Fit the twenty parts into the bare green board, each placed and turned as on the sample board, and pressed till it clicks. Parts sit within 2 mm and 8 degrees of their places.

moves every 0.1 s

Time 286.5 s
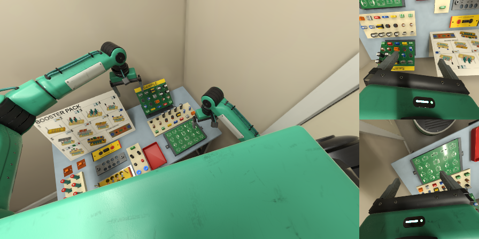C558 R535662342500600500405500470110e598642284 L436635372500600500405500470110e382576297

R500499499 L500499499
B499503505
B495510517
B490519532
B485527546
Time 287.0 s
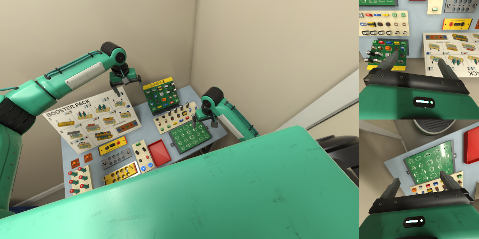C558 R534662341500600500405500470110e596642282 L435635372499600499405499470110e380576295

B481533558
B478538565
B477539567
B478537566
B481533560
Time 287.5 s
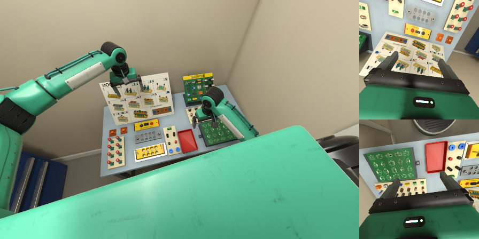C558 R535661342501600500405501470110e603642283 L436635373500600500405500470110e387576302

B484528550
B489521536
B494512521
hold
hold
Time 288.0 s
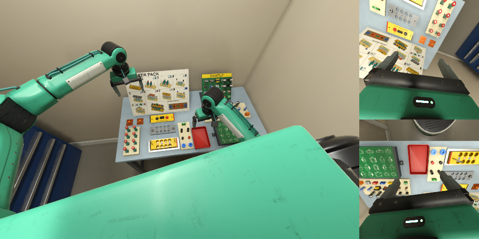C558 R536661343501600500405501470110e599642285 L437635373500600500405500470110e384576298

L504499500
hold
hold
hold
hold
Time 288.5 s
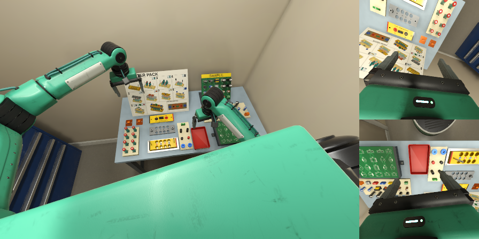C558 R535661342500600500405500470110e598642284 L436634372500600499405500470110e383576297

hold
hold
hold
R500499500500501500500
R500499509502507500500
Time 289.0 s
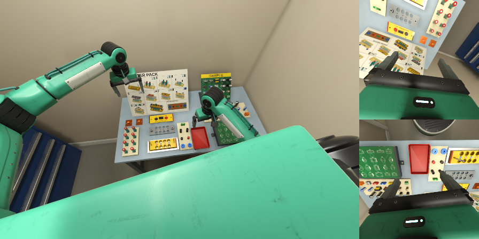C558 R535662343500600500404500472110e598642284 L436635372500600499405500470110e382576297

R503501526504519501500e484506503
R508504544506533503500e472510503
R515508555506544504500e463512504
R522513559505553504500e455511505
R528521553503558504500e450510505
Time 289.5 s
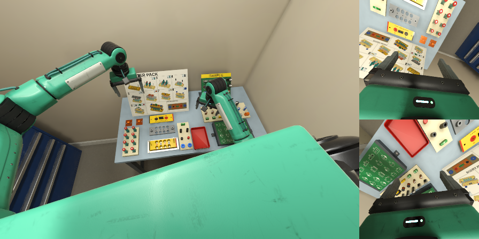C558 R543667370498600510412494547110e582647285 L436635372500600499405500470110e382576297

R530530540500558504500e448508504
R527537525497554503500e450505503
R520540512495547502500e454502503
R512537502494537500500e462500502
R506528496495526500500e472499502
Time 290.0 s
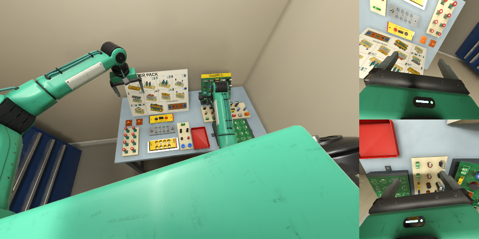C558 R554687379500600501479499598110e558650286 L436635372500600499405500470110e383576297

R503516495497514499500e484499501
R501506497499505499500
hold
hold
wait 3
R500498498
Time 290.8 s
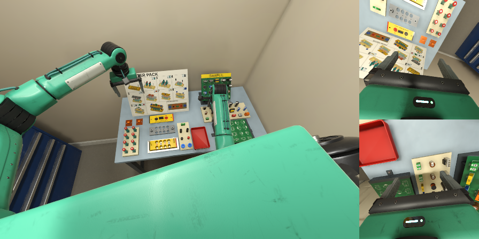C558 R554690378500600500487500599110e553649286 L436635372500600499405500470110e383576297

hold
hold
R500500499500500500460
R498504499500500500460
R497508499501500500460
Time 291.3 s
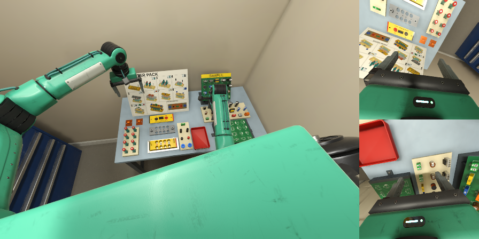C558 R554690378500600500487500599086e553650286 L436635372500600499405500470110e383576297

R497511498501500500460
R496512498500500500467
R496513499
R496513499
R497510499
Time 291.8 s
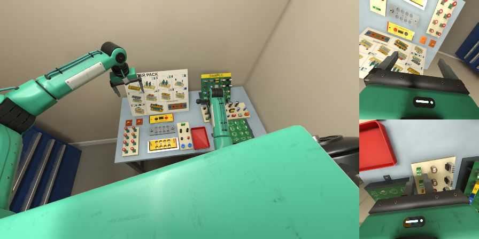C558 R552697378500600500487500599024e552650285 L436635372500600499405500470110e383576297

R498506498
R499502499
R500500499
hold
hold
R500507499500501500500
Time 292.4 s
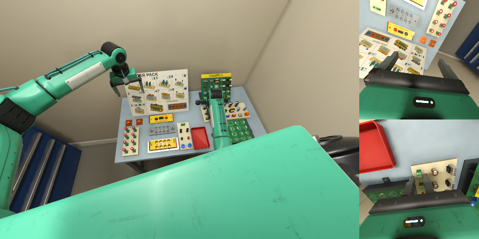C558 R551699378500600500487500599024e552650284 L436635372500600499405500470110e383576297

R499514499
R499513499
R500508499
R500504499
R500501499
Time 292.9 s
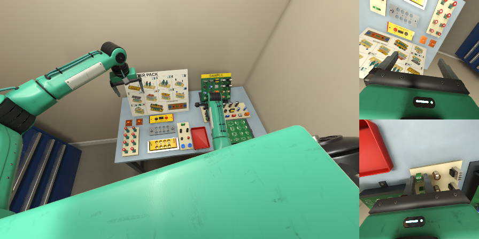C558 R551705378500600500488500599024e552650284 L436635372500600499405500470110e383576297

R500500499
R500499499500500500476
hold
hold
hold
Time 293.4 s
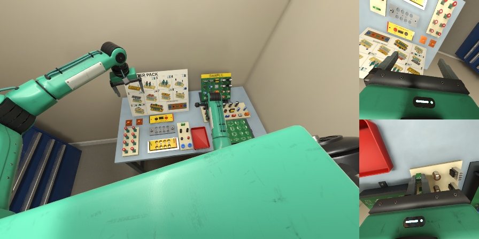C558 R551706378500600500488500599012e552650284 L436635372500600499405500470110e383576297

R500498499
R500490499
R502481496
R508479483
R515483468
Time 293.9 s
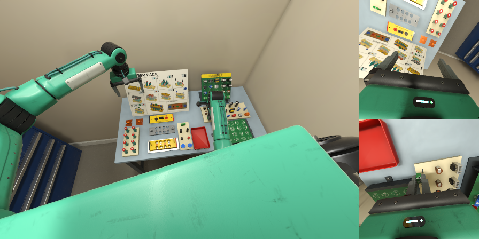C558 R554699373500600500488500599012e552651281 L436635372500600499405500470110e383576296

R519488458
R522493453e513508460
R523496452e514506458
R523497453e512504458
R521498455e510501459
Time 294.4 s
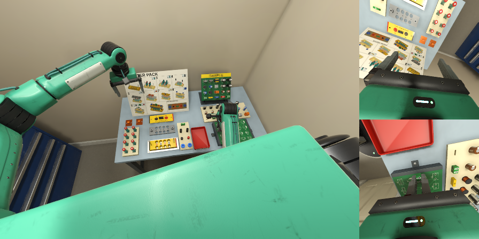C558 R565695349500600500487500599012e558654258 L436634373500600499405500470110e382576297

R520499457e509499462
R516500464e507498469
R513502473
R507505485
R502507495
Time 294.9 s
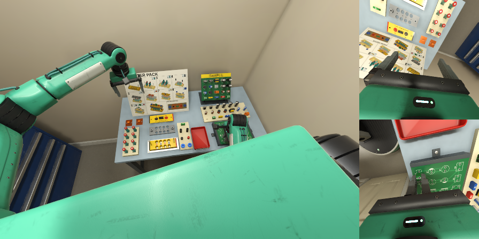C558 R572697335500600500487500599012e562654243 L436635373500600499405500470110e383576297

hold
hold
R500499499
hold
hold
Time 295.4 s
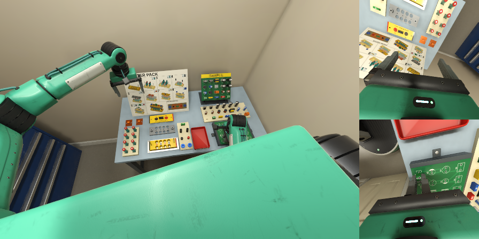C558 R572698335500600500487500599012e562654242 L436635373500600499405500470110e383576297

hold
hold
R500503499
R500506499501500500500
R500508499
R500508499
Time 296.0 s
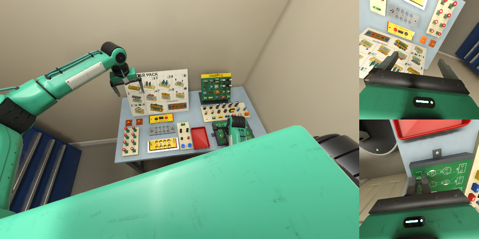C558 R572700335500600500487500599012e561653242 L436635373500600499405500470110e383576297

R500513498
R501518498
R501519498
R501518498
R501509498
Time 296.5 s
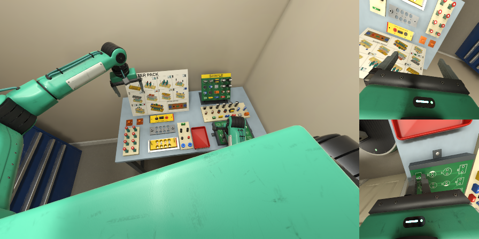C558 R573701337501600502487499599012e562654244 L436635374500600500405500470110e384577299

R501501498
R501499498
hold
R501498498
hold
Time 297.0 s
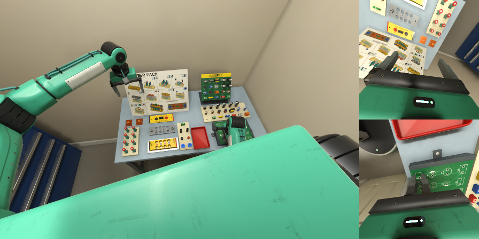C558 R572701335500600501487499599012e561653241 L436634373500600499405500470110e383576297

R501498498500500500510
R501499498500500500509
hold
R500500499
R500498500
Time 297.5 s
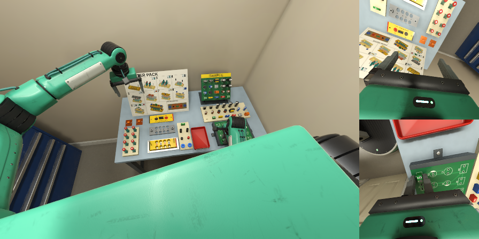C558 R572701334500600501487500599021e561653241 L436634373500600499405500470110e382576297

R500490500
R499483502500500500503
R497483515
R494487531e502503536
R492494543
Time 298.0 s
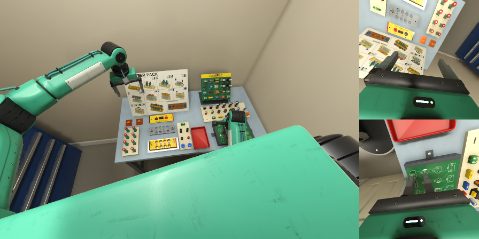C558 R571695340500600501487499599024e561654250 L436634373500600499405500470110e383576297

R491501548
R490503549
R490503548
R491503545
R492504541
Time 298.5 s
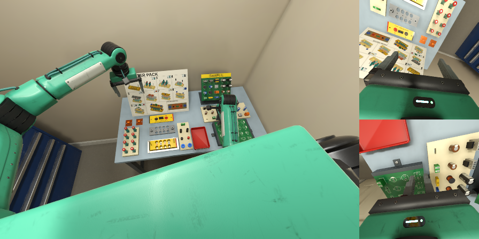C558 R566696368500600500488500599024e559652275 L436635372500600499405500470110e383576297

R494505534
R495506525
R497506513
R499505503
R500503498
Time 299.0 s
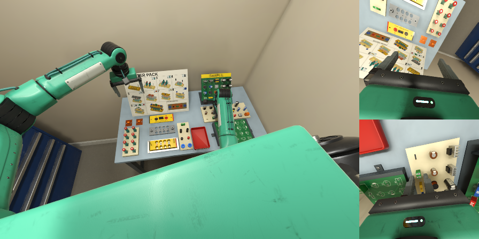C558 R564700380500600500488500599024e558650286 L436635372500600499405500470110e382576296

hold
hold
hold
hold
hold
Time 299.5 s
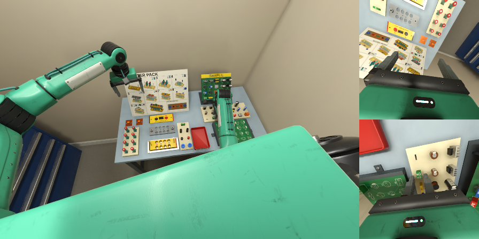C558 R563700380500600500488500599024e558650286 L436635372500600499405500470110e383576297

hold
R500506499
R500512499
R500512499
R500508499
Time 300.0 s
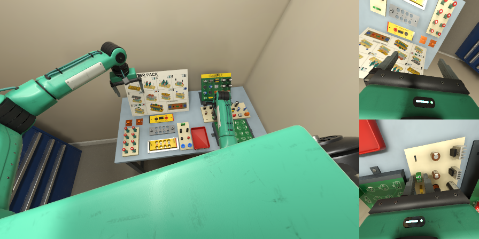C558 R563704380500600500488500599024e558650286 L436635372500600499405500470110e382576297

R500504499
hold
hold
R500499499500500499475
hold
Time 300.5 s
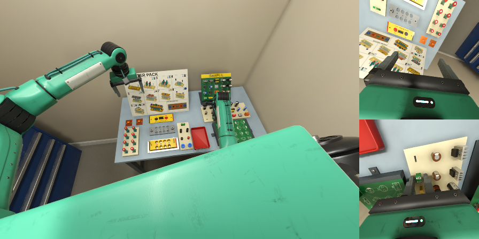C558 R563706380501600500488500599015e558650286 L436635372500600499405500470110e382576297

hold
hold
R500497499
R500490499e504500502
R503483497
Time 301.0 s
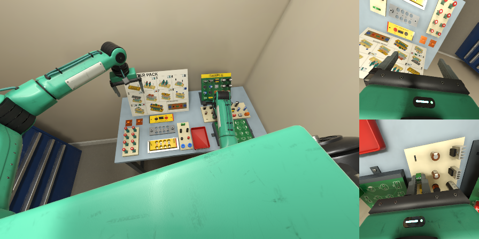C558 R564703380501600500488500599012e558650286 L436634372500600499405500470110e383576297

R515482487
R527484478
R535488472
R538491470
R538494470
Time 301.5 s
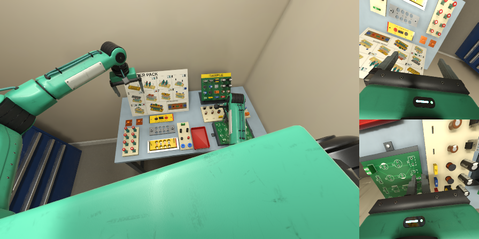C558 R580696367501600501487500599012e566652276 L436634372500600499405500470110e382576297

R538496470
R538497470
R538497470
R538497469
R537498469
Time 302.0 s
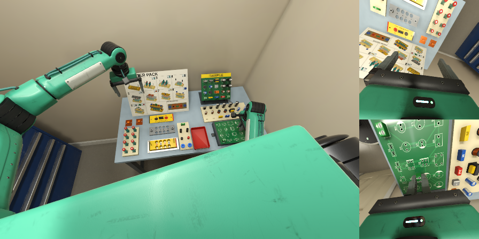C558 R601695351501600500487500599012e576653262 L436634373500600499405500470110e382576297

R535500472
R532501475e518496482
R525501480
R518503485
R509504492500500500500
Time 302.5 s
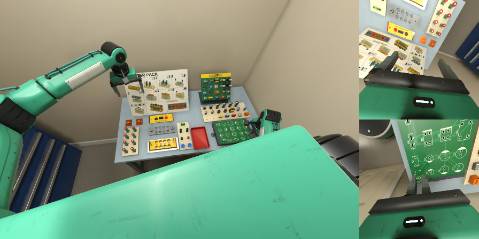C558 R615696340501600500487500599012e584651252 L436634373500600499405500470110e382576297

R502504497
R499503498
hold
hold
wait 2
R499502499
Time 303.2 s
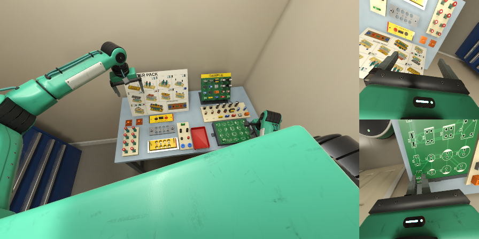C558 R615698340501600500487500599012e584651252 L436634373500600499405500470110e382576297

R499505500
R499507500
R499508499
R500512498
R499517498
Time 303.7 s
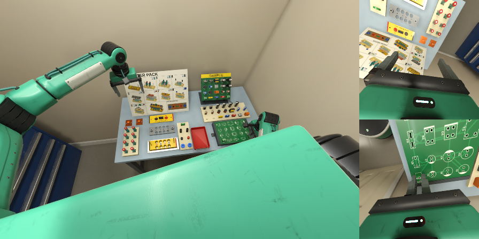C558 R615701340501600500487500599012e583651252 L436634373500600499405500470110e382576297

R499518498
R499517498
R499508498
R499500498
R499498498
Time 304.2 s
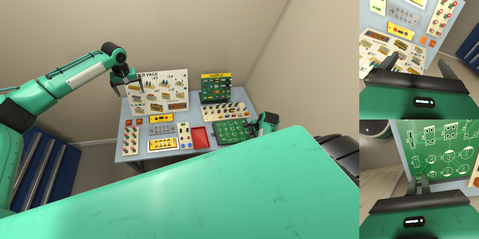C558 R615701340501600500487500599012e583651252 L436635373500600499405500470110e383576297

R499497498
hold
hold
R499498498500500501510
R499499498500500501509
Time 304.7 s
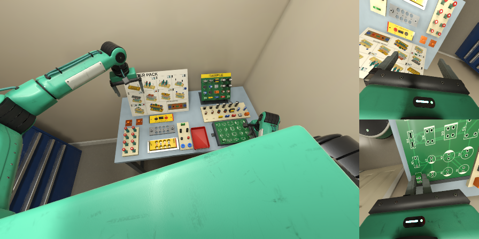C558 R615701340501600500487500599022e583651252 L436634373500600499405499470110e382576297

R499499499500500500500
R500497499
R500489499
R498482501
R488483512
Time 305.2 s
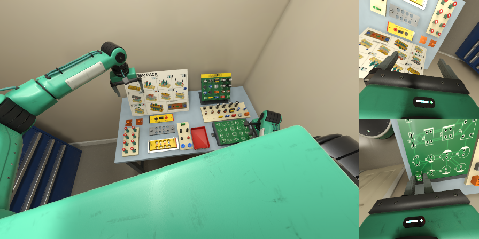C558 R615698340501600500487500599021e583651252 L436634373500600499405500470110e382576297

R476488523500500500497
R469493532
R465498535
R464501535
R464502535
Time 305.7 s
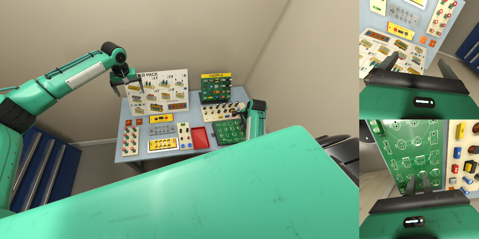C558 R599694357501600500487500599018e576652267 L436635373500600499405500470110e383576297

R465503535e486497533
R465503535
R468503533
R470504531
R475504524
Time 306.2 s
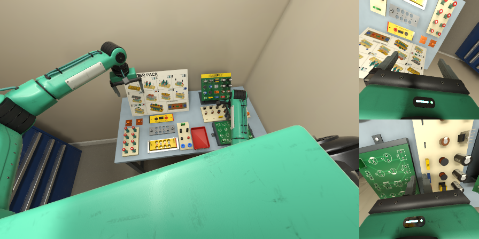C558 R580697376501600500488500599018e568650284 L436634372500600499405500470110e382576297

R481505517
R490505509
R497505502
hold
hold
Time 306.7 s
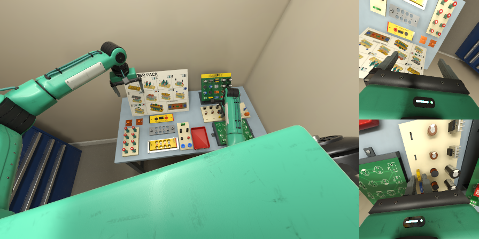C558 R575700382501600500488500599018e565649288 L436634372500600499405500470110e382576297

hold
R500506498
R500512498
R500512498
R500508499
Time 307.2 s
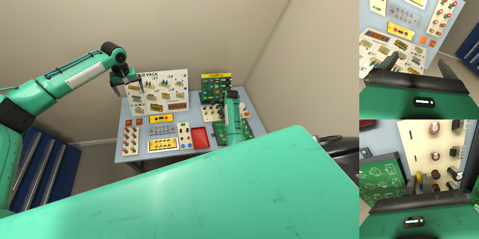C558 R575704381500600500488500599018e565649288 L436634372500600499405500470110e382576297

R500504499
hold
hold
R500499499500500500481
hold
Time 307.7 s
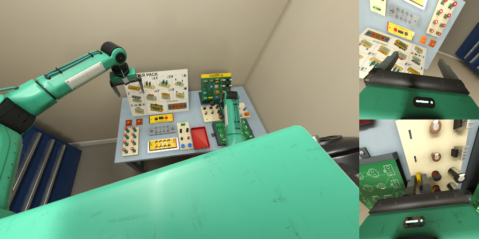C558 R576706381500600500488500599008e565649288 L436634372500600499405500470110e382576297

hold
hold
R500497499
R500490499
R500482495
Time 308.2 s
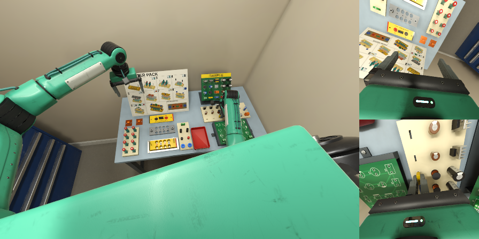C558 R576703381500600500488500599007e565649288 L436634372500600499405500470110e382576296

R502480480
R504483465
R506487455
R506491450e505508457
R507494449
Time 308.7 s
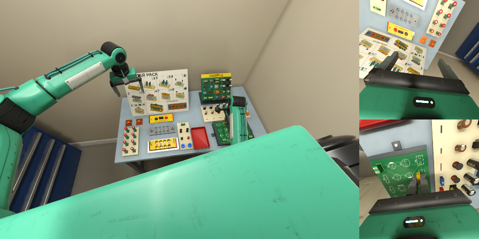C558 R578696360501600501487499599007e566653270 L436634372500600499405500470110e382576297

R507497450
R506498453
R505499457
R504502465
R504504474
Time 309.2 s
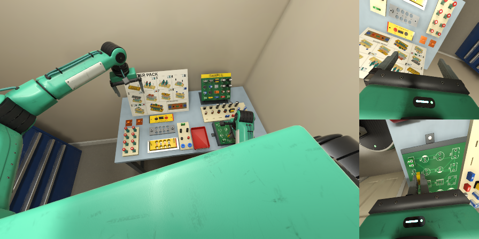C558 R581695340501600500487500599007e567654248 L436635373500600499405500470110e383576297

R502505485
R501505495
R500504499
hold
hold
hold
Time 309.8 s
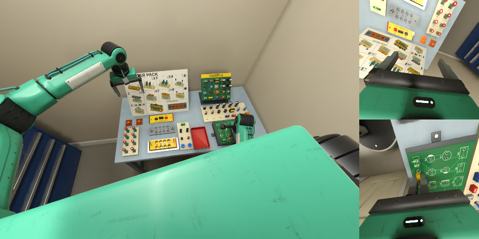C558 R582698336501600500487500599007e566653244 L436635373500600499405500470110e383576297

R500502499
R500505499
R500507499
R500508499
R500513499
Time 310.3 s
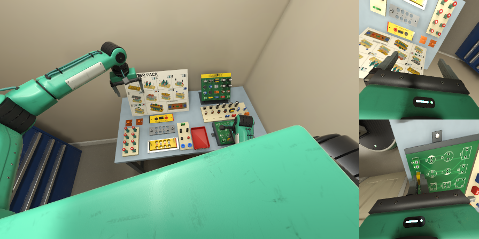C558 R582701336501600500487500599007e566653244 L436635373500600499405500470110e383576297

R500517498
R500519498
R500517498e502501498
R500508498
R500499498
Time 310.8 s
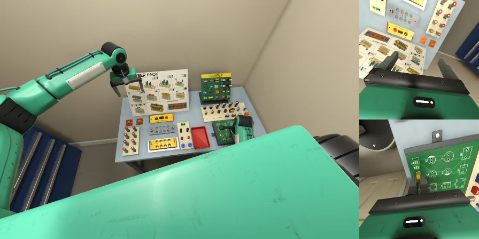C558 R582701337501600501487499599007e567654245 L436635373500600499405500470110e383577298

R500497498500500500500
hold
hold
hold
R500498498500500500510
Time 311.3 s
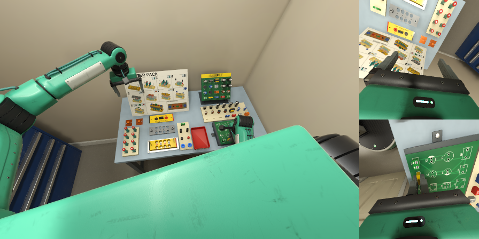C558 R582701336501600501487500599007e567653243 L436634373500600499405500470110e382576297

R500498499500500500509
hold
R500497499
R500489499
R500481502
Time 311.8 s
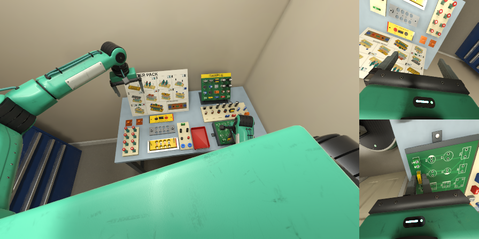C558 R582699336501600501487500599016e567653244 L436634373500600499405500470110e383576297

R502480516
R504484532500500500503
R505492543
R506499549
R507503551
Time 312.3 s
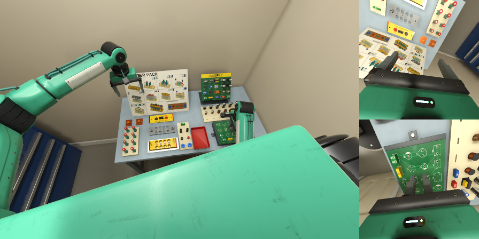C558 R584693354501600500487500599019e569654263 L436635373500600499405500470110e383576297

R507505550e508492550
R506506547
R505507543
R504508535
R503507526
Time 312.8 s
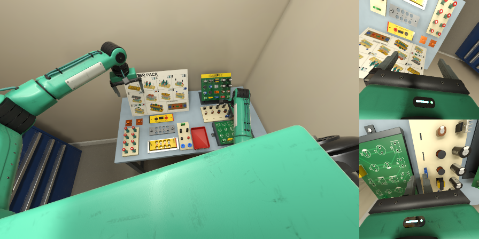C558 R587697377501600500488500599019e572649287 L436634372500600499405500470110e382576297

R501507514
R500506504
hold
R499500498
hold
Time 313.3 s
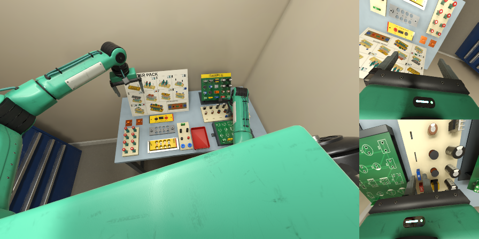C558 R588700383501600500488500599019e572647290 L436634372500600499405500470110e382576297

hold
R500506498
R500512498
R500511498
R500507499
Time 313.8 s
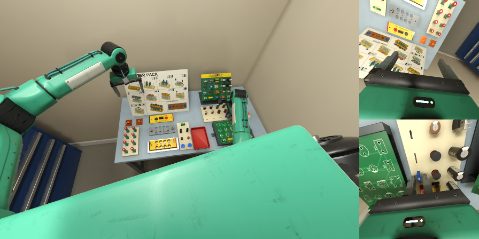C558 R588704383501600500488500599019e571647290 L436635372500600499405500470110e382576297

R500503499
R499501499
hold
R500499499500500500480
R500498499
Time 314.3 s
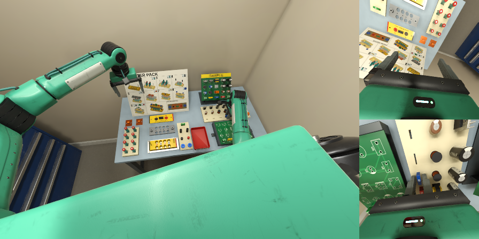C558 R588706383501600500488500599009e571647290 L436635372500600499405500470110e382576297

hold
hold
R500494498
R500486498
R501481489
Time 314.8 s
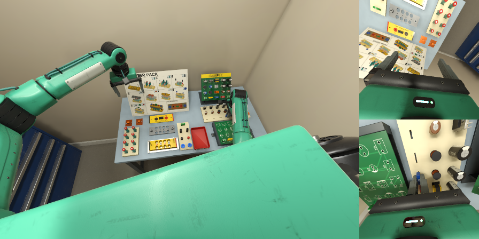C558 R588703383501600500488500599007e572647290 L436635372500600499405500470110e382576296

R503480473
R505484459
R506489452
R505493449e504508456
R505495449
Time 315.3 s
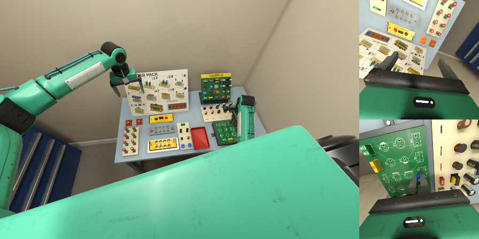C558 R590696362501600501487499599007e573652270 L436634372500600499405500470110e382576297

R506498452
R506499455
R505500460
R503502468
R502504479
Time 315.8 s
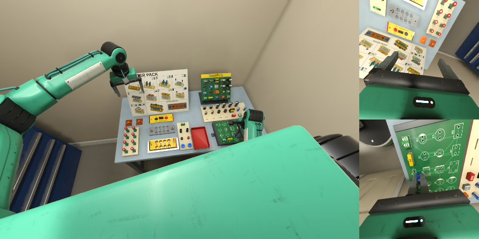C558 R593695341501600501487499599007e573653248 L436635373500600499405500470110e382576297

R501506491
R500505498
hold
hold
R500499499
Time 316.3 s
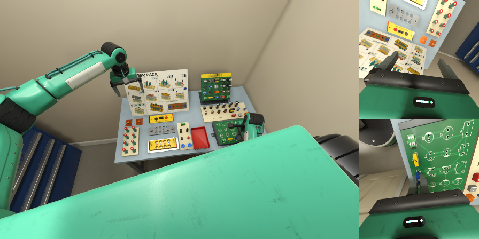C558 R593698337501600500487500599007e572653246 L436635373500600499405500470110e383576297

hold
R500501499
R500504499
R500507499
R500507499
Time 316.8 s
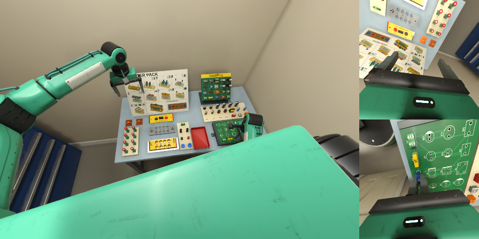C558 R593700337501600500487500599007e572653246 L436635373500600499405500470110e382576297

R499510499
R500516499
R500519498
R500519498
R500513498
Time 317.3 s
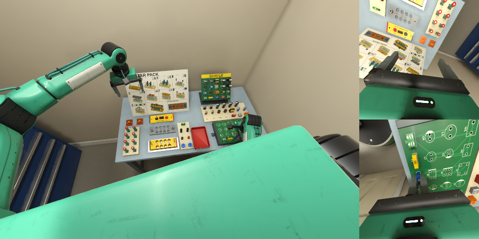C558 R594702339502600501487499599007e573653249 L436635373500600500405500470110e384577299

R500503498
R500498498
R500497498e504499499
Re504499500
hold
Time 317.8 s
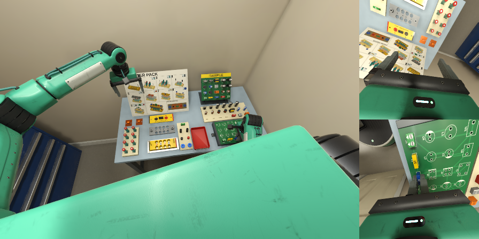C558 R593701337501600501487500599007e573653245 L436634373500600499405499470110e382576297

hold
R500498499500500500510
R500498499500500500509
hold
R499498499
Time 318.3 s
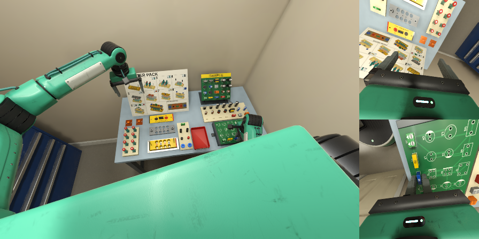C558 R593701338501600500487500599016e573653246 L436634373500600499405500470110e382576297

R500490499
R500481502500500500505
R502479516
R504482531
R506490543
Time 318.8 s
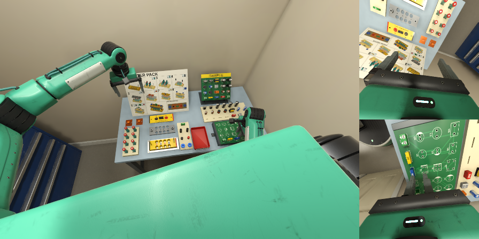C558 R594693345501600501487500599021e575653255 L436634373500600499405500470110e383576297

R507498549
R507502551
R506503549
R506504547
R506505543
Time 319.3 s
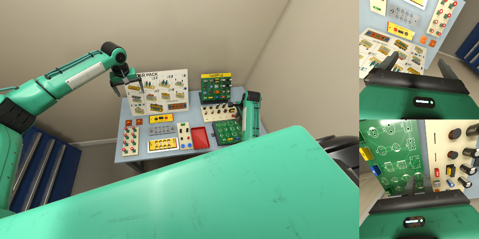C558 R598694372501600500488500599021e577649281 L436634372500600499405500470110e382576297

R504506535
R503507526
R502507514
R500505504
R499503499
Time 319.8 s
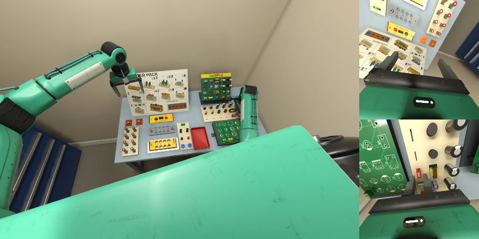C558 R600698384501600500488500599021e578645293 L436634372500600499405500470110e382576296

R499500498
hold
hold
R499508499
R499516498
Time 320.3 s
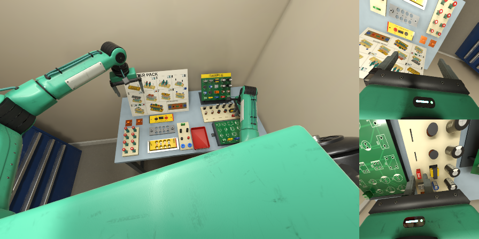C558 R600700384501600500488500599021e578645293 L436634372500600499405500470110e382576297

R499515498
R500509499
R500504499
hold
hold
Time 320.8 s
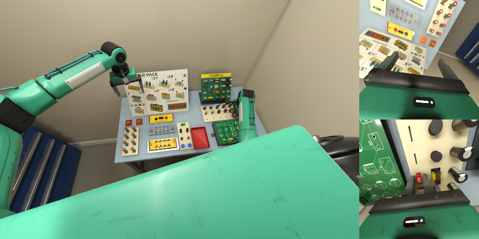C558 R600706384501600500488500599021e578645293 L436634372500600499405500470110e382576297

R499499499501500500478
hold
hold
hold
R500497498
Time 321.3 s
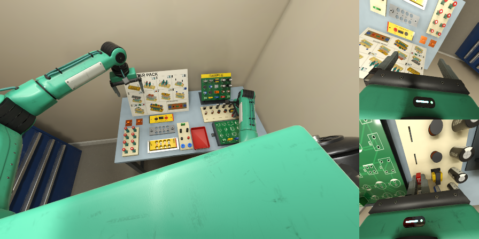C558 R600706384501600501488499599010e577645292 L436634372500600499405500470110e382576297

R500489498
R500482496
R502480481e506504485
R504482464
R505487454
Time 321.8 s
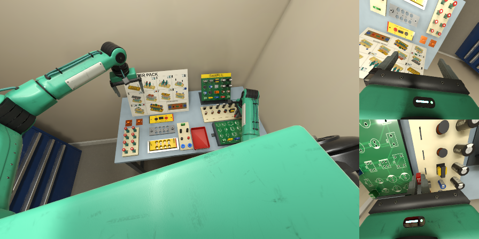C558 R600699379501600501488499599010e579648284 L436635372500600499405500470110e382576296

R505491450
R504494449499500500500
R505496451
R505499453
R505500457
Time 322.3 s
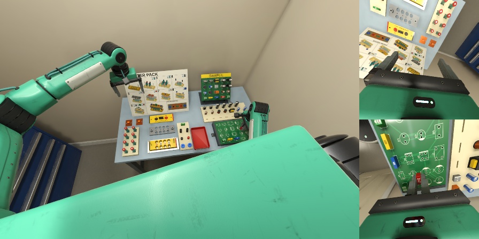C558 R603695353501600501487499599010e580652260 L436635373500600499405500470110e382576297

R503501464
R503503473
R501505485
R500506495
hold
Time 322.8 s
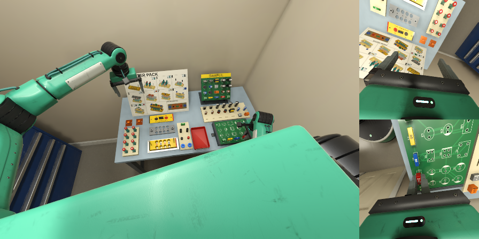C558 R605698339501600501487499599010e579652249 L436635373500600499405500470110e382576297

hold
R500499499
hold
hold
R499502499
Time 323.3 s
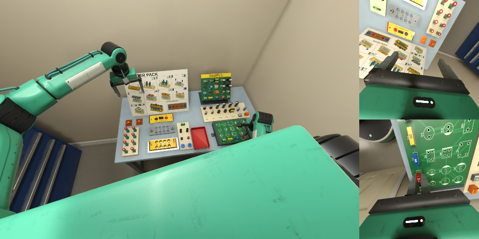C558 R605698339501600501487499599010e579652249 L436635373500600499405500470110e382576297

R499506499500499500500
R499507499
R500508499
R499513499
R499517499
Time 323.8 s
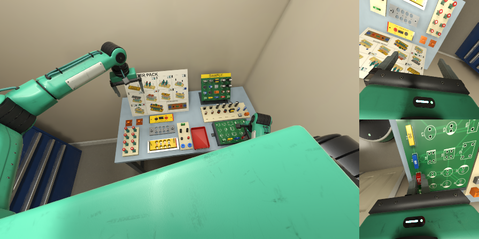C558 R605701339501600501487499599010e579652249 L436635373500600500405500470110e383576297

R499518498
R499516498
R499508498
R499499498
R499497498
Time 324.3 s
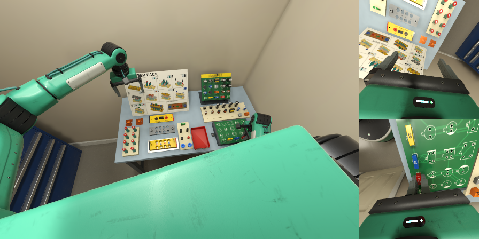C558 R605701339501600500487500599010e578652249 L436635373500600499405500470110e383576297

hold
hold
hold
R499497499500500500510
R499498499500500500509
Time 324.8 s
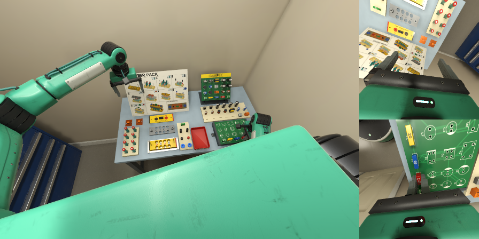C558 R605701339501600500487500599019e578652249 L436634373500600499405499470110e382576297

hold
R499497498
R500489499e505500501
R501482502500500500512
R503482517
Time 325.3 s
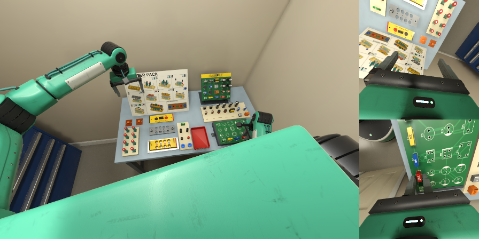C558 R605698339501600500486500599019e580652249 L436635373500600499405500470110e382576297

R504487533
R506493543
R508498548
R508500550
R507501549
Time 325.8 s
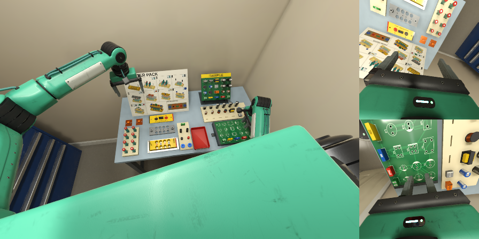C558 R608694363501600500487500599031e583650273 L436634373500600499405500470110e382576297

R506501547
R506502543
R505503535
R503504526
R502505513
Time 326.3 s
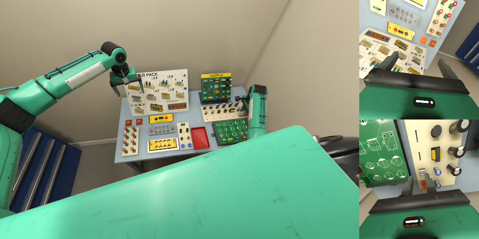C558 R611696383501600500487500599031e585643294 L436634372500600499405499470110e382576296

R500505503
hold
hold
hold
hold
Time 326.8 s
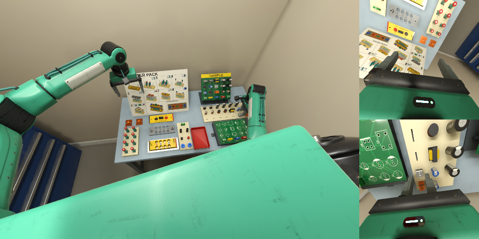C558 R612698386501600500487500599031e585642296 L436634372500600499405500470110e382576297

R499505499501501500500
R499511499
R499512498
R499510499
R499509499
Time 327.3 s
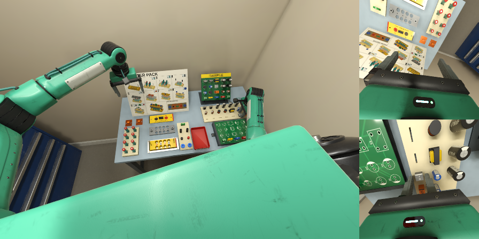C558 R612704386501600501488499599031e584642295 L436634372500600499405500470110e382576297

R500508499
R500504499
hold
R499499499
R499499498500500500468
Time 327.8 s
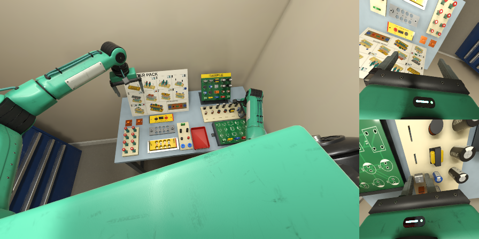C558 R612706386501600501488499599031e584642296 L436634372500600499405500470110e382576297

hold
hold
hold
R499494499
R499485499
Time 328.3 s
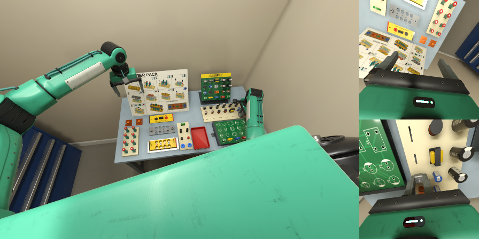C558 R612704386501600501488499599020e584642296 L436634372500600499405499470110e382576296

R494480491
R484479477
R476483466e491514467
R472488460e489514463
R471493459
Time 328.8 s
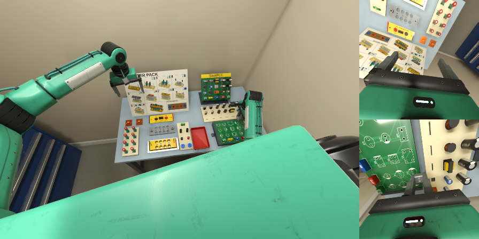C558 R601696371501600501487499599020e581648282 L436635372500600499405500470110e382576297

R472496461
R475499466
R480502473
R487504482
R494506492
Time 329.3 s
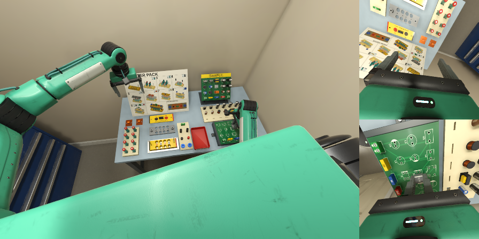C558 R591697357501600501487499599020e574653265 L436635373500600499405500470110e383576297

R499505497
R500502499
R500500499
hold
hold
R500502499
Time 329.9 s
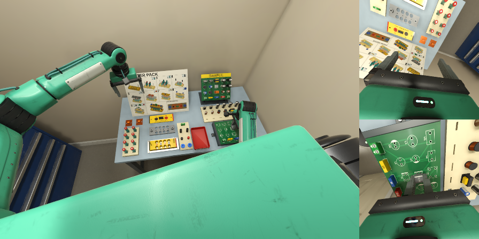C558 R591699357501600501487499599020e573653265 L436635373500600499405500470110e382576297

R500505499
R500507499
R500508499
R500512499500500500500
R499517498
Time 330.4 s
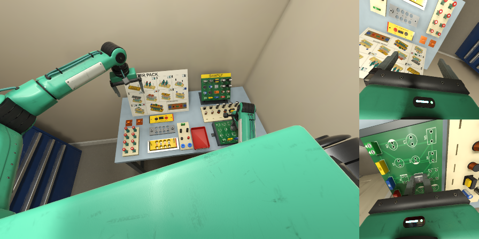C558 R591702358501600501488499599020e574653266 L436635373500600500405500470110e383576298

R500518498
R500516498
R500508498
R499499498
R499497498
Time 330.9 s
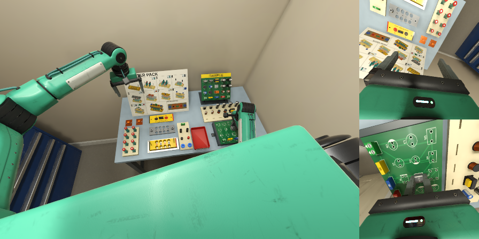C558 R591702357501600501487499599020e573653265 L436635373500600499405500470110e383576297

hold
hold
hold
R499497499500500500510
R499498499500500500509
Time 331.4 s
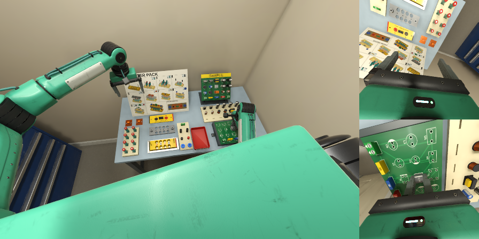C558 R591702357501600501487499599030e573653264 L436635372500600499405500470110e382576297

hold
R500497498
R500491499
R503485502
R514485512
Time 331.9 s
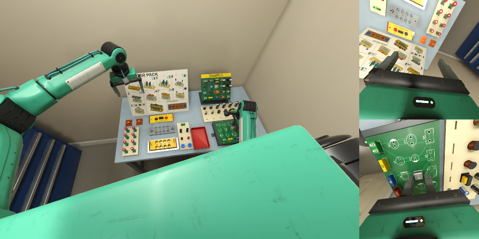C558 R592697358501600501487499599029e573653265 L436635373500600499405500470110e383576297

R526490523
R533494530e522490535
R536497531e524488537
R536498531500500500500
R535498531
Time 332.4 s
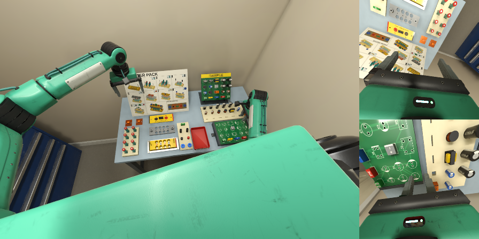C558 R608695373500600500488500599029e584647282 L436635372500600499405499470110e382576297

R532498529
R529499526
R523501521
R517503515
R509504507
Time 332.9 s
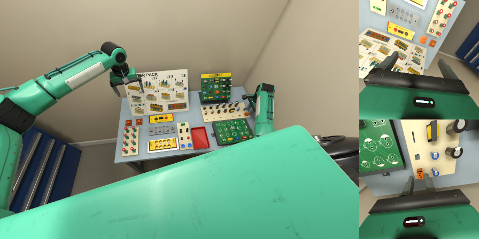C558 R624697387500600500488500599029e591639298 L436634372500600499405499470110e382576296

R502504501
hold
hold
hold
R500499499
R500501499
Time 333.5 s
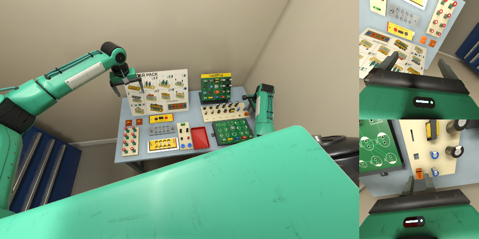C558 R624698387501600500488500599029e591638299 L436634372500600499405500470110e382576297

R499508499
R499516499
R499515499
R499510499
R499504499
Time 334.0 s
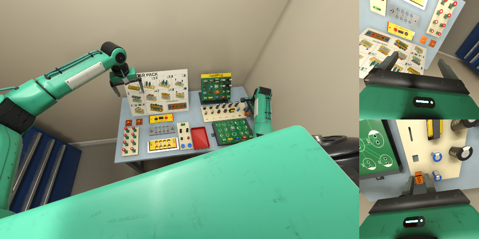C558 R624705387501600500488500599029e591638300 L436634372500600499405500470110e382576296

hold
hold
R500499498500500500470
hold
hold
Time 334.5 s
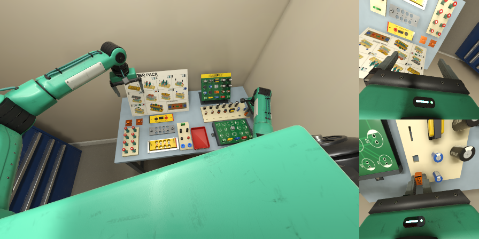C558 R624705387501600500488500599017e591638300 L436634372500600499405500470110e382576296

R499498499
R499494499
R499486499
R495480493
R487479482
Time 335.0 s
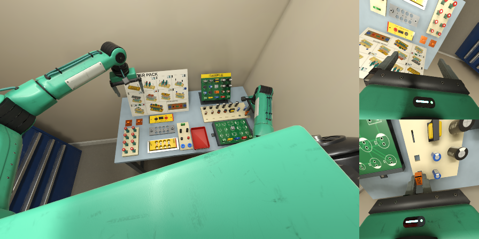C558 R622700385501600501488500599016e591639298 L436635372500600499405499470110e382576296

R478483471
R472487465
R470491462
R470494461
R470495461
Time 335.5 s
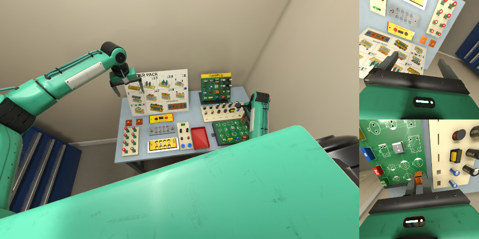C558 R609694369501600501487499599016e584649278 L436634372500600499405500470110e382576297

R470496461
R471498463e486508465
R473500465
R478503471
R484507479
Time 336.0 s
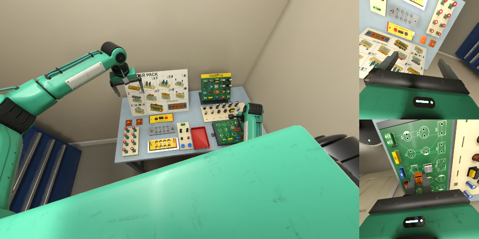C558 R595694350501600501487500599016e576653259 L436634373500600499405500470110e382576297

R490508487
R496507494
R499505498
hold
hold
hold
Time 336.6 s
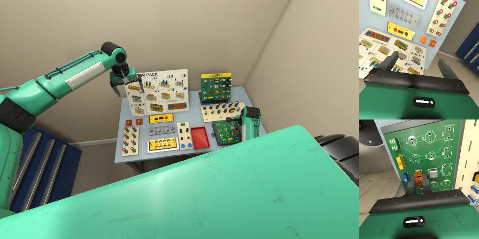C558 R592698347501600500487500599016e574653255 L436635373500600499405500470110e382576297

R500502499
R500505499
R500507499
R500508498
R500513498
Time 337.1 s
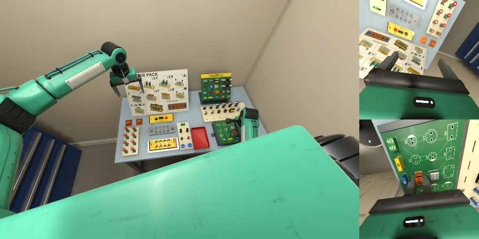C558 R592701347501600500487500599016e573653255 L436635373500600499405500470110e383576297

R500517499
R500519499
R500516499
R500508499
R500499499
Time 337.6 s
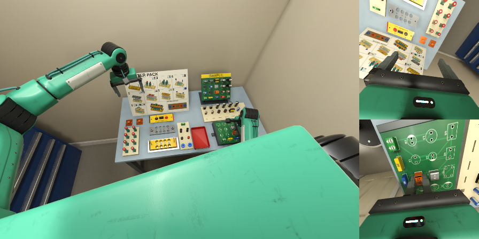C558 R592701348501600500487500599016e574653256 L436635373500600499405500470110e383576298

R500497499
hold
hold
R500497499
R500497499501500500510
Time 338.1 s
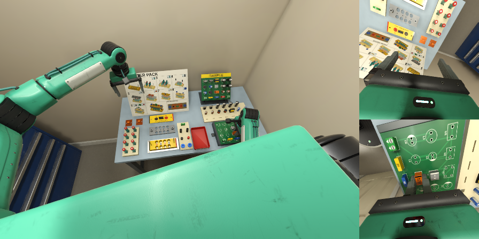C558 R592701347501600500487500599016e573653255 L436634373500600499405500470110e382576297

R500497499500500500509
R500498499
R499500499
R499498499
R500489499
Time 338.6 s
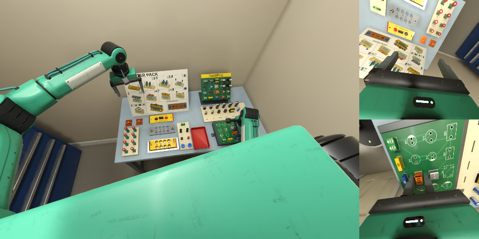C558 R592701347501600500487500599025e573653255 L436635373500600499405500470110e382576297

R499480500
R489477509501500500503
R478480521
R469489530e489499532
R464498536e486498536
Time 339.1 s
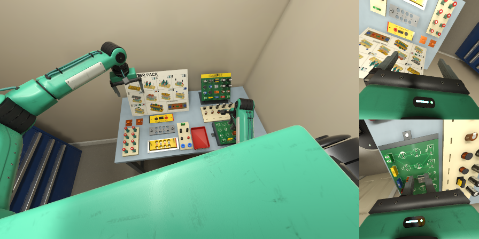C558 R582692358501600501487499599028e570654264 L436635373500600499405500470110e383576297

R462501537e482497538
R461502537
R462502537
R462502536
R464503535
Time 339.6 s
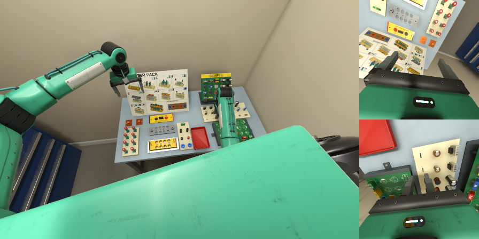C558 R561693378501600500488500599028e559650283 L436634372500600499405500470110e382576297

R466504533
R472505526
R479505519
R489505510
R496505502
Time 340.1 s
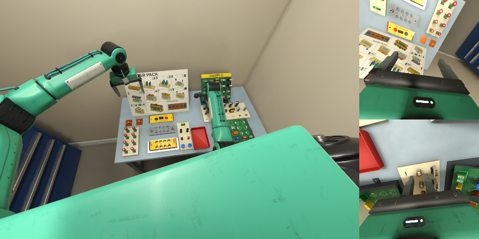C558 R550697389501600500488500599028e552646295 L436635372500600499405500470110e383576296

R500503499
hold
hold
hold
R500505499
R500511499
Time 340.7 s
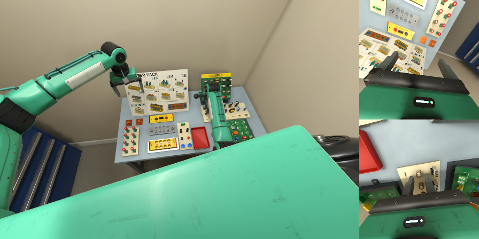C558 R550699390501600501488499599028e552646295 L436635372500600499405500470110e383576296

R500512499
R500511499
R500509499500500499500
R500508499
R500504499500500500500
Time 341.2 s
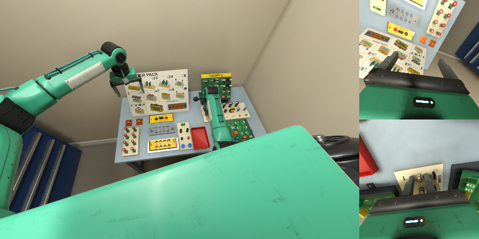C558 R550705390501600500488500599028e552646296 L436634372500600499405500470110e383576296

R501501499
hold
R500499499
R500499499500500500471
hold
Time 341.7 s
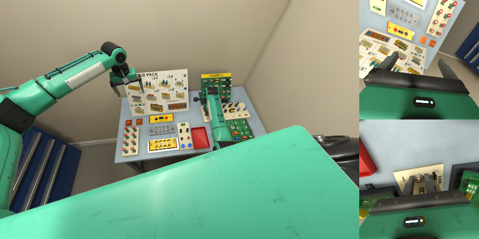C558 R550706390501600500488500599022e552646296 L436634372500600499405500470110e382576296

hold
hold
R500497499
R500490499
R503482497
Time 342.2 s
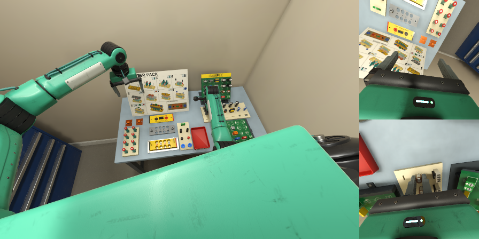C558 R550703390501600500488500599016e552646296 L436635372500600499405500470110e383576296

R515478489
R528479481e518507486
R537484476
R541489474
R541493474
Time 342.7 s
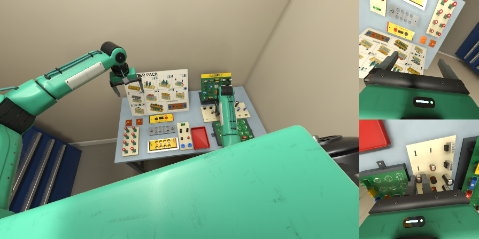C558 R567694379501600501488499599016e561649287 L436634372500600499405500470110e382576297

R541494474
R541495473
R541497473
R542498473
R542498473
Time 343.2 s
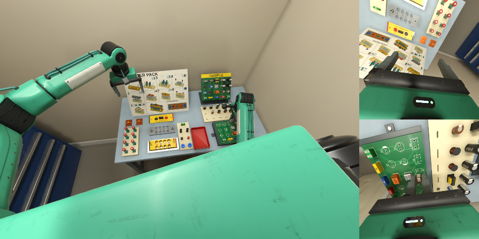C558 R590692365501600501487500599016e573652274 L436634372500600499405500470110e382576297

R541500473
R541501473
R538502475
R533504478
R525506483e515497488
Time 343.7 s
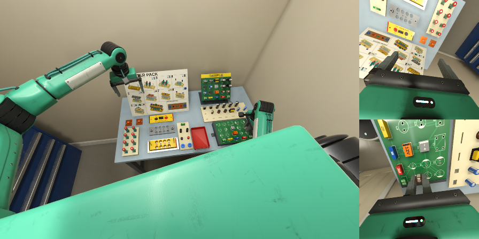C558 R610694352501600500487500599016e582651263 L436634373500600499405500470110e382576297

R517508487
R509508493
R502506497
R499502499
hold
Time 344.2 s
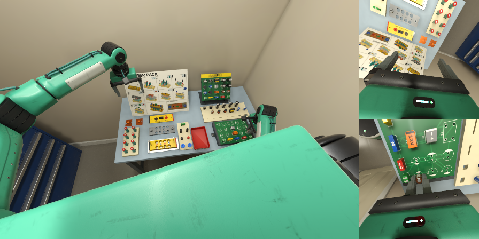C558 R614698350501600500487500599016e585651260 L436635373500600499405500470110e382576297

hold
R500502499
R500505499
R499507499
R499508499
R500512499
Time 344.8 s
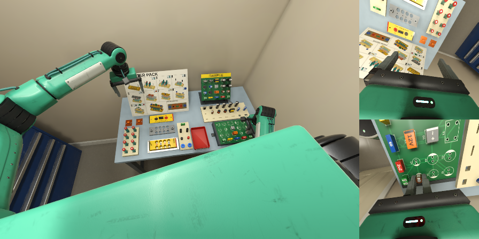C558 R614701350501600500487500599016e585651260 L436634373500600499405500470110e382576297

R500518499
R500519499
R500518499
R500509499
R500500498
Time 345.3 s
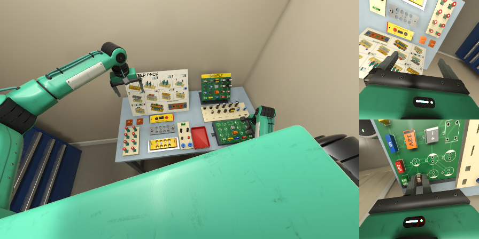C558 R615701351502600501488499599016e586651263 L436635374500600500405500470110e384577299

R500498498
hold
hold
R500498499
R500498499500500500510
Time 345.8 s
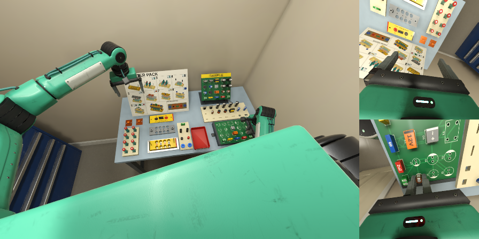C558 R614701350501600501488500599016e585651260 L436634373500600499405500470110e382576297

hold
R500499499
hold
R499497499
R499488499
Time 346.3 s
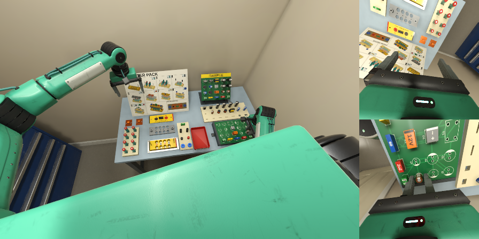C558 R614700350501600501487500599026e585651260 L436634373500600499405500470110e382576297

R498479501500500500505
R491475509
R481475519
R472483528
R466493535
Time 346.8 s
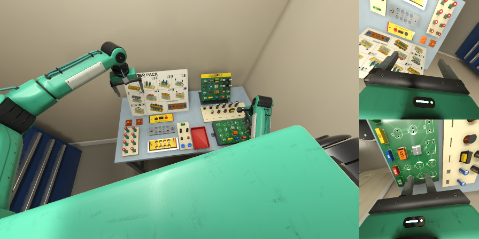C558 R605689360501600501488500599031e582651268 L436634373500600499405500470110e382576297

R463499538
R463501538
R463502538
R463503537e483492536
R465504535e484490534
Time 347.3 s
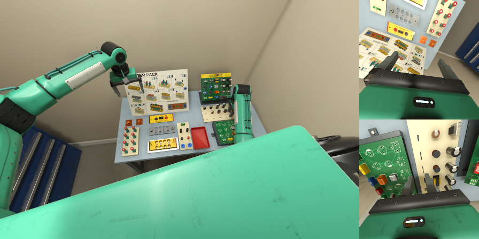C558 R585691381501600500488500599031e573648287 L436634372500600499405500470110e382576297

R468504533e484489533
R473505527
R480506520
R489506510
R496505502
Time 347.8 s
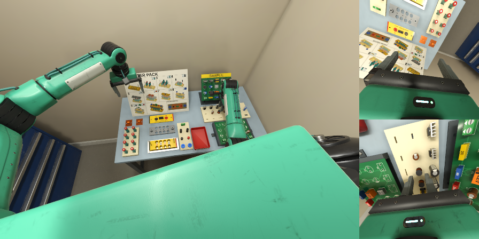C558 R574695392501600500488500599031e566644299 L436635372500600499405500470110e383576296

R500503499
hold
hold
hold
R499506499
R499513498
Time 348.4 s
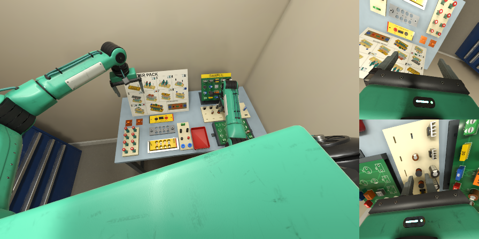C558 R574696393501600501488500599031e566644299 L436635372500600499405500470110e382576296

R499516498
R500515499
R500512499
R500509499
R500505499
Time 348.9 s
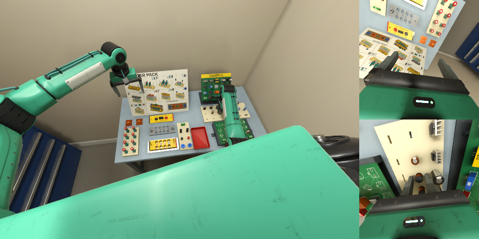C558 R574705393501600500488500599031e566644299 L436635372500600499405500470110e382576296

hold
hold
R500499499500500501469
hold
hold
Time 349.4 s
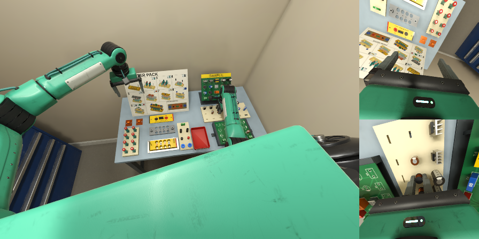C558 R574706393500600500488500599019e566644299 L436635372500600499405500470110e382576297

hold
R499497498
R499489498
R499481496
R498479481
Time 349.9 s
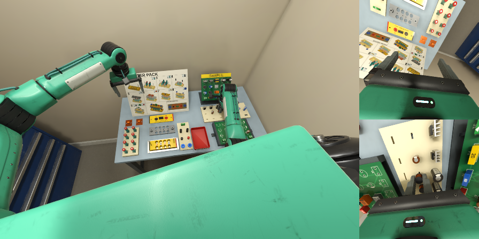C558 R574700391500600501488499599019e566644298 L436635372500600499405500470110e382576296

R496482463
R495487451
R493492447
R493496447
R494498450
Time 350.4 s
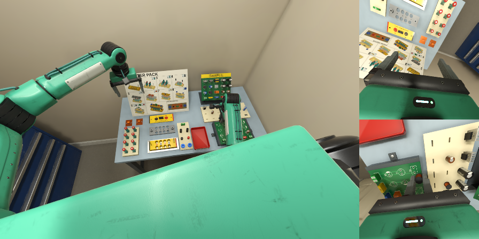C558 R571695366500600501488499599019e564652275 L436634372500600499405500470110e382576297

R495500459e500506464
R496502468
R498505482
R500506493
R500504498
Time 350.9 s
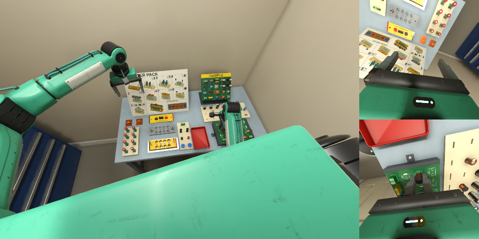C558 R569697354500600500488500599019e564654261 L436634373500600499405500470110e383576297

R500501499
hold
hold
R500502499
R501506499
R501507499
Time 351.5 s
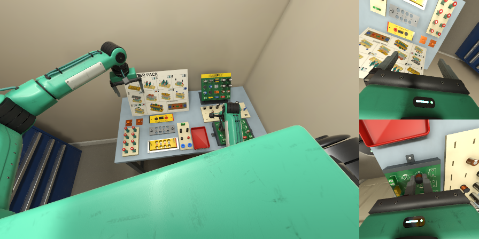C558 R569699354500600500488500599019e564654261 L436634373500600499405500470110e383576297

R500508499
R499513499
R500517498
R500519499500499500500
R500517499
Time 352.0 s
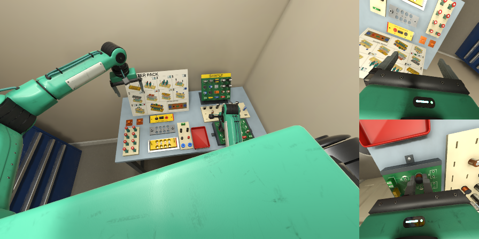C558 R570702356501600501487499599019e564654263 L436634373500600500405500470110e383577299

R500510498
R500502498
R500500498
hold
hold
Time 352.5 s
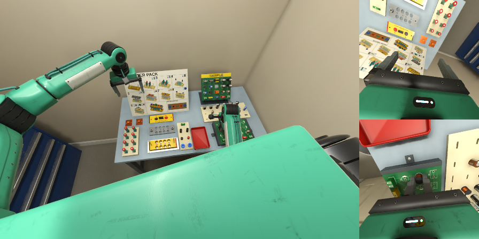C558 R569701354501600501487499599019e563654260 L436635373500600499405500470110e383576297

hold
R500499499500500501510
R500498499
hold
R500497499
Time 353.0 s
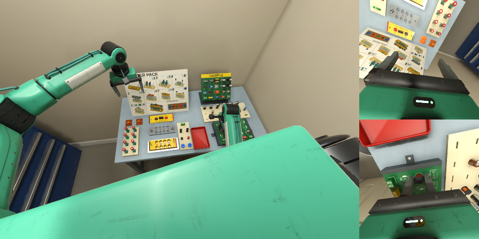C558 R569701354501600501487499599029e563654260 L436634373500600499405500470110e382576297

R500489499
R501480501
R505474511
R510473523500500500503
R515480535
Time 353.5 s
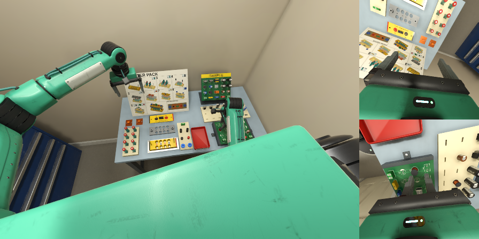C558 R571692358500600501487499599029e565654268 L436634373500600499405500470110e383576297

R518490543
R520497546
R520501545e514485546
R518504542
R517506538
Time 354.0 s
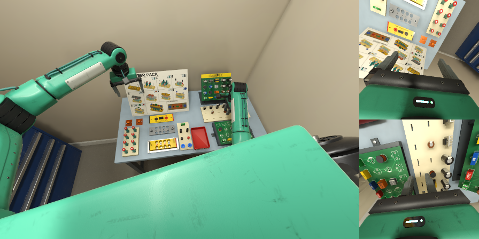C558 R582690384500600500487500599032e571647291 L436635372500600499405500470110e382576296

R513509530
R508512521501500499500
R504511510
R501507502
hold
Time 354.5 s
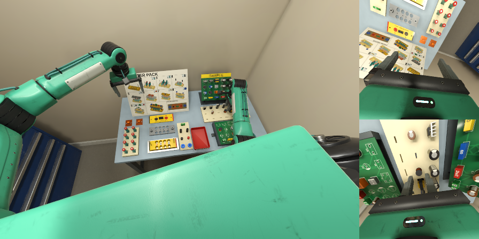C558 R586695394501600501487500599032e572642301 L436635372500600499405500470110e382576296

R499500498
R499499498500500500500
hold
R499500499
R499506499
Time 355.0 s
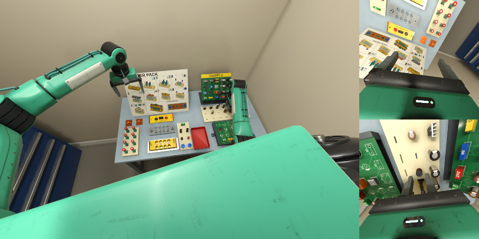C558 R586696394501600501487500599032e572642301 L436635372500600499405500470110e382576296

R499513499
R499516499
R500516499
R500513498
R500508498
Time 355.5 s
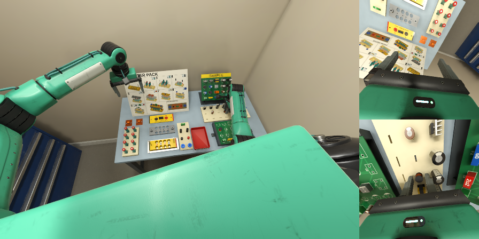C558 R586705394501600500487500599032e572642301 L436635372500600499405500470110e382576296

R499504499
R499501499
hold
R500499498500500500468
hold
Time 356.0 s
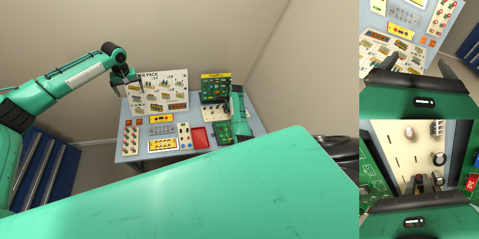C558 R586706394501600501487500599019e572642301 L436635372500600499405500470110e382576296

hold
hold
R500497499
R500489499
R499480496
R497479481
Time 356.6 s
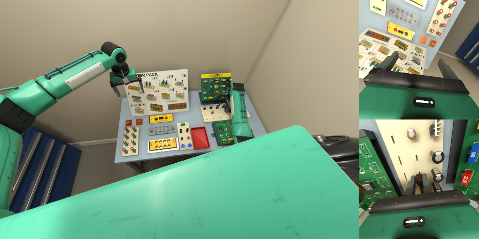C558 R586701393501600501487500599019e572643300 L436635372500600499405500470110e382576296

R496483464
R495488452
R494492447
R493495446
R493497447e498510453
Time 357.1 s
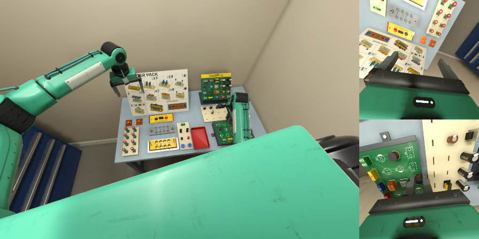C558 R583695367501600501487499599019e570652277 L436634372500600499405500470110e382576297

R494499449e499507455
R495499452e497505458
R495500460e496503465
R496502470
R498505483
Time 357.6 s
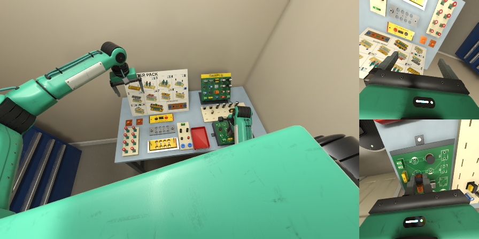C558 R580696346501600501487499599019e569654254 L436634373500600499405500470110e382576297

R500506494
R500504499
hold
hold
hold
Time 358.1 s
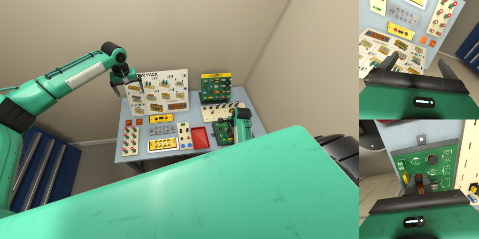C558 R580698345501600500487500599019e569654253 L436635373500600499405500470110e382576297

R499503498
R499506498
R499507499
R500508499
R500513499
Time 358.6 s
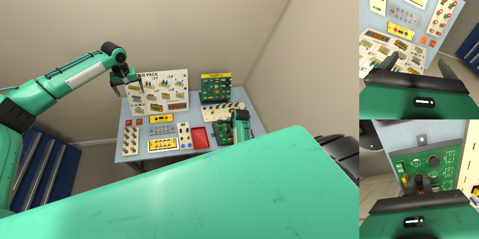C558 R580701345501600500487500599019e569654252 L436635373500600499405500470110e383576297

R500517499
R499518498
R499517498
R499509498
R499502498
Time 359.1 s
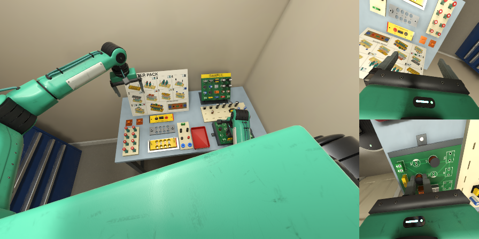C558 R581701346502600501487499599019e569654253 L436635373500600499405500470110e383576298

R499500498
hold
hold
hold
R499499499499501501510
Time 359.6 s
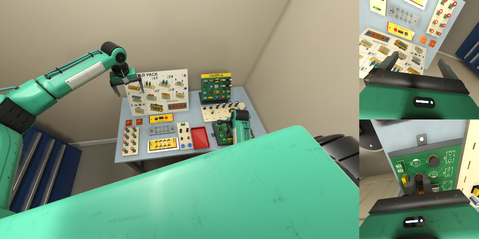C558 R580701345502600501487499599019e568654252 L436634373500600499405500470110e382576297

hold
R499498499500500501500
R500496498
R501489498
R501481501500500500505
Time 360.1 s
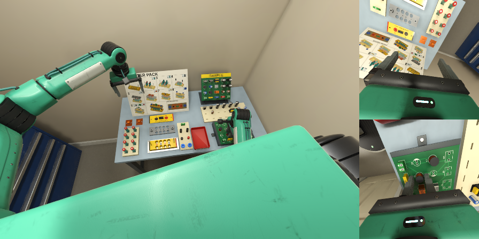C558 R580698345501600501487500599034e568654252 L436634373500600499405500470110e382576297

R504475512
R509474524
R513481536
R516489543e514494547
R517495546
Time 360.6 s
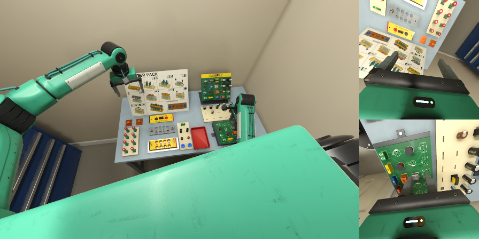C558 R585689360501600500487500599034e573653269 L436635373500600499405500470110e383576297

R517498546
R516500545
R516502545
R515504543
R514506538
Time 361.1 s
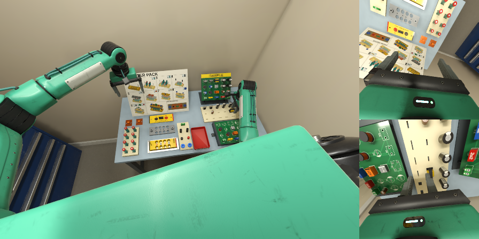C558 R595690388500600500488500599034e577645294 L436634372500600499405500470110e382576297

R511509529
R507510519
R503509509
R500506502
R499503498
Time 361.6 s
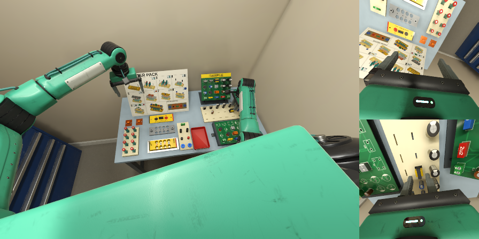C558 R598695396500600500488500599034e579640303 L436634372500600499405500470110e382576296

R499500498
hold
hold
R499506499
R499512499
R499515499
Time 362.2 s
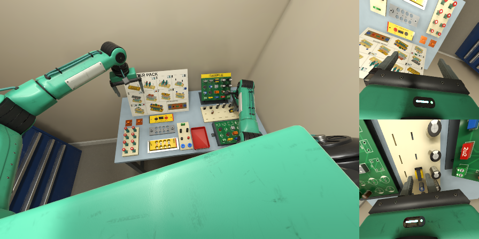C558 R598698396500600500488500599034e578640303 L436634372500600499405500470110e382576296

R499514499
R499512498
R500508499
R500504499
hold
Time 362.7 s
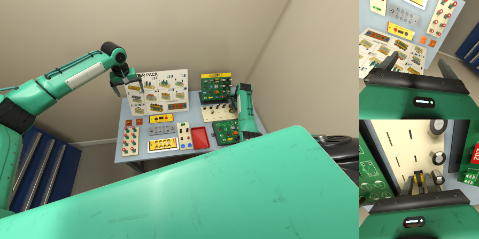C558 R598705396500600500488500599034e578639304 L436634372500600499405500470110e382576296

hold
R499499499500500500466
hold
hold
hold
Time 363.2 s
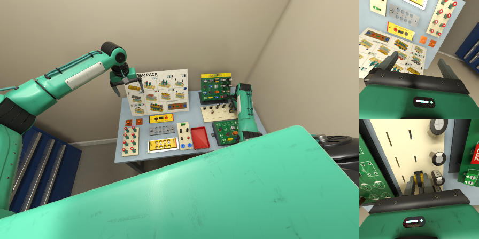C558 R598705396500600500488500599023e578639304 L436634372500600499405500470110e382576296

R499497498
R499491498
R499484497
R496479486
R492479473
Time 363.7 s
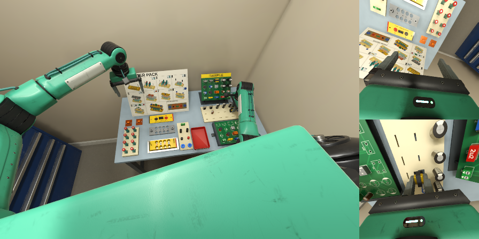C558 R597698392500600501488499599023e578641301 L436634372500600499405499470110e382576296

R489484462
R487489457
R487494458e497514463
R488498462
R491501470
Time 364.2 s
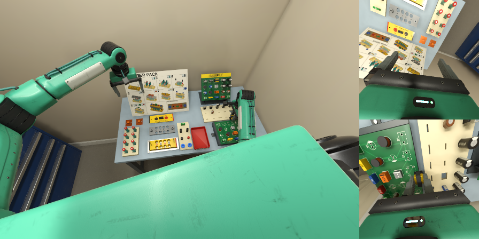C558 R591695371501600501488499599023e576650281 L436634372500600499405500470110e382576297

R493504477
R496505487
R498505496
R500503499
hold
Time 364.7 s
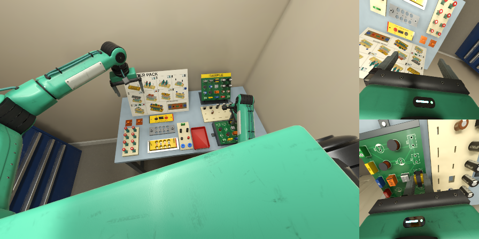C558 R589697367501600500488500599023e574651275 L436634372500600499405500470110e382576297

hold
hold
R499502499
R499506499
R499507499
R500507499
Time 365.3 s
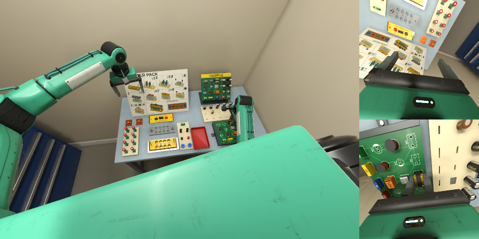C558 R589700367501600500488500599023e574651275 L436634372500600499405500470110e382576297

R500512498
R499517498
R499519498
R499517498
R499508498
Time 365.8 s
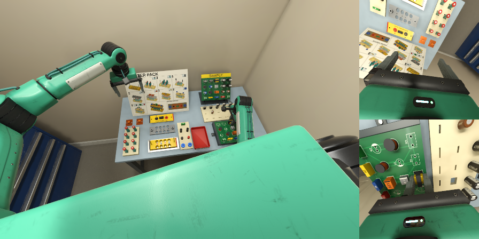C558 R590701369501600501488499599023e575651277 L436635373500600500405500470110e383577299

R499499498
R499497498
hold
hold
hold
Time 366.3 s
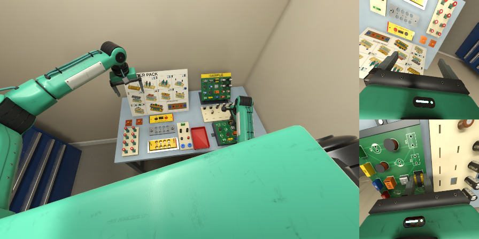C558 R589700367501600500488500599023e574651274 L436634372500600499405499470110e382576297

R499498499500500500510
R499498499500500500509
hold
R499497499
R500491499
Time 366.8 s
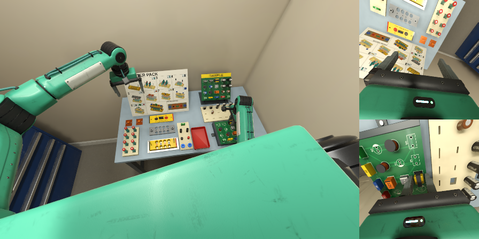C558 R589700367501600500488500599032e574651275 L436634372500600499405500470110e382576297

R501482499
R502470502
R505465506
R514476519
R523492533500500500496
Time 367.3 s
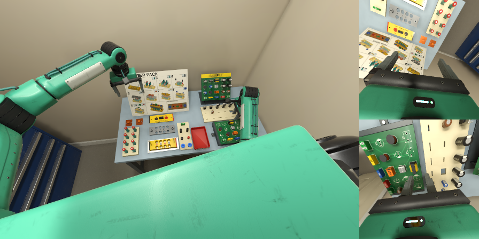C558 R594687374501600501488500599032e577650281 L436634373500600499405500470110e383576297

R527503539
R527507539
R525508536
R523509531
R518509524
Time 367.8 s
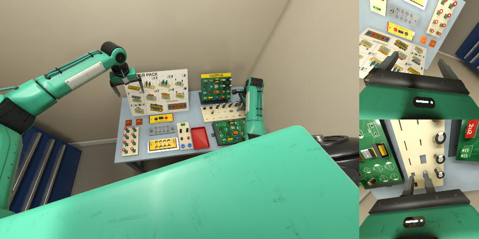C558 R608692393500600500488500599028e583640301 L436634372500600499405499470110e382576296

R513509518
R507508509
R501506502
hold
hold
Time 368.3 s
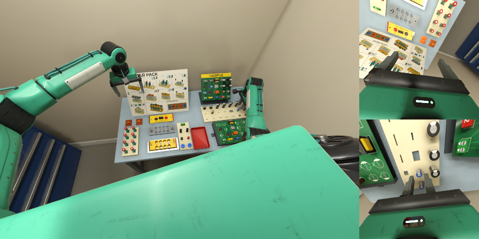C558 R610695397500600500488500599028e584636307 L436634372500600499405500470110e382576296

R499499498
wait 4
R499498499
hold
hold
hold
R499505498
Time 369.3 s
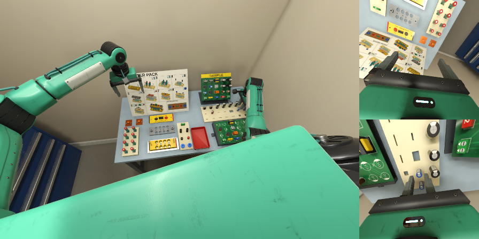C558 R610696397501600500488500599028e584636306 L436634372500600499405500470110e382576296

R500511498
R500514499
R499513499
R499511498
R499508499
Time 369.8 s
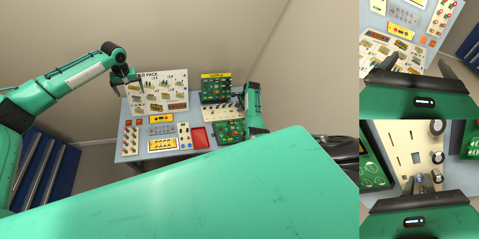C558 R610703397500600500488500599028e584636307 L436634372500600499405500470110e382576296

R499503499
R499500499
hold
R500499499500500499472
hold
R499498498
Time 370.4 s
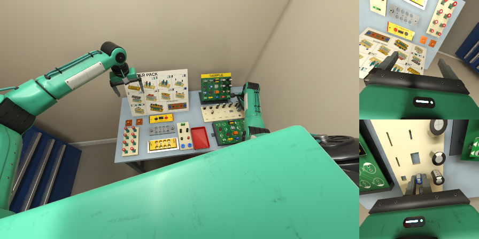C558 R610704397501600500488500599016e584636308 L436634372500600499405500470110e382576296

R499498498
R499493498
R499483499
R495476493
R487472481e499511480
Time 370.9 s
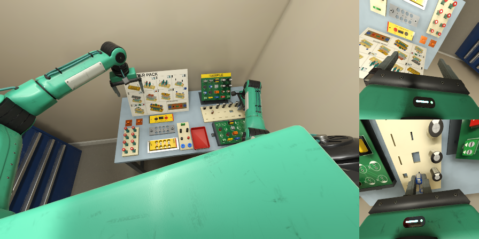C558 R609698396501600500488500599016e583637305 L436634372500600499405499470110e382576296

R478475469
R472481462
R469488458500500501500
R469492457
R469495457
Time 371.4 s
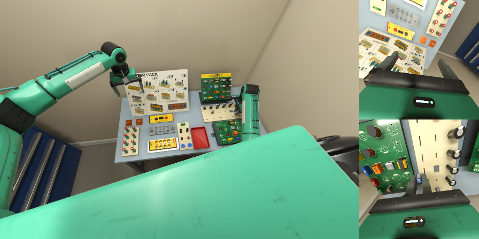C558 R595689377501600501488499599016e578648285 L436635372500600499405500470110e382576297

R468497457
R468500457
R469501457
R470503459
R471506462
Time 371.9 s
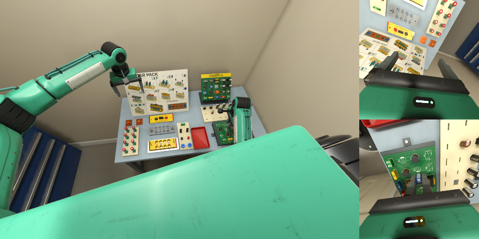C558 R580689356501600501487499599016e568654262 L436635372500600499405500470110e382576297

R477510468e489502470
R484513477
R491513487
R496510494
R499506498
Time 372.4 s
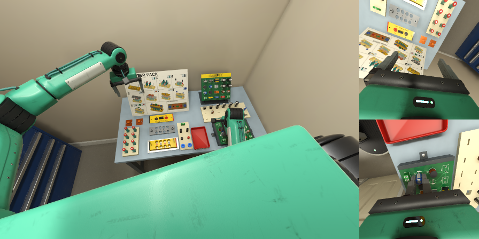C558 R570696344501600500488500599016e564654251 L436635373500600499405500470110e383576297

hold
hold
hold
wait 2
R501499500
hold
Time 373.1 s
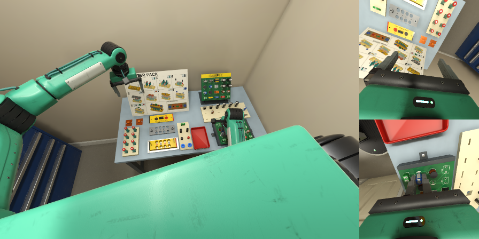C558 R570697344501600501487500599016e564654251 L436635373500600499405500470110e383576297

R501500499
hold
hold
R500502499
R499506499500499500500
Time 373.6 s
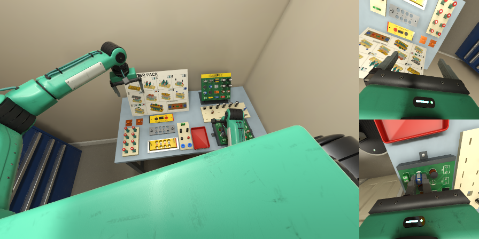C558 R571698344501600501487500599016e564654251 L436635373500600499405500470110e383576297

R499507499
R500508499
R500513499
R500517499
R500519499
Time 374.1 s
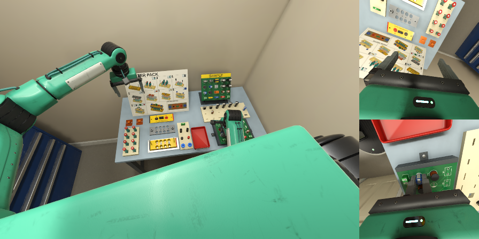C558 R571701346501600501487499599016e565654253 L436634373500600500405500470110e383577299

R500517499
R500508499
R500500499
R500498498
hold
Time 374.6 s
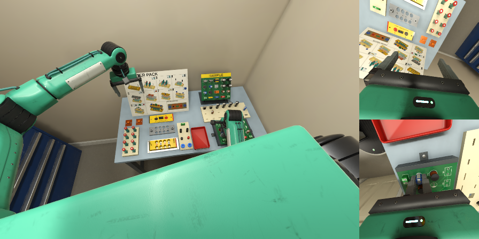C558 R570700344501600501487500599016e564654250 L436635373500600499405499470110e383576297

hold
hold
R500498499500500500510
R500499499
hold
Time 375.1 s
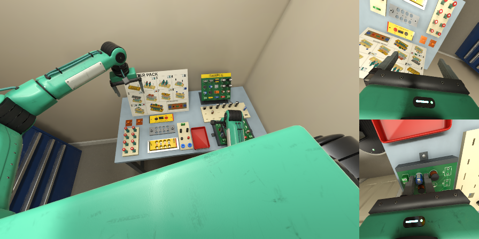C558 R571700344501600501487499599026e564654250 L436634373500600499405500470110e382576297

R500497499
R500489499
R499480500
R498471505
R496467512e502500522
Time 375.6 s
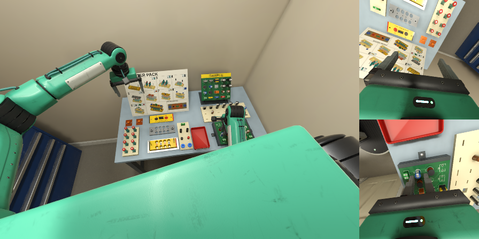C558 R570690346501600501487499599026e564654253 L436634373500600499405500470110e383576297

R490478526e499500533
R484493539e493498542
R481502546501500500500e490496545
R481505547e489494544
R482506545e489492543
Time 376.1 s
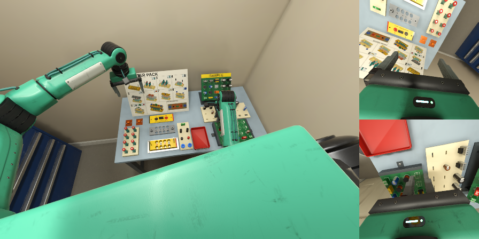C558 R561689368501600501487499599026e560653273 L436635372500600499405500470110e383576297

R482506544502500501500e490490542
R482507544
R482508544502501500500
R483508542
R484508538502500500500
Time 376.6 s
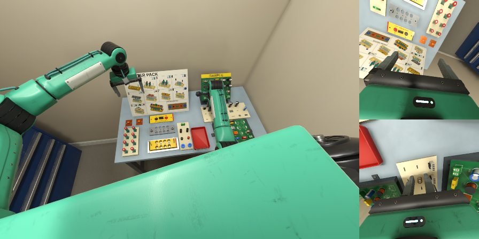C558 R552693391501600503488497599026e555646295 L436635372500600499405500470110e382576297

R487508530
R491508521
R496507510
R499505502
R500503498
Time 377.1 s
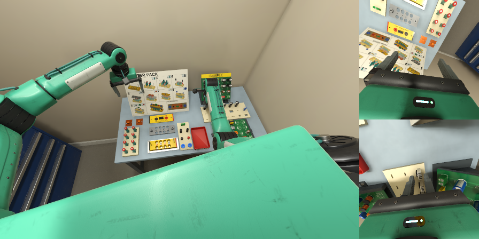C558 R548697401501600504488496599026e552641305 L436634372500600499405500470110e382576296

hold
hold
hold
R500504499
R500510499
R500511499
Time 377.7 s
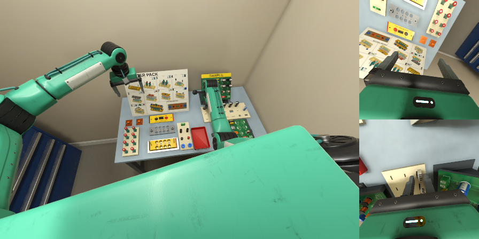C558 R548699401501600504488496599026e552641305 L436635372500600499405500470110e383576296

R500510499
R500509499
R500508499
R500505499
hold
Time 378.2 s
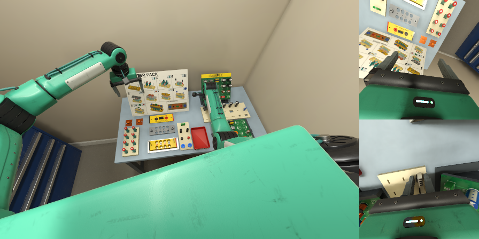C558 R548705401501600504488496599026e552641305 L436635372500600499405500470110e383576296

hold
R500499499500500501474
hold
hold
hold
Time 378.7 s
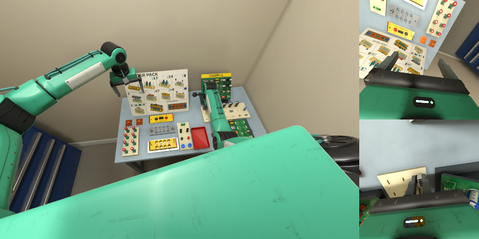C558 R548706401500600504488496599014e552641305 L436635372500600499405500470110e382576296

R501497499
R501491499
R501484496
R507481485
R514481473
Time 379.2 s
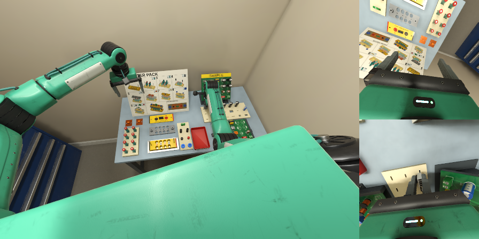C558 R550700398500600504488496599014e553642302 L436635372500600499405500470110e383576296

R519485463499500500500
R521490459498500499500e514514469
R522494458
R522497458498500500500
R521499461
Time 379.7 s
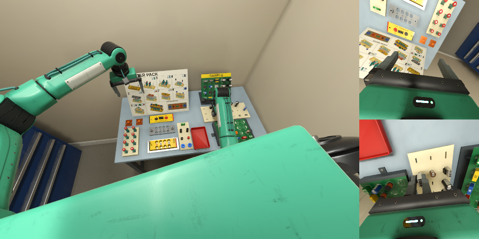C558 R561695377501600503487497599014e560651283 L436634372500600499405500470110e382576297

R518500465498500500500
R514502472
R511504479
R506505488
R501505496
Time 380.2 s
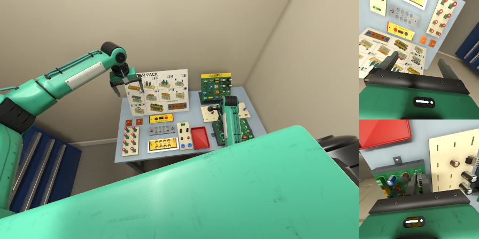C558 R568696365501600501487499599014e563653271 L436634373500600499405500470110e382576297

hold
hold
R500499499
hold
hold
R500502499
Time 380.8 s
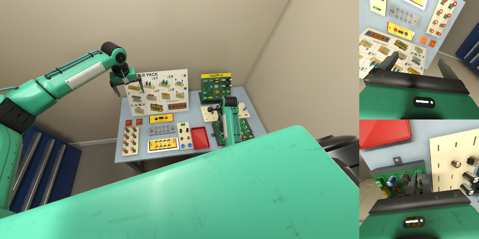C558 R568698364501600501487499599014e563653271 L436634372500600499405500470110e382576297

R500506498499500500500
R500507498
R500508499
R500512499
R500518499
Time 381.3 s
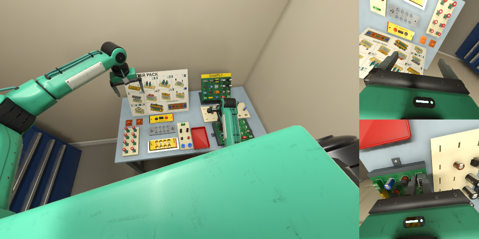C558 R568701365501600500487500599014e563653272 L436634373500600500405500470110e383576297

R500519499
R501517499
R501509499500500500500
R500500498
R500498498
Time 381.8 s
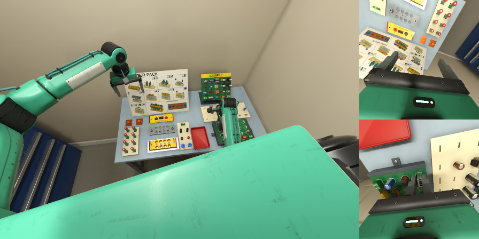C558 R568701364501600500487500599014e563653271 L436635373500600499405500470110e383576297

hold
hold
hold
R500498499500500500510
R500499499500500500509
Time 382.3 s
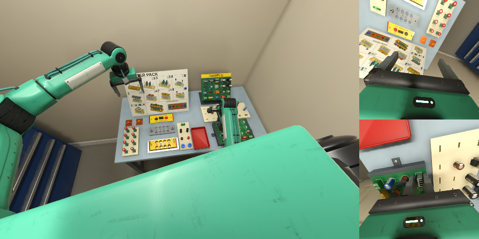C558 R568701364501600500487500599024e563653271 L436634372500600499405500470110e382576297

hold
R500498499
R500489499e504499503
R500479499
R500466500
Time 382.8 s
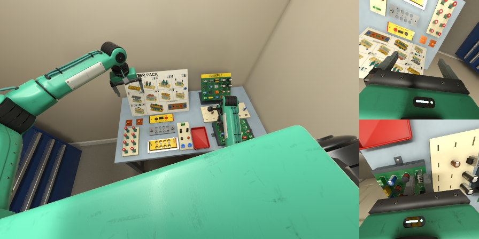C558 R568695364501600500487500599023e564653271 L436635372500600499405500470110e382576297

R499460505500500500503
R496475523
R492495541
R490506549
R490509550
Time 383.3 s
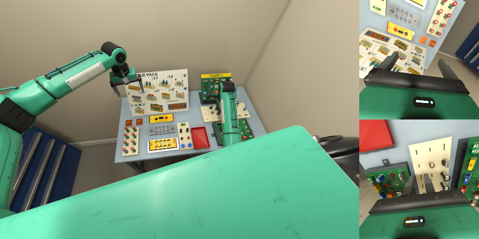C558 R564688383500600499487501599026e562649288 L436635372500600499405500470110e383576297

R491510547
R491510542
R492509533
R494509525
R497509513
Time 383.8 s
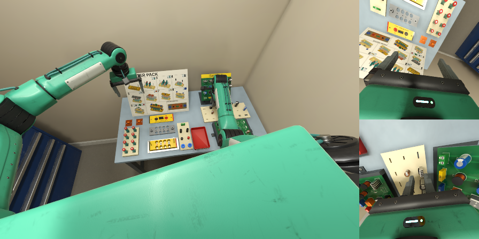C558 R561693401500600499487501599026e558640307 L436635372500600499405500470110e382576296

R499507504
R500503499
hold
hold
hold
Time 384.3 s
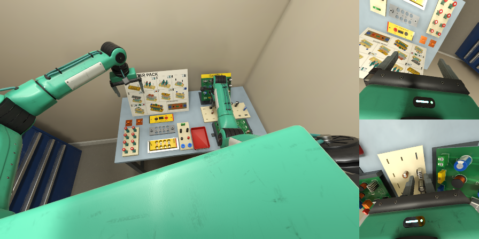C558 R560696402500600500487500599026e558639308 L436634372500600499405500470110e382576296

R500506499
R500513499501500500500
R500516499
R500516499
R500513499
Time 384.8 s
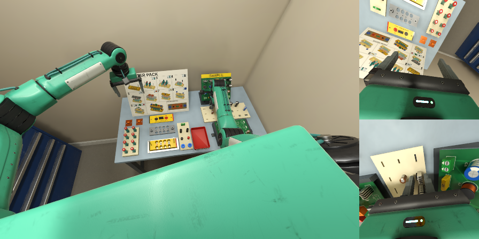C558 R560703402500600501487499599026e558639308 L436635372500600499405500470110e382576296

R500509499
R500504499
hold
hold
R500499498500500499473
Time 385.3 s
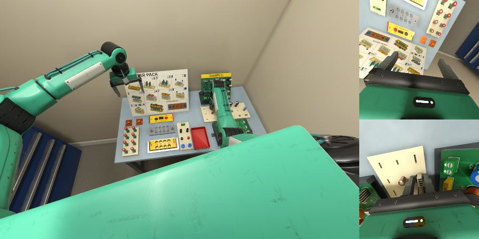C558 R561705402501600501487499599026e558639309 L436635372500600499405500470110e382576296

hold
hold
hold
R500495499
R500487499
R503481491
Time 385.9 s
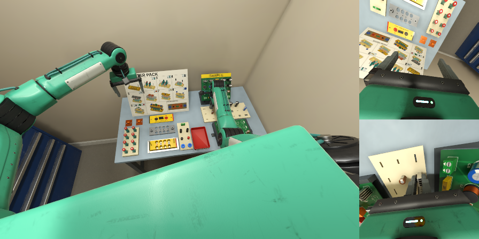C558 R561703402501600501487500599014e558639308 L436635372500600499405500470110e382576296

R509478479e509511482
R515481467
R519485460
R520490457
R520493456
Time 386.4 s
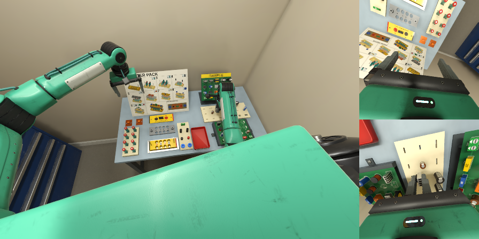C558 R569694386501600501487499599014e564648291 L436634372500600499405500470110e382576297

R519496458
R518499461
R515503468
R511507476
R506509485
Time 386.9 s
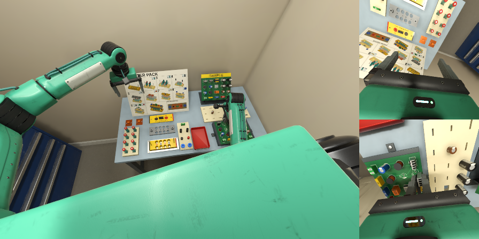C558 R577695367501600501487499599014e568652274 L436634373500600499405500470110e382576297

R502508494
R500505498
hold
hold
R500499499500500501500
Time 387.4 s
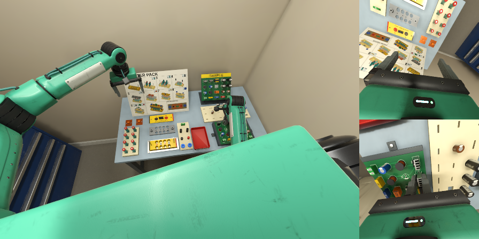C558 R578698366501600501487500599014e568653272 L436635372500600499405500470110e383576297

hold
hold
R500502499
R500505499
R500507499
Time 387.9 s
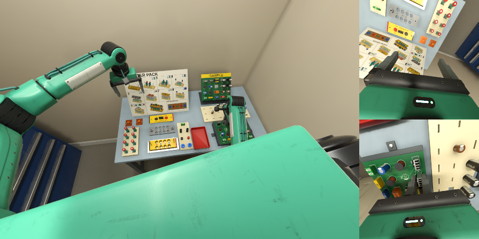C558 R578699366501600500487500599014e568653272 L436634372500600499405500470110e382576297

R500508499
R500512499
R500518499
R500519499
R500517499
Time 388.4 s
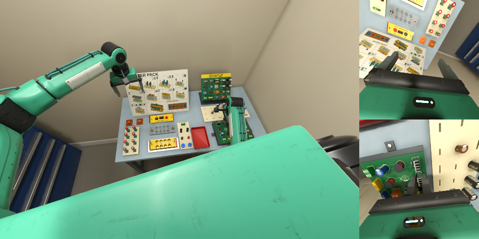C558 R579701368501600501487499599014e569653275 L436634373500600500405500470110e383577299

R500509499
R500500499
R500498499
hold
hold
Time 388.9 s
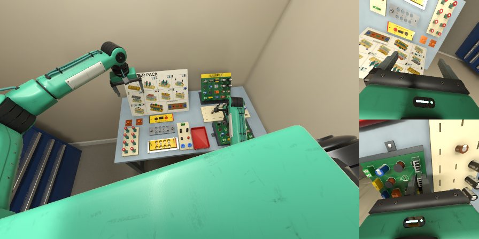C558 R578701365501600500487500599014e568653272 L436634373500600499405500470110e382576297

hold
R500499499500500500510
R500499499501500500509
hold
R500498499
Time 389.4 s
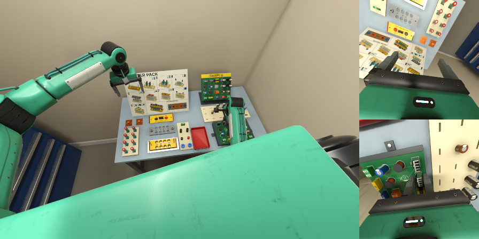C558 R578701366501600501487499599023e568653272 L436634372500600499405500470110e382576297

R500490499e504499504
R500480499500500500505
R502469501
R506463504
R519472513
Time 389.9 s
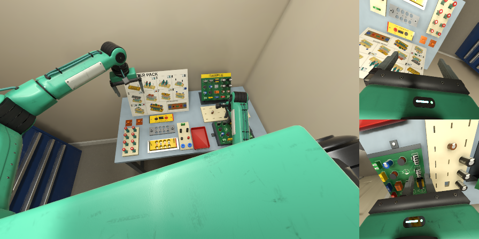C558 R579691366501600501487499599028e570652275 L436634372500600499405500470110e382576297

R532486523
R538496528
R539501528
R539504528
R538506527
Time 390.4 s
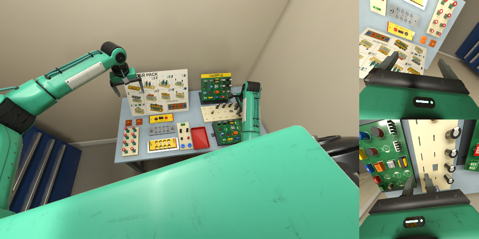C558 R597686380501600500487500599028e580646290 L436634372500600499405500470110e382576296

R537508526
R537509526
R534510525
R530512522
R522513515
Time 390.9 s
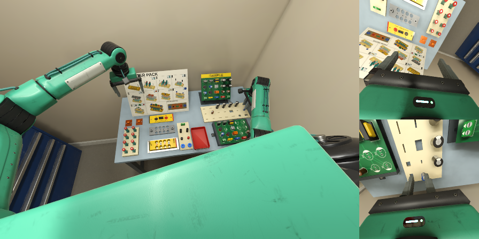C558 R618693396500600500488500599028e589635306 L436634372500600499405499470110e382576296

R514512509
R506509504
R501505500
hold
hold
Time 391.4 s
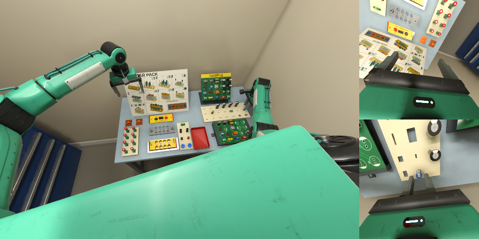C558 R622697399501600501488499599028e590632310 L436634372500600499405500470110e382576296

R499499499
hold
R499500499
R499507498
R499514498
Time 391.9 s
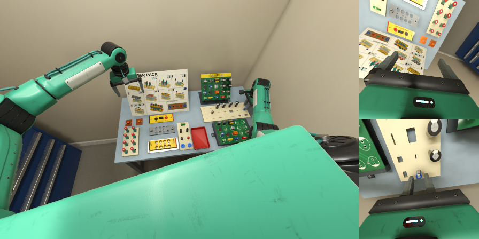C558 R622699399501600501488499599028e590631311 L436634372500600499405500470110e382576296

R499513499
R499509499500500500500
R499504498
R500500498500500500471
R500499498
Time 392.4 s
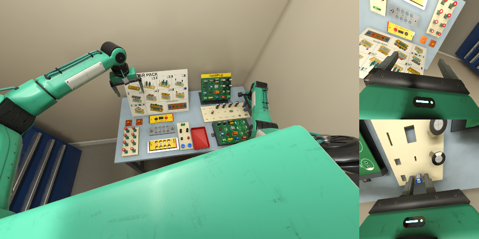C558 R622704399501600500487500599024e590630312 L436634372500600499405500470110e382576296

hold
hold
R499497499
R498488498
R497478497500496500500
R491473490500482500500
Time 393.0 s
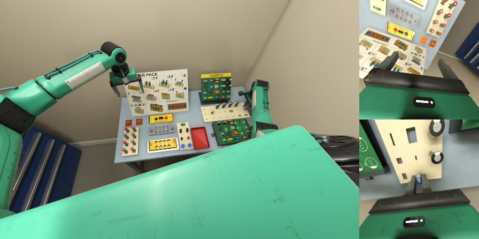C558 R622700398501600500485500599016e590632310 L436634372500600499405499470110e382576296

R484472482500467500500e509512475
R478478476500456500500e514512470
R476484475500451500500
R475489474500449501500
R475491474499448501500
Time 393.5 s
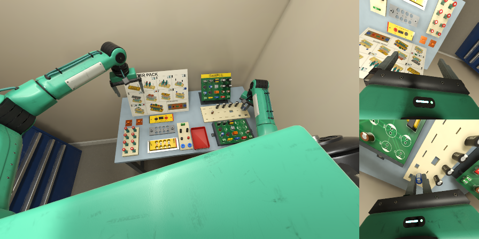C558 R611690387501600502418500558016e598638294 L436635372500600499405500470110e382576297

R475493474499448500500
R474495473500448500500
R474497473500447500500
R474498473500447500500
R475499473499447500500
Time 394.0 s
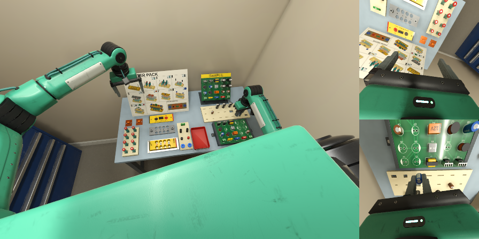C558 R597688374501600502407501463016e611636280 L436635372500600499405500470110e382576297

R475500474499447500500
R475502474500448500500
R475504474500449501500
R477507475499452500500e515488497
R480510478499457500500e510491500
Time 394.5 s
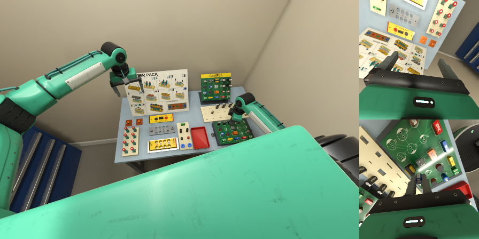C558 R585689362500600501470501405016e623629275 L436635373500600499405499470110e382576297

R485514484500469500500
R490515490500481500500
R495511494500490500500
R498506497
R500502499
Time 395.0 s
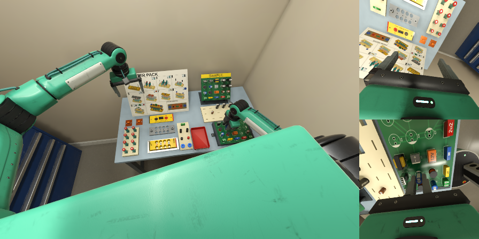C558 R579697355500600500513500401016e625627275 L436635373500600499405500470110e382576297

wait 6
R499499498
hold
hold
hold
R499502499
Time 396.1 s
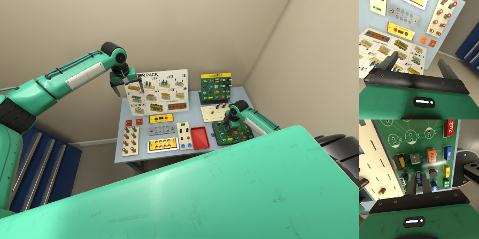C558 R579697355500600500513500401016e624627275 L436635373500600499405500470110e382576297

R498505499
R498506499
R499507499
R499513499
R499518498
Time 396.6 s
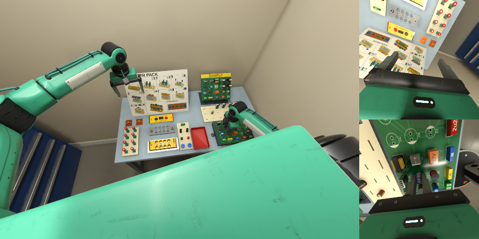C558 R579700356500600500513500401016e623628276 L436635373500600500405500470110e382576297

R499519498
R499518498
R499509498
R499500497
R499498497
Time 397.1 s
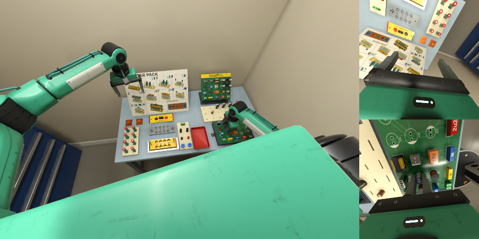C558 R579700357500600500513500401016e624628276 L436635373500600499405500470110e383577298

hold
R498498498
hold
R498498498500500501510
hold
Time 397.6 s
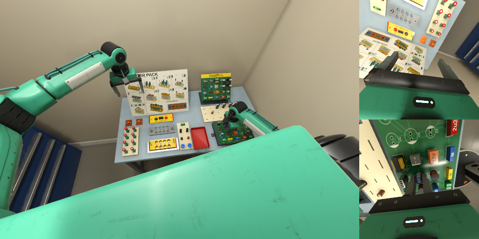C558 R578700356500600501513501401026e624628275 L436635372500600499405499470110e382576297

R499499499
hold
R500498499
R500490499
R500480499500500499509
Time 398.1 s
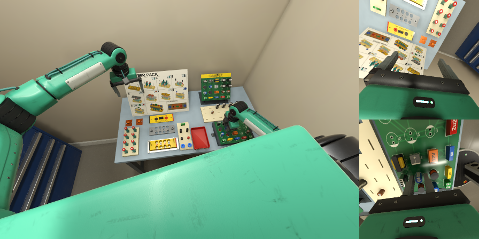C558 R578698356500600500513501401026e624627275 L436635373500600499405500470110e382576297

R499470503e503496506
R498466510500500500500
R495476526
R493492541
R493501548
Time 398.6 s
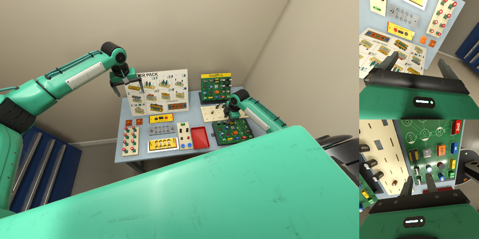C558 R577687367500600500512500401035e622626285 L436634373500600499405499470110e382576297

R493504549
R493506548
R493507546
R493507543
R494507539
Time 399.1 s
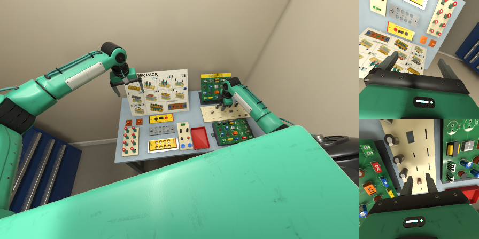C558 R574690391500600500512500401035e606627306 L436635372500600499405499470110e382576296

R495508531
R496508523
R498507511
R500506502
hold
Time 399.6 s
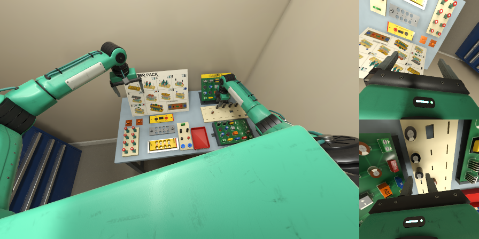C558 R572695404500600500512500401035e597625314 L436635372500600499405500470110e382576296

hold
hold
R499499499
R499500499
R499504498
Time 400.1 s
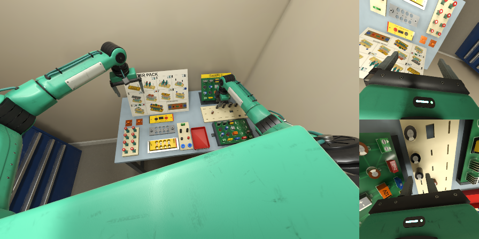C558 R572696404500600500512500401035e597625315 L436635372500600499405500470110e382576296

R500509498
R500510498
R499509499
R499509499
R499507499
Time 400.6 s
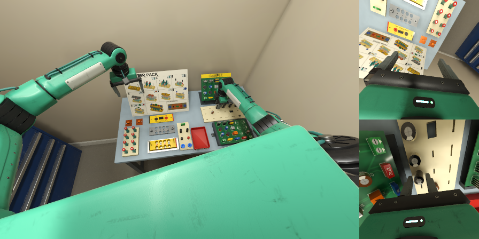C558 R572702404500600500512500401035e594626315 L436635372500600499405500470110e382576296

R499504499
R499501499501500500465
R500499498
hold
hold
R499497499
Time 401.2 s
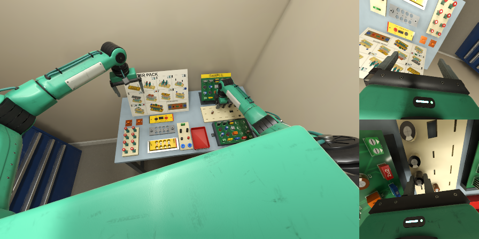C558 R572703404500600501512501401023e594627315 L436635372500600499405500470110e382576296

R499488499
R501479498500503500500
R507478492500517500500
R514481485500533500500
R519487481500543500500e507511482
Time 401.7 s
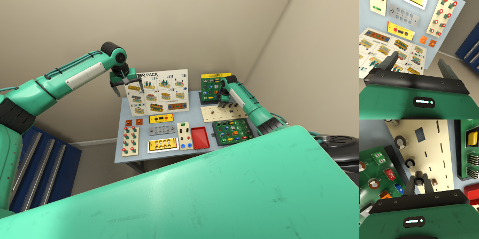C558 R575695401500600501486501401023e599627310 L436635372500600499405500470110e382576296

R521492480500548500500
R521495480499550500500
R520496480499551500500
R520498479500551499500
R522498479500551499500
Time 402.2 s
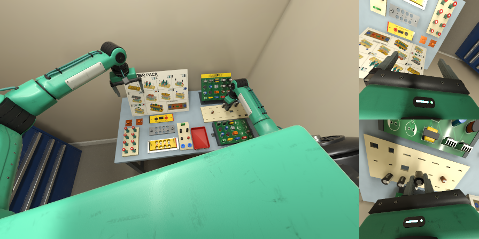C558 R587692391501600501411501454023e602634298 L436634372500600499405500470110e382576296

R521498480500551500500
R521498479500551500500e487514482
R521499479500551500500
R521499480500551499500
R521499480500551499500
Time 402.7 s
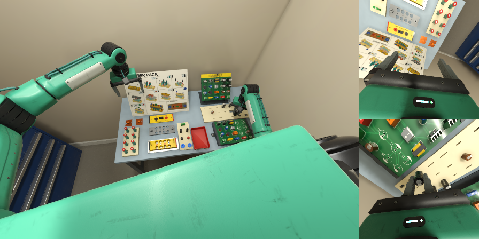C558 R599692380501600500412500547023e596642286 L436635372500600499405500470110e382576297

R521500480500550500500
R519501481500547500500
R517502483500542500500
R513503486500534499500
R509503490500525499500
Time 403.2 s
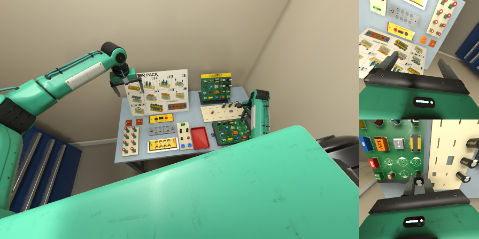C558 R610694371500600500476500597023e586647280 L436635372500600499405500470110e382576297

R505503494500513500500
R501504498
hold
hold
hold
R500499499
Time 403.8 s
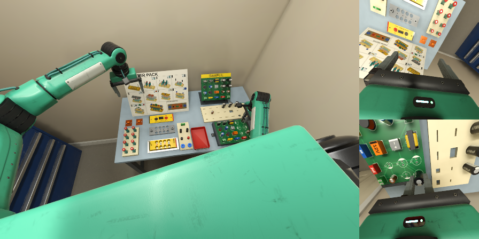C558 R611695370500600500487500599023e585648280 L436635372500600499405500470110e382576297

R501500499
R501502499
R500504499
R500506498
R499507498501500499500
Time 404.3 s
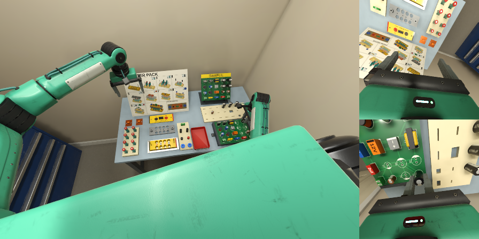C558 R612698370500600500487500599023e585648280 L436635372500600499405500470110e382576297

R499512499
R499517499
R499518499
R499516499
R499508499
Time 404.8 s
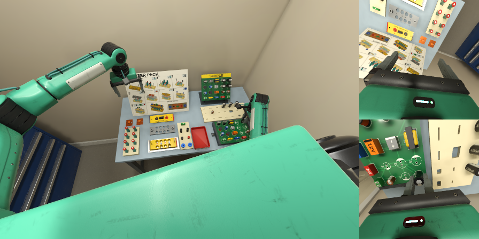C558 R613699372501600501487499599023e586648283 L436635373500600500405500470110e384577299

R499499498
R499497498500500500500
hold
hold
hold
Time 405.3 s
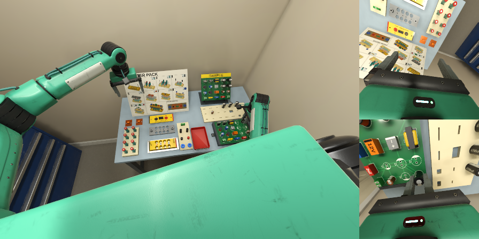C558 R611699370501600500487500599023e584648279 L436635372500600499405499470110e382576296

R499497499500500500510
R499498499
hold
R499497499
R499490499
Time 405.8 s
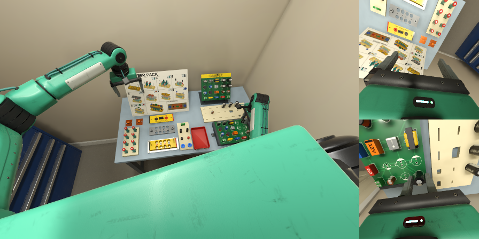C558 R611698370501600500487500599033e584648280 L436635372500600499405500470110e382576297

R500480499
R500468499
R497461500
R481475506
R464495513500500500495
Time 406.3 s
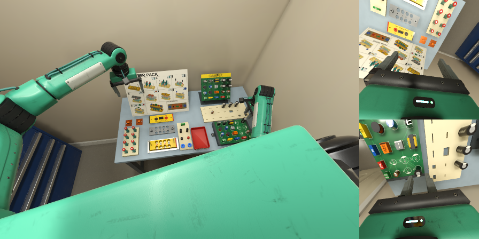C558 R608684371501600501487499599033e584648282 L436635373500600499405499470110e382576297

R456506517
R455510518
R456511518
R456511517
R456512516
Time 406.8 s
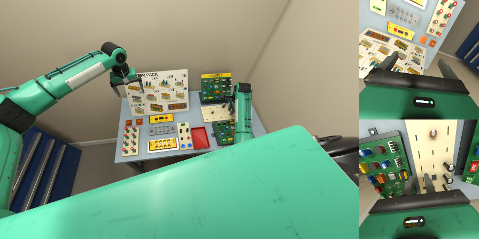C558 R587689380501600500487500599028e571648289 L436635372500600499405500470110e382576296

R457513517e480496516
R460512516
R465512513
R472511510
R480509507
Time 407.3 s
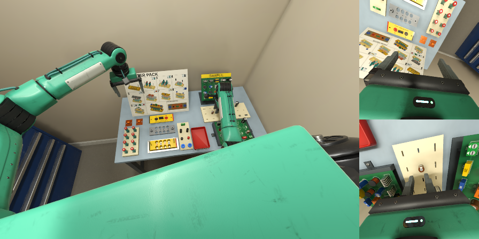C558 R565697390501600500487500599028e561646296 L436635372500600499405500470110e383576296

R489507503
R497506500
hold
hold
hold
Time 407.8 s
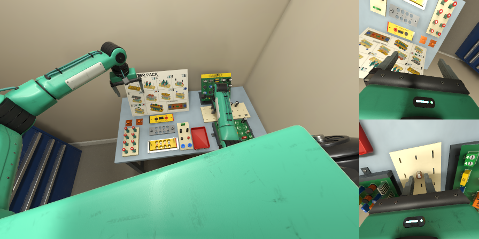C558 R562700391501600500487500599028e559645297 L436635372500600499405500470110e382576296

hold
R500506499
R501512499
R501511499
R500507499
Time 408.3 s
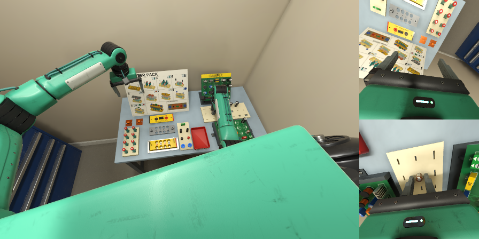C558 R562705391501600500487500599028e559645297 L436635372500600499405500470110e382576296

R500504499
R500501499500500500472
hold
hold
hold
R500497499
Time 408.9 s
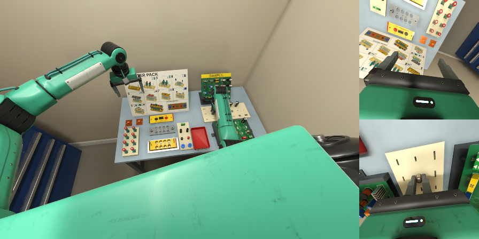C558 R562706391501600500487500599016e559645297 L436635372500600499405500470110e382576296

R500488499
R501479497500498500500
R507474491500484500500
R515475484500468500500
R520481478500458500500
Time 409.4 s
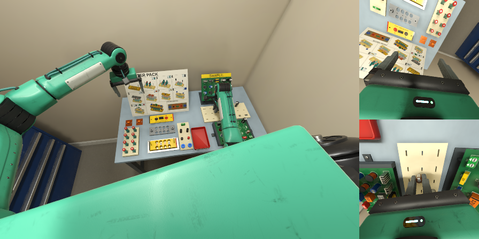C558 R565695388501600501463500593016e565647293 L436635372500600499405500470110e383576296

R523487475500452500500
R524492475500449501500e552498481
R524494475500448501500
R524495474500448500500
R524496474499448500500
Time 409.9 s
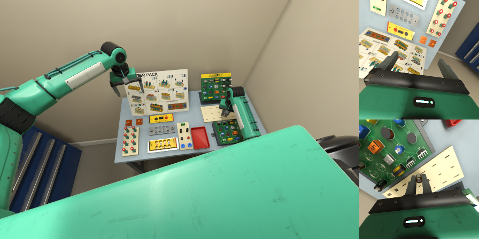C558 R578691375500600502403500523016e592645281 L436634372500600499405500470110e382576297

R524497474499448500500
R524498474500448500500
R523499474500448500500
R524499474500448500500
R524501475500449500500
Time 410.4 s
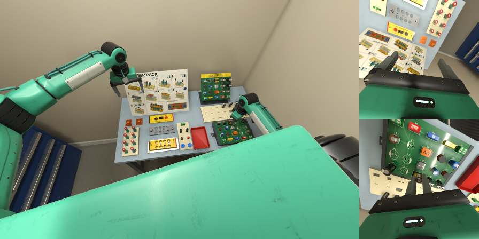C558 R591690361500600501428500431016e620632272 L436634372500600499405500470110e382576297

R523503475500449500500e537469488
R521504476500452500500e532470489
R520506478500457500500e527471492
R515510483500467500500e518480496
R510512489500478500500
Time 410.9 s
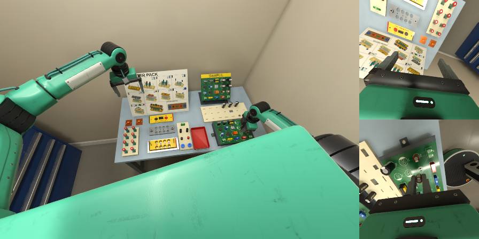C558 R602694350499600500503500400016e637616266 L436635373500600499405500470110e382576297

R504510494500489500500
R501506497
R499503498
hold
hold
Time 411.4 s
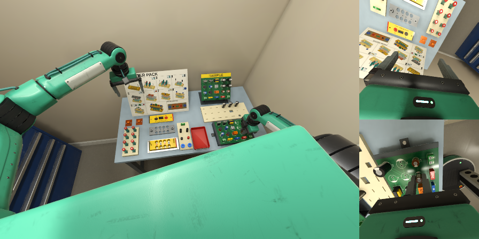C558 R603698348499600500513500401016e637615265 L436634373500600499405500470110e382576297

R499501499501500499500
R499505500
R500507500
R500507499
R499512498
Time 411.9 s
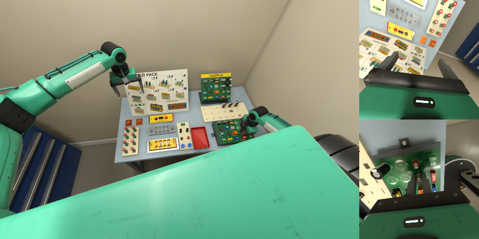C558 R603701349500600501513500401016e636617266 L436634373500600499405500470110e382576297

R499517498
R499519498
R500517498
R500509498
R500500498
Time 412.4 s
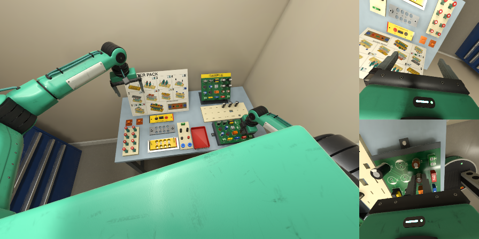C558 R604701350500600501513501401016e636617267 L436635373500600499405500470110e383576298

R500498498
hold
hold
hold
R499498499500500500510
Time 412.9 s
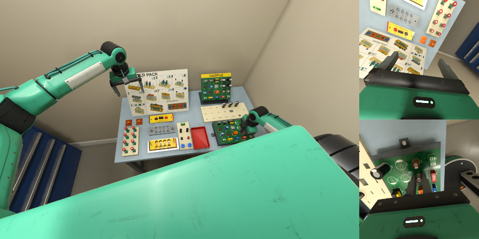C558 R603700349500600501512501401016e637616266 L436634373500600499405500470110e382576297

R499499499
hold
R499497498
R499488498
R499480501500500500509
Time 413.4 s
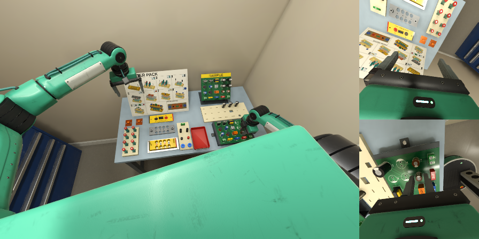C558 R603699349500600501512501401026e637615266 L436634373500600499405500470110e382576297

R495478516e497501515
R489481532e487510528
R484488543e479514538
R483494547e474516542
R483497549e470516544
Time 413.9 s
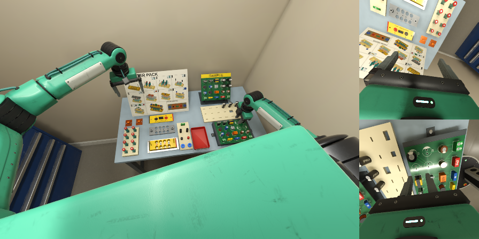C558 R597691367500600500512500401035e630620280 L436635373500600499405500470110e382576297

R482498549e467513545
R482499548e465510545
R483500548e463507545
R484502546
R485502543
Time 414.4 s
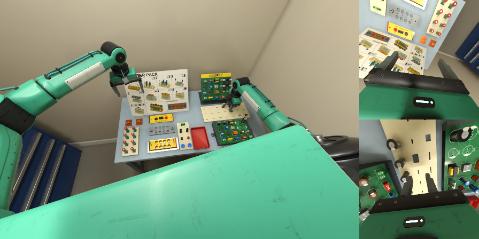C558 R588692396500600500512500401035e612624304 L436634372500600499405499470110e382576296

R487503534
R491504525
R495505512
R498505503
R500503498
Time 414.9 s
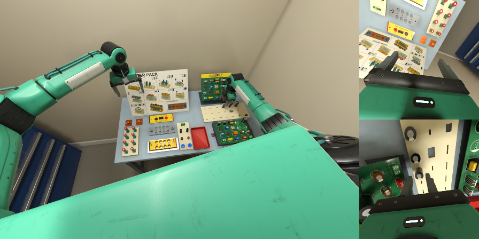C558 R584695406500600500512500401035e601623314 L436634372500600499405500470110e382576296

R500500498
hold
hold
R499509499
R500518499
R499516498
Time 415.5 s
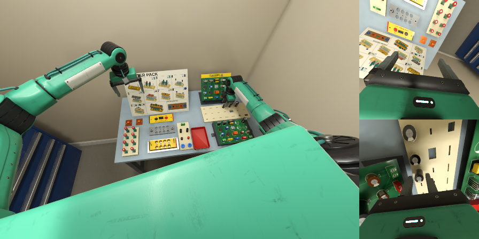C558 R585700406500600500512500401035e599624315 L436634372500600499405500470110e382576296

R499509498
R500504499
R500501499500499500465
hold
R499498498
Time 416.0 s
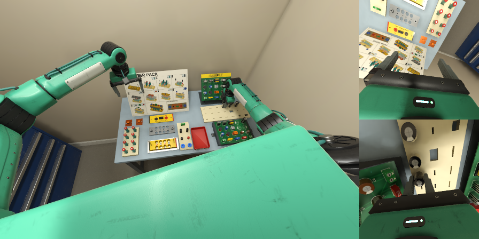C558 R585703406500600500513500401023e598624316 L436634372500600499405500470110e382576296

hold
R499497498
R499488499
R500479498500503499500
R504473491500514500500
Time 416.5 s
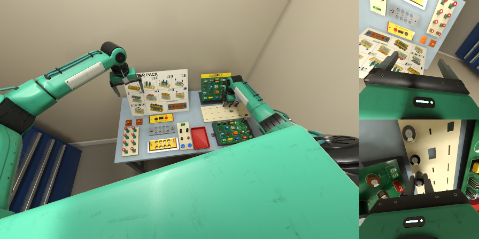C558 R585697405500600500508500400023e600623315 L436634372500600499405500470110e382576296

R508473484500528500500
R512478478500539500500
R514484475500545500500
R515489474500548500500
R515491474500549500500
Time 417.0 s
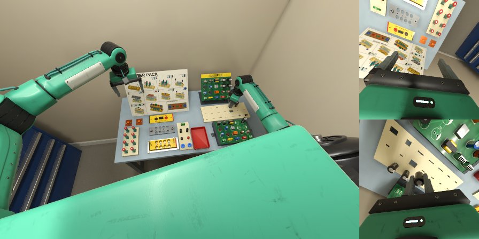C558 R592688393500600501435501424023e609627302 L436634372500600499405500470110e382576296

R514492474500549500500e498515476
R514492474499549500500e494516477
R514494474499549500500e492516478
R515495474500550499500
R515496473500550499500
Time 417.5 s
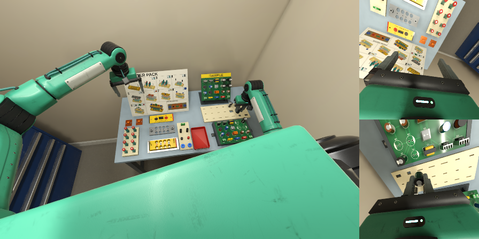C558 R600685380501600501400501509023e607636287 L436634372500600499405500470110e382576296

R514496474500549500500
R514497474500549500500
R514499474500550500500
R514501474500550500500
R514503475500548500500
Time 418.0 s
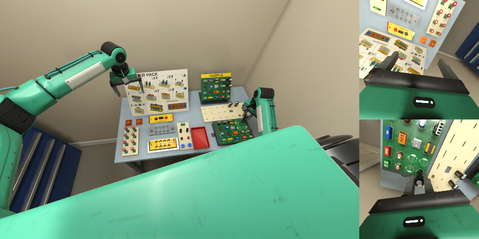C558 R609684366500600501449499586023e596645275 L436634372500600499405500470110e382576297

R512509477500542499500
R509515482500533499500
R505519490500518500500
R501519496500506500500
R500513499
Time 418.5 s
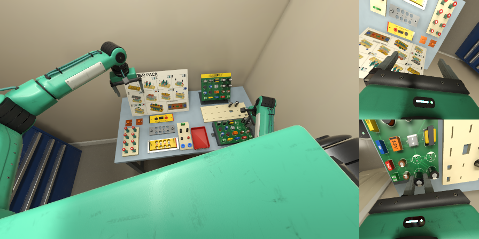C558 R612694360500600500488500599023e587649270 L436634373500600499405500470110e382576297

R499507499
hold
hold
hold
R499502499
R499506499
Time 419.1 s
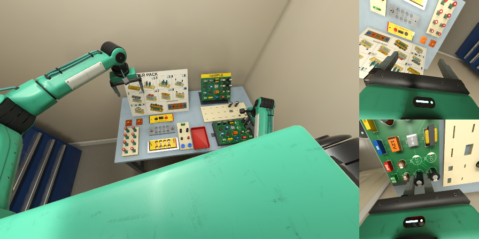C558 R612696360500600500487500599023e586649270 L436634373500600499405500470110e382576297

R499507499500499500500
R499507499
R500512499
R500517499
R499518499
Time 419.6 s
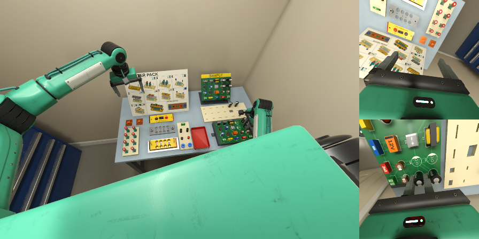C558 R613699361501600500487500599023e587650272 L436634373500600500405500470110e383576298

R499517499
R499508499
R500500499
R500498499
R499497499
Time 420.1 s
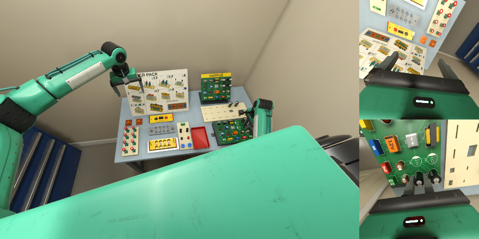C558 R612698360501600500487500599023e586650270 L436635373500600499405499470110e382576297

hold
hold
R499498499500500500510
hold
hold
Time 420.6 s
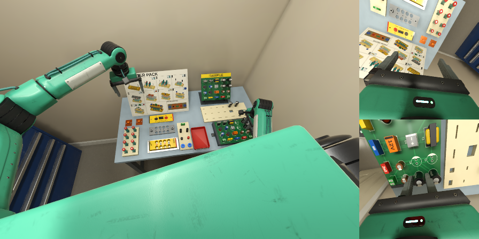C558 R612698360501600500487500599033e586650270 L436634373500600499405499470110e382576297

R500497499
R500489499
R500478499
R499465500
R498459504
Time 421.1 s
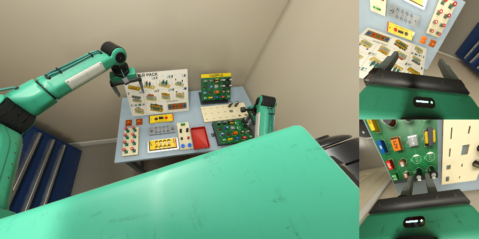C558 R612689360501600500487500599033e587649271 L436634373500600499405499470110e382576297

R492472521
R486491540500500500503
R483504548
R483508548
R484510547
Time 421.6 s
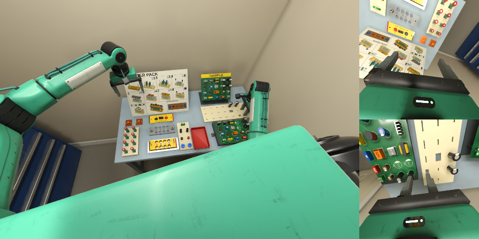C558 R605685380500600500487500599036e584645290 L436635372500600499405500470110e382576296

R484511546
R484512544
R485512541
R488512533
R491511523
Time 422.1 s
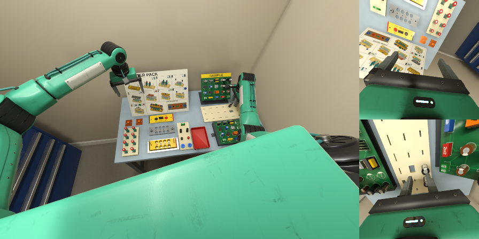C558 R598692403500600500487501599036e579634312 L436634372500600499405500470110e382576296

R495509512
R498506503
R499503498
hold
hold
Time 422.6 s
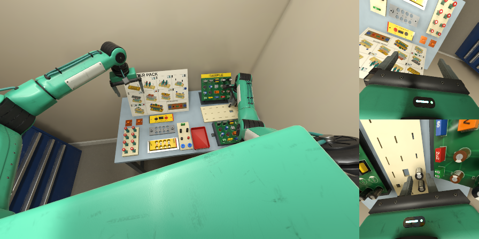C558 R597695407500600500487500599036e578632315 L436634372500600499405499470110e382576296

hold
R499508499500501500500
R499517499
R499516498
R500510498
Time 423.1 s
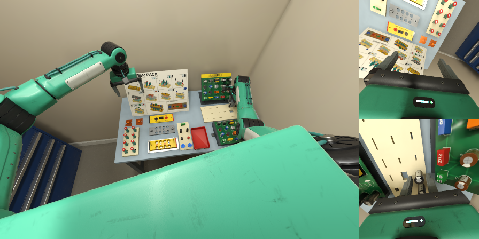C558 R597701407500600500488500599036e577632316 L436634372500600499405500470110e382576296

R500504499
R499500499
hold
R499499498501500499464
hold
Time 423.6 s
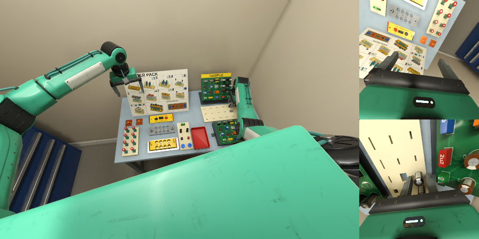C558 R597703407501600501488500599032e577632316 L436634372500600499405500470110e382576296

R500498498500500500500
R500498499
R499497499
R499488499
R500480495
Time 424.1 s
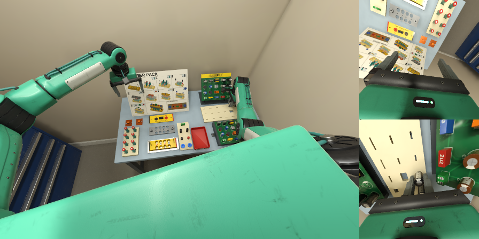C558 R597701407501600501488500599023e577632316 L436634372500600499405499470110e382576296

R502479480
R503482462
R504487451e508524456
R506492447
R506496447
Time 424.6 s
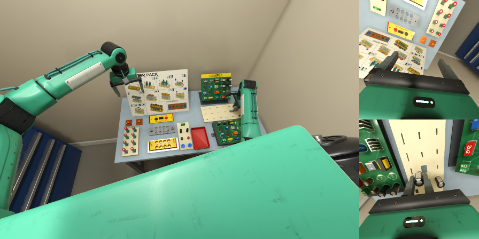C558 R599693388501600501488499599023e580643295 L436634372500600499405500470110e382576297

R505498450
R504500458
R503502467
R501504481
R500506493
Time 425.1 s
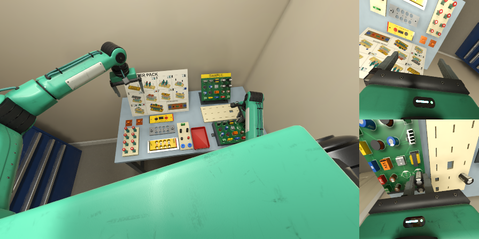C558 R601694369501600501487499599023e581649277 L436635373500600499405500470110e382576297

R500504498
hold
hold
hold
R499502498
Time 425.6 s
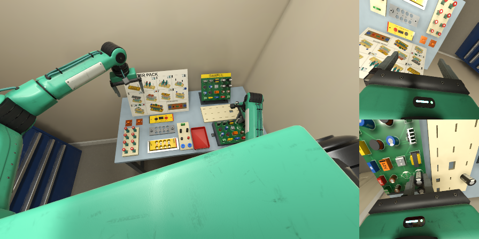C558 R601695369501600501487500599023e581649277 L436635372500600499405500470110e382576297

R499506498
R499507499
R500508499
R500513499
R499517499
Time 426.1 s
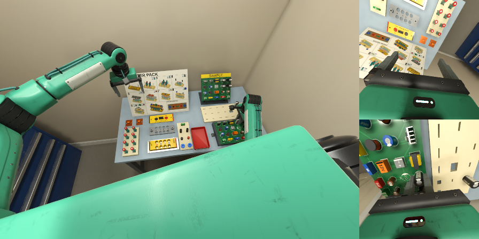C558 R601699369501600501487499599023e581650277 L436635373500600500405500470110e383576297

R499518499
R499517498
R499508498
R499500498
R499498498
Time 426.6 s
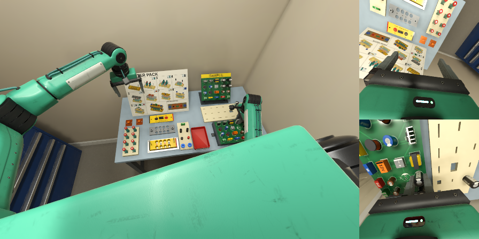C558 R601699369501600501487500599023e581650277 L436635373500600499405500470110e383576297

R499497498
hold
hold
R499498499500500500510
hold
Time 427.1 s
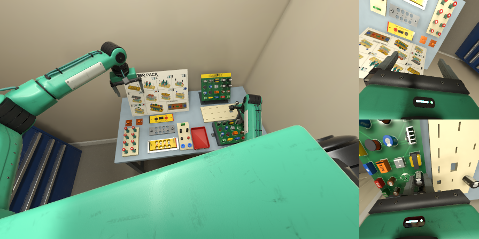C558 R601699368501600501487499599033e581650276 L436634372500600499405499470110e382576297

hold
R500497499
R500489499
R500478499
R500466501500500500503
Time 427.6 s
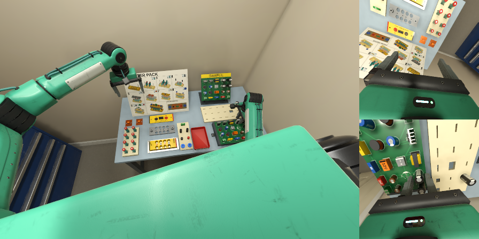C558 R601694369501600501487499599033e581650277 L436635372500600499405500470110e382576297

R501461507e508495516
R505477525
R508498543
R510509551
R510512551
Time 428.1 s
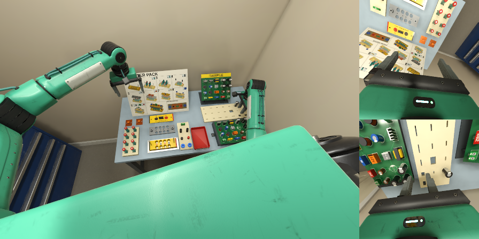C558 R603685383501600500487500599036e584643295 L436634373500600499405500470110e382576297

R509512548
R508512543501500500500
R507511535
R505510526
R502509514
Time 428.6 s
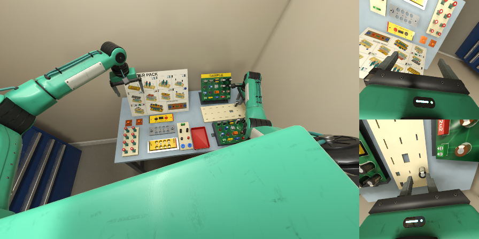C558 R608692406500600500488500599036e584629316 L436634372500600499405500470110e382576296

R501507504
hold
hold
hold
hold
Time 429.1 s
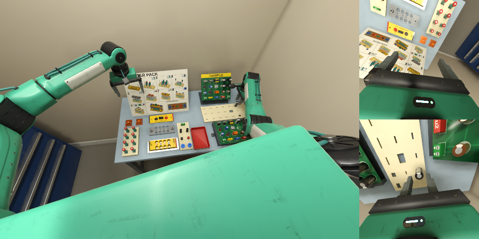C558 R609695408501600500488500599036e584628318 L436634372500600499405500470110e382576296

R499505499
R498510499
R499510498
R499509498
R499508499
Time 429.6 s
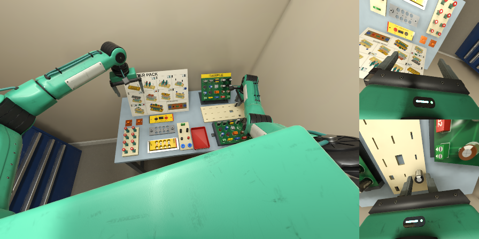C558 R609700408500600500488500599036e584627319 L436634372500600499405500470110e382576296

R499507499
R500504498
hold
hold
R499498498500500500464
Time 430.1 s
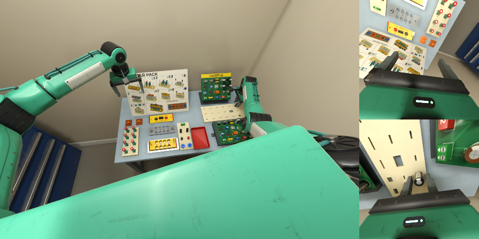C558 R609703408501600500488500599036e584626320 L436634372500600499405500470110e382576296

hold
hold
hold
R499497499
R499488499
R499478496
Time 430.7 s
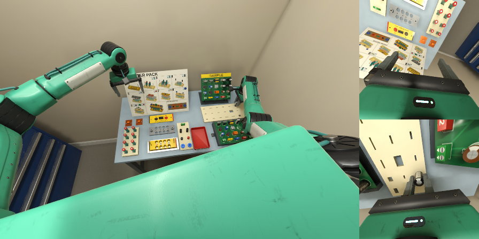C558 R609701409501600500488500599023e584627320 L436634372500600499405499470110e382576296

R497473482
R495472467
R494476455
R493481449
R493485447
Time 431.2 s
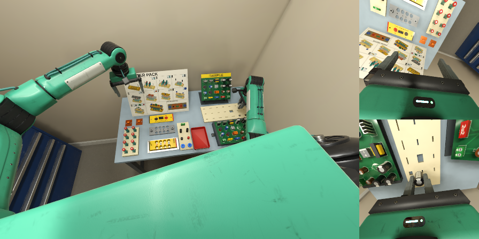C558 R606688391501600501488499599023e584640299 L436634372500600499405500470110e382576296

R493488447
R493491447e501516455
R493494447
R493502452
R495511461
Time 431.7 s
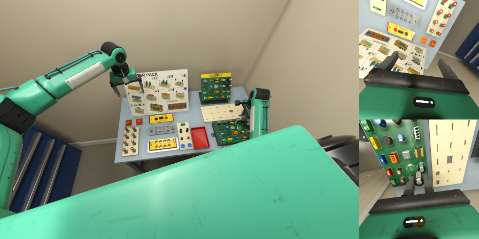C558 R603684366501600501487499599023e584650273 L436634372500600499405500470110e382576297

R497520477
R498524492
R499519499
R500510500
R500503499
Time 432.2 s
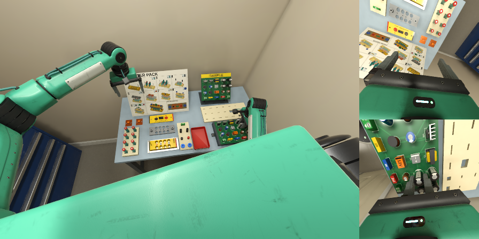C558 R602695358501600500488500599023e582651267 L436635373500600499405500470110e382576297

hold
hold
hold
R500503499
R500506499
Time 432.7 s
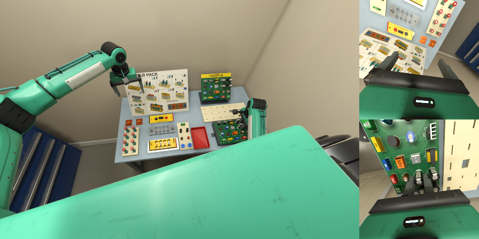C558 R602696359501600500487500599023e582651267 L436634373500600499405500470110e382576297

R500507499
R499507499
R499512499
R499517499
R499519499
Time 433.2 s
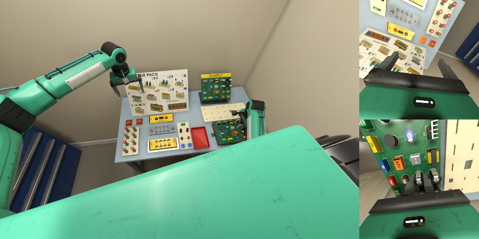C558 R603699360501600500488500599023e582651269 L436634373500600500405500470110e383576298

R499517499
R499509499
R499500498
R499498498
hold
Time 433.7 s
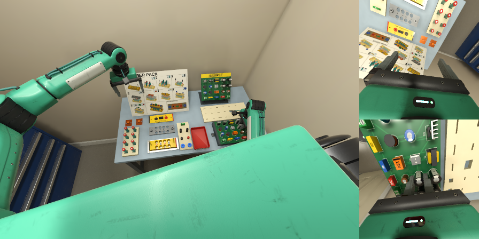C558 R602698358501600500488500599023e581651267 L436635373500600499405499470110e382576297

hold
R499498499
R499498499500500500510
hold
R499499499
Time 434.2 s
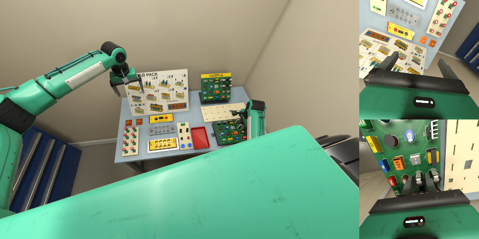C558 R602698358501600500488500599033e581651267 L436634373500600499405500470110e382576297

hold
R499498499
R500491499
R500483498
R497473497501500500500
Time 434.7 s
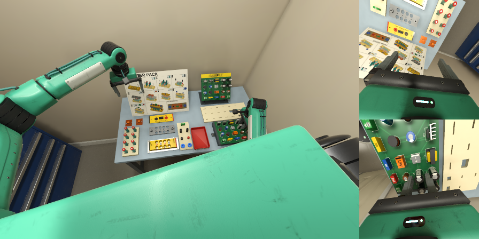C558 R602693358501600501488499599033e581651267 L436634372500600499405500470110e382576297

R493466494503500501500
R485465488506500501500e496502485
R477469482509500501540
R473475479510500502540
R474480479510500502540
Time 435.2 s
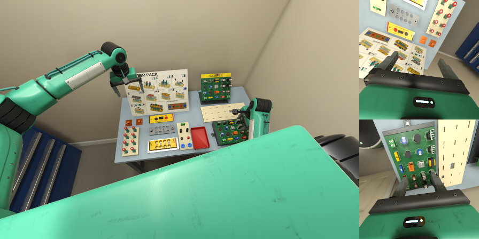C558 R593678352499599513487487598063e577653257 L436635373500600499405500470110e382576297

R478485483509500502540
R483490487507500501528
R489496491504500501500
R493500495502500501500
hold
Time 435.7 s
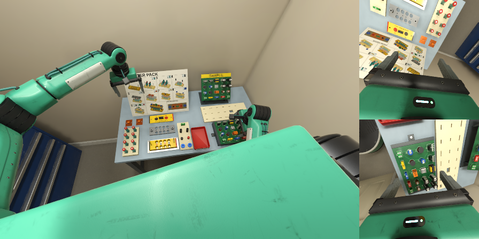C558 R585674346497597524488475596109e571653246 L436635373500600499405500470110e383576297

hold
hold
hold
hold
hold
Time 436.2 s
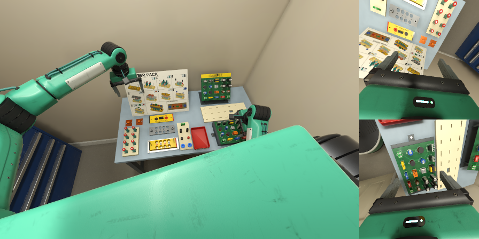C558 R585674346497597524488475596109e570653246 L436635373500600499405500470110e382576297

hold
hold
hold
hold
hold
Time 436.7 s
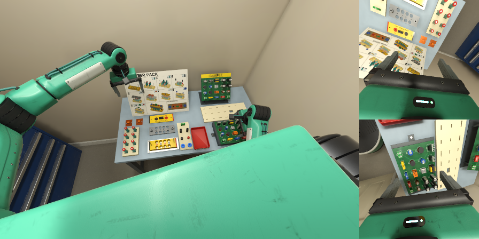C558 R585674346497597524488476596109e570653246 L436635373500600499405500470110e383576297

done
